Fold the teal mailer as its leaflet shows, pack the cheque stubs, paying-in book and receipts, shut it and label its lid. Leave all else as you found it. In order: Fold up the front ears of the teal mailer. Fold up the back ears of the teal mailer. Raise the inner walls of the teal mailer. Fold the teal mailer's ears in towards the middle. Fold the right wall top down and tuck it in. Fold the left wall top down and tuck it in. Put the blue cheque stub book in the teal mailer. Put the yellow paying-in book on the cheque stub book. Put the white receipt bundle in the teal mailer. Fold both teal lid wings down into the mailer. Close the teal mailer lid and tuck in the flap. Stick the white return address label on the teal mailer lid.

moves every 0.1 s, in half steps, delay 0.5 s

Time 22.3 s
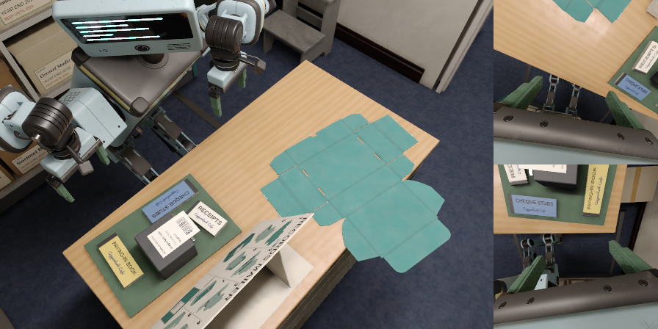C557 R400701374500600499447499415110e330669396 L483701436501600500447500415110e503673506

hold
B500502499
B501506497
B503511493
B505517490
B506523487
B507527485
B507531483
B508533481
B509535480
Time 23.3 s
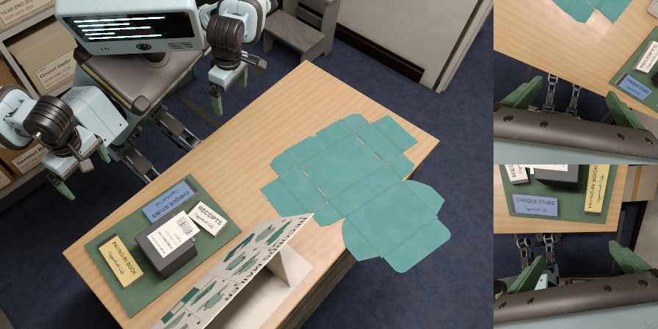C557 R401701376500600499445499416110e330669398 L484701437501600500445500416110e505673507

B509536479
B509536479
B509535480
B509533482
B508530483
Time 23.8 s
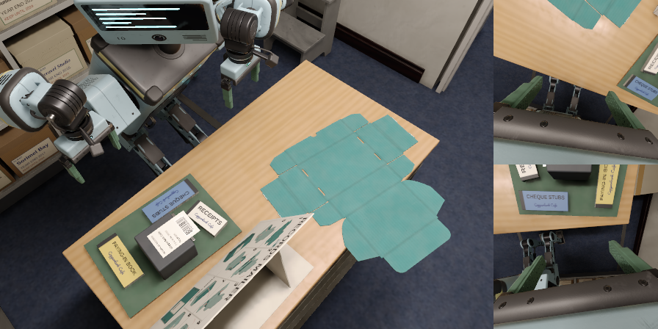C557 R405701387500600499440499420110e336669413 L493701443501600500440500420110e516673511

B506526485
B505522487
B504517490
B503511494
B501505497
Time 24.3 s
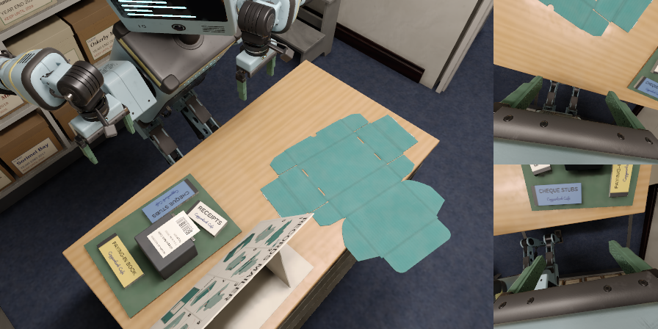C557 R412701400500600499435499424110e344669430 L503701449500600500435500424110e531673515

hold
hold
hold
hold
hold
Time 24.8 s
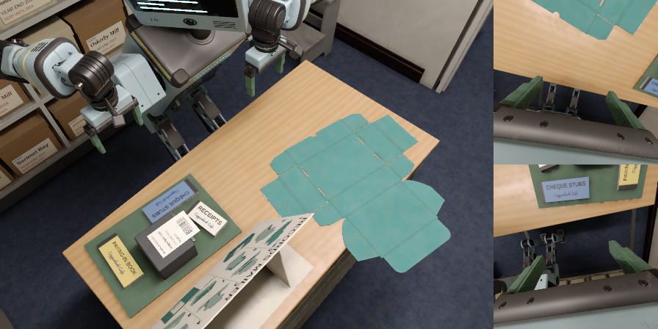C557 R415701406500600499432499427110e349669441 L508701452500600500432500427110e540673517

R500494500e496502492 L498494500e504506494
R498482502e494498482 L498480502e506508484
R498466500e492488478 L498464500e506502480
R498452500e494476480 L500452500e500490482
R500446500e498468484 L500446500500500498500e494480486
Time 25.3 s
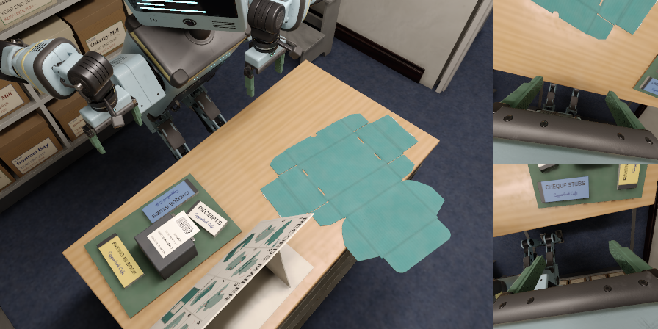C557 R415701406500600499432499427110e349669441 L508701452500600500432500427110e540673517

R500450502500500500500e498466488 L500450502e492470492
R500454500e498466490 L500454500e494462500
R500458500e498464492 L500458500e494458504
R500460500e498464494 L500460500e496460504
R500460500e498464492 L500460500e496460504
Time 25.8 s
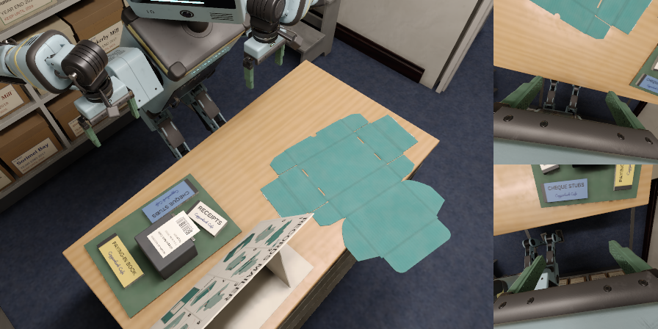C557 R414693406500600499432499427110e348666437 L507692452501600500432500427110e541673513

R502464498e498464490 L500464498e496460504
R502476498e496470488 L502478498e502468504
R502492498e498486488 L502494498500500502500e504486502
R502500498e500500492 L502502498
hold
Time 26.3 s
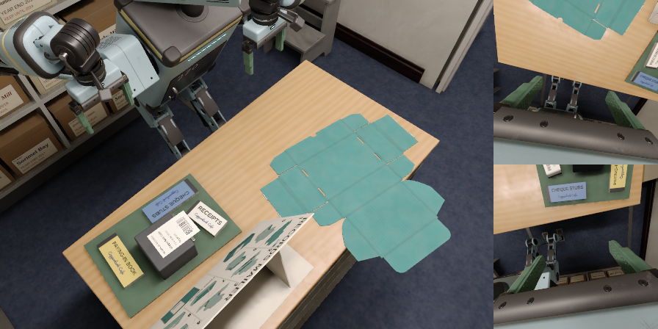C557 R414681407500600499432499427110e348656434 L507681452501600500432501427110e539663513

R500496500500500500500
hold
hold
R498502500
R496504498502502498500
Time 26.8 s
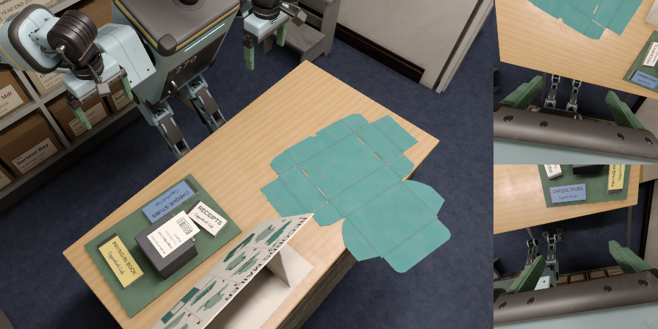C557 R415677406500600499432499427110e347651431 L508677452500600500432500427110e539657513

R492506494502506496500
R488510490504508494500
R486516486506510492500
R486522484506512490500
R486526482508512488500
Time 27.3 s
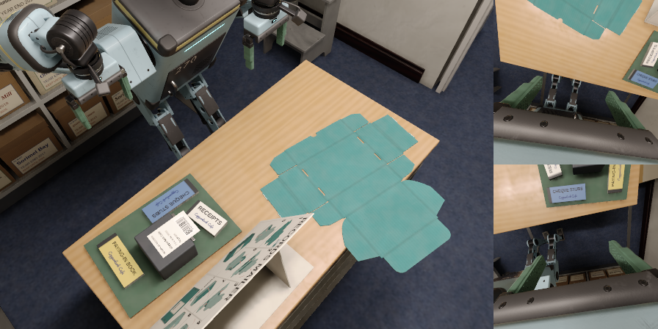C557 R414676406500600499432499427110e348651431 L508676452500600500432500427110e539657513

R486532480510512488500
R490538478512514488500
R496542478512514486500e486562476
R502546478514512488500e491570468
R512550480514510488500e499572464
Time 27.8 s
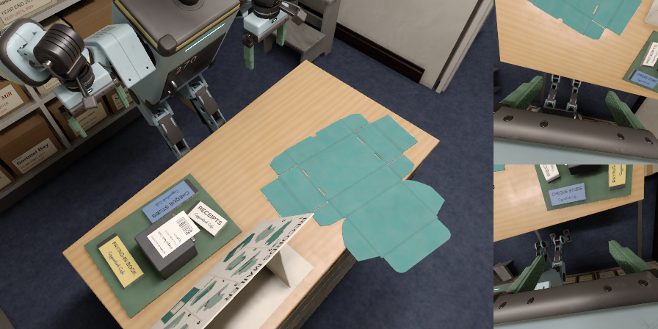C557 R411681403508600504426508434110e344658429 L508676452500600500432500427110e539657513

R522552482514508490500e507568462
R534554487516506492500e517570456
R546550489516504494500e529566450
R556548493514500496500e537562449
R564544499512498498500e547554449 L502500500
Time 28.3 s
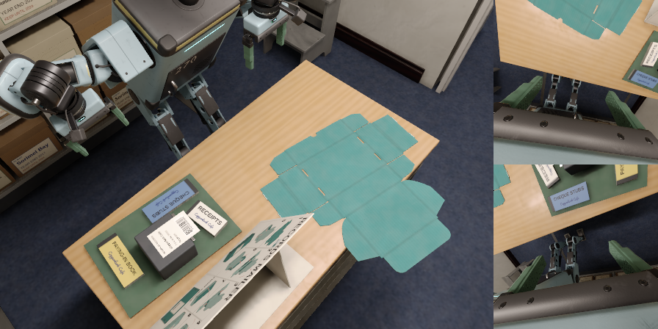C557 R410692397521597514421525445110e340674423 L507676452500600500431500427110e539657513

R572538505510496500500e557546449
R578532509506494502500e565534449 Le500498502
R582524513502494506500e573518449
R590518519498492508500e583508449
R588512523496490510500e585494455
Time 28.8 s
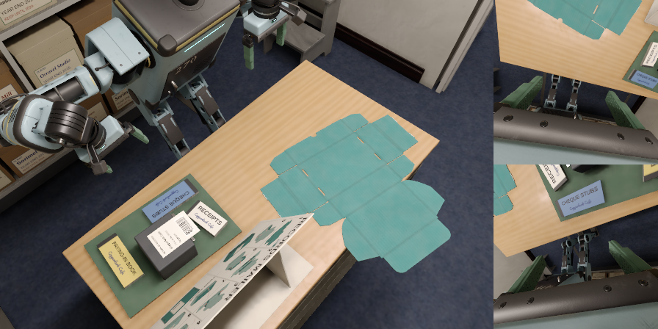C557 R422705394528592527421538452110e346691411 L508676452500600500432500427110e539657513

R576510525494492510500e579486465
R570504525488494512500e574478471
R566500527486494512500e572468477
R560498525484494512500e568462483
R552496523482496512500e564460489 Le500498500
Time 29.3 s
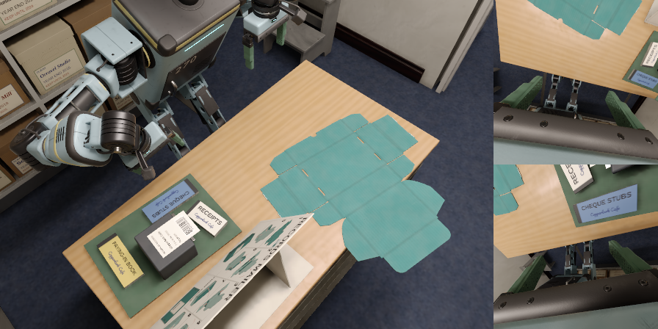C557 R441712397523592531422536450110e364699398 L508676452500600500431500427110e538656513

R544496521482496512500e558458493 Le500500502
R538494517482498510500e552458499
R532494513482500510500e542462501
R526494510482500508500e538460505
R522494508484500506500e534464507
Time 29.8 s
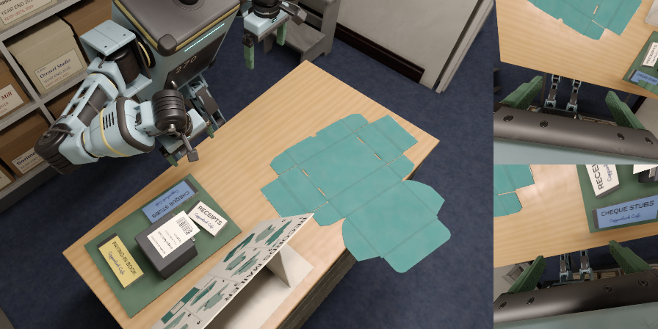C557 R461713404509597521422520441110e384692391 L508676452500600500432500427110e539656513

R516496506488500506500e524476504
R510494504490500504500e516480504
R508496502492500502500e512484504
R504500502496500502500e508492502
hold
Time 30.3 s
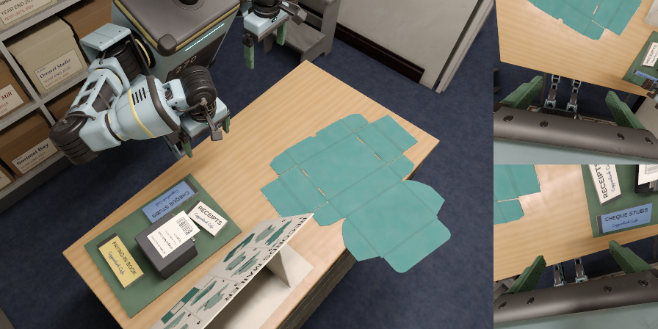C557 R470712408500600504421502438110e398681390 L508676452500600500432500427110e538656514

hold
hold
hold
R516510500500502500460 L534526505502502498460e520502520
R532520501500502500460 L568550509502506498460e537498543
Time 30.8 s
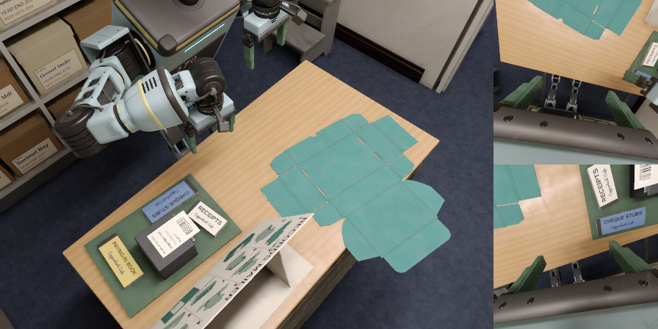C557 R472711409497600497421495438110e402676391 L508676452500600500431500427110e538656514

R542524503500502502460 L586562513502508500460e543498553
R544524503498502500460 L584560515500506500460e543508547
R540524503498504500460 L580562513500506498460
R538524501500504500460 L580562511502508498460
R538526501500502500460 L582562511502506498460
R538526503500502500465 L582560513502506498467
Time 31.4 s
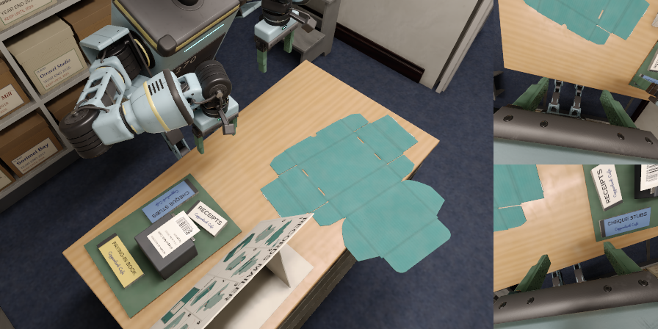C557 R476714409496600497421495439086e405677391 L517683453501600501430502429083e542656518

R538524503498504500500 L582560513500506498500
R538526503 L580560513500508498500
R538528503500502500500 L580562513502508498500
R536530501500502500500 L580562511502506498500
R534530501500502500500 L582560511500506498500
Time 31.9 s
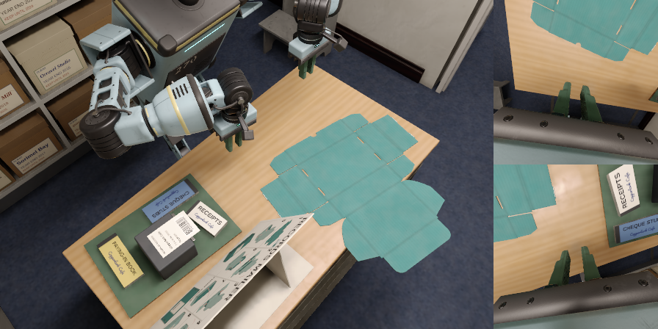C557 R487720410496600497419495441014e415678392 L539700457502600502426503433011e554663528

R532530501500504500500 L582560513500506498500
R532532501e530506506 L582562513502506498500e512526512
R530534502498502500500 L580562511502506498500
R530534502498502500500 L580560511500508498500
R528536500 L580560513500508498500
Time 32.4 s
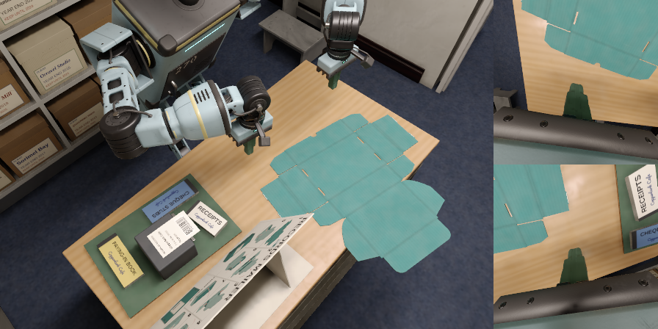C557 R497728411495600497418494443000e425681393 L560716460503600503421504438000e562674534

R530536500500502500500 L582560513502506496500
R528534502 L576556511502506496500
R516522500 L546536507500504498500
L516512502
hold
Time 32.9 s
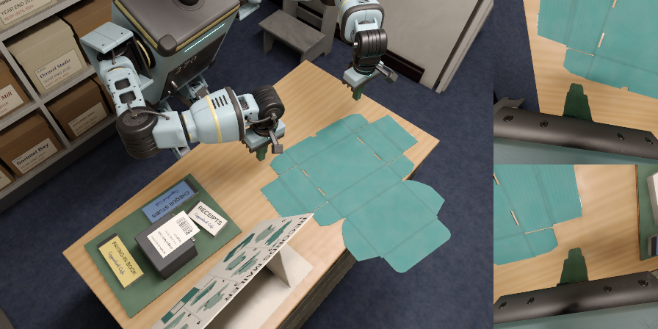C557 R505736411494600496416493445000e433684396 L580731463505600503418506443000e565683537

hold
hold
R502500500
R504518498 L500516500
R508550496 L502546500
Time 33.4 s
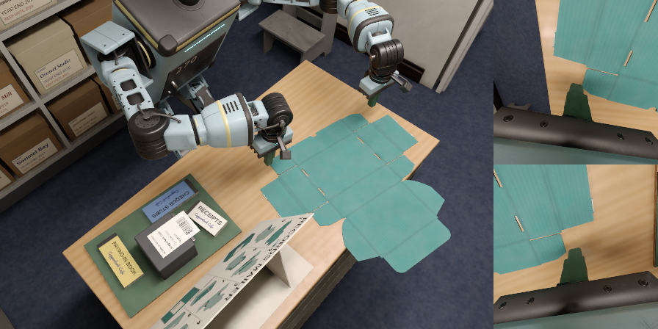C557 R510742411494600496416493446000e438688397 L595742465506600504416507447000e566689536

R510570494 L504562500
R510562494e510526502 L502554500
R506546496e506516502 L500538500
R502534500 L498530502
R502524502 L498520500
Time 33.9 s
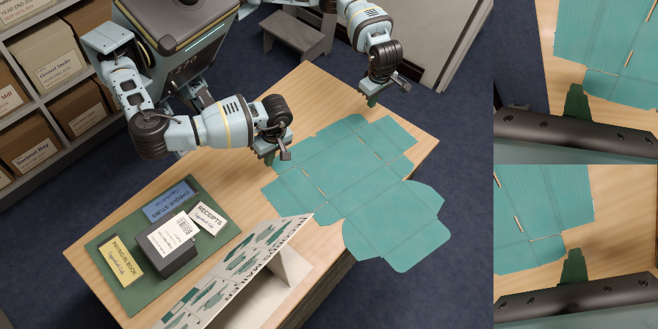C557 R510745411494600496416493446000e438688397 L595744465506600504416507446000e566689536

hold
hold
R502512502 L500502496
R504502504 L498500494
R510502508 L492500492
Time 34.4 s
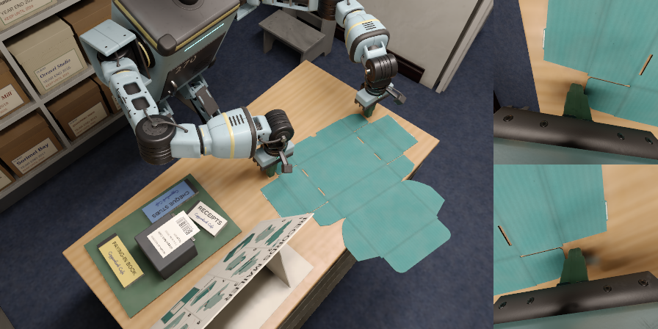C557 R512756410495600496416493446000e440695398 L595756465506600504416507446000e566695536

R516502510 L488500490
R512502508
L498500498
hold
hold
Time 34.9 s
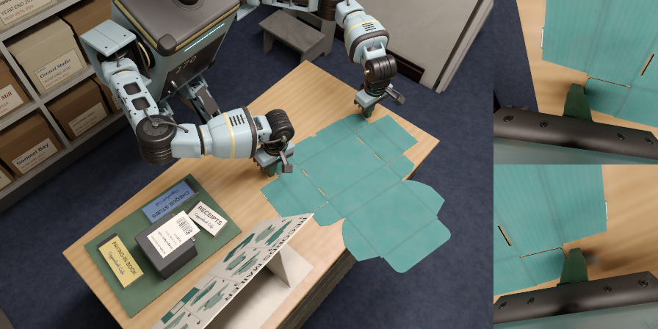C557 R512756410494600496416493446000e441695398 L595756465506600504416507446000e566696536

R504500504 L496498498
R500500504 L492498500
R492500504500494498500 L474498514500494502500
R482500508500488498500 L452498529500490502500
R476500508502486500500 L437498537500488502500
R474500510502486500500 L435498537498486502500
R476500510502484498500 L435498537498486502500
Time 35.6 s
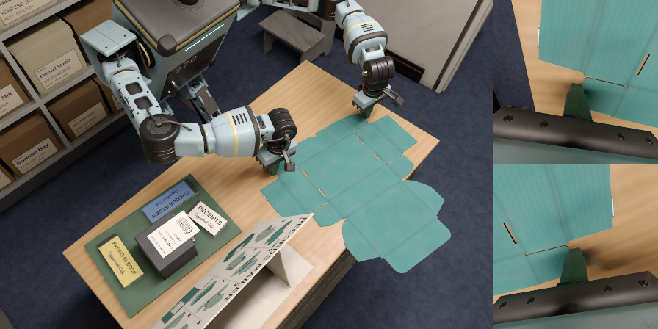C557 R514756411494600496416492446000e442695399 L593756464507600504416508446000e566696535

R478500510502484498500 L437498537498486502500e507488540
R478500510502484500500 L435498537500486502500
R476500510502486500500 L435498537500486504500
R476500512502486498500 L437502539500486504500
R478500510502486498500 L443498535498486502500
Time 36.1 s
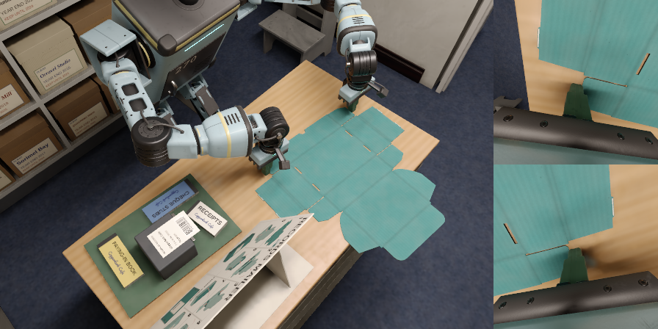C557 R508756412494600495422492438000e438695396 L582756473507600505422508438000e569695546

R486498506502490500500 L462498521
R496498504
hold
L498500498
hold
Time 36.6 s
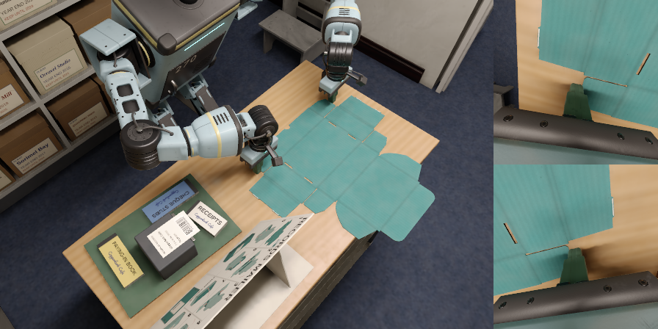C557 R501756413495600494431493428000e432694394 L566756484506600506431508428000e571693556

L498498498500500502500
R504490504 L502490494
R504482506500502498500 L504482492498502502500
R506472508 L500472490
R508466510 L494466490
R514462514 L488462486
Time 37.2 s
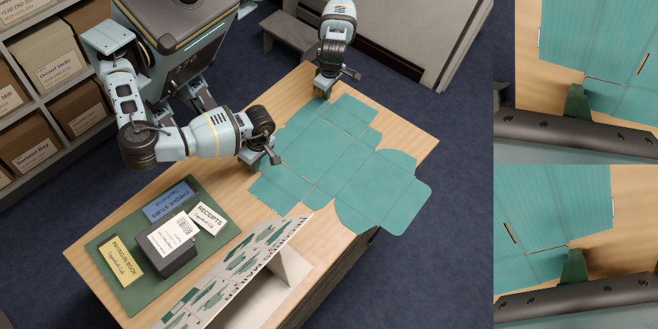C557 R500756413495600494433492426000e430694393 L563756486506600506433508426000e571693559

R518462518e518478508 L484464482
R522464522e520476510 L480466478e496478478
R520470522502500498500 L482472478
R508482510506500496500 L492482490496502504500
R492498492508500494500 L510496508494502506500
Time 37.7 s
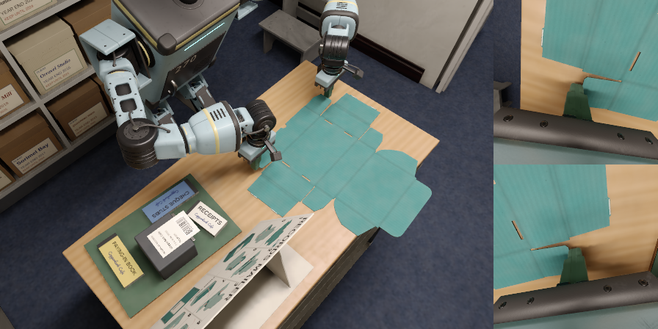C557 R501751414495600494432492427000e431692394 L564751485505600505432508427000e571691558

R480518478508500492500 L522518522492500506500
R476534476506500492500 L524536524492500506500
R482548482 L516550518
R492548492 L508548508
R504530502 L496530496
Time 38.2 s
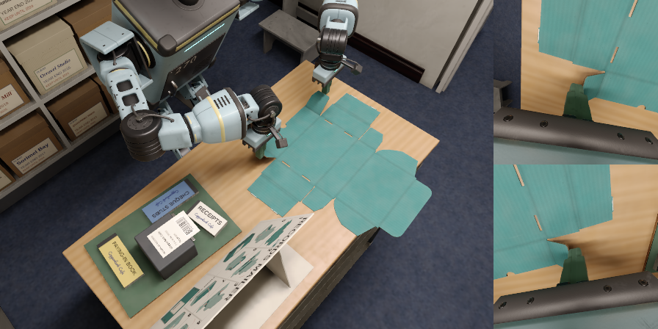C557 R504743418496600495432494427000e434688395 L560743481504600505432507427000e570687555

R512506512 L488504488
R514482516 L484484486
R516470516e520478508 L484472484
R520468522 L480468478500500502500
R526472526 L476470474
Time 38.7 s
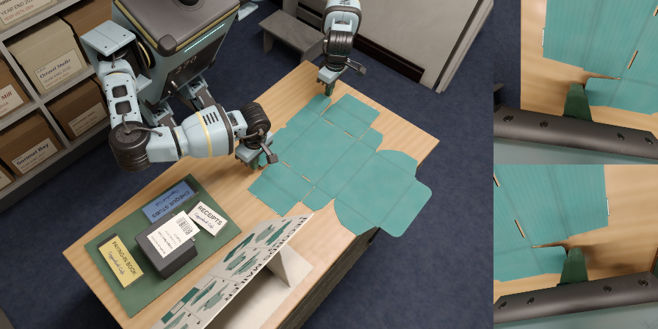C557 R500752413500600500432500427000e426694392 L565752486500600500432500427000e571693563

R531478533504500498500 L469478467496500504500
R539484541506500494500 L463484459494500506500e495486468
R545492547508500492500 L459490453494500508500e495492466
R545496549508500492500 L455494451492500506500
R543510547508500492500 L455510453490500508500
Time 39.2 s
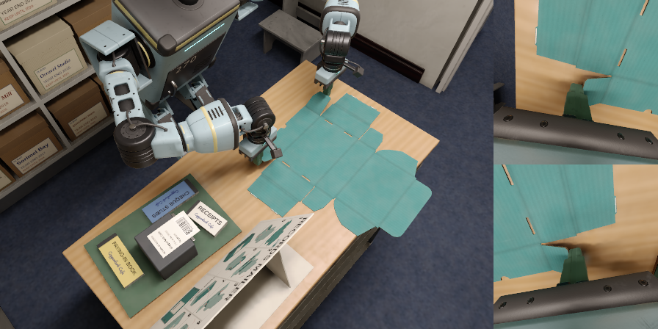C557 R503748417500600499432500427000e430691393 L561748483501600501432501427000e571690559

R541524545508500490500e532516515 L459524455490500510500
R535538539510500490500e518520508 L465538463490500510500
R530544530510500490500 L470542470490500508500
R518538518506500494500 L482538482494500506500
R508526508 L492528492
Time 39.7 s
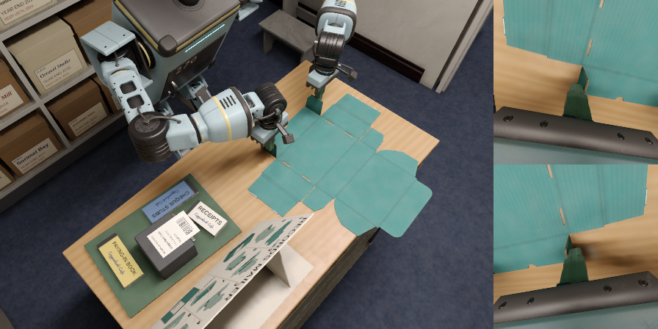C557 R513744427504600505432506427000e439691397 L552744472496600496432494427000e570689550

R502512502 L498514498
R500506502 L498506500
hold
hold
R490466490498500502500 L510466510504500498500
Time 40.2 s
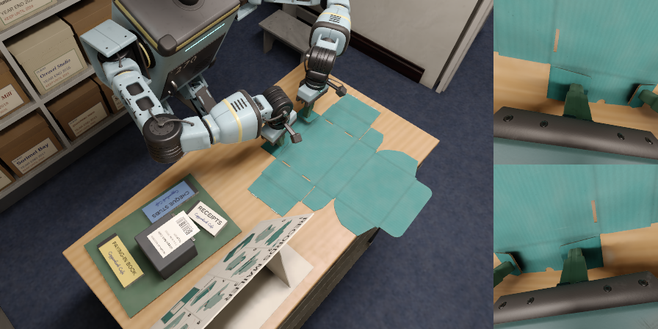C557 R521753436511599512433517428000e445696400 L543752463489599488433484428000e569695544

R478430478494500506500 L522428522506500494500
R471412464490500508500 L536410531508500490500
R471424452488500510500 L545422533510500488500
R493454430486500506500e488464500 L570456511506500486500e500466508
R517488410486500500500e500482502 L590490485502500486500
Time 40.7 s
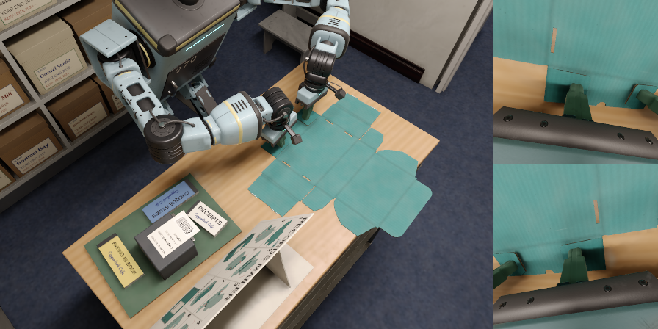C557 R521754437512599512433517428000e445697400 L543754463489599488433484428000e569695544

R534508403484500498500 L598510472500500486500
R538512401482500496500 L601512468498500484500
R538514405482500496500 L601514468496500484500
R538514405484500494500 L599514468496500484500
R538516405484500494500e526504512 L599516468496500484500
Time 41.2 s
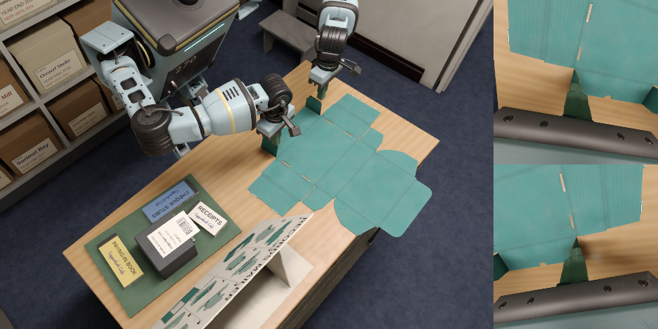C557 R517737423507600501432506427000e441687399 L556736468499600494432495427000e569685548

R538520405484500496500 L597518468498500484500
R539530415488500498500 L589532467500500488500
R535546427494500500500 L577548469502500494500
R531556447498500502500 L556556473502500498500
R525558466500500504500 L536558479504500502500
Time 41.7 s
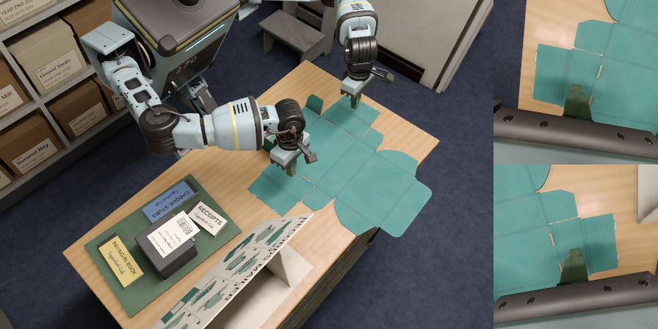C557 R527740397510599488432498427000e444688400 L583739460512599492432502427000e567687542

R514550486 L516550486
R506536498 L504536492
R502518500 L500518498
R502506502 L498508500
hold
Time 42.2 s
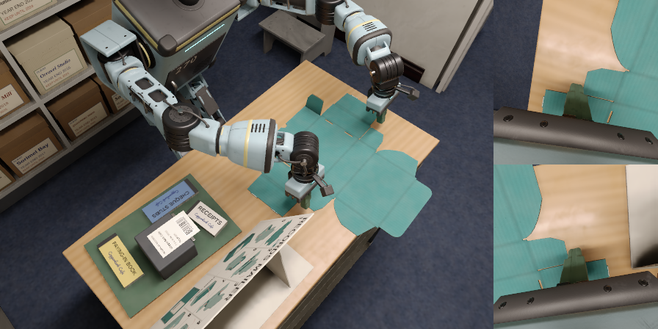C557 R536751377510598482432493427000e455694407 L603750452517598494432507427000e563694528

hold
R502504502 L502502494500502500500
R504502502502502500500 L502500488
R508500508 L496500484
R512500512 L492500486
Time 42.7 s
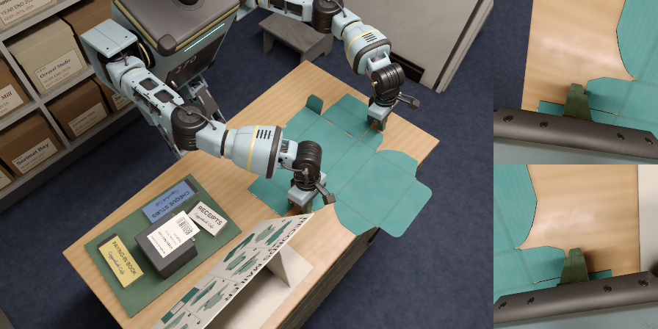C557 R537756376509598481432493427000e459699411 L604756451516598495432507427000e560698523

L492498492
R504500502
L498500498
hold
R502498504 L498498496
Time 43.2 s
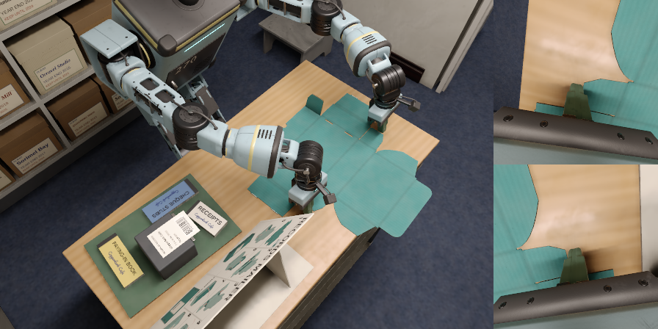C557 R538756377509598482431493428000e460699411 L604756449516599495431507428000e559698521

R502490504 L498490496
R504480504 L496480496
R506472508 L492472496
R508468510 L490466494
R514464514 L488462488
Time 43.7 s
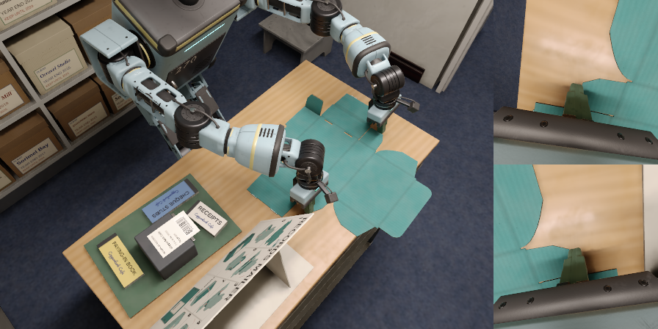C557 R539756378509598482431493428000e461699413 L603756448517598495432508428000e559698520

R516462518 L484462482
R520464522 L480466480
R520472520 L480472480
R508484508504500496500 L492482492496500504500
R494496492506500494500 L510496508494500506500
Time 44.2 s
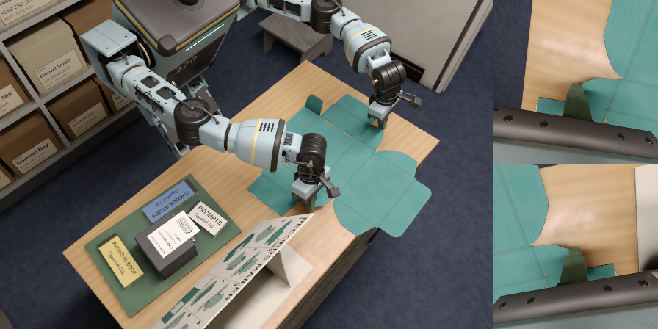C557 R540750379509598482431493428000e462697413 L602749448517598495432508428000e559696520

R480518478506500492500e463502461 L522518522492500508500
R476538476506500492500 L524538526494500506500
R480550482 L518550518496500504500
R494548492 L508546506
R504530504 L496530496
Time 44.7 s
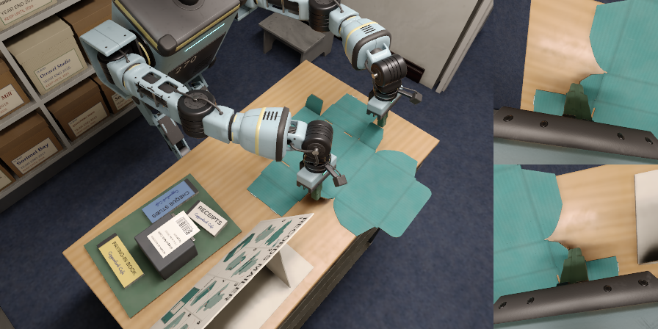C557 R542743382510598483431495428000e465693417 L599742445515599493431506427000e556692517

R512504512 L488506490
R514482516 L484484486
R516470516 L484470484
R520468522 L478468478
R526472526 L474470474
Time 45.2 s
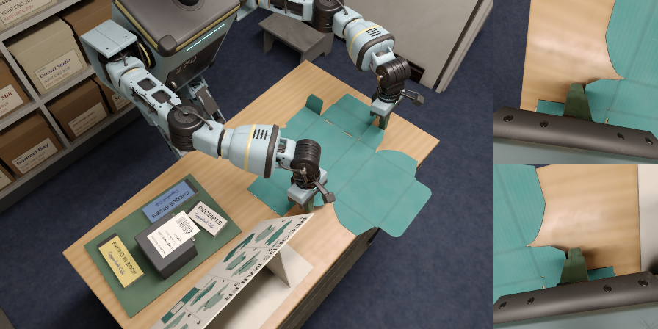C557 R538753377514598486431500428000e458697409 L604752449511599489431500427000e560697523

R531476533502500494500 L467476465496502502500
R539482541500500488500 L461484459490502502500
R545492545498500484500 L457492453488500502500
R549496547498500482500e502494504 L455494451488500502500
R545510547498500482500 L453508451486500504500
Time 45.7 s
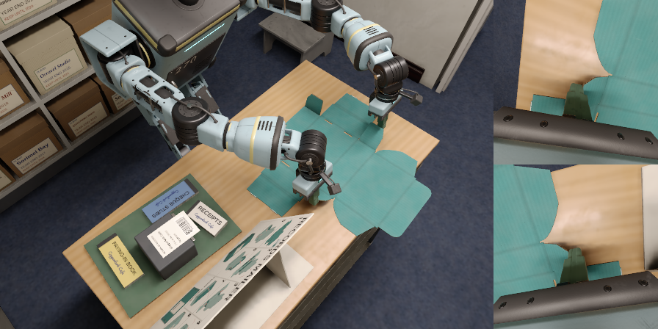C557 R542747381514598486431499428000e461695412 L600746445512599490432501427000e559695520

R543524545500500482500 L457524455484500504500
R535538539504500482500 L465540463486500506500
R530542528504502484500 L472544472486500506500
R518538516502502490500 L482538482
R508528510 L492526492
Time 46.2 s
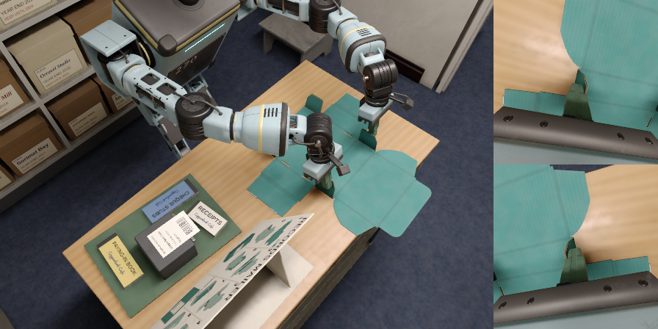C557 R553743392525596485431507428000e463694415 L589743434511598481431493428000e557693517

R502514504 L498514498
hold
hold
R488466488500498506500 L512464512504500498500
R476428476498498512500 L524426524510500496500
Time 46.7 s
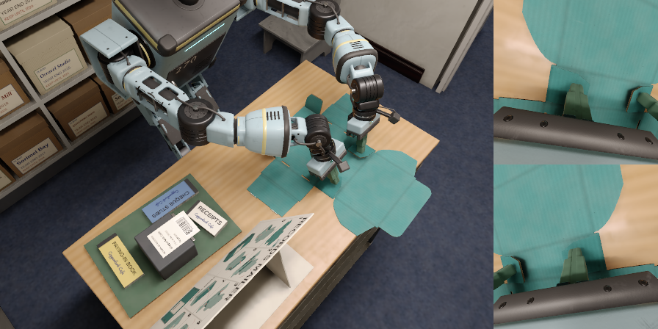C557 R560753400537592487432517429000e463699415 L582752426508595471432483429000e557699517

R463408463498500518500 L533406539514500496500
R447424463500500522500 L535422553518500496500
R427456463502500524500e472462478 L537456577520500498500e515464532
R407490464506500524500e451478457 L532492597522500502500e531480557
R395508468508500526500e441494451 L528508606522500504500
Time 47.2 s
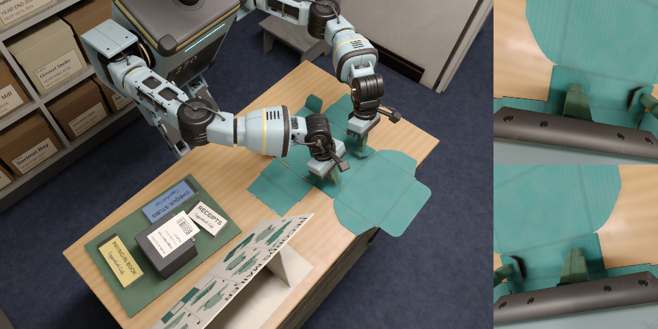C557 R559749399535593487432515428000e463699415 L583748428509596472432485428000e557699517

R392510470510500526500e441498455 L524508606520500506500
R392516472510500526500e441502459 L522516606520500506500
R396522472508500524500e441502463 L522522604518500504500
R408540476506500518500 L520538592514500504500
R422558481504500510500 L517556576510500502500
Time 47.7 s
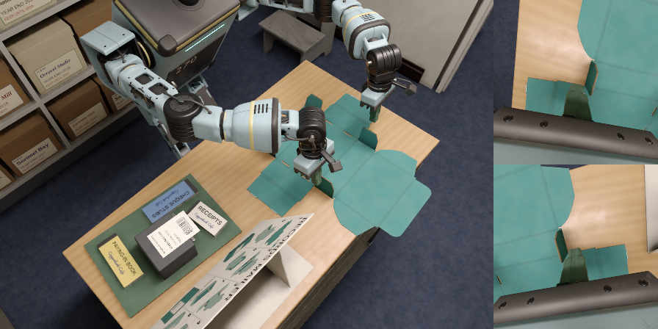C557 R540736389516598488431502428000e458689410 L592736447509599489431499427000e560688524

R440572487504500506500 L511572558506500502500
R460566489 L507566538
R478554496 L504554522
R492538500 L502538508
R500520502 L500518500
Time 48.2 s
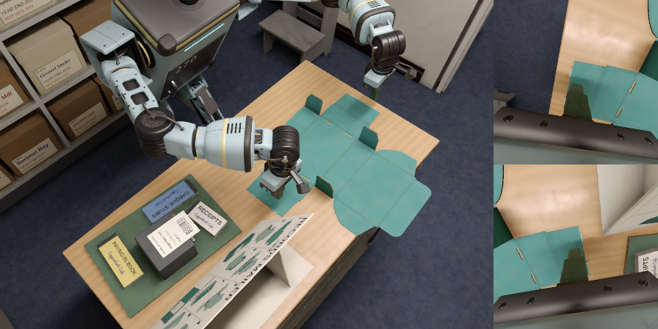C557 R516741382498600494431494428000e442689399 L597740471506600503431506428000e568689542

hold
hold
R504504502 L498504500
R506502506 L496500500
R510500512 L492498496
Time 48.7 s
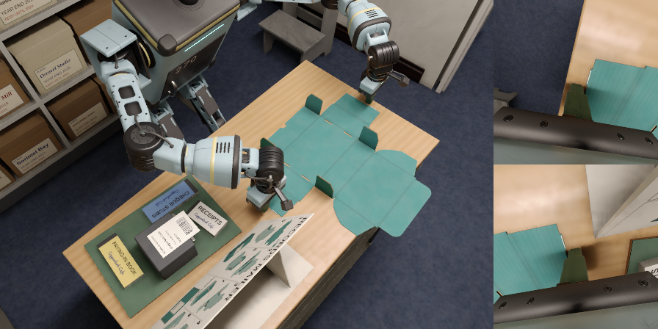C557 R506756380496600495431493428000e433697394 L599756481505600505431507428000e570696550

R514500514 L490498490
R510500510 L492500492
hold
hold
hold
R504488504 L498488496
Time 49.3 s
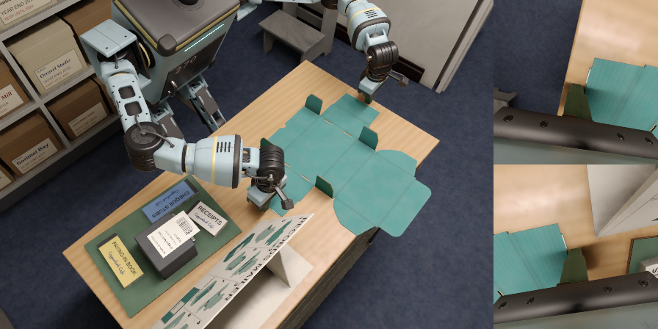C557 R507756381495600495431493428000e434697394 L598756481505600505431507428000e570696550

R506474504e502482502 L498474496
R508458506e504476502 L494458492
R510448508e506472504 L490448490e496474494
R512446514 L486444486e496470488
R518444516 L484444480e494472486
R520454520 L480454480498500502500e494480488
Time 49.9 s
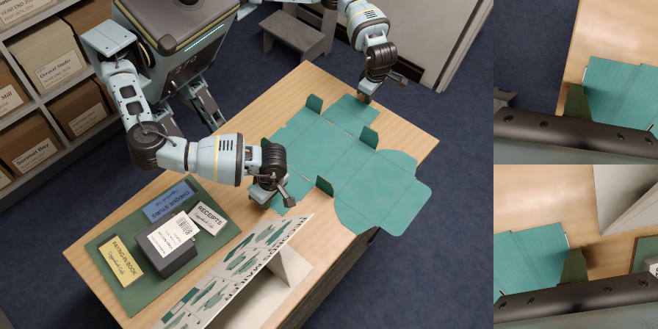C557 R508756382495600495431493428000e435697395 L598755480505600506431508428000e570695550

R518456518502500496500 L484458482
R500482500500500498500 L502484500
R478516478 L520516522
R470548470 L530548530
R476572474 L524570524502500500500
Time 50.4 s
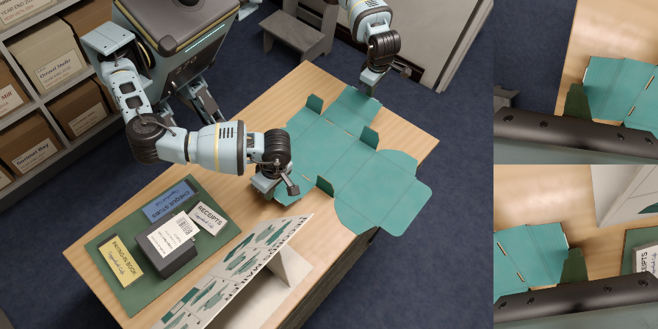C557 R510744384495600495431493428000e437690396 L596743478506600506431508428000e569689548

R488576486 L512576512
R498564498 L502562500
R506536508 L494538494
R510514512 L488514490
R510502508 L490502492
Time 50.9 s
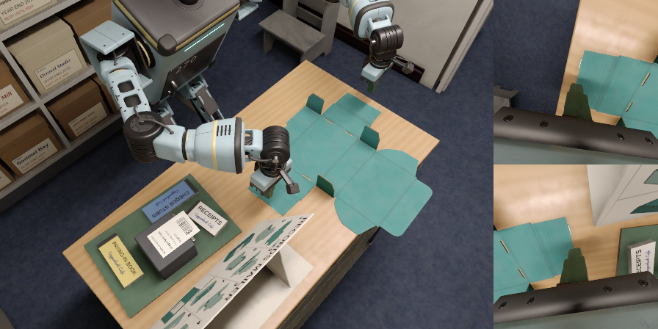C557 R508743383496600495431493428000e435690395 L598742480505600505431507428000e570689550

hold
hold
R504482504 L496482494
R508462508e506476502 L494462492
R516436516e512462508 L484436484e498466490
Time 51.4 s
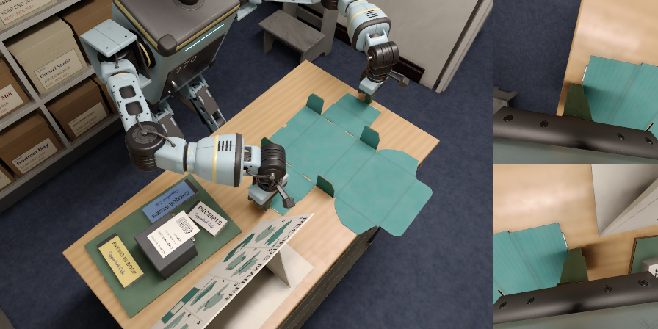C557 R508756382496600495431493428000e434697395 L598756480505600506431507428000e570696550

R524422526 L474422474
R535418539504498496500 L465418461494502504500
R543428545508498494500 L459428455492500508500
R553432553510500490500 L449432445490500510500
R559438561510500488500 L441438437488500510500
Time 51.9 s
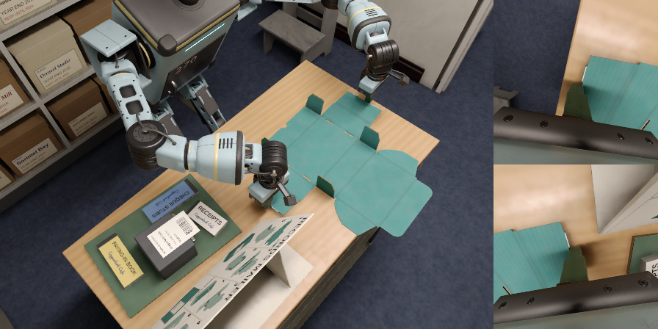C557 R508753382495600494431492428000e435695395 L598752480505600506432508427000e570694549

R563452565508500490500e546474531 L439450435490500508500
R555468557506500494500 L445468443494500506500
R508494508502500500500 L492496492500500502500
R457520453496500504500 L545520545504500496500
R431546429492500508500 L567544571508500492500e519512550
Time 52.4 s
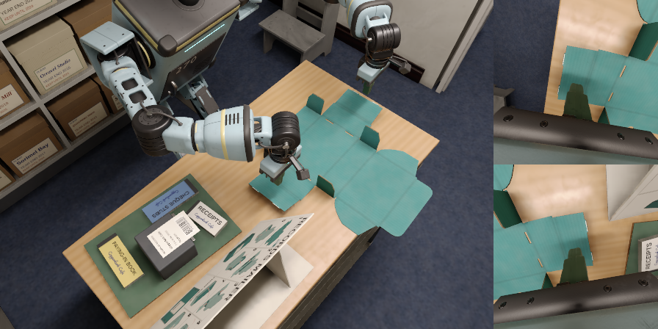C557 R517733392499600499431498427000e442686399 L589733470501600502431502427000e568685543

R433556433490500510500 L563554569510500490500
R443546443492500508500 L557546559508500492500
R455530453494500506500 L547532549506500494500
R474512472 L528514528
R490506490
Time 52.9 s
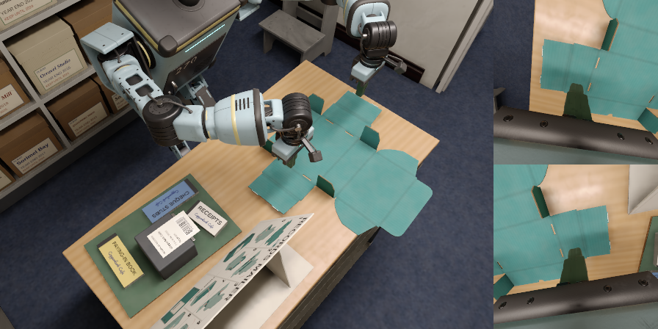C557 R525727399502600502431503428000e446684402 L582727463498600498431497427000e566684540

hold
R500500500
hold
hold
R490538488510500492500 L514538512492500510500
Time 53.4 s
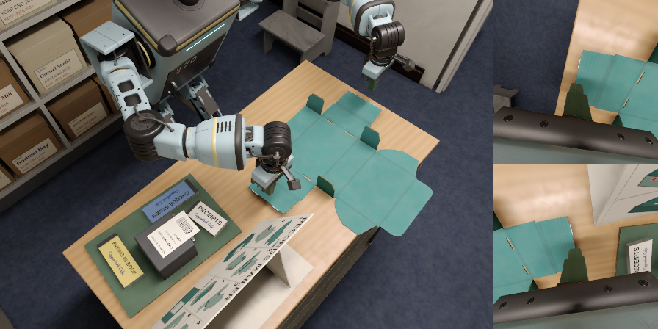C557 R510738384496600495431493428000e436688396 L597737478505600505432507427000e569687549

R482578478520500482500e456546477 L524576522482500518500
R486592482520500480500e452552479 L518590518480500520500
R498572498516500482500e468544487 L504572502482500516500
R504544508510500490500 L494546494490500510500
R508518510504500496500 L492518492
R512502510 L488502488
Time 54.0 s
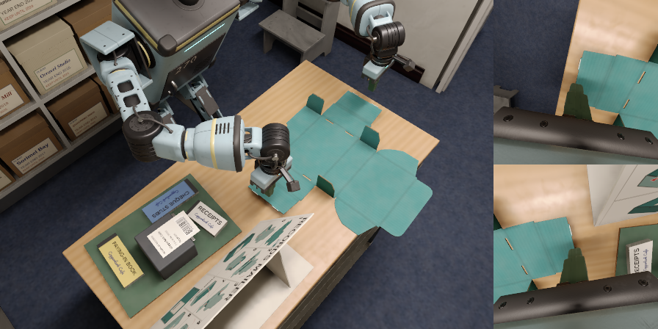C557 R509740383498600497431497427000e434690395 L597740479503600503431504428000e570689550

R512502510 L488502488
R510502510
hold
hold
R506502506
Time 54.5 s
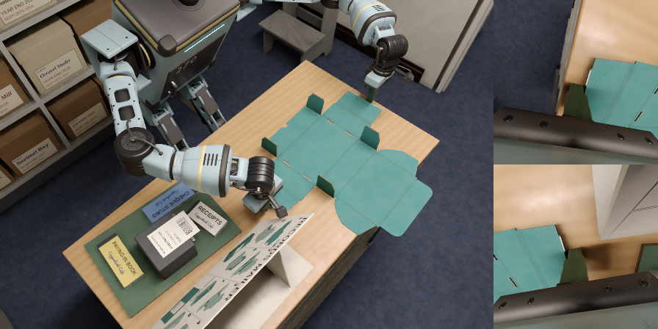C557 R508756382510599510432514428000e428699392 L599756480491599490432487428000e571699555

R506500506 L496498496
R508488508502500498500 L494486494496500502500
R510474510504500496500 L492472492496500504500
R512456514506500494500 L488458488496502504500
R516446516 L484448484496502504500
R522438520 L480438478498500502500
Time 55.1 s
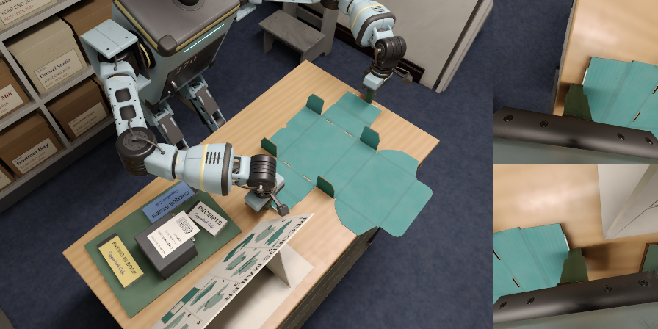C557 R509756382509599509432513428000e429700392 L598756479491599491432487428000e571699555

R524440524498500502500e526466510 L476438474502500500500
R516460516e518472508 L484460482e494474484
hold
R502498502
hold
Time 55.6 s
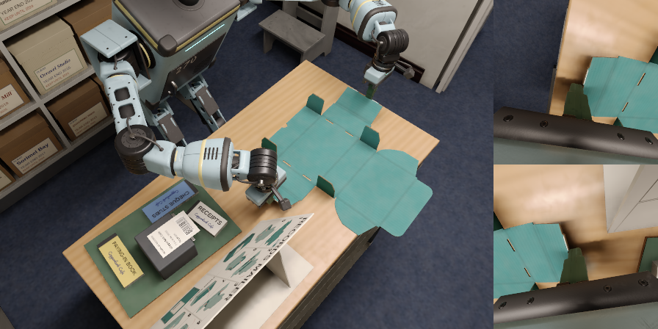C557 R511748384512599512432517429000e429697393 L596748478489599488432484428000e571696555

hold
R516472516498500502500 L484474484502500496500
R533448533494500504500 L467450465504500494500
R545442545494500506500 L455442453506502494500
R549452551494500508500 L453450449506500494500
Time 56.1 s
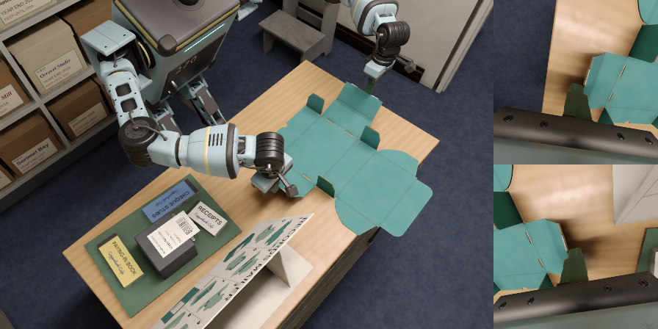C557 R514740388511599511432515428000e432692394 L593739474489599489432485428000e570691552

R555462555494500506500 L447460443506500494500
R547474549 L453474449504500496500
R504498504498500502500e504490506 L496500496
R455524453 L545524547
R433544431498500502500 L567546571502500498500
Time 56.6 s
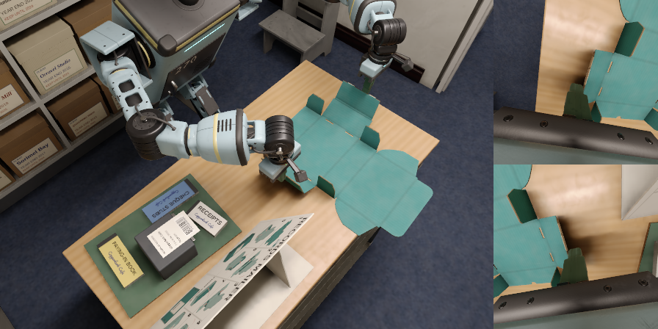C557 R518733392509599508432512428000e439687398 L589733470492599491432488428000e568687546

R433556433494500506500 L565554567506500494500
R443546441490500508500 L557546559510500490500
R453532451490500510500 L547530551512500490500
R472514472492500508500 L528514530508500492500
R490504490 L510506510
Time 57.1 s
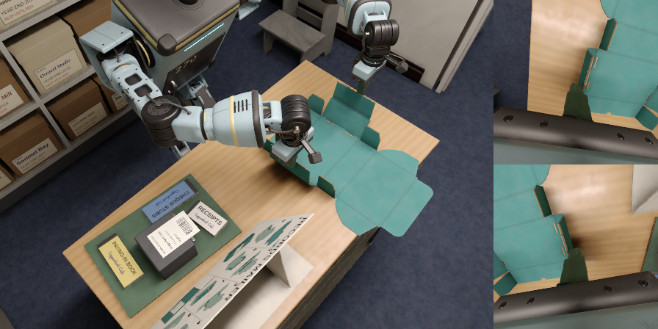C557 R523728397505600505431507428000e445684402 L584727464496600495431493428000e567684541

hold
hold
hold
hold
R502474506498500502500e504476506 L488468490502492498530
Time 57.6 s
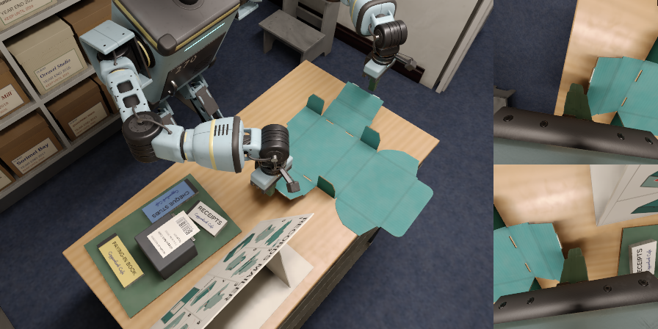C557 R510738383498600498431497428000e435689396 L597737478502600502431503427000e569688549

R504452516496500504500e508464510 L474444478502480496500
R501454536496500500500e502474504 L461454465498464496500
R497480554498500498500e490492496 L453486459494450498500e492486476
R495490564498500496500e484492496 L451496455492444500500e490484478
R495496568498500496500 L449498455492444500500e492492474
R493502568498500496500 L451502455492444500500e492500474
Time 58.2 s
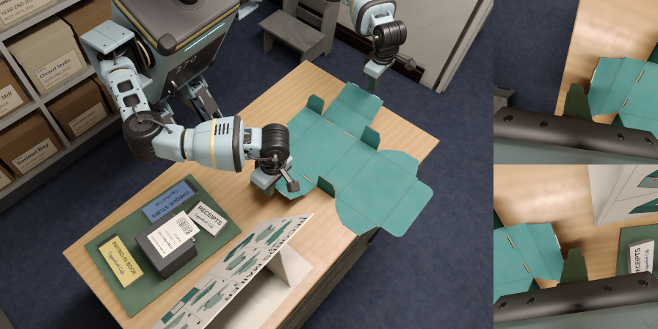C557 R510736384497600497431496428000e435687396 L596736478503600504433505426005e569687549

R495502568498500494500 L451502455490442500500e492498474
R493502568500500494500 L451504455490442500500e490494476
R493502568500500494500 L449506455492444500500
R495504568498500494500 L449508455492444500500
R495510568498498494500 L451514457490444500500
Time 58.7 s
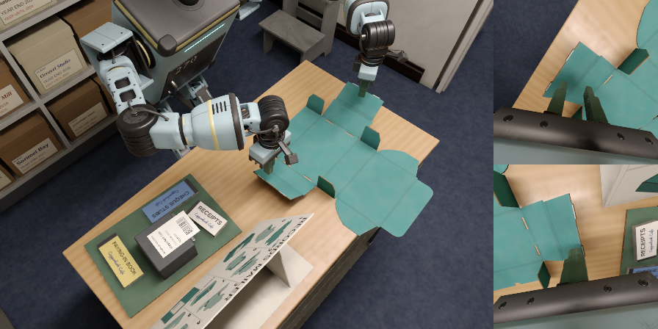C557 R509730398499600493431495428000e434683396 L584730467504600501471502404030e567682542

R493514568500498494500 L453522457490444500500
R493516566500500494500 L451526455490442500500
R493518566498500496500 L451528455492442500500
R495520562498500496500e518496508 L455528461492448500500
R497514538 L472518476494468500500
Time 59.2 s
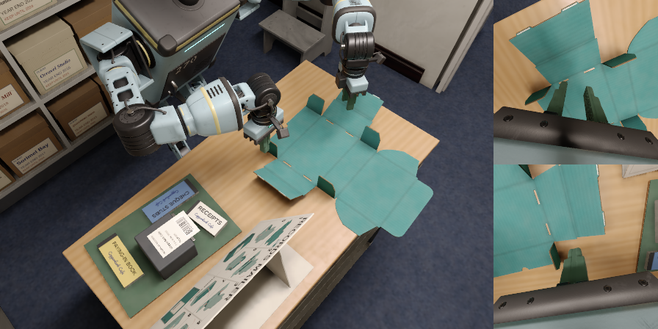C557 R507731416505600492431497428000e432682396 L571731455506600495523494403030e564681534

R500504512 L490506492498488500500
R500498502
hold
R500502500 L500508500
R500512500500498500500 L502544500
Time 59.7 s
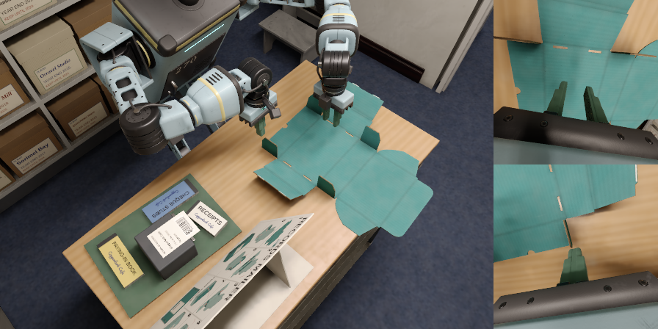C557 R505735434510599490431500427000e436682397 L558738443510599491568487428030e560683525

R500522498 L504582500500498500500
R502528496 L502586500e504536498
R504526494 L500564498
R508514490 L500536498
R512502486 L500520500
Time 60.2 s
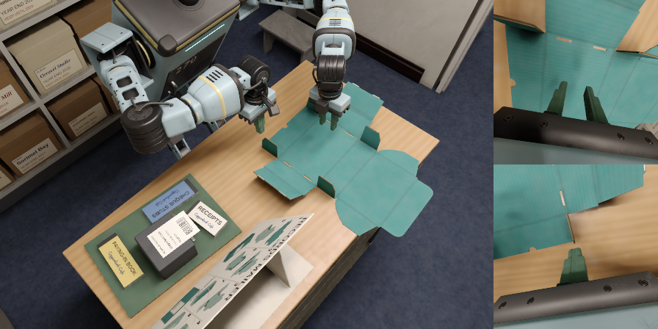C557 R505736436510599490431500427000e436682397 L557740442510599491572486432030e559684524

R522492480 L500518502
R530484474
R539484467
R543488461
R547498457
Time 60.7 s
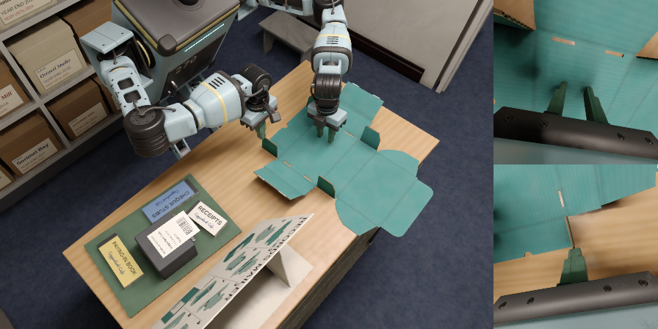C557 R506741434510599490432500427000e437685397 L557755442510599491572486433030e560691523

R551506453e520502510
R557514447e528504514
R561520445
R555528449
R543526459498500498500
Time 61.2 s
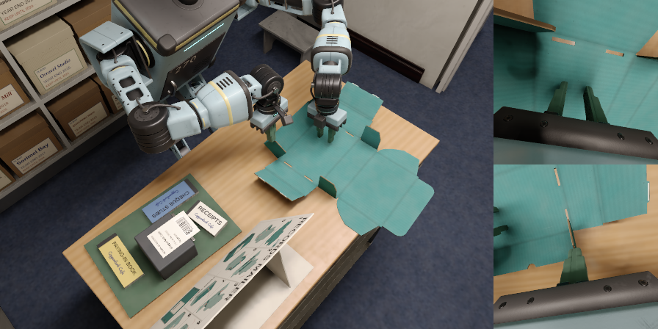C557 R514736427510599491432500427000e440684399 L557755442510599490573486433029e560691523

R524482476492500490500
R516432484484500482500
R535428465478500478500e492460504
R559456437476500478500e512478512
R575486423476500478500e522498514
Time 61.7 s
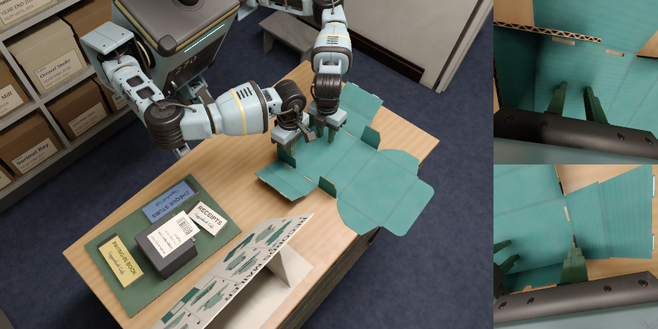C557 R528739415510599491432500427000e448687403 L557755442510599490573486433030e560692523

R577506423478500476500e526512512
R577520425478500476500
R573532429480498480500
R557546447488498488500
R535556467
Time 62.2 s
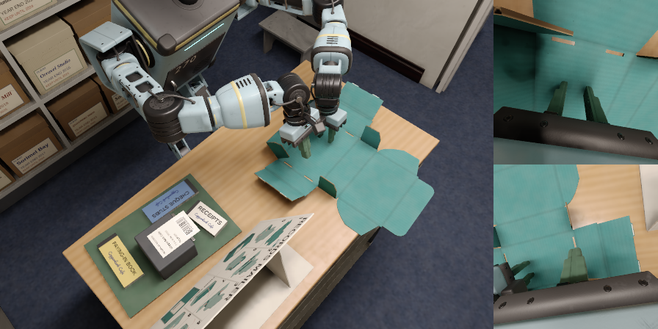C557 R537728407525594477432500427000e448681404 L557755442510599490573486433030e560691523

R516546484498500498500
R504528496
R492506510502500502500
R482490520504500504500
R474484530506500506500
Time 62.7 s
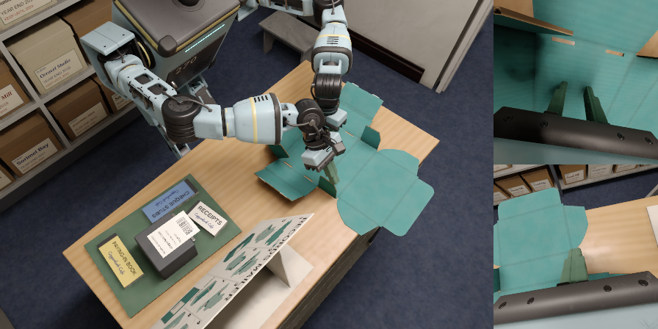C557 R556735388541583463432500427000e456689409 L557755442510599491573486433030e560692523

R467484537508500508500e478476488
R461492541510500510500e478476488
R457502545510500512500
R457510543510502510500
R457516543510500510500 L502518500
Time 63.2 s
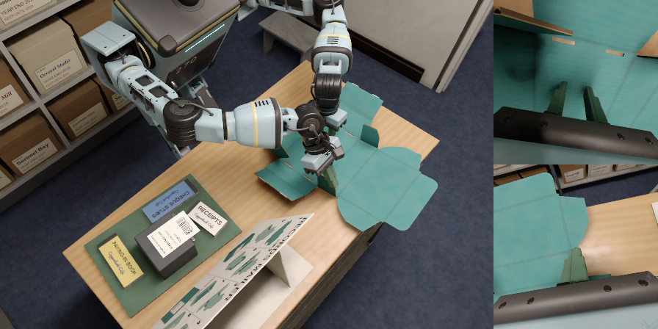C557 R555737389540584463432500427000e457691409 L557755442510599491572486432030e560692523

R459524539508500508500
R465530535508500508500
R474536530508500508500
R482536522506500506500e496508496
R490522510
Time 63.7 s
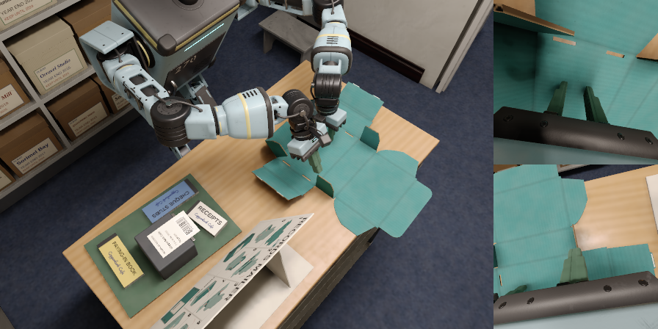C557 R544736400533589469432500427000e451687405 L557755442510599491572487432030e560691523

hold
hold
R502502500
L502512500
L502478504
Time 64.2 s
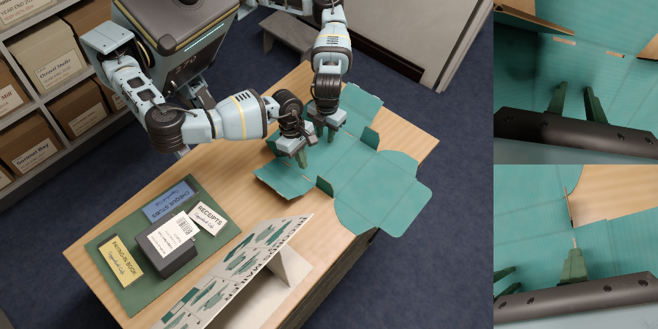C557 R536744409528592474432500427000e447689402 L557755442510599491572487432030e560691523

L502440510
L502412520
L499412536
L501424554498500500500
L503438566496500498500
L507462580492500492500
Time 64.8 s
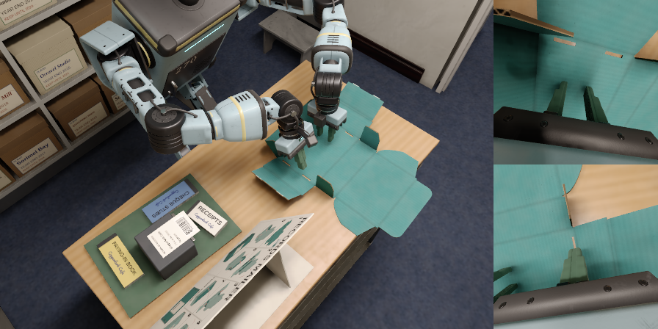C557 R536745408528593474432500427000e447689402 L557752443510599491572487432030e560691523

L509484582490500488500e523482590
L507496554492500492500
hold
hold
hold
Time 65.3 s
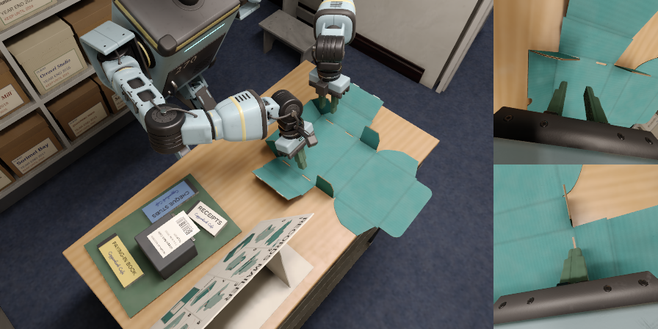C557 R536744408528593474432500427000e447689402 L557733454511599489572484433030e564680536

L500502500
hold
hold
L500502500
hold
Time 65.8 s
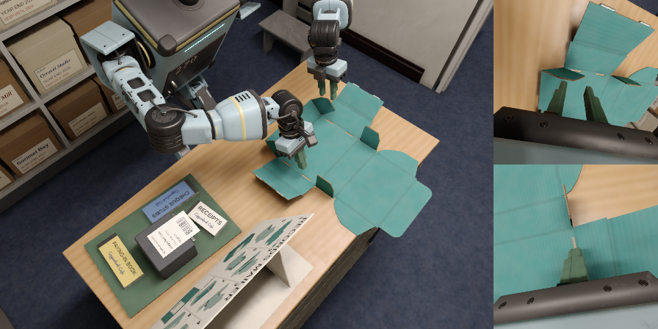C557 R536744408528593474432500427000e447689402 L558731465517597483571476434030e567678549

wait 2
R514472480498502498500 L500494476508500508500
R531444460494502494500 L499488452516500514500
R543434447490500490500 L489500432
R549444441488500488500 L483524428504500504500
R557466441488500488500e530492522 L489550432
R559494443486500488500e530506522 L497572442
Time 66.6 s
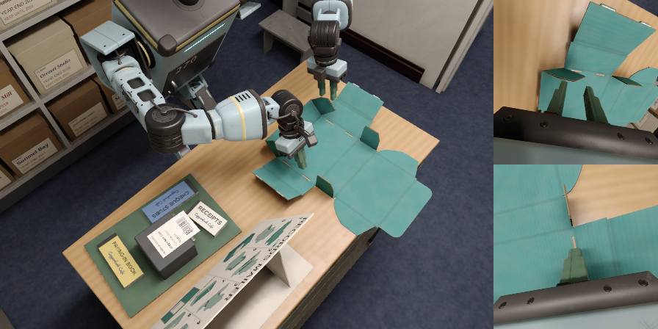C557 R536744408528593474432500427000e447689402 L558731465517597484571476434030e567678549

R553518451488500488500e530518518 L501584456
R541530461492500492500 L500586472
R522530478 L500570486
R506532494498500498500 L500558498
R500526500 L500540502
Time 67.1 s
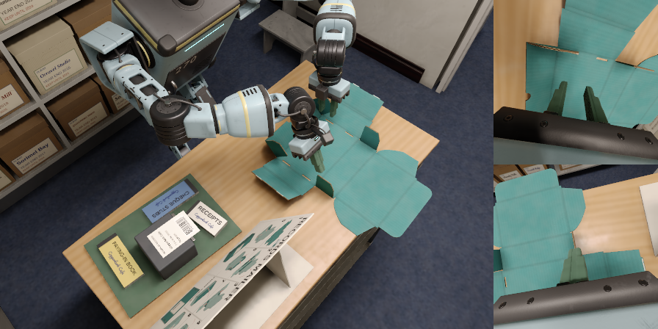C557 R547731395535588467431500427000e452685406 L556735449510599491572487432030e562681530

R498520500 L498522500
R500518502
R500514500
hold
hold
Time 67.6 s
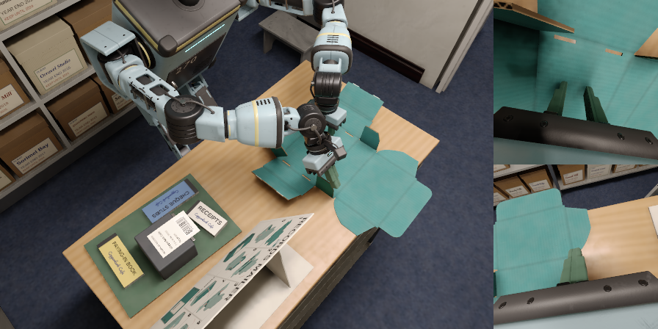C557 R556737387540583462431500427000e457690409 L556755442510599491572487432030e560691523

hold
R496500504
R492494510502500502500
R486490514504500504500
R482486518506500506500
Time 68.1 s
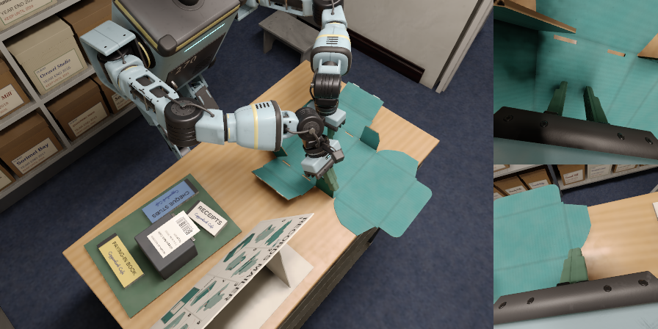C557 R556740387541583462431500427000e457692409 L556755442510599491572487432030e560692523

R478486524506500506500
R471488532508500506500
R465496537508500508500e480484488 L500520500
R461502543508500510500e478486488
R455514547510500512500e478492488 Le500502498
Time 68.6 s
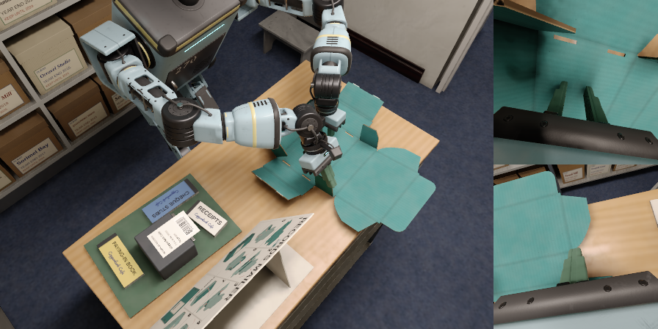C557 R554738389540584463431500427000e456691408 L556755442509599491572487432030e560692523

R453526547512500512500e476496486
R457534541512500512500e482504488
R463542535510500512500
R472548528508500508500
R480548520506500506500
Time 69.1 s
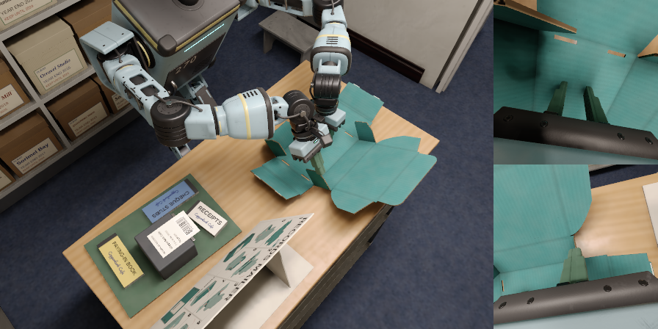C557 R545734398536587466431500427000e451687405 L556755442509599491572487432030e560692523

R490536508
hold
R502522494
hold
L500512500
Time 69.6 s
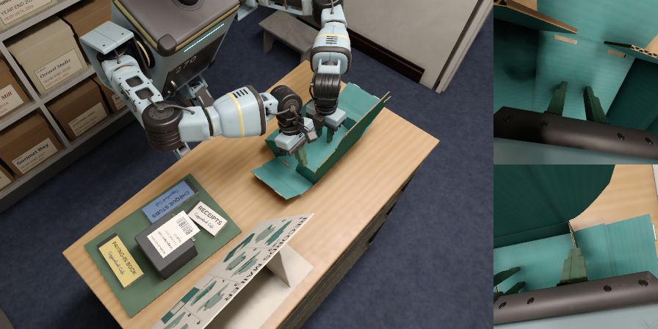C557 R535741408529592473432500427000e446687402 L556755442510599491572487432030e560691523

R500518494 L502480504
R500514496 L502442510
L504414520
L501414534
L503426550500500498500
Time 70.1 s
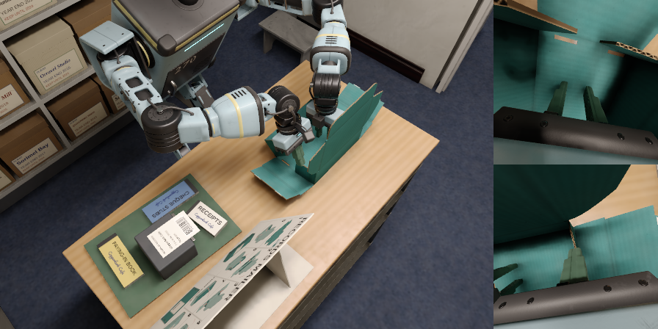C557 R534742409529592473431500427000e446688401 L556755442510599491572486432030e560691523

L505438564498500498500
L511462576492500494500
L517484576488500490500e524484592
L513498550492500492500
hold
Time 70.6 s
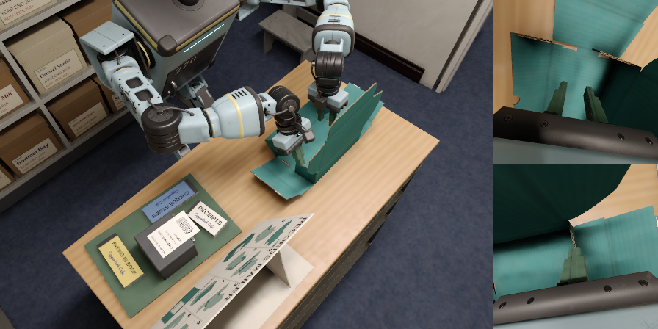C557 R534742409529592474432500427000e446688401 L556738448510599490572486432030e562684528

hold
hold
hold
hold
L504502498
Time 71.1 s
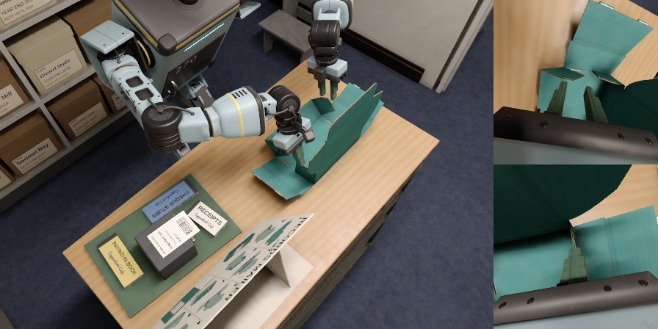C557 R534742409528592473431500427000e446688401 L558730465517597483571476434030e567678548

L504502496
hold
hold
L502502498
hold
L502510498
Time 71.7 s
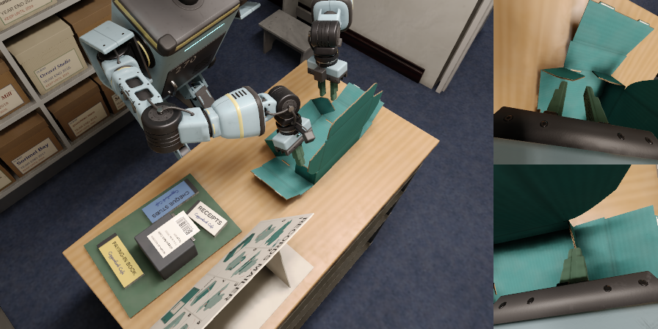C557 R534742409529592474432500427000e446688401 L559731464517597484571477433030e567678548

L504526496502502500500
L508530492
L512518488502502502500
L518512480502500504500
L526514470506500506500
L531520464508500508500
L535526463508500508500
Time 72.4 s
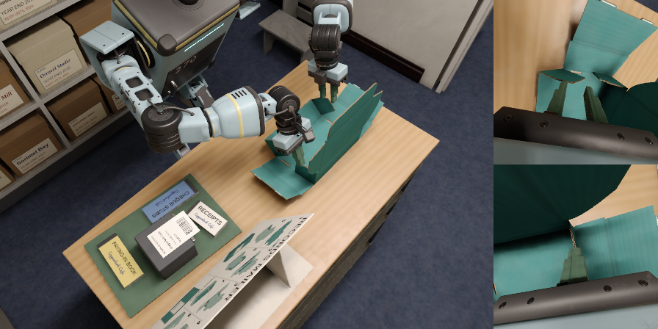C557 R534742409529592474432500427000e446688401 L559734464517597485570477433030e567679548

L533532467508500508500
L528538470506500506500
L518532478504500504500
L508522490
R500514496
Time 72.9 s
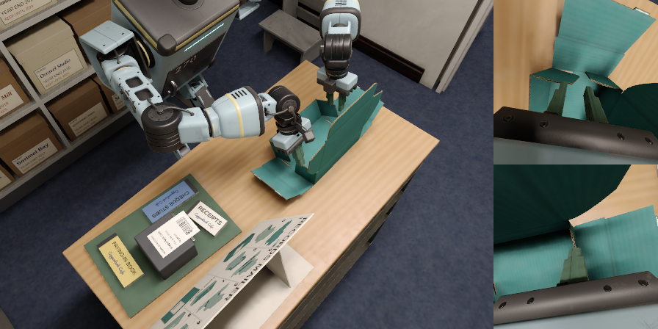C557 R534742409529592473432500427000e446688401 L565736457512599489571484432030e566682541

hold
hold
hold
R498512498502502502500 L500512500500500502495
R498510500 L500514500
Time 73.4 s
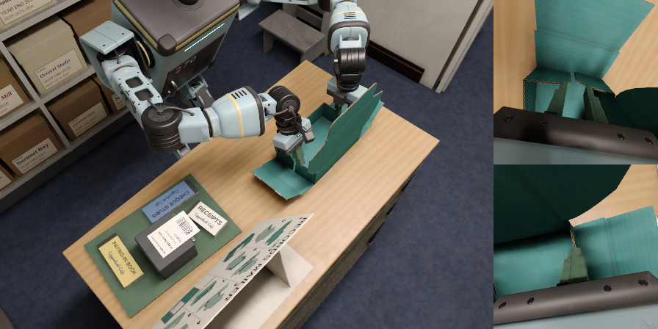C557 R534742409529592474432500427000e446688401 L570741452508599493571489431030e564686533

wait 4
R486476496504500502540
R470448486508500502540
R453452459512500502540
R437482437516500502534e427496467
R429496425516500500500
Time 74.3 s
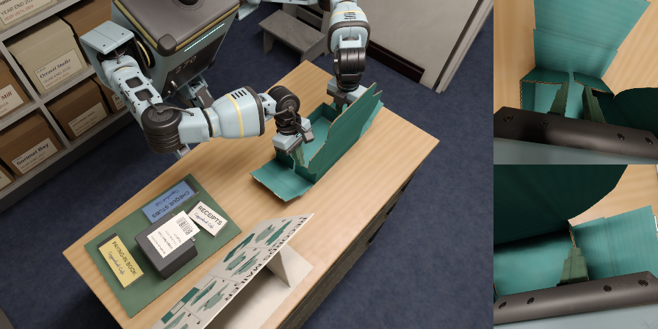C557 R534742409528592473431500428000e445688401 L570741452508599492571489431024e564686533

R427498423516498500500
R429506427516498500500
R433516429514500500500
R441532435514500500500e442520487
R453546445512500502500
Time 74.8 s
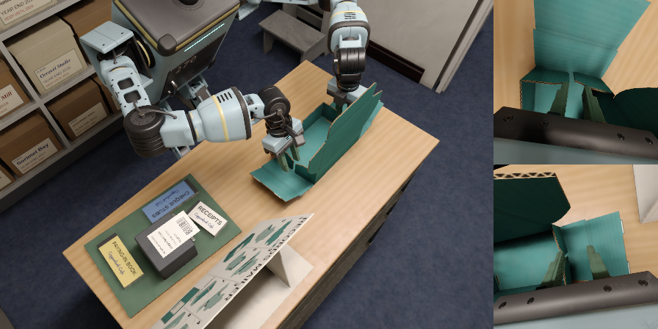C557 R524734402527594481431505428045e435685396 L570741452508599492571489431024e564686533

R483560466508500502500
R508566486
R514544498
hold
hold
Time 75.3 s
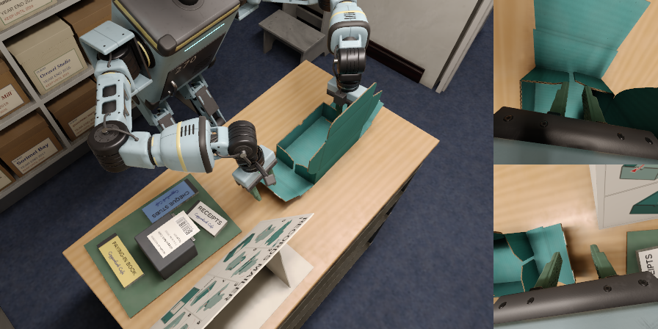C557 R506737382528596494432515429051e415691390 L570741452508599492571489431024e564686534

hold
R510500508
R522494518500500498500
R538468529500500492500
R549442533500502486500e522478504
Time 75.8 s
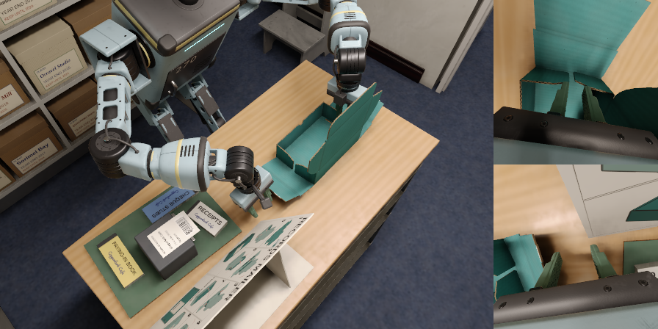C557 R505748378527596498432517429051e414696389 L570741452508599492571489431024e564686533

R553446535500502482500e518478504
R549462535500504480500 L500514500502500502500
R547472533502504480500
R546474531502504480500
R544484527500504480500
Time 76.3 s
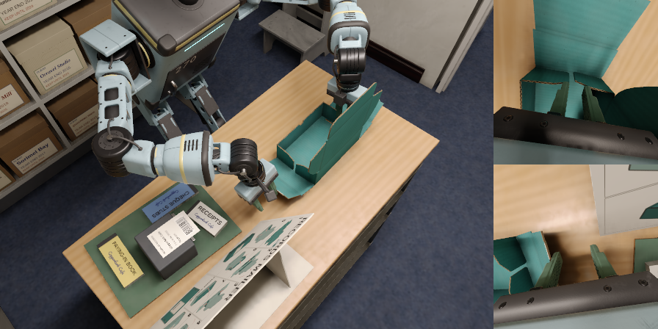C557 R510743382531595498432520429050e417695390 L570741452508599492571489431024e564686533

R542492527500506478500
R540498525502506480500
R538498525502506480500e504508500
R538500525500506480500e504508500 Le498500500
R538504523500506480500e510508502
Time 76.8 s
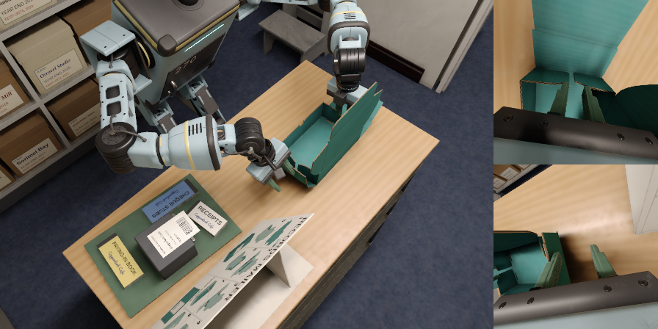C557 R522733391547588498435533432050e420692390 L570741452508599492572489431024e564686533

R538508523502506480500
R536512523500506482500
R532522523494508488500
R530530520486510494500
R528532520476508504500
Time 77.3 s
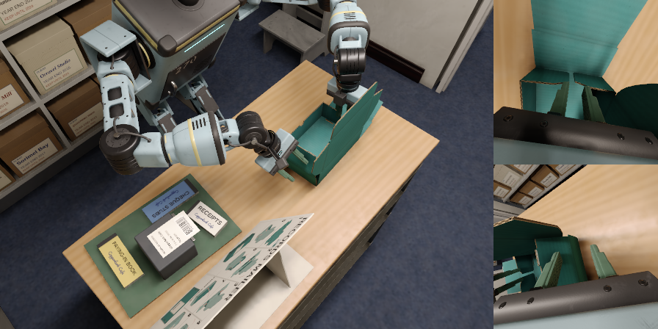C557 R532732398563578496438546436050e421695391 L570741452508599492572489431024e564685533

R522526518472506510500
R514514512480504510500
hold
hold
R502504498
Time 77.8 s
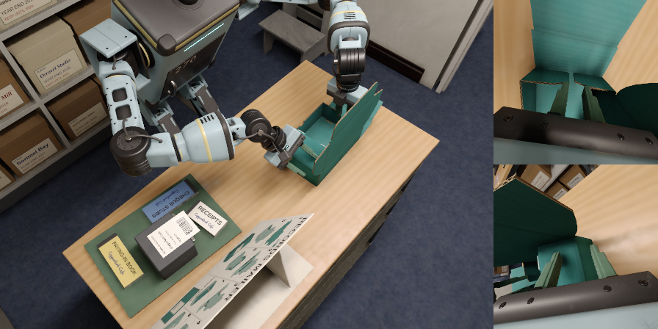C557 R540736404571569487440550437050e426698392 L570741452508599492571489431024e564685533

R502506498498500502500
R504512500490500510500
R506520502480500520500e538478517
R506530502476500526500
R502538500474500528500
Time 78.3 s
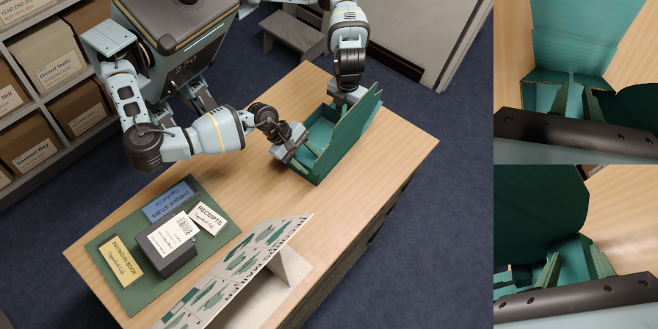C557 R542738407567570477436539434051e433698394 L570741452508599492571489431024e564685533

R496544494474500528500
R494544492476500526500
R496530494486500516500
R498514496494500506500
hold
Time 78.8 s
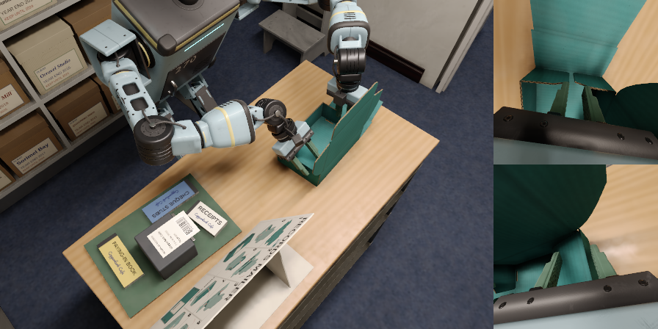C557 R543743407557575466432520429051e439695397 L570741452508599492571489431024e564685533

hold
hold
R498502496500498502460
R496502490500496502460
R494502486500496500460
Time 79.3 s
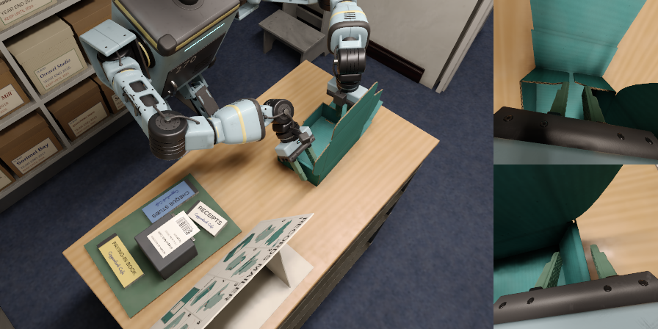C557 R542750406547576455431500428051e447695401 L570741452508599492571489431024e564685533

R492500484
R492506486500498502500
R502502500500500500500 L504502498500500500500
hold
hold
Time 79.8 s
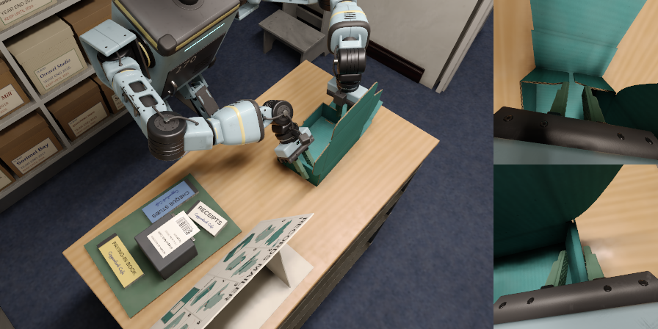C557 R542750406547577456432500427028e446695401 L570741452508599492571489431024e564685533

hold
hold
R502508500500500502508
R504514500500500504500
R502522500
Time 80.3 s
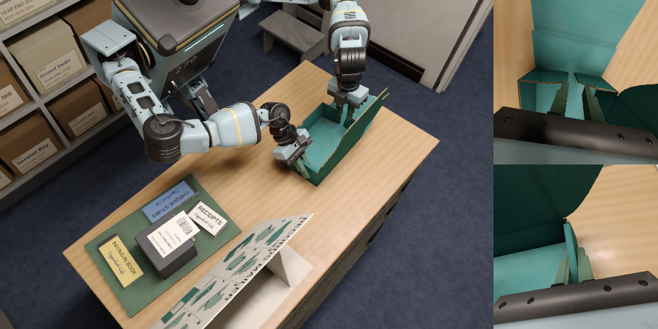C557 R541750405549576457433501425009e444696399 L571741452508599492571489431025e564684533

R502528500500500502508
R502526498
hold
hold
hold
hold
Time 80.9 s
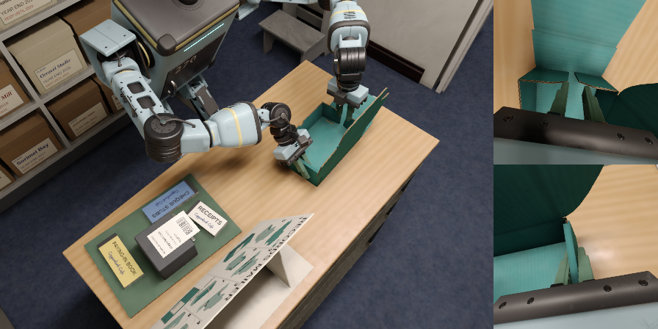C557 R541751405548576457433500425010e444696400 L571741452508599492571488431024e564685533

R502518498498500500510
hold
hold
hold
hold
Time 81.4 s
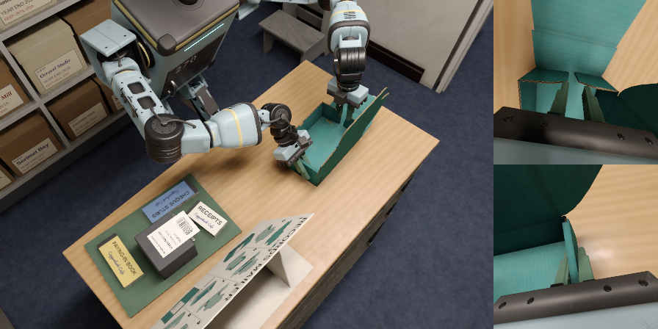C557 R541751405548577458433500425010e445696400 L571741452508599492571488431024e564685533

R504514498498500500493
hold
hold
hold
hold
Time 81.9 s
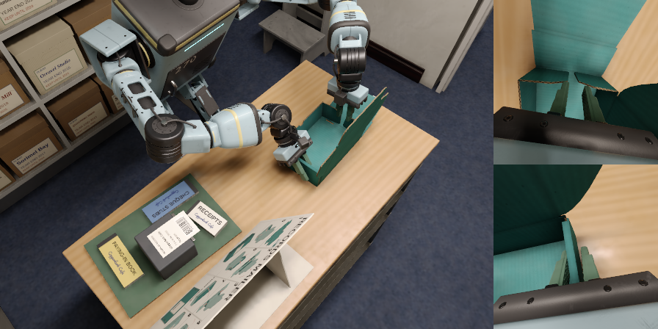C557 R541752405547577458434500425020e445696400 L571741452508599492571488431024e564685533

L512476508500518498526
L524454518498538496500
R502512496496502498500 L536460531496550494500
L541484541498556492500
L545494545498558490500
R502512498 L543496545498558492500
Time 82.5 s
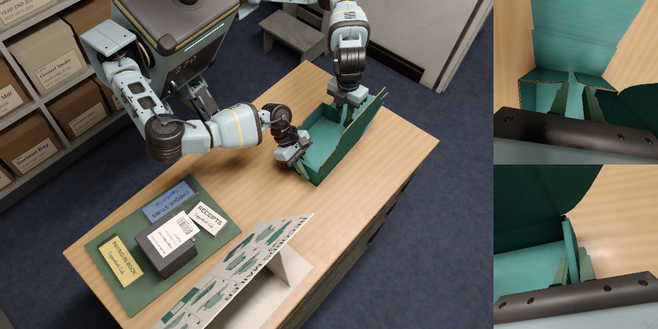C557 R541752405547578458434500425013e445696400 L571741452508599492571488431024e564685533

L543498545498558492500
R502510498 L543498545498558492500
L543498545498558492500
L543500547498560492500e507506552
L545510547498560490500
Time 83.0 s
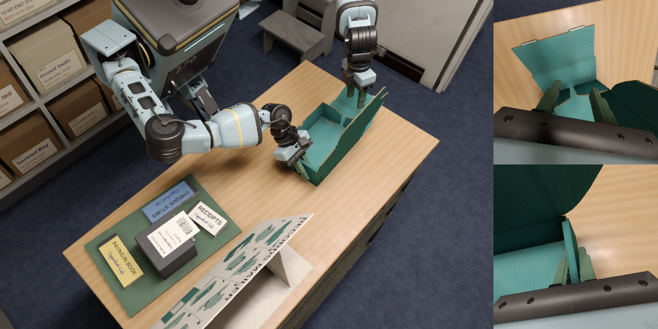C557 R541752405547577458433500425013e445696400 L580733462510598485528483406050e568683545

R502510498 L545520547498558490500
L543534545498556492500
R502508498 L539542535498550492500
L526556512500534494500
L510560490500518498500
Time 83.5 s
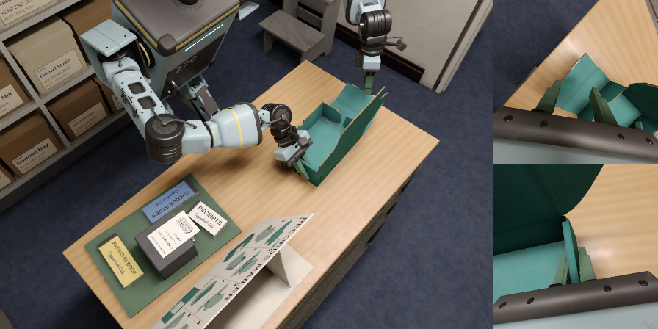C557 R541752405547577458433500425013e445696400 L592732474508597478473481406050e570686560

L502542486500508500500
hold
hold
hold
hold
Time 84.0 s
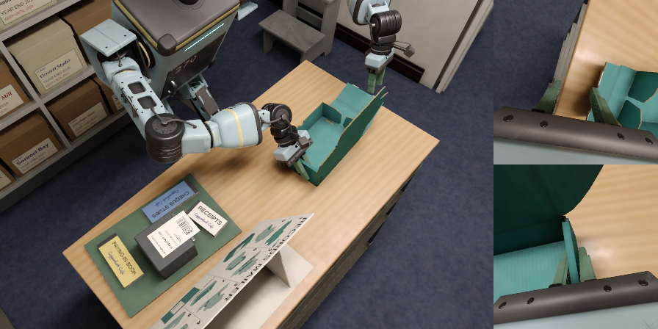C557 R541752405547577458433500425013e445696400 L601743482504596474436482425050e571692569

hold
L500500498
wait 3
L498508498
L494510492
L482482472494500500500
L469448449486500500500
L465444441482498500500e498480490
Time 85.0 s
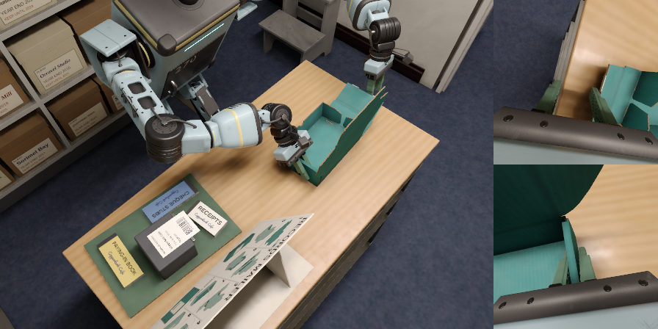C557 R541752405547577458433500426013e445696400 L601746481504596474435482426050e571694568

L467464445482496500500e498486494
L469472449480496500500e500494494
L471474452478496500500e500496496
L473482454478496500500e500502500
L475490454478494500500
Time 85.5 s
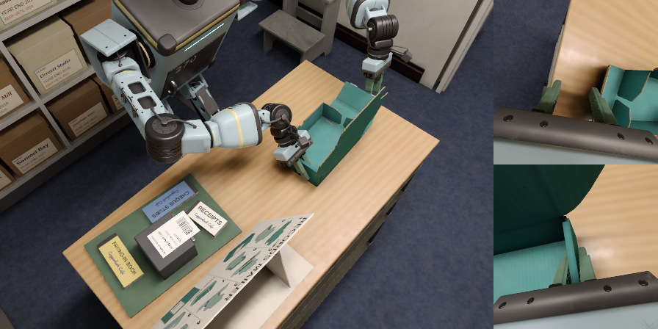C557 R541752405547577458433500425013e445696400 L597740474504594467435477428050e571693566

L477498460480494500500
R502508500 L479494462480494500500
L481500464480494502500
L479504462480494502500
L479508464480494500500
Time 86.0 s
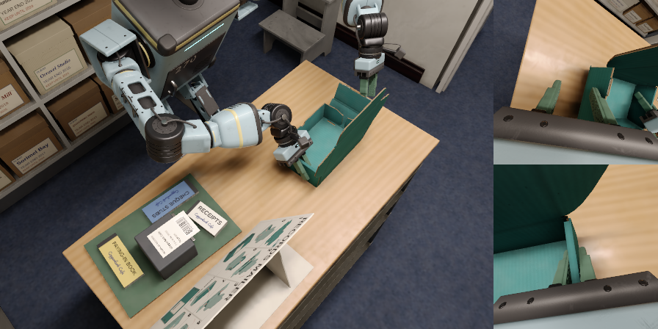C557 R541752405547577457433500426013e445696400 L589733462506586450438464430050e571691565

L479510464482494500500
L481520466488492492500
L481530468494492484500
L478532472504492478500
L482524478512494474500
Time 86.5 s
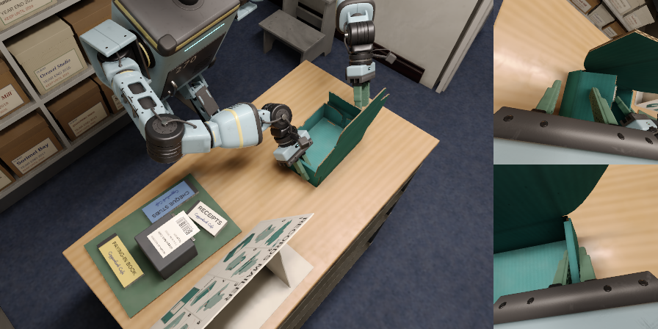C557 R541752405547577457433500426013e445696400 L583732452509576435442451435050e571694565

L488514486510498482500
L496508496504500492500
hold
hold
hold
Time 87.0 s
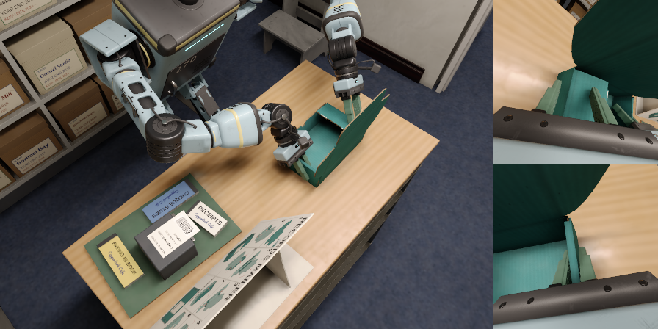C557 R541752404547577457433500426013e445696400 L577737444523570432441455433050e571697559

L500512498512500490500e496486478
L498520494524500480500
L496528494528500476500
L500538498528500476500
L504546504526500476500
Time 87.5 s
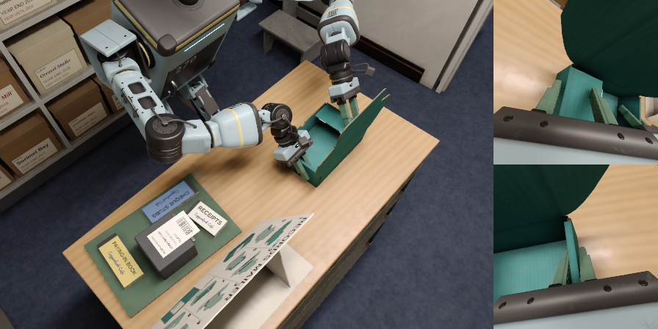C557 R541752405547577457433500426013e445696400 L576738443528570434438461432050e571696556

L508544506524500476500
L506530506516500484500
L504514502
hold
hold
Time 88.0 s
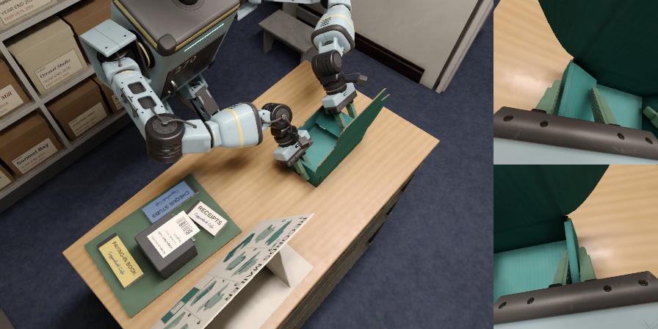C557 R541752405547577457433500426013e445696400 L576745442541576450434487426050e569693546

L506502504502500500460
L510502508502502500460
L512500510500502500460
L510500508500504500490
L510506506502502500490
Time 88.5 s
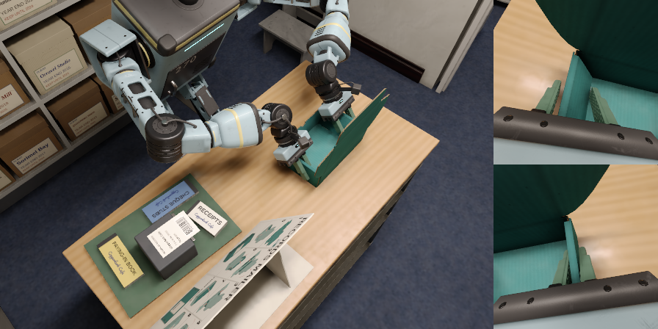C557 R541752405547577457433500426013e445696400 L576750443548577457433500426050e568694541

L504506502502502498492
L504502502502500498484
hold
hold
hold
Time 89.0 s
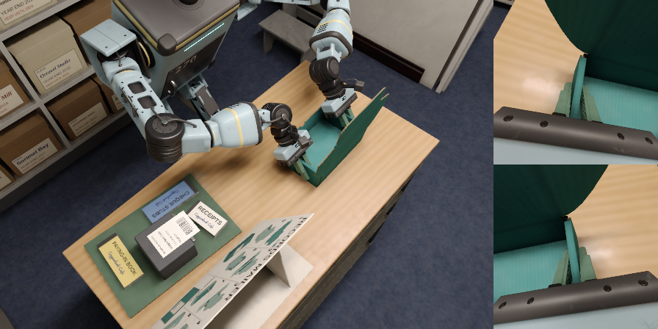C557 R541752405547577457433500426013e445696400 L578750446546577455431499428020e569694544

hold
L500510500500500500508
L500516500
L500522500
L500524500502502500508
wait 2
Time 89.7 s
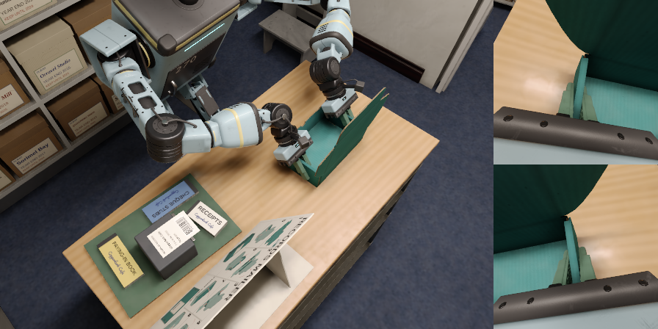C557 R541752405547577457433500426013e445696400 L579750446547577456431500427009e569694544

hold
hold
hold
L500518498500500500510
hold
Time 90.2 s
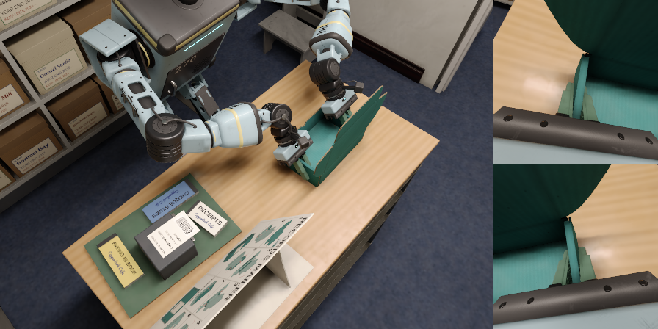C557 R541752405547577457433500426013e445696400 L579751446547577456432500427010e569694544

hold
hold
hold
L502514498498500498492
hold
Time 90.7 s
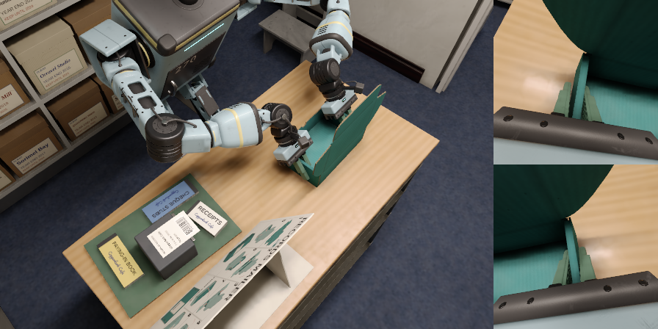C557 R541752405547577457433500426013e445696400 L579752446546577457432500427020e569695544

L504514498498500496500
hold
hold
R500470500504500504540 L500482500502500502540
R496432504510500512540e500452504 L498448504506498506540
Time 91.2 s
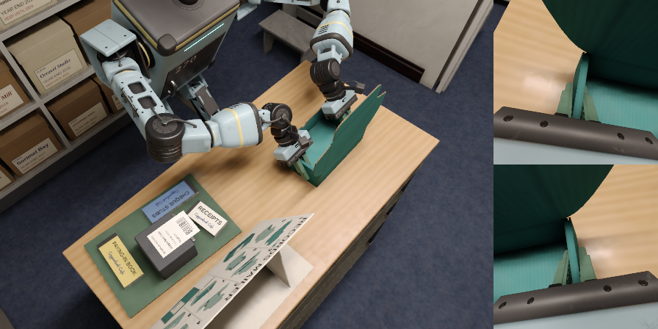C557 R541752405547577457433500426013e445696400 L579752446545578457431500427012e569694544

R490402510514488522540 L494418506508498508540
R476408518516474530540 L488416512512498514535
R448432507514466528531 L488418514508492518500
R422462493510464524500 L494422516498484520500
R404482482504464518500 L502432514486474518500e500472524
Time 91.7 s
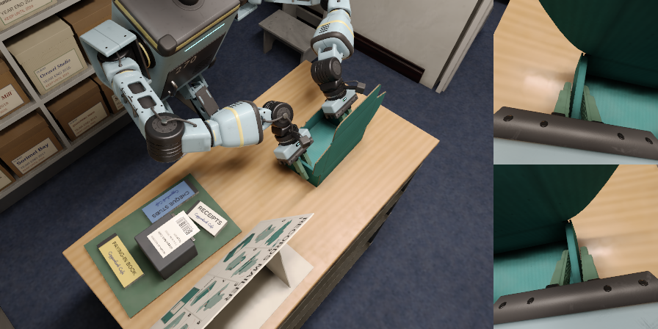C557 R540750405545579459433500426018e445696400 L578751446544579458431500428017e569694544

R398490480502466514500 L510444514476466516500e503482534
R398494478502468514500 L512450514470462516500e505492536
R398496478502468514500 L514452512470462516500e505496538
R398496478502466514500 L516452512470462514500e503494532
R396496478502466514500 L514452512470462514500e503496534
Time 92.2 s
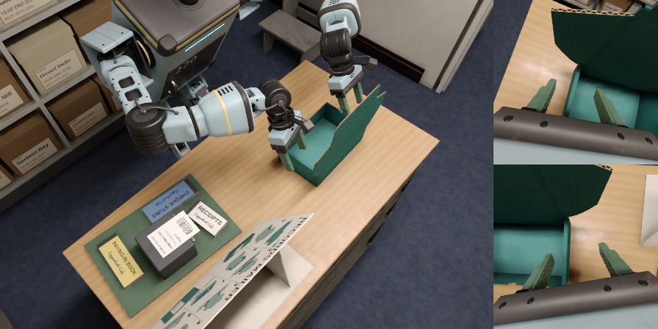C557 R527730406532592478455494411078e438684398 L576727450535587464438492422067e568683545

R396496478500466514500 L514452512470462514500e502492530
R396502478500464514500 L514454514470464516500
R396504478502462516500 L516452514470464516500
R396506478502462516500 L516452514470462514500
R396508476502460516500 L516452514470462514500
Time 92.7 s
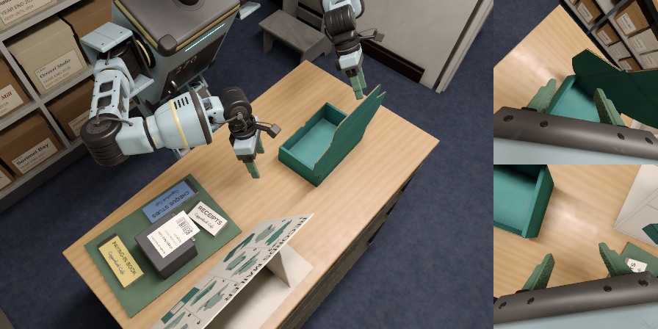C557 R500728400527596487486491401078e414684390 L580714454538580453471463412067e569680554

R394510476502460518500e426512515 L516452514470462514500
R396510478502458518500e426510519 L516452514470462514500
R398510478502458516500 L516452514470462514500
R396510476502458516500 L516452516470462516500
R402508478500462516500 L516454516472464514500
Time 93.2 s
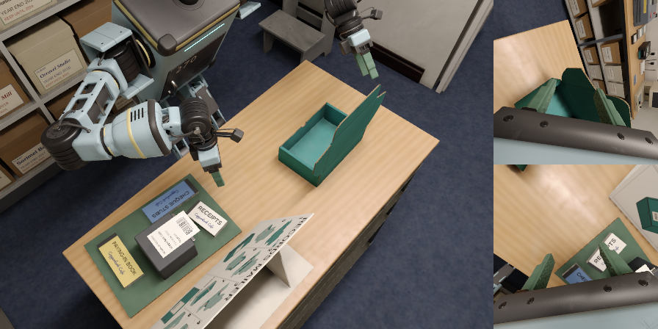C557 R476728395518598494518491402078e390687390 L583702457544572446503439421067e569679561

R440506487500476510500 L510472510482478508500
R480502496
R500500498500498502500
L502502498500500500500
hold
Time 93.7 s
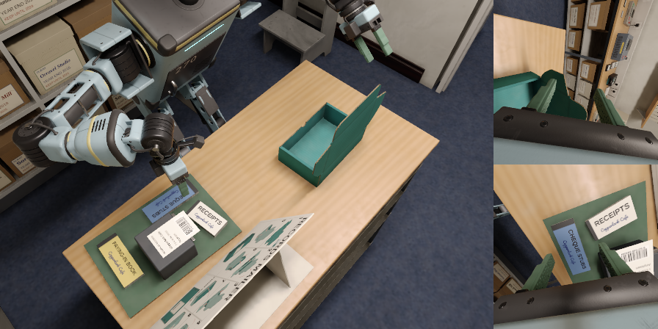C557 R445730388503600500557498418078e370691395 L588687462555562445539422452067e568677565

R500506500 L498500500
R500536502
R502566504
R502576504
R500574502
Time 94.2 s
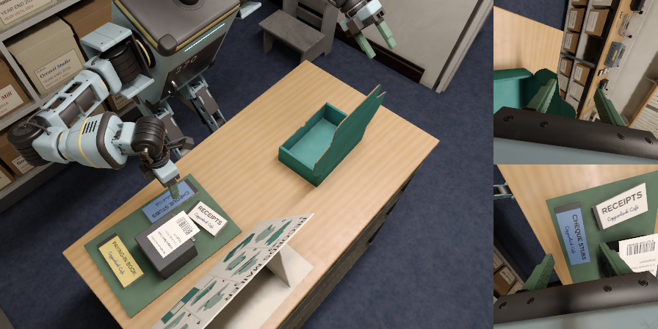C557 R440731386500600500563500423078e366693397 L589685462558560445544420459067e568676565

R500568502
R500560500
R500536500
R500512500
R500500500
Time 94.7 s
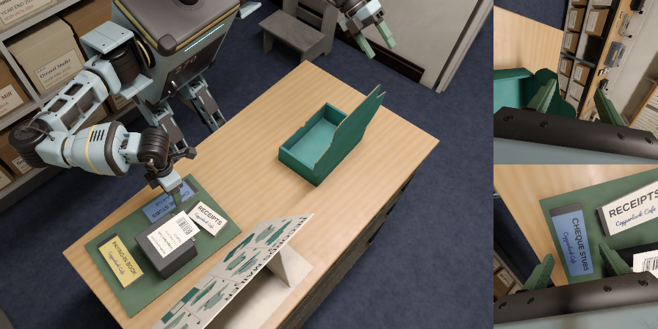C557 R440744387500600500563500423078e365695397 L588685462558560445544420459067e568676565

hold
R500500500500500500460
R500500500500500500460
R500500500500500500460
R500500500500500500460
R500500500500500500490
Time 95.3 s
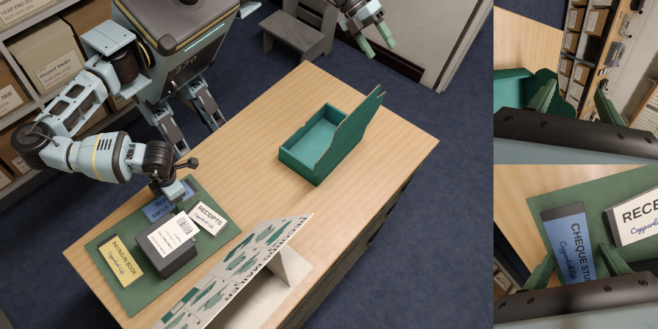C557 R440754387500600500563500423078e364698397 L588685463558560445544420459067e568676565

R500500500500500500490
R500500500500500500490
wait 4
R510456504e510486494
R522414508e520470488
R528394510
R530400512
R548418519500498500500
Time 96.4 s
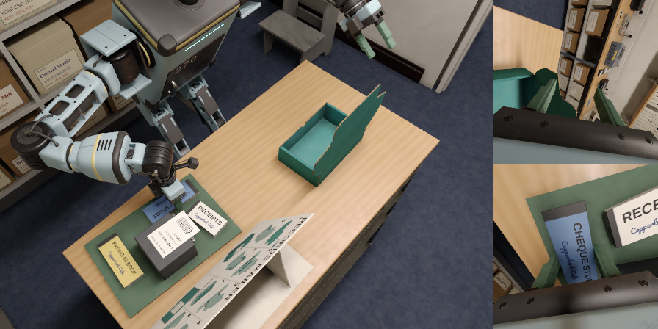C557 R440754387500600500563500423057e364698397 L588685462558560445544420459067e568676565

R570440527502498498500
R585468537502496498500
R595490542502496498500e588474481
R599502542504496496500
R599500542
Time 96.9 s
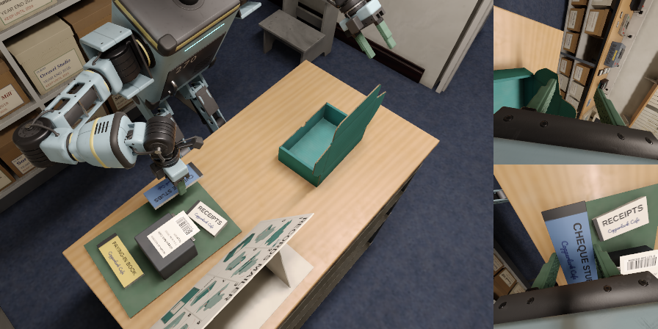C557 R447732390500600500563500423057e370692395 L588685463558560445544420459067e568676565

R597500542502498496500
R599500544502496496500e590488501
R599500542504496494500e590488507
R599500542502496494500e590488513
R597500542502496496500
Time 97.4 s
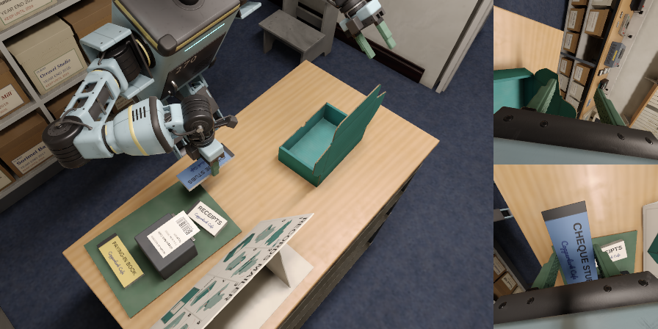C557 R470726400502600502566500425057e392685390 L588685463558560445544420459067e568677565

R597502544502496496500
R599500544502496496500
R599500542502498496500e591496538
R597500542502498496500e589496543
R597500542502496496500e585500549
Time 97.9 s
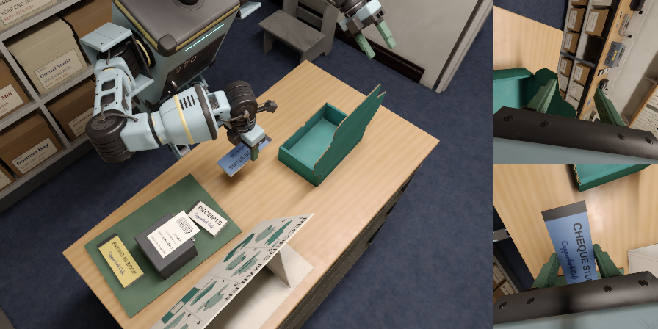C557 R497726412505600505568500427057e417682391 L588685462558560445544420459067e568676565

R597502542504496496500e585504555
R597500542502496494500e583502563
R595508540
R587520535500498498500
R560552519496498502500
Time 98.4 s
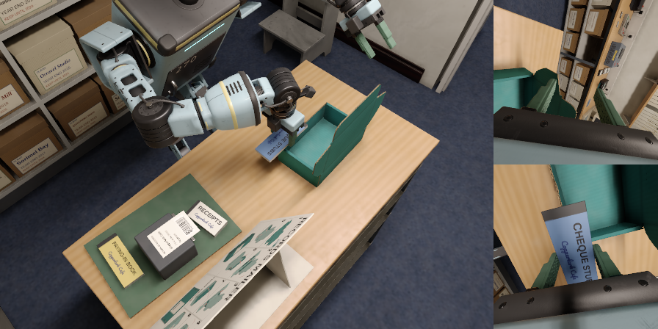C557 R523726424507599508570500429057e443681401 L588685462558560445544420459067e568676565

R530582500490498506500
R510596490488500510500
R502592490490500510500e522538522
R500578494490500508500
R500560496492500506500
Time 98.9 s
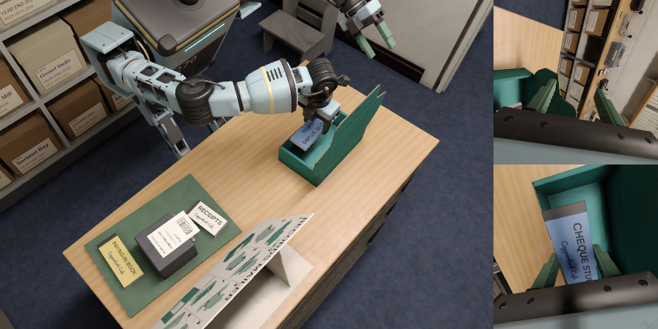C557 R548729435509599510572501431057e465684419 L588685463558560445544420459067e568677565

R500534498
hold
hold
hold
R500492500500502500519
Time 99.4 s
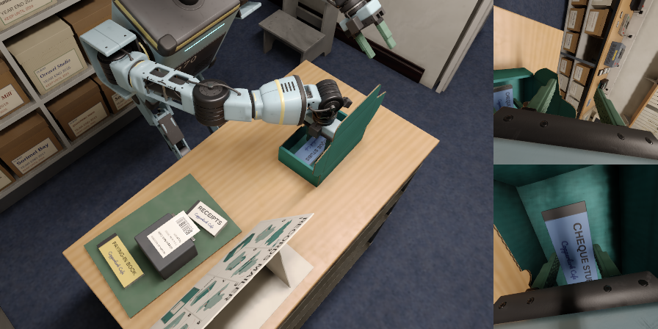C557 R550753433501600501573500431057e473694427 L588685462558560445544420459067e568676565

R500476500502504498500
R500440504508512490500
R500408504514520486500
R496392502516526484500e467446463
R486398498516526486500
R456432477510526492500
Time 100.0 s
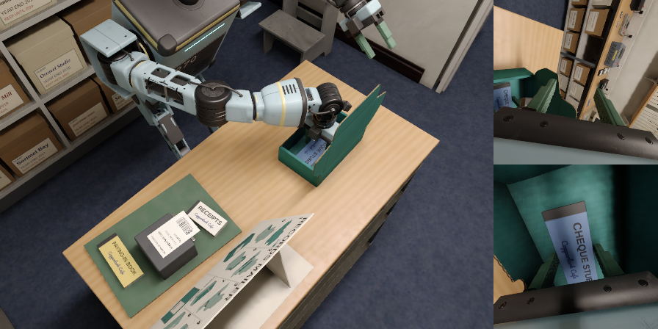C557 R550754433500600500572500431070e474696428 L588685462558560445544420459067e568677565

R425470457506526498500
R409490442502526502500e413486425
R405496440502526504500
R405500442502526506500
R403500444500526506500
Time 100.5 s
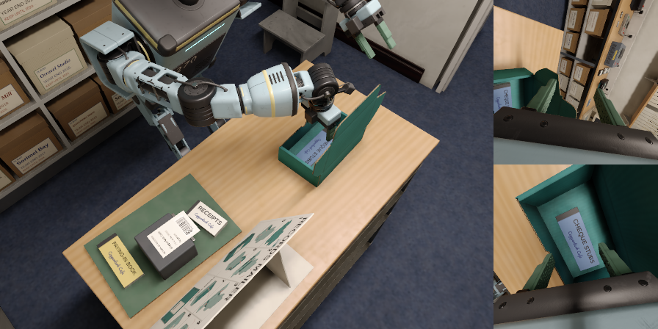C557 R548730433513599511557501418076e466686420 L588685463558560445544420459067e568677565

R403500442500524504500e409494458
R403500442500524504500
R405500442500524506500
R405498442500524506500
R405498442502526504500e408504482
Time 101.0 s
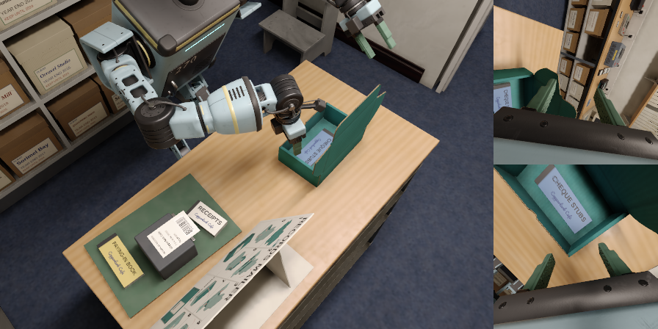C557 R524728418514599509535503406076e444683401 L588685463558560445544420459067e568677565

R405498442502526504500e408504488
R405500442500526506500e408504494
R405500442500526506500e416508499
R405500442500526504500e416512503
R403502444500526504500e420514507
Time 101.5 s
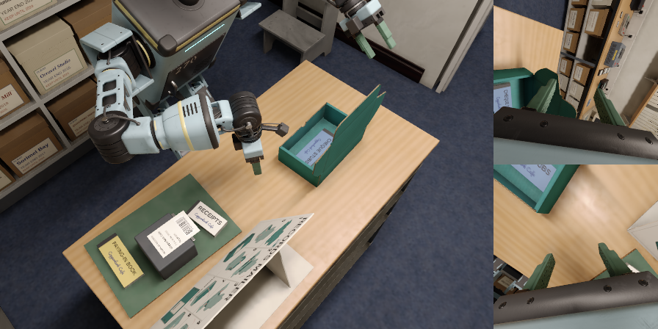C557 R498727402512599505512504401076e418683391 L588685463558560445544420459067e568677565

R405504444500528506500e420512513
R405504444500530506500 Le498496500
R405504444500532506500
R405502442500532504500
R405508442500532506500
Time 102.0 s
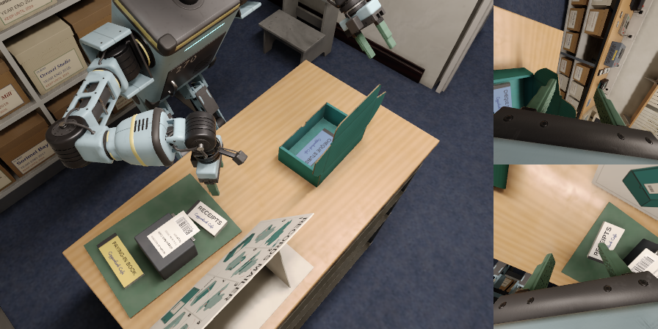C557 R473727387510599503488504401076e394685390 L588685463558560445544420459067e568676565

R405506442500532506500
R405506444500532506500
R405506444500532504500
R405506444500532504500
R403506444500532506500
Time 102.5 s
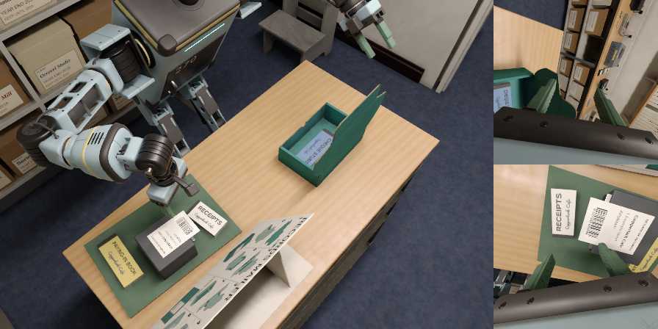C557 R447728371507600501460504409076e374689394 L588685463558560445544420459067e568676566

R405506444500532506500
R411506449500530506500
R445504469500518504500
R482500490
hold
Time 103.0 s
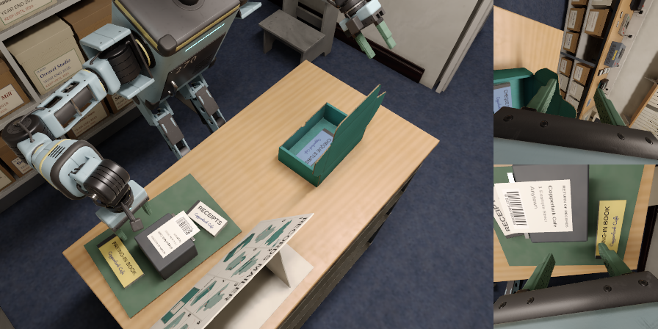C557 R421730356503600500434502425076e361694399 L588685462558560445544420459067e568676566

hold
hold
hold
R500534498
R500568496
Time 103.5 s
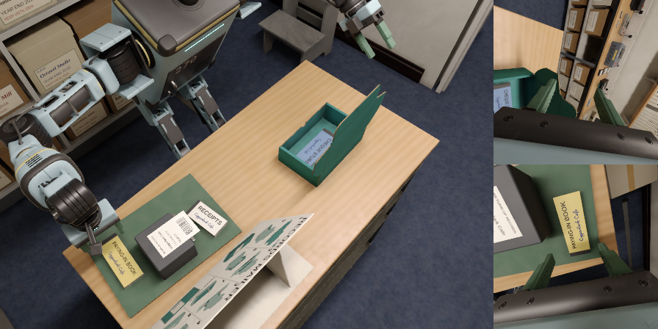C557 R406731347500600501422500437076e357696402 L588685462558560445544420459067e568676566

R498580496
R500574496
R500568498
R500558500
R500536500
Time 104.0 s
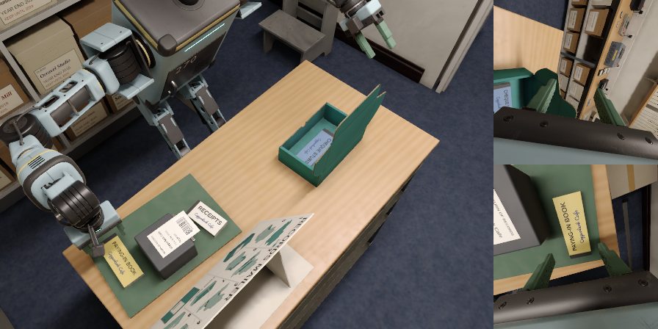C557 R407736347499600500422500437076e357696402 L588685463558560445544420459067e568676566

hold
R500500500
hold
R500500500498500500460
R500500500498500500460
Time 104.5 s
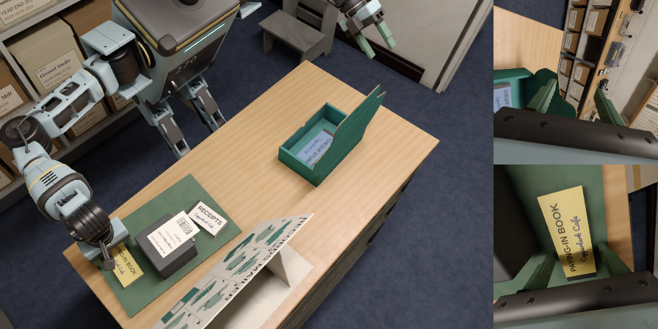C557 R407754346499600501422500437076e355699403 L588685462558560445544420459067e568676566

R500500500500500500460
R500500500500500500460
R500500500500500500490
R500500500500500500490
R500498500502500500490
hold
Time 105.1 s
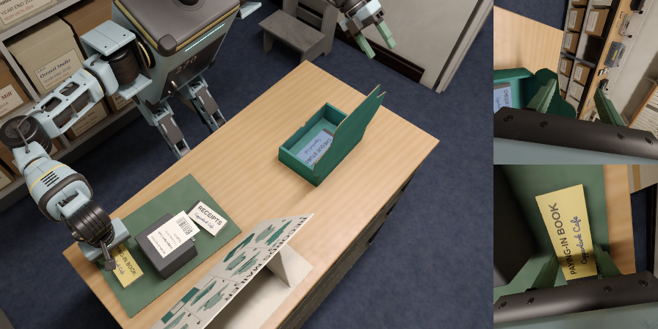C557 R407754346499600500422499437058e355699403 L588685462558560445544420459067e568676566

R500500500
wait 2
R514458508500498500500
R528414514500494500500
R534394519500492500500
R536400521500492500500
R550418529500486500500
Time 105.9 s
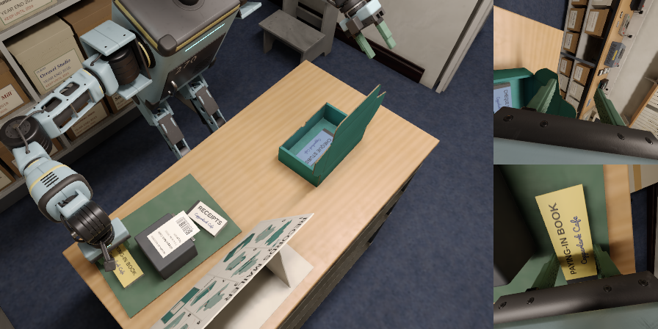C557 R407754346500600500422500437057e355699403 L588685462558560445544420459067e568676566

R571438539500476498500
R583466547500472496500
R591488554502468496500e536488483
R593500556502466496500e542488481
R595502554500466496500e546488481
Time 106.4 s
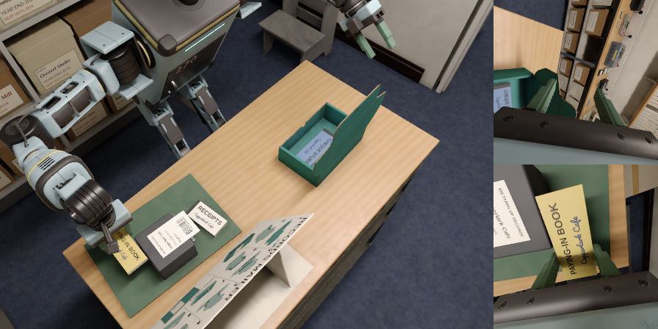C557 R412737349500600500425500434057e358696401 L588685463558560445544420459067e568676566

R595502556500468496500e552490481
R595500556500468496500e554488479
R593500556500466496500e560490479
R593500556500466494500e564490481
R593500556502466494500e570490483
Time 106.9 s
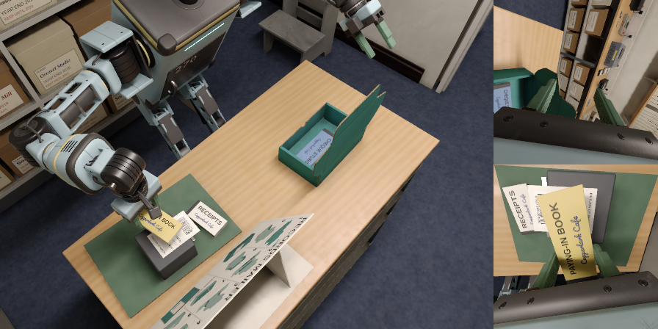C557 R435726363502600500445501416057e368693396 L588685462558560445544420459067e568675566

R595498556502466496500e574488485
R595500556500468496500e580490489
R593500556498468496500e582490495
R593500556500466496500e584492499
R593498556500466494500e586490503
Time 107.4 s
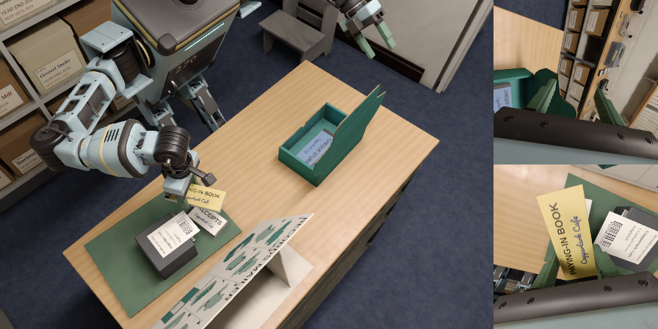C557 R460726378505600501474502403057e384690391 L588685462558560445544420459067e568675566

R593500556500466496500
R593498556500468496500
R593500558500468496500
R593500558500466494500
R593500556500466494500e585496531
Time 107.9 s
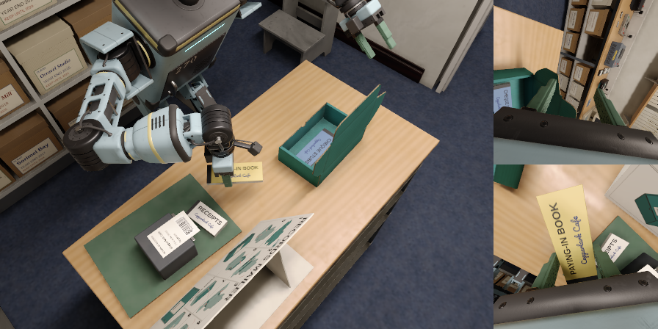C557 R485726393507600503505503400057e406687389 L588685462558560445544420459067e568676565

R593500556500468496500e587494539
R593500556500468496500e591494548
R593500558500466496500
R593500556500466494500
R589508553498468496500
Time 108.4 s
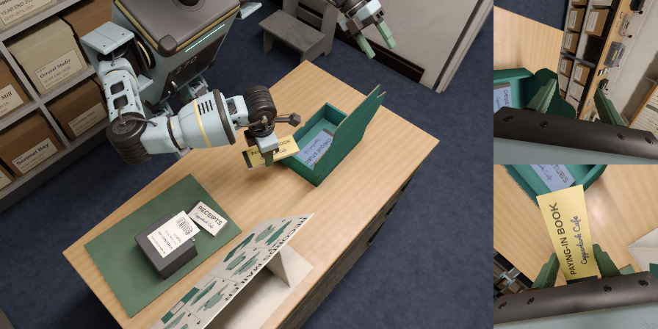C557 R510726409509599506536503407057e430687394 L588685462558560445544420459067e568676565

R569534537494476500500
R546568519492484506500
R524590500490492510500e537532537
R510592492488498510500
R502580492488500508500
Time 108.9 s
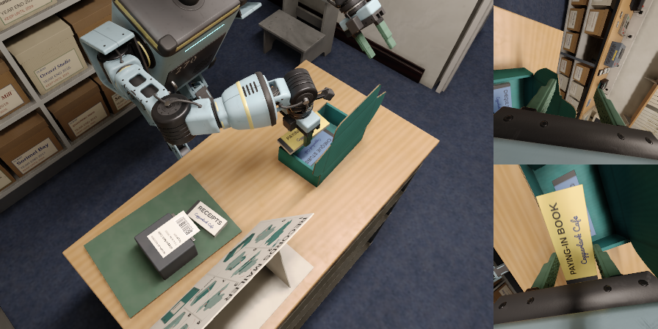C557 R535726424510599510563501422057e455686408 L588685462558560445544420459067e568676565

R498564496492500506500
R498534500496500504500
hold
hold
hold
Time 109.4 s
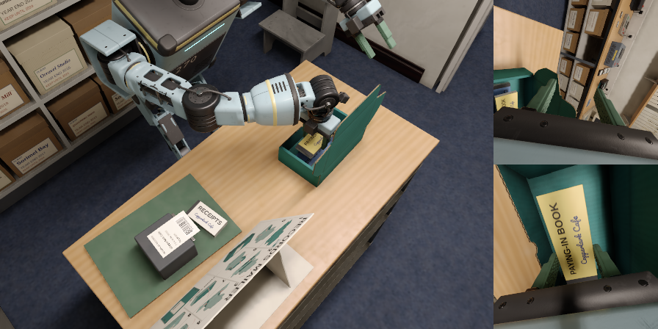C557 R546744429503600504573500432057e468693421 L588685462558560445544420459067e568675566

R498494500500502500511 L492500490498500498500
R498480500502504498500 L482500480498500496500
R500444502508512492500 L476500476496500496500
R500412504514520488500e478458478 L476500476496500496500
R494398500514526486500 L476500476496500496500
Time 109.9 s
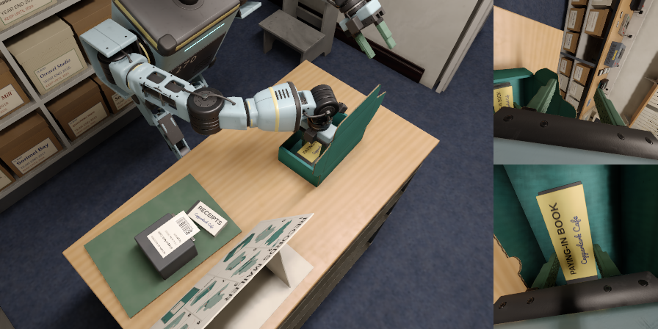C557 R546752429501600500573500432057e469697422 L588685463558560445544420459067e568675566

R482408490512530486500 L476500478496500496500
R455442463508534492500 L476500476496500496500
R431476441502536500500 L476502476496500496500
R419494429500538506500e425488443 L476502474496500496500
R417496429500538506500 L478500476496500496500
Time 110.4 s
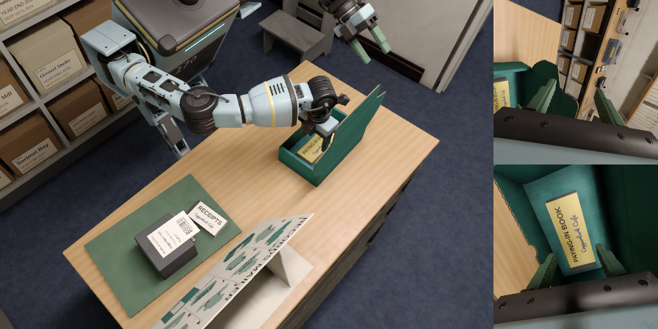C557 R546741429506600505567500425068e466692419 L584685458559557444542418461067e568675561

R417496431498538506500 L478500478498500496500
R417498431498538508500 L476502478498500496500
R417498431498540508500 L478502474496500496500
R417500431498540508500e426494471 L480502474496500496500
R417502431498542508500e426494477 L484504472496500496500e492494474
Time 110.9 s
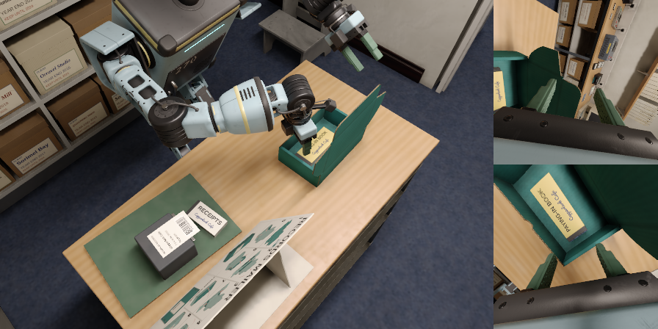C557 R531728416513599506536501407068e450686405 L577685451562552441538415464067e567675555

R417504431498544506500e430498479 L486506472496500496500
R419504431498544506500 L490504470496500496500
R415512431498546508500 L492514470496500496500
R417508431498548508500 L496506470
R417510433498548508500 L496510470496500496500
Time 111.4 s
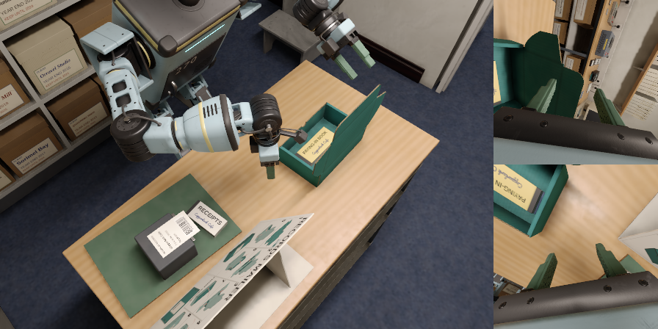C557 R508728397508600501500501400068e430686394 L572686444564549440535413467067e566674548

R417510433498548508500e446502495 L498510470496500496500
R421510437498544508500e452498499 L496510470496502496500
R451504461498528506500 L500506482
R482502488 L500504494
hold
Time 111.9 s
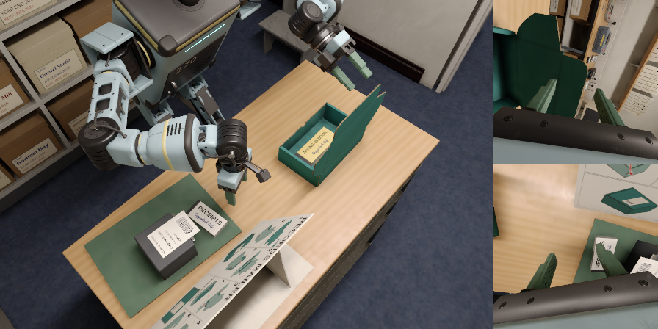C557 R486729378502600497458498409068e412687390 L570688436565544438532410470067e564675541

R502500500500500500500
hold
hold
hold
L498498502
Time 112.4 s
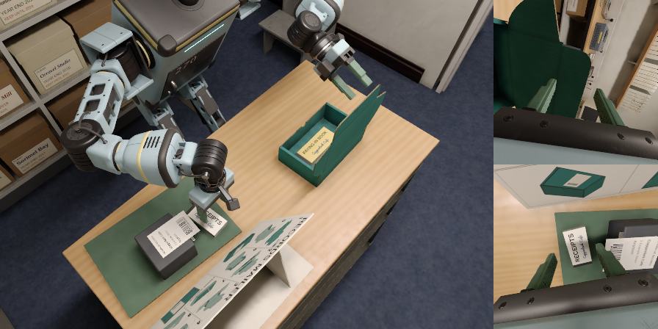C557 R473731368496600496436494423068e402687389 L569690431566541437530409472067e563676536

hold
hold
hold
R500534498 L520524480498500498500
R500566496500498500500 L539546465496500496500
R498580494 L535548467496500494500
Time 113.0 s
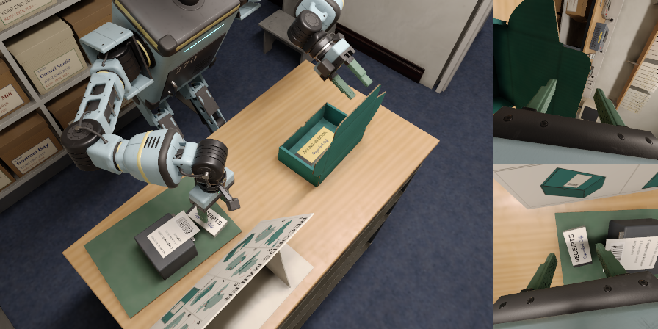C557 R473731368496600496436494423068e402687389 L569690431566541437530409472067e563676536

R498572496 L518530482494500494500
R496566500 L502516498490500490500
R496558500 L496512506484500484500
R500536498e498508500 L496512506480500478500e506518506
L494514508478500478500e502496506
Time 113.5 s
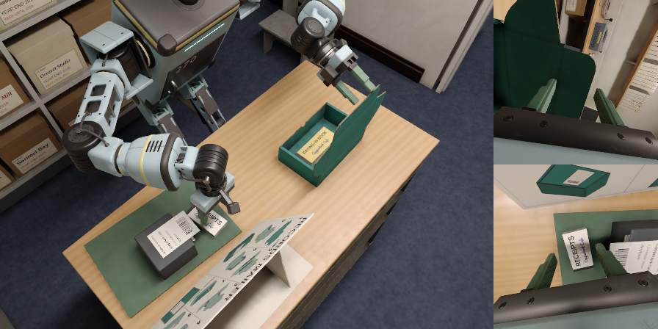C557 R473738367496600496437494423068e401690389 L573694428566540437529408473067e563679535

R502500498 L474524526484500484500e492458506
L455540543492500492500e482426506
L453564545500500498500e472422494
L465582537e468444477
L486570518e480472482
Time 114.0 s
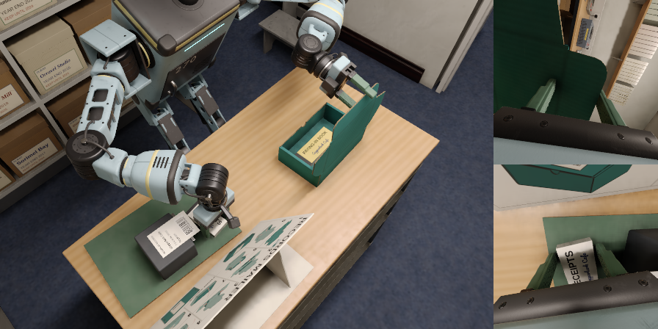C557 R472754367496600496437494423068e401696388 L574697426571522433516402485068e565684535

L498526504
L500506502
hold
hold
hold
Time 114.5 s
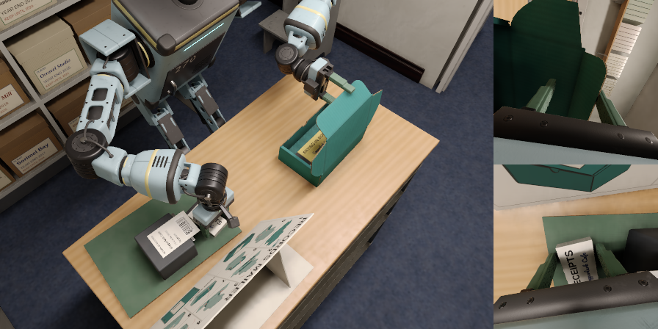C557 R472754367497600496437494423068e400696388 L564706436572508431506400495067e559669534

R500500500500500500460 L514478490504500504500
R500500500500500500460 L524454478510500510500
R500500500500500500460 L530446472516500516500
R500500500500500500460 L522452480518500520500
R500500500500500500490 L488456514520500522500
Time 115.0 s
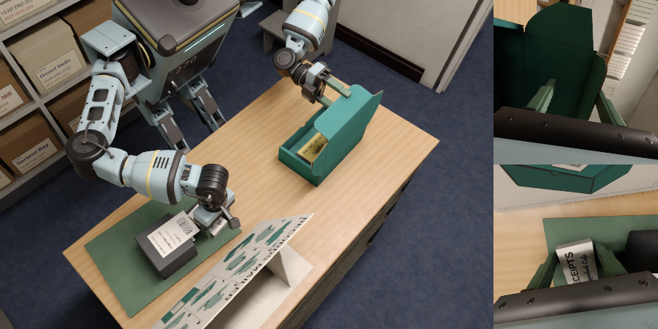C557 R473754367496600496437494423068e400696388 L564708436572509431507400494067e558668533

R500500500500500500490 L453462551522500522500e497464546
R500500500500500500490 L469468581522500522500e517490570
L507476588522500522500e533518585
L519488558514500516500e525522558
L510498522e510512520
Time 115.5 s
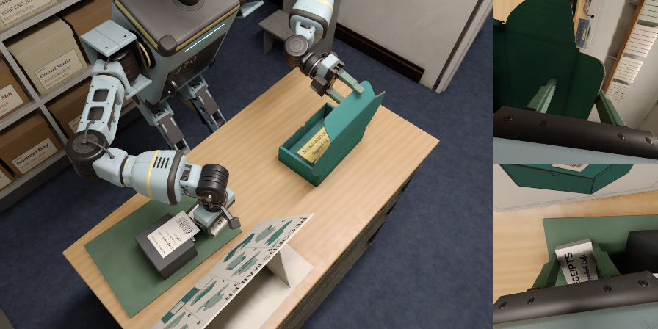C557 R473754367496600496437494423056e400696388 L569698431571523433517403484067e557661536

hold
hold
R508456508500496500500 L508510508514516486514
R516412514500494500500 L516522518526534474500
R522390518500494500500e520454504 L520526524530542470500e517524548
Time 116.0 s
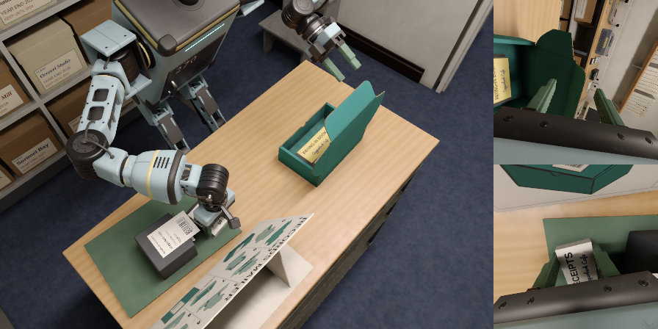C557 R473754367496600496437494423056e401696388 L565691448563547439535412468067e560659553

R524398520502490502500e526454504 L518526524532542471500e519532548
R543420535502480500500e538466505 L518526522533542469500
R561448551502470498500e550476505 L516528522533542469500
R575474563502460496500e556484507 L518526522532542471500e505514542
R581494569502456494500e560492509 L518528524532542471500e509530538
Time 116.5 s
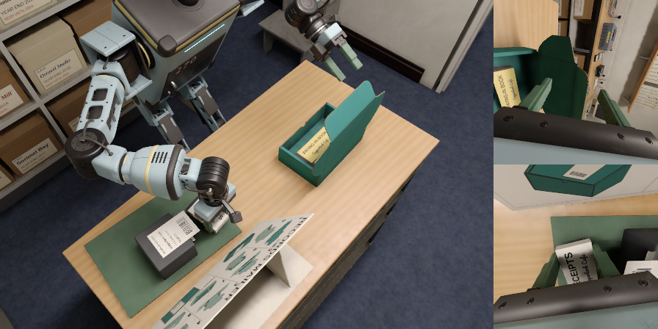C557 R474745368497600495439495421056e401693388 L567693450560548437522413455081e562661557

R583502573502454494500e564500511 L518528524532542471500e507528534
R585498573504454494500e568498515 L516522522531542468500e501512532
R583502573504454494500e570498517 L516526524533542469500
R583502571502456494500 L518528524532542471500e504518524
R583500571502456494500 L518528526532540471500e504518522
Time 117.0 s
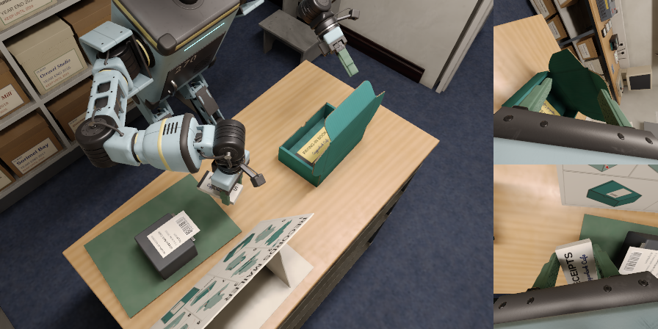C557 R485726377499600496454496412056e413684390 L571699456550552431481429433081e564666569

R583500573502454494500 L518530526532542471500e502514516
R581500573502454494500 L518526524533542469500e500506514
R581498573502454494500 L518524524530540470500e498500510
R583500573504456494500 L512516516518524482500
R583500573504456494500 L504506506506508494500
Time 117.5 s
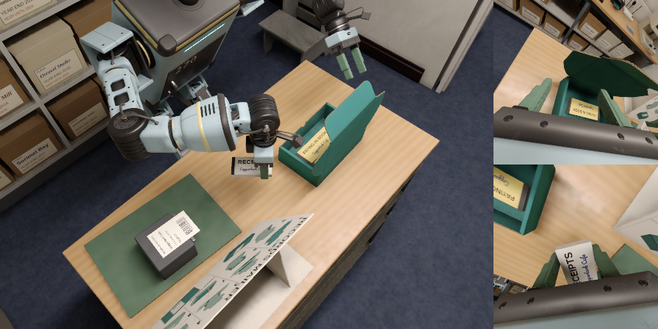C557 R509726399505600499499500400056e431684395 L576707463538562431435465433081e565671577

R581500573502454494500
R579504571500456494500
R571524559498462498500
R557548543494470502500
R534572519490482508500e541524555
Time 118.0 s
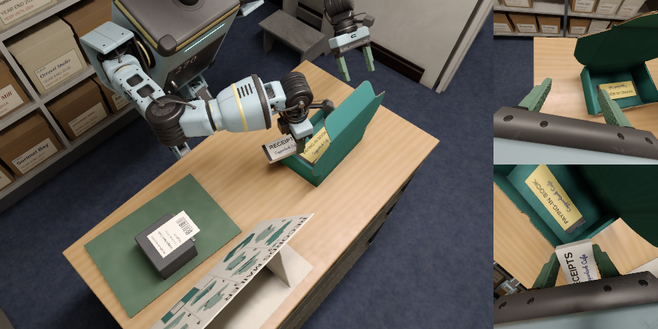C557 R531726419509599505540501409056e451685406 L580714469532571437411499454081e565673581

R514588496486494512500e527530540
R502580490488500510500
R498562494492502508500
R498534498
R498512500498500502500
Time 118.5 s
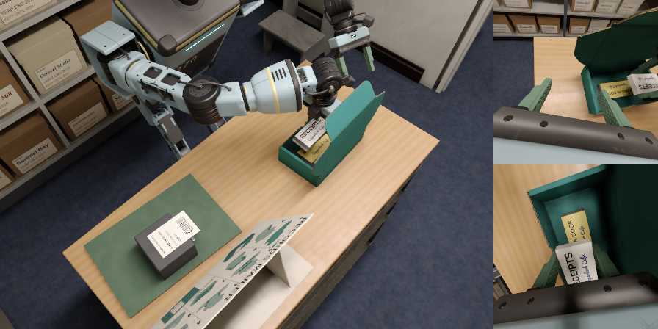C557 R549730435509599509569500428056e471689425 L580714469532571437411500455081e565673581

hold
hold
hold
hold
L502502500
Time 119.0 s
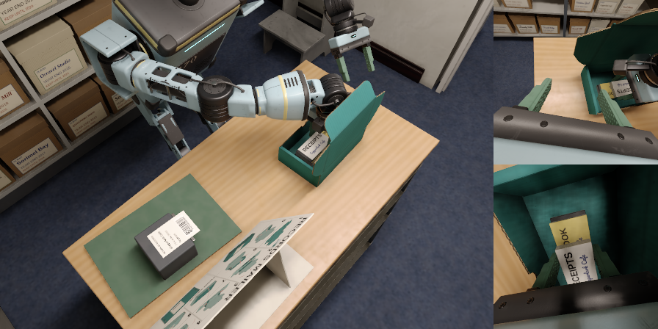C557 R552749435500600500573500431056e475696432 L580714469532571437411500455081e565673581

hold
L502500500
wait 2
R500494500502500500525 L502502492
R500478502504500496500 L502502484498500498500
R500440504512500488500 L502502480496500498500
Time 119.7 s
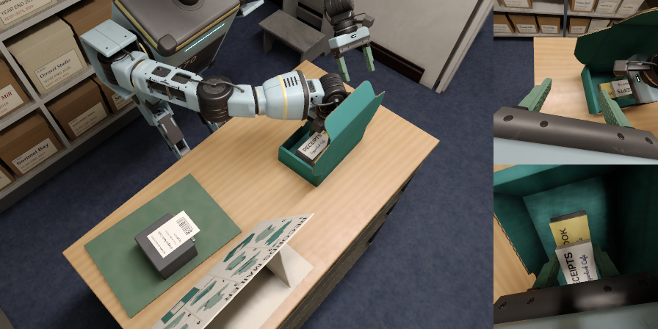C557 R552749435501600499573499431056e475696431 L580714469532571437411500455081e565673581

R500408504520502480500 L502502482496500498500
R494406492520516472500e447464433 L502502482496500498500
R486424474517530468500 L502502482496500498500
R477450456513542466500 L502502482496500498500
R471470446511552464500 L502502482496500498500
R471480442509556464500 L502502482496500498500
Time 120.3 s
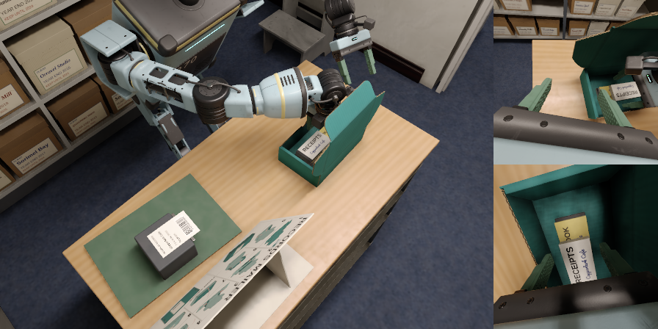C557 R553740436507600506573499431081e473693428 L581714466532569436411500455081e566673579

R471482442509554466500 L502502482496500498500
R469480441507554466500e419502453 L502502482496500498500
R469480437507556466500e421500461 L502502482496500498500
R467478437507556466500 L502502482
R467480437507554466500 L502504482498500498500
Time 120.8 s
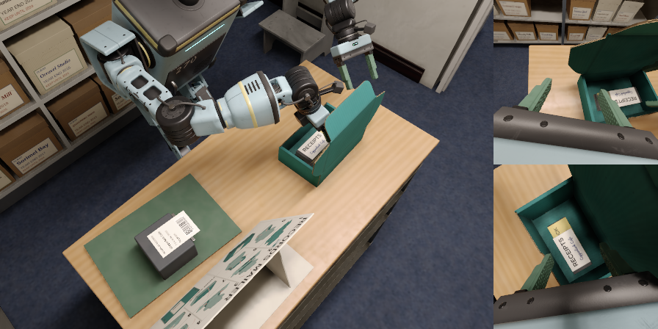C557 R547725426540591509543490410081e454689407 L581715461534567433411500455081e566673575

R465478435507554466500 L502500482496500498500
R467480439507552468500 L502502484496500498500
R479488464504534478500 L502500490
R494496488
hold
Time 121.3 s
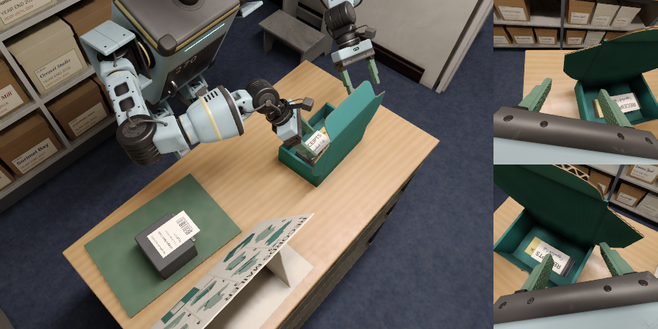C557 R539719410566574486490491401081e432690394 L582715456535564431411500455081e567674571

hold
R534500489500502502500 L516502470
R564498479500504502500e558492517 L531502443500498500500e499496444
R564502481500506500500e556492519 L527504442500496500500e497496444
R542500489 L515500460500496500500e495492458
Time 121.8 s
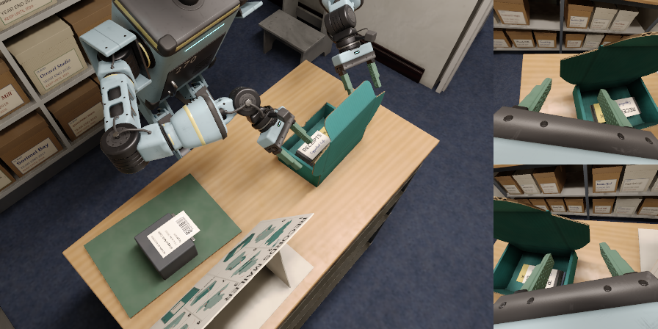C557 R534715400572561468460500408081e422694391 L582715453536562430411500455081e567674569

R524498502 L498498476e496496474
R516498510500502500500 L488496484498498498500
R510498510500508500500 L490502492500492500500
R506498512500512500500 L490500494500488500500
R504498516500516498500 L486500496500484500500
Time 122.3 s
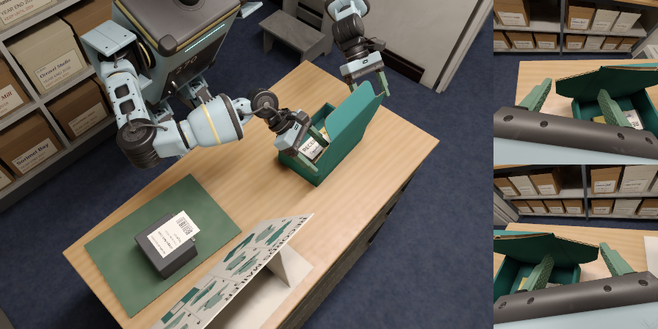C557 R545716396571562466457500410081e431693394 L587716444537562431412500453081e567674560

R500500516500522498500 L484500498498478500500
R498500518498526500500 L482500500498474500500
R498500520498528500500 L480500502500474500500
R496500526500520500500 L474502502500480500500
R495500532500512500500 L468502503500488500500
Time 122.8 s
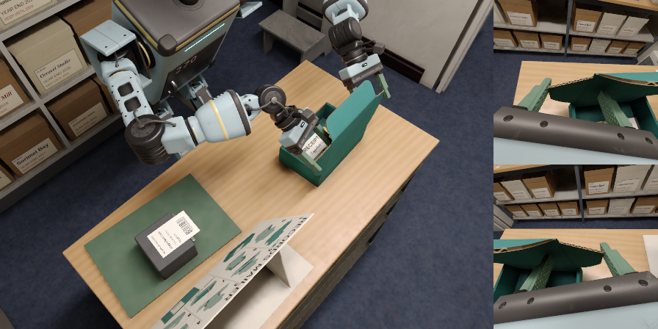C557 R547715397568562462451500413082e436692396 L587715442542562434415500447082e566673555

R493500534500508500500 L464502503500492502500
R495500532500508500500e516492510 L466502503500492502500
R498500524500508500500e516490510 L476502502500492500500e492488486
R498500514500508500500 L486500500500492500500
hold
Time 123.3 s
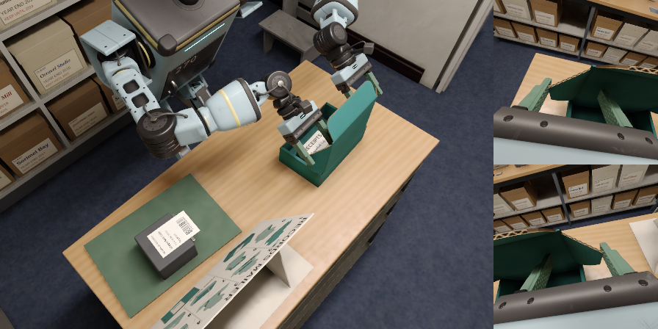C557 R545715401557562446432500427081e443691399 L583715443557562446431501428081e565670549

L498500500
hold
R500498502
R500498502500500500460 L498500500500500500460
R500498502500500500460 L498500500500500500460
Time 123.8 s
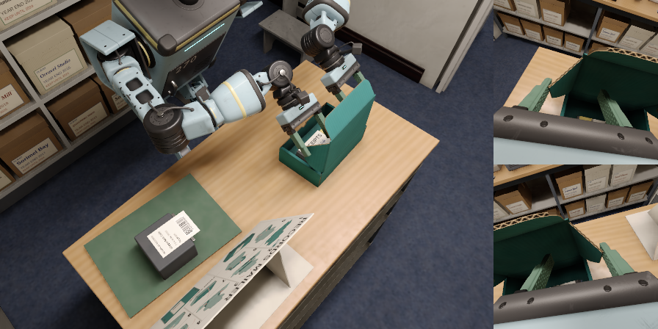C557 R544715406553561442426500433081e447689402 L577716444561562450436500423081e563668545

R500500502500500500460 L498500500500500500460
R502502500500500500460 L500502500500500500460
R502504498500500500460 L502502498500500500460
R502504498500500500462 L502502498500500500469
hold
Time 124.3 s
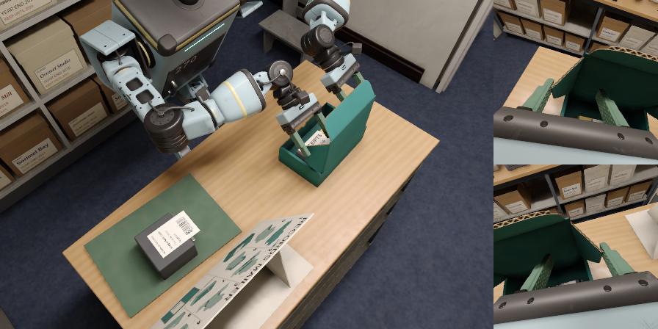C557 R544715406553562442426500433074e447689402 L577716444561562450436500423067e563668545

hold
hold
hold
R490510514498500498500 L486510512498500498507
R476522528496498496507 L474522524496500496500
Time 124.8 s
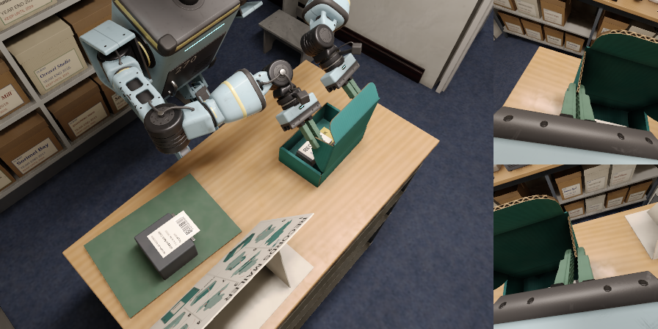C557 R544715406553561441426500433004e447689402 L577716444561562450436500423003e563668545

R467538535496498496500 L463538531496502496500
R467550535496498498500 L463550533496502496507
R471560532494498498507e496522496 L468558529496502494500
R476566528494498500500 L472564526498500494500
R482570520494500498507 L480566520498500494500
R488566512496500500500 L486564514498500496500e504528484
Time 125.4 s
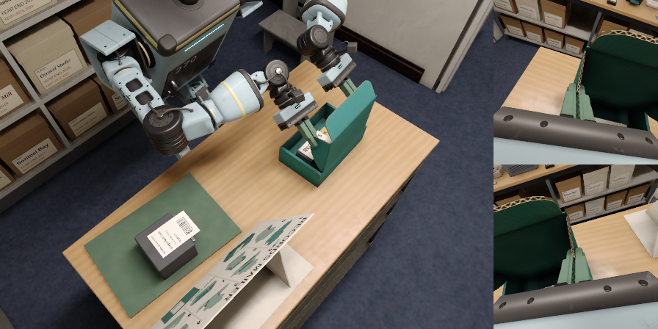C557 R541716408555558439425501433003e446691401 L575717446563559449437500423003e563668546

R494544506498500502507 L494542506500500496500
hold
hold
R500504500
L500502500502498500540
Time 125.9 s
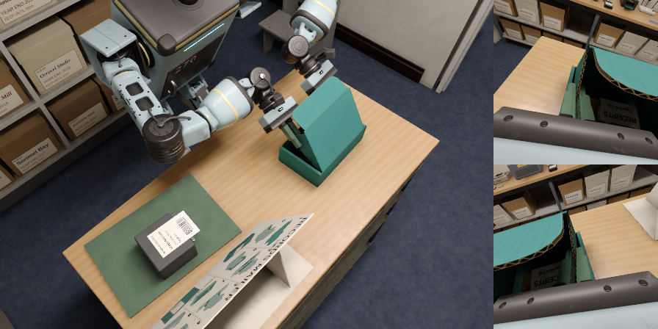C557 R533730416559551437426502433005e444698400 L567730454565552445436498423004e566676548

L498502502502498500540
L492496506502500500538
R500504498498502502507 L480484518
L467472531
R500502498500500500507 L453462541500498500500
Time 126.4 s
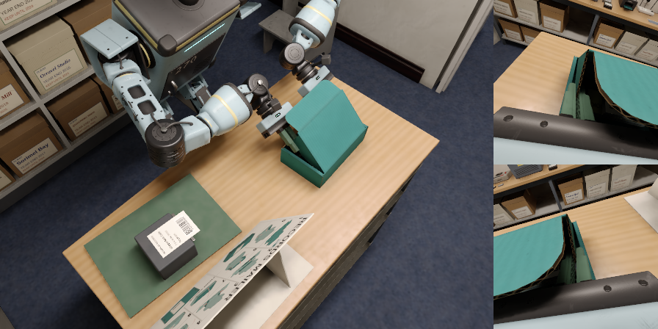C557 R533735417559550437426502432005e444701399 L566735455566550444436498423003e567678546

L443456547500496502500
L443442549498488510500
L449432547496478520500e484452510
L457430533494468528500e478450498
L464434515493460534500
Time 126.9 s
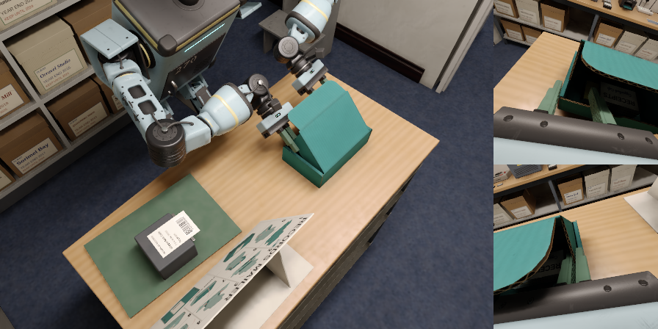C557 R533735417559550437426502432003e444701400 L560731459566550444436499423047e566676548

L472442494491456540500
L480448478489454540500
L484456470491454540500
L483458466491454540500
L485468458489454540500
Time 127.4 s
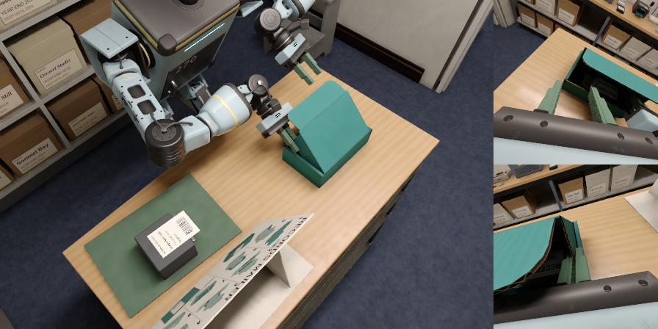C557 R533735417559550437427502432003e444701399 L547715471567559454452487413047e563665550

L487480448489454540500
L491496434491456540500e477504444
L493508420489456538500e475514436
L493516414489456538500e475526430
L493520412489456540500e473530432
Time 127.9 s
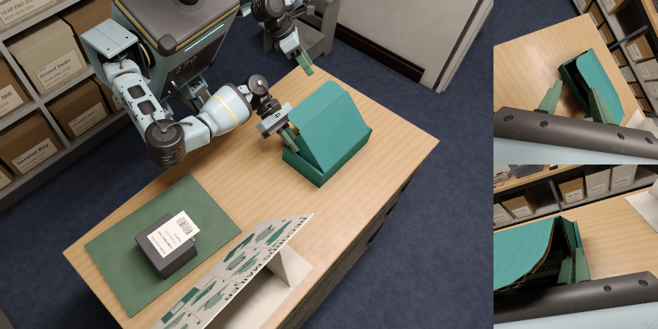C557 R532735417559550437427502432003e444701399 L541701464556579475500469405047e557659541

L495522414489456538500
L495528422491460532500
L497538450494476520500
L500544480496492508500
R500502500 L504530498
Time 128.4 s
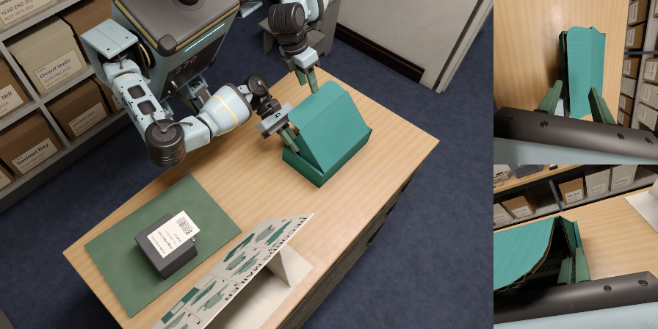C557 R532735417559550437427502432003e444701399 L538702445531594486550471418047e551663525

hold
R500500500500502502500 L502506500
hold
hold
R498498502500502502521
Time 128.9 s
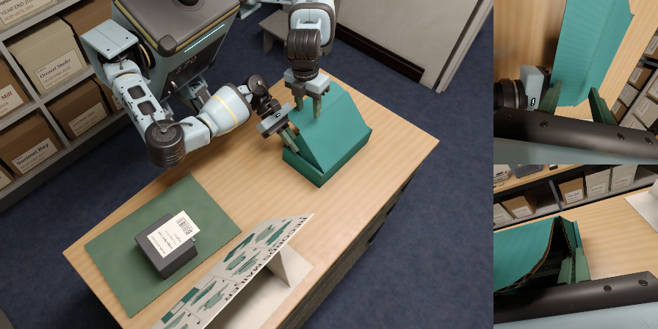C557 R532735417560550437427502432003e444701399 L537711431514598486573480434047e547671512

R494496504
R488486516
R478478526e502484502
R467468537e504478502
R457464539504500500500e498480500
R454472507514496502500e460488479
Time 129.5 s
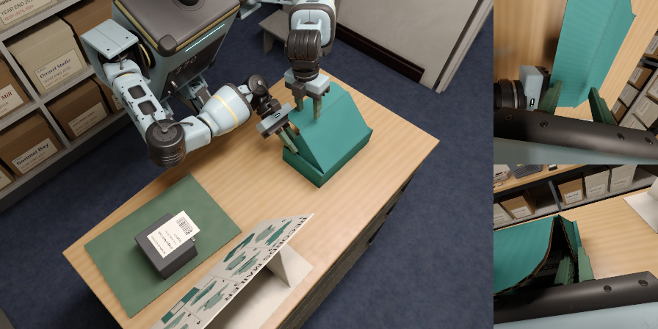C557 R532735417559550436426501432017e444701400 L538711431514598486573480434047e547671513

R453480467526492502500e413492459
R453490439534490503500e383502452
R457492433534490503500e383504462
R475494456522494502500
hold
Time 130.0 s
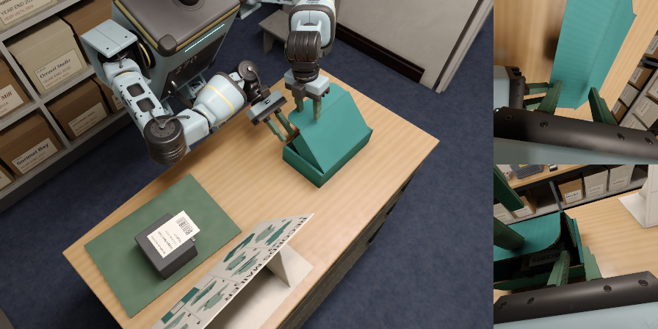C557 R524728425559551438427502432024e444698400 L538712431515598486573480434047e547671513

R502500500
R500502500500500500500
hold
R502502498504498500476
R520508492520496500500
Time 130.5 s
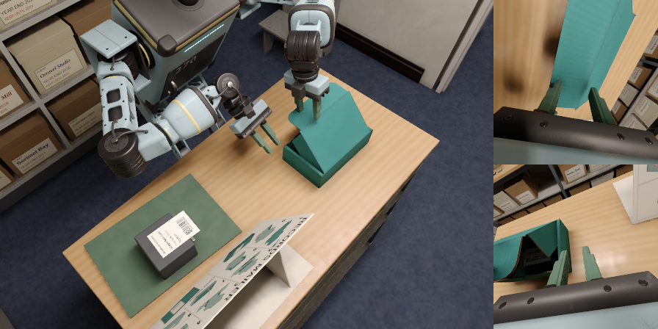C557 R514725412562565456431517429024e420697390 L537712431515598486572480434047e547671513

R538514483540492503500
R546516479550490503500
R548516481550488501500
R550518485546488501500
R554522489542490501500
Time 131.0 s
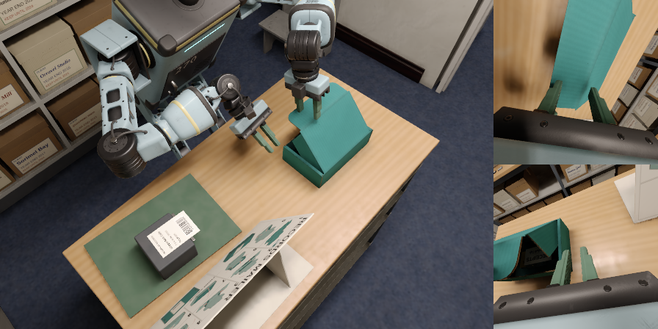C557 R515726412562567459432519429010e419697390 L538711431515598486572480434047e547671513

R554526497532494501500
R548528503520496500500e538514511
R532528507
R516528506
R508532504500500500500
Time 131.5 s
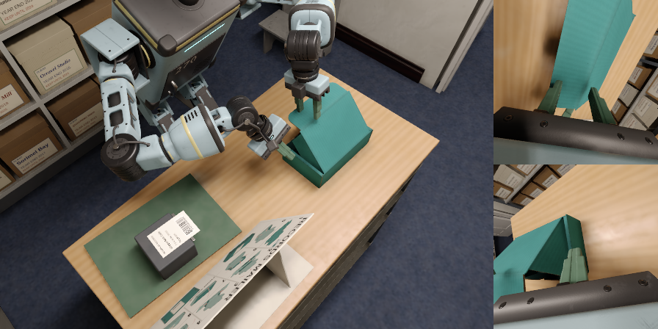C557 R528730407562578496438546437000e420703390 L538711431515598486572480434047e547671513

R508532504
R506530502
hold
hold
L504518502496508496500
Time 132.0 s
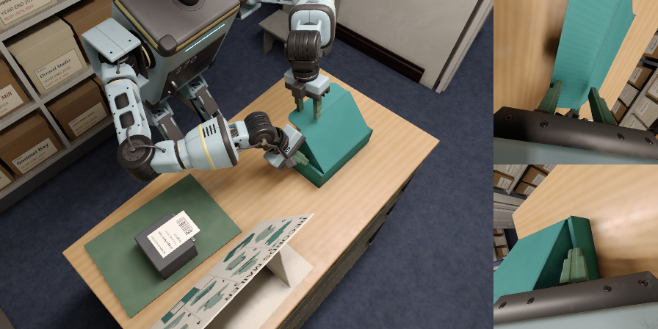C557 R537737408562578508439554442000e428707393 L538711431515598486572480434047e547671513

L504534506492514492500
L508544506492510492500
L512544502492504494500
L518546494494500494500
L524548488494498494500
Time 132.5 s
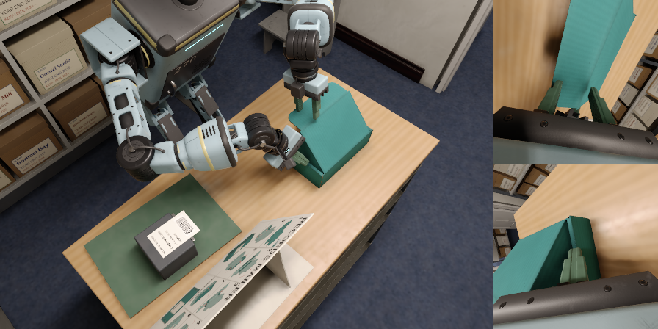C557 R537738408563577508440555442000e428708393 L537712431515598485572479434047e547671513

L524542480496500496500
L526534480498500496500
L528528480498498496500
L530522482496498496500
L522524492486500486500
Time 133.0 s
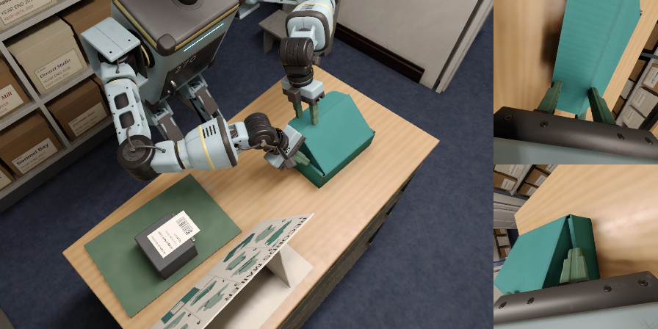C557 R538738409564577508440556442000e428709393 L538722433521595478566469431047e552675517

L512532502476500476500
L506536506472498474500
L504534506476498478500
L500520508496500496500
L496506512516500514500
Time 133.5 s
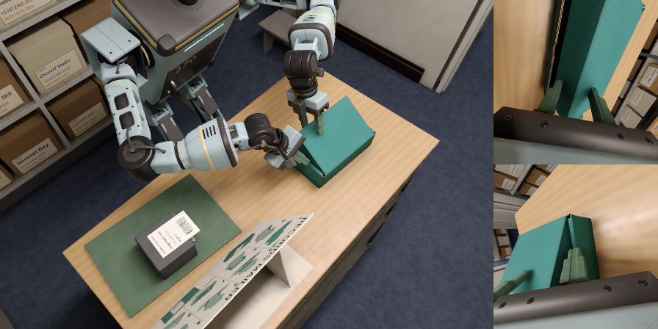C557 R538738409564576508441556442000e428709393 L543728429524594474565465433047e553679516

L486498520524498522500
L476502526522498520500
L474516526514500512500
L478530522e502502502
L488540516
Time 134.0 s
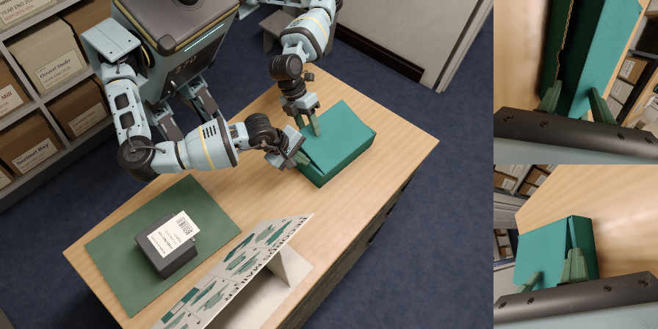C557 R538738409564576508441556442000e428709393 L542734431537584460558445439048e557681521

L496540506
L500534500
L502522498
L502512498
L502512498
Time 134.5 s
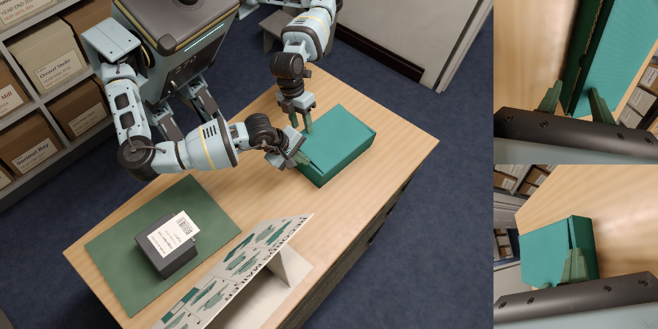C557 R538738409564577508441556442000e428708393 L536736437526593472564462433047e557681521

hold
hold
R492490492500500506540 L502476498
R478454484498500506500 L506442500504502502500
R456432471486500510500 L524428510504518498500
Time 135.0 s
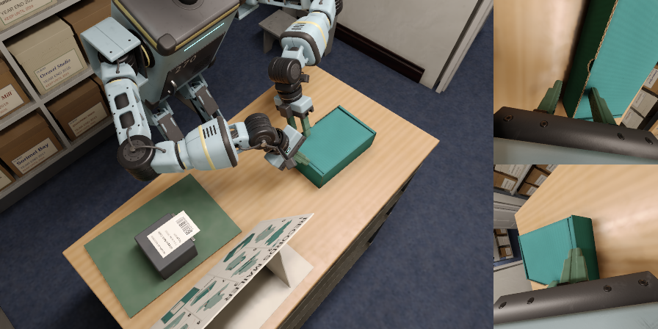C557 R538738409564576508441556442000e428708393 L536742438526592472564461433047e558683521

R431442463472500518500e470442490 L542444529506534492500
R415468453460500525500e460444489 L557462537506544488500
R405486444451500531500e454450491 L563474539508550488500
R399492440449500533500 L565480539510552488500
R397488440447500533500 L565478539508552486500
R395490440447500533500 L563478539508552486500
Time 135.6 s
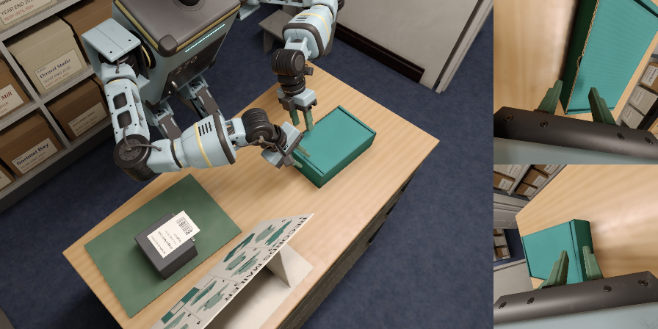C557 R533730405561579505438551440034e426704392 L538733439525593472560462429047e558679524

R397490440447500533500 L565478539508552486500
R397494440449500535500e454482499 L565480541508552488500
R397498442449500535500e448486499 L563480541508552488500
R399502444449500533500e446496501 L563480541510552486500e507502546
R399504444449500531500e444508499 L565480541510552486500e505500542
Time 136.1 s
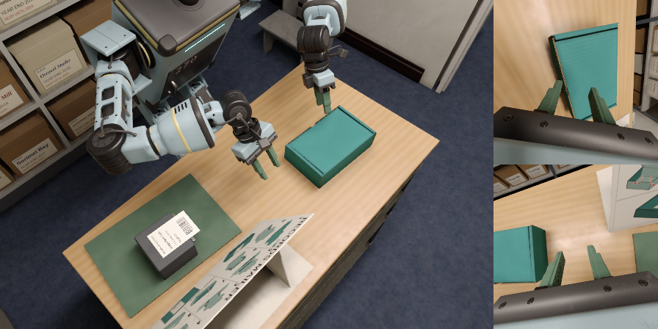C557 R508725391539587469431505428040e414692389 L554725449523592468518464409047e565678541

R401508444449500531500e442512503 L563478539508552486500e503498538
R409518448456500529500e442518505 L563480539508552486500
R431540461470500520500e454524505 L565480541508552486500
R454558471486500510500 L561482539508548488500
R478542486 L538488525506530492500
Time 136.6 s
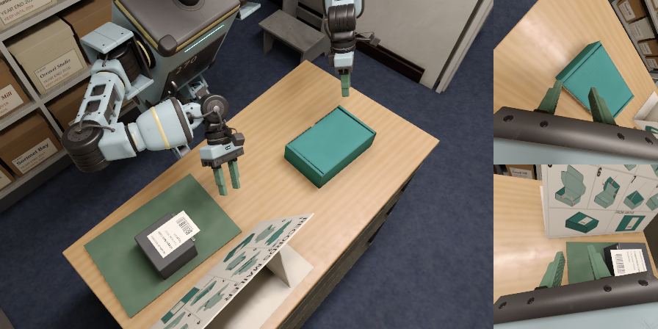C557 R484723377517573434437457436040e400688389 L570720459518592465474470408047e568679556

R492516494
hold
hold
hold
hold
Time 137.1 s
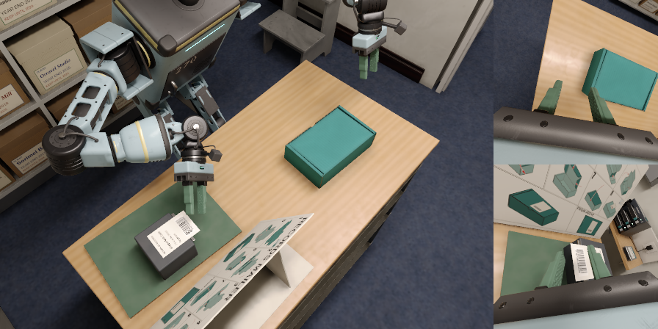C557 R461731363504546411451424458040e386694390 L588713471512593465428484432047e569680564

R488500492498502500500
R476502482
R474502480
R478500486
R488500492
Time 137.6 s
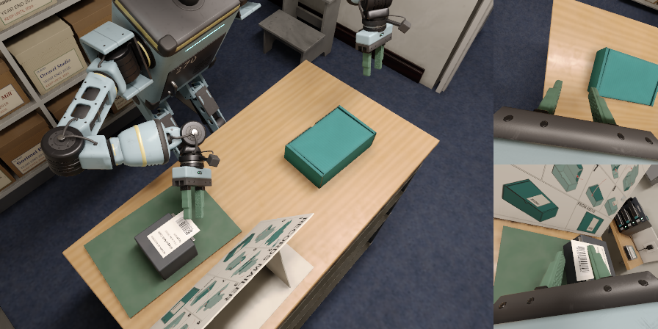C557 R460733363504546411451423459040e385695390 L590713472512593466425486435047e569680565

hold
hold
hold
R494500496500502500460
R494498496
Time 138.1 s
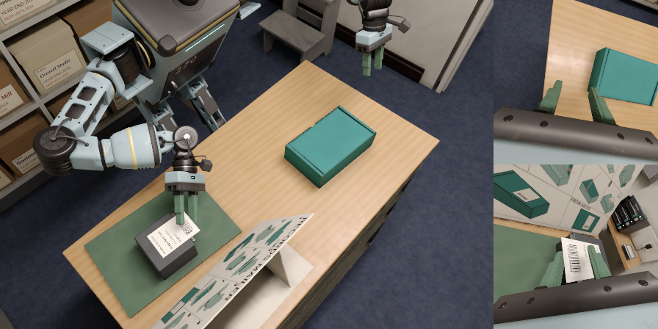C557 R455733359504545411450423459041e380696391 L590713472512593466425486435047e569680565

R492496494500502502500
hold
hold
hold
hold
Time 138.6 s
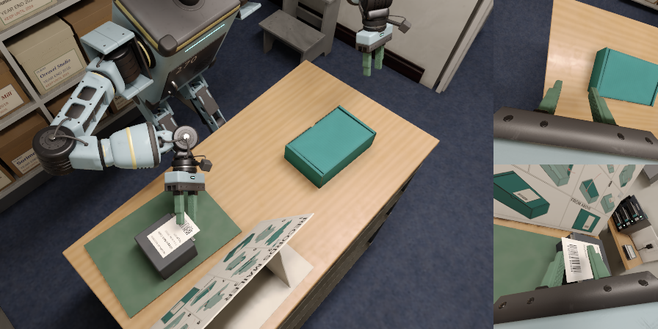C557 R455733359504545411450424459031e379696392 L590713473512593466425486435047e569680565

hold
R502488502
R500466498
R494442494498498504500
R492432494492498510500e494478502
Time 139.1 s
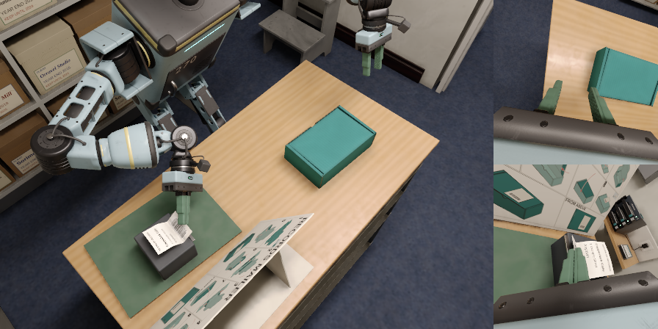C557 R454731358502544410450422461000e379695392 L590713472512593466425486435047e569680565

R508430504486490516500e508476502
R534436519482480518500e518478496
R565464539484470512500e532484493
R589490555490462504500e546486491
R599508564494458502500e548494489
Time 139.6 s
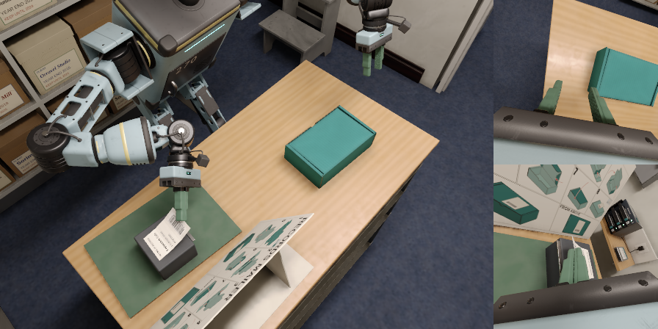C557 R453723357502543410453421461000e377694392 L590713472512593466425486435047e569680565

R601506566494456500500e548492491
R601508568496456500500
R599506568496458500500
R599506570494458502500e556494495
R599508570494456502500e552492497
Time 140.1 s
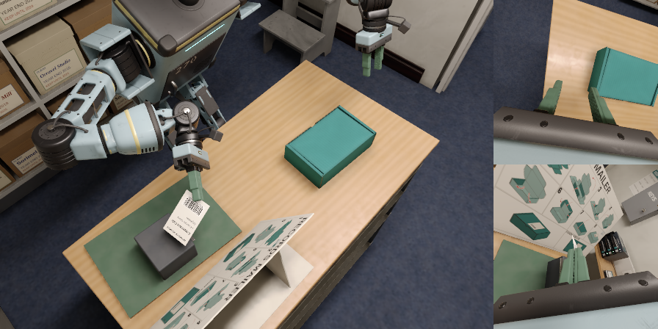C557 R468713366521532408470412463000e383689391 L590713472512593466425486435047e569680565

R597506568496456500500e550498499
R591508566496458500500e548502501
R589508565496460500500e548500501
R587510563496462500500e548502501
R585510563496462500500e548504505 Le500500500
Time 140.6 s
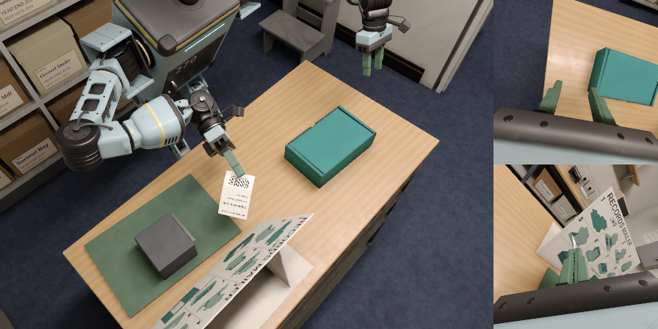C557 R494714385555528421487410459000e398687389 L590713472512593466425486435047e569680565

R583510563496462500500e548506507
R581510563496462500500e546506507
R581512563496462500500e548508509
R581512563496462500500e552506513
R581506563496462500500
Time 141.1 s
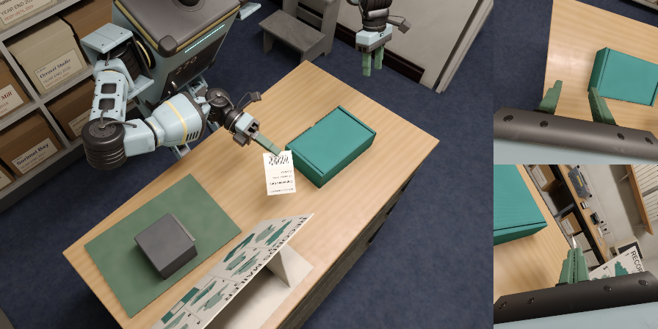C557 R519717403580526445502408461000e412687390 L590713472512593466425486435047e569680565

R579512563496462500500
R573512557496464500500
R545506535498478500500
R516502512500492500500
R500500500500498500500
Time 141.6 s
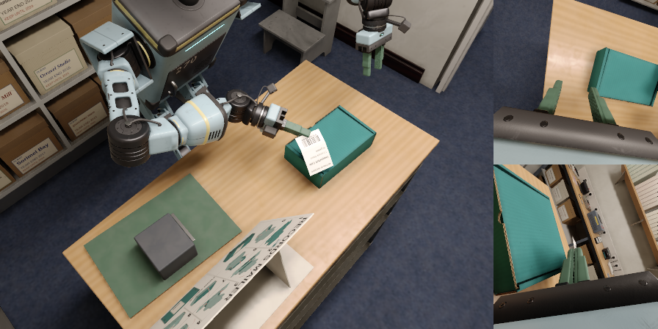C557 R541719421594524475515407468000e426688392 L590712472512593466425486435047e569680565

hold
R498500498
R490502512e498492500
R478506522
R482510520
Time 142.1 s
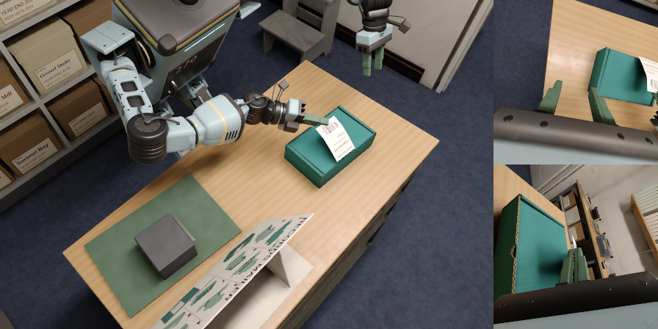C557 R553721431597524494522406474000e436690396 L590713472512593466425486435047e569680565

R494514508
R500512500
R500514500
R494524506
R490534512
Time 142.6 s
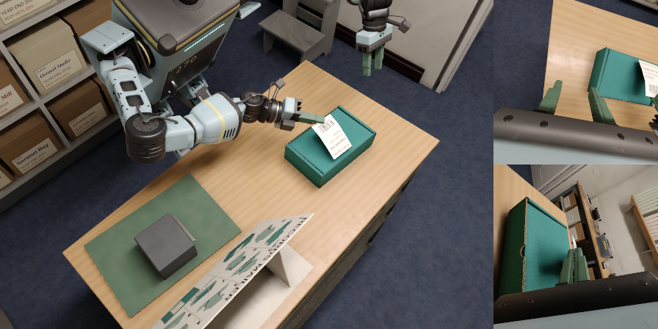C557 R550722434597524494522406474000e435689395 L590713472512593466425486435047e569680565

R490536512504500504500
R492532512510500508500
R496522506514500510500
R498514502516500512500
R500506498518500514500
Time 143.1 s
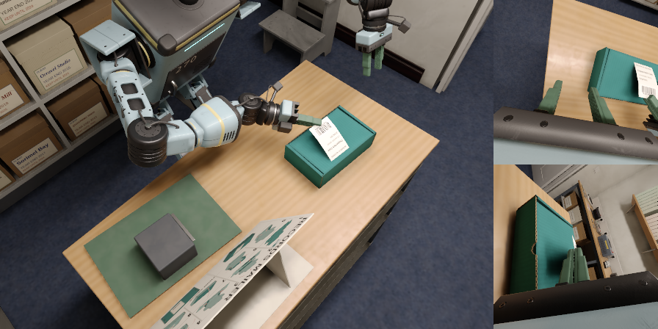C557 R549726435597524494522406474000e435693395 L590713472512593466425486435047e569680565

R500506498518500514500
R502504498516500514500e504466504
R502504496516500514500
R502502496518500514500
R502504496516500514500
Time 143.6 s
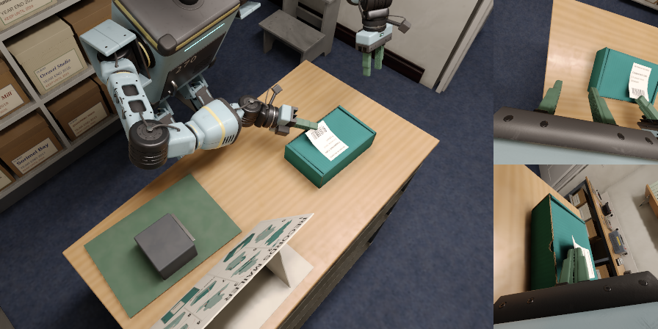C557 R547733437595533497529411464000e435696395 L590713472512593466425486435047e569680565

R502502498510502508500
hold
hold
R500504498500500502500
hold
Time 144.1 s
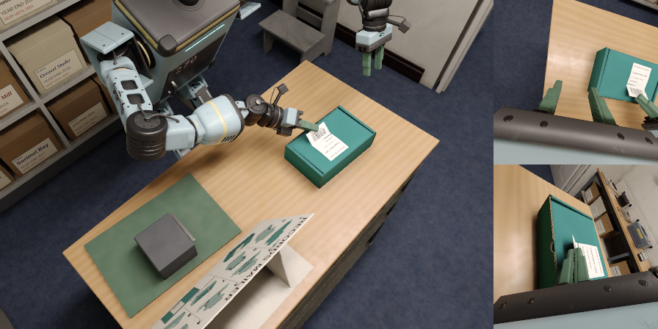C557 R548734436589545504541423451000e436688396 L590713472512593466425486435047e569680565

hold
R500502500500500500514
R500500500
R500496500
R500492500
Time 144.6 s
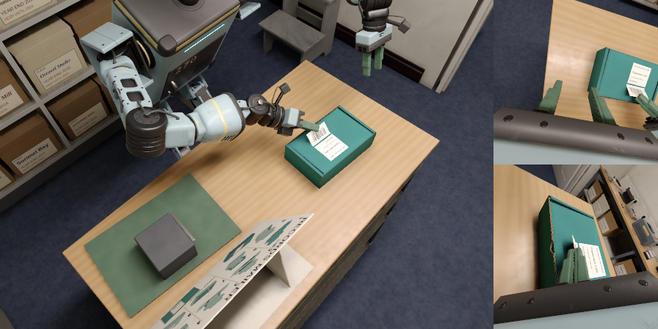C557 R548734436588547505542426448000e436686397 L590713472512593466425486435047e569680565

R494492506
R488492514
R482490524
R480490528
R486494518
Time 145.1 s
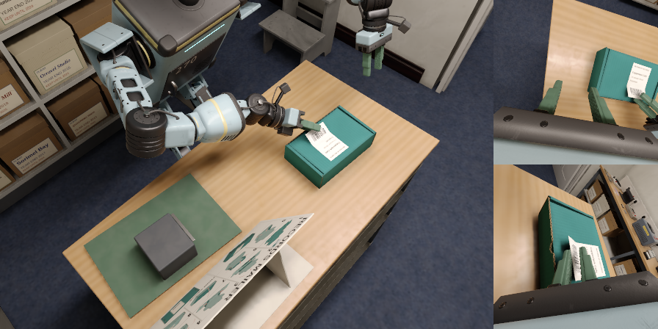C557 R548734436588547505542426448015e436685397 L590713472512593466425486435047e569680565

hold
R500500500
hold
R502502500500500504500
R516508490498500518500e528446526
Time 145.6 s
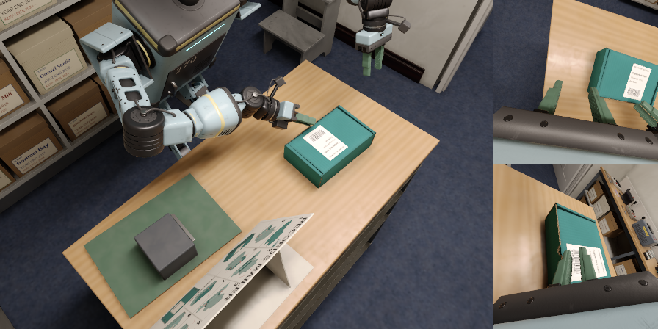C557 R544731441588547505542426448015e435684396 L590713472512593466425486435047e569680565

R530512480498500530500e543406549
R532508479500500530500e549400563
R524508478500500526500e543414565
R520504480498500522500e539428565
R516506486498500516500e529464542
R510514494e516502510
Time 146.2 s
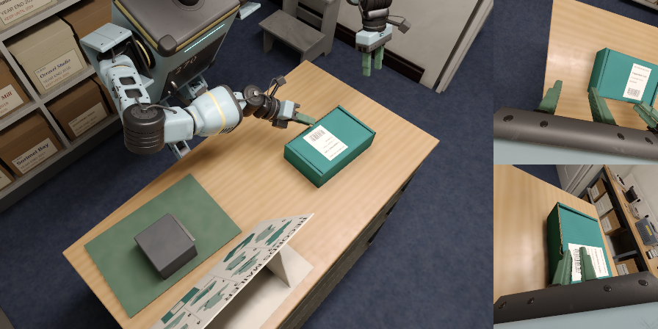C557 R545732440585552505547428449015e437680398 L590713472512593466425486435047e569680565

R502522498e506522490
R500518498e500524486
R500512498e500518490
R500512498
hold
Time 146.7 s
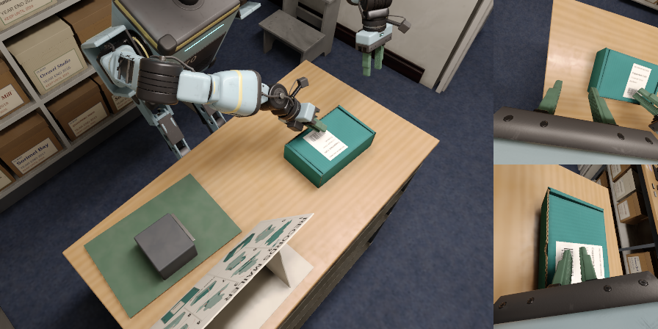C557 R552734435572569504561439450015e447660413 L590713472512593466425486435047e569680565

hold
R500500498e496508492
R504488494e492512488
R520484472
R537490457
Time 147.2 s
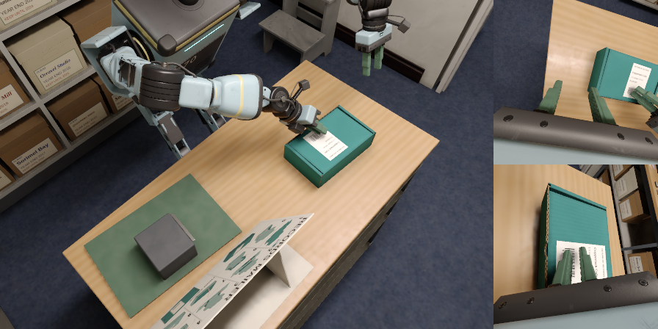C557 R552736435572569504562439451014e448664411 L590713473512593466425486435047e569680565

R529508466
R512526486
R502520496
hold
R500500500
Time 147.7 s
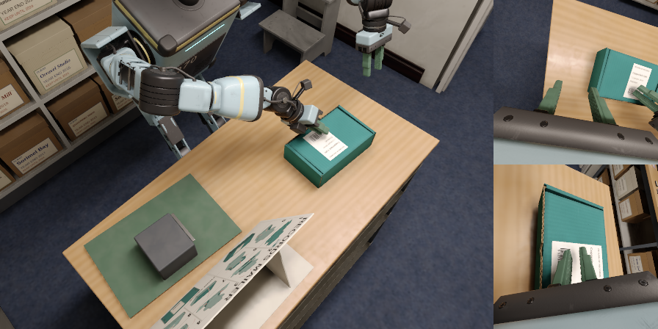C557 R554735433572570504562439450015e447666410 L590713472512593466425486435047e569680565

R502488496
R518484474
R535490457e512526498
R527512466
R512524488
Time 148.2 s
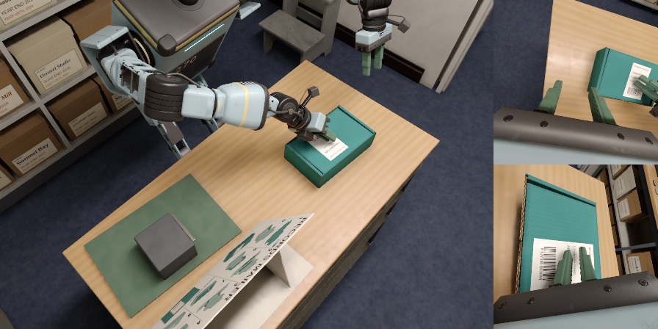C557 R558736428572569504561439450014e449670409 L590713473512593466425486435047e569680565

R502520498
R500512500
R500500500
R500486500
R498470502
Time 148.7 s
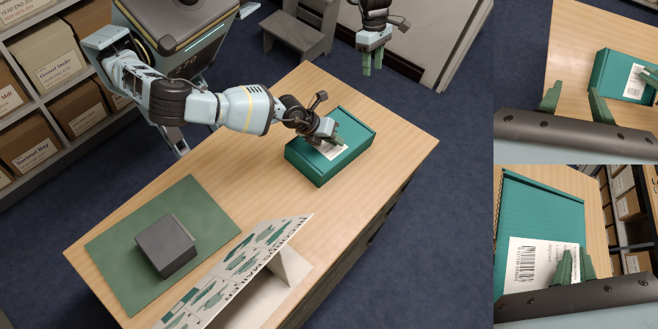C557 R563735422572570504562439450015e451674409 L590713472512593466425486435047e569680565

R496460504
R496472504
hold
R500500500502500500500
hold
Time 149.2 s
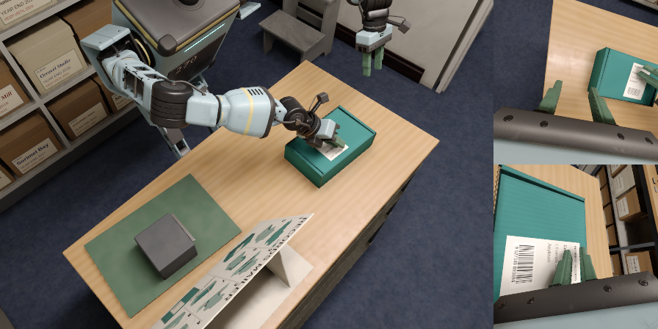C557 R563735422572570504562439450015e451675409 L590713472512593466425486435047e569680565

R500500500
R500496504500500500540
R490472514500500500540e494474506
R480444526500500500540e478452508
R469432538500500500533
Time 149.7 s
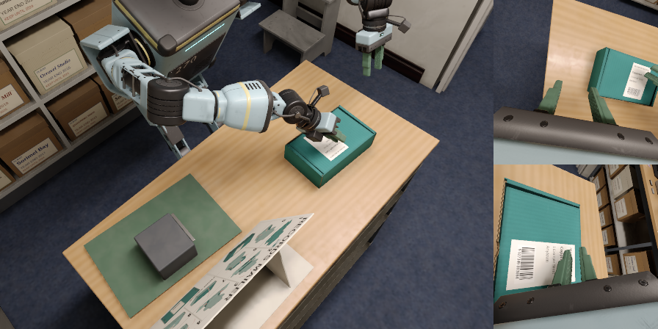C557 R563729422572570504562439450015e450672409 L590713472512593466425486435047e569680565

R463436545
R459440547
R459444549
R459444551e470470502
R461446547e474490492
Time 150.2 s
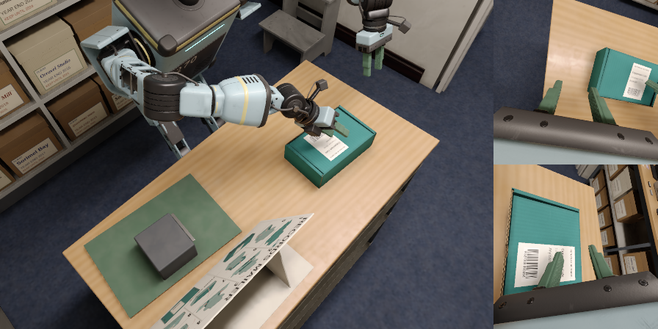C557 R561723425572569504562439450052e448667409 L590713472512593466425486435047e569680565

R476468530e484500492
Re494502496
R502500500500500500500
hold
R500500500
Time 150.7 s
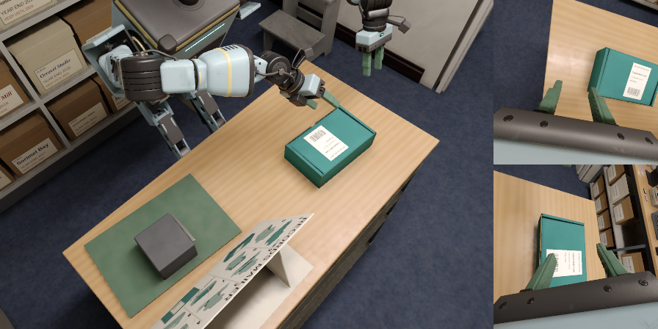C557 R550707438572570504562439450070e439655411 L590713472512593466425486435047e569680565

hold
hold
hold
hold
hold
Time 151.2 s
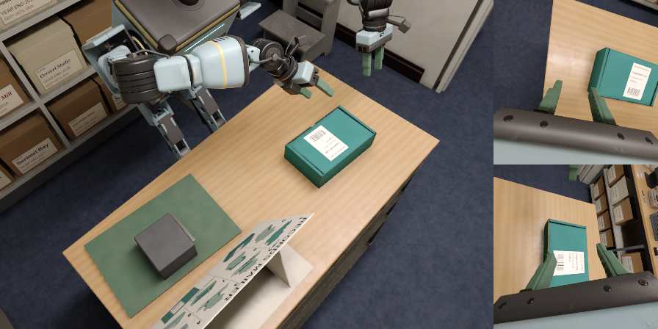C557 R547703441572570504562439450070e437655410 L590713472512593466425486435047e569680565

hold
hold
hold
hold
hold
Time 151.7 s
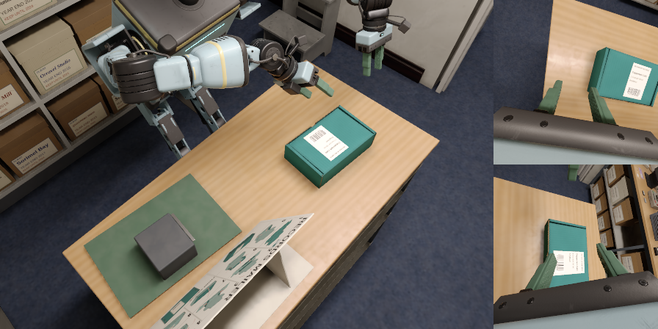C557 R547703442572570504562439450070e437655410 L590713472512593466425486435047e569680565

hold
hold
hold
hold
hold
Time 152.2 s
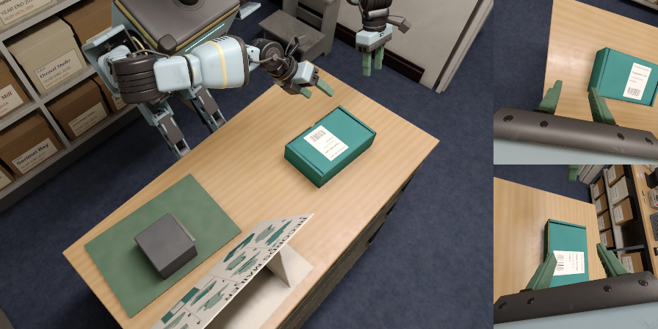C557 R547703442572570504562439450070e437655410 L590713472512593466425486435047e569680565

done
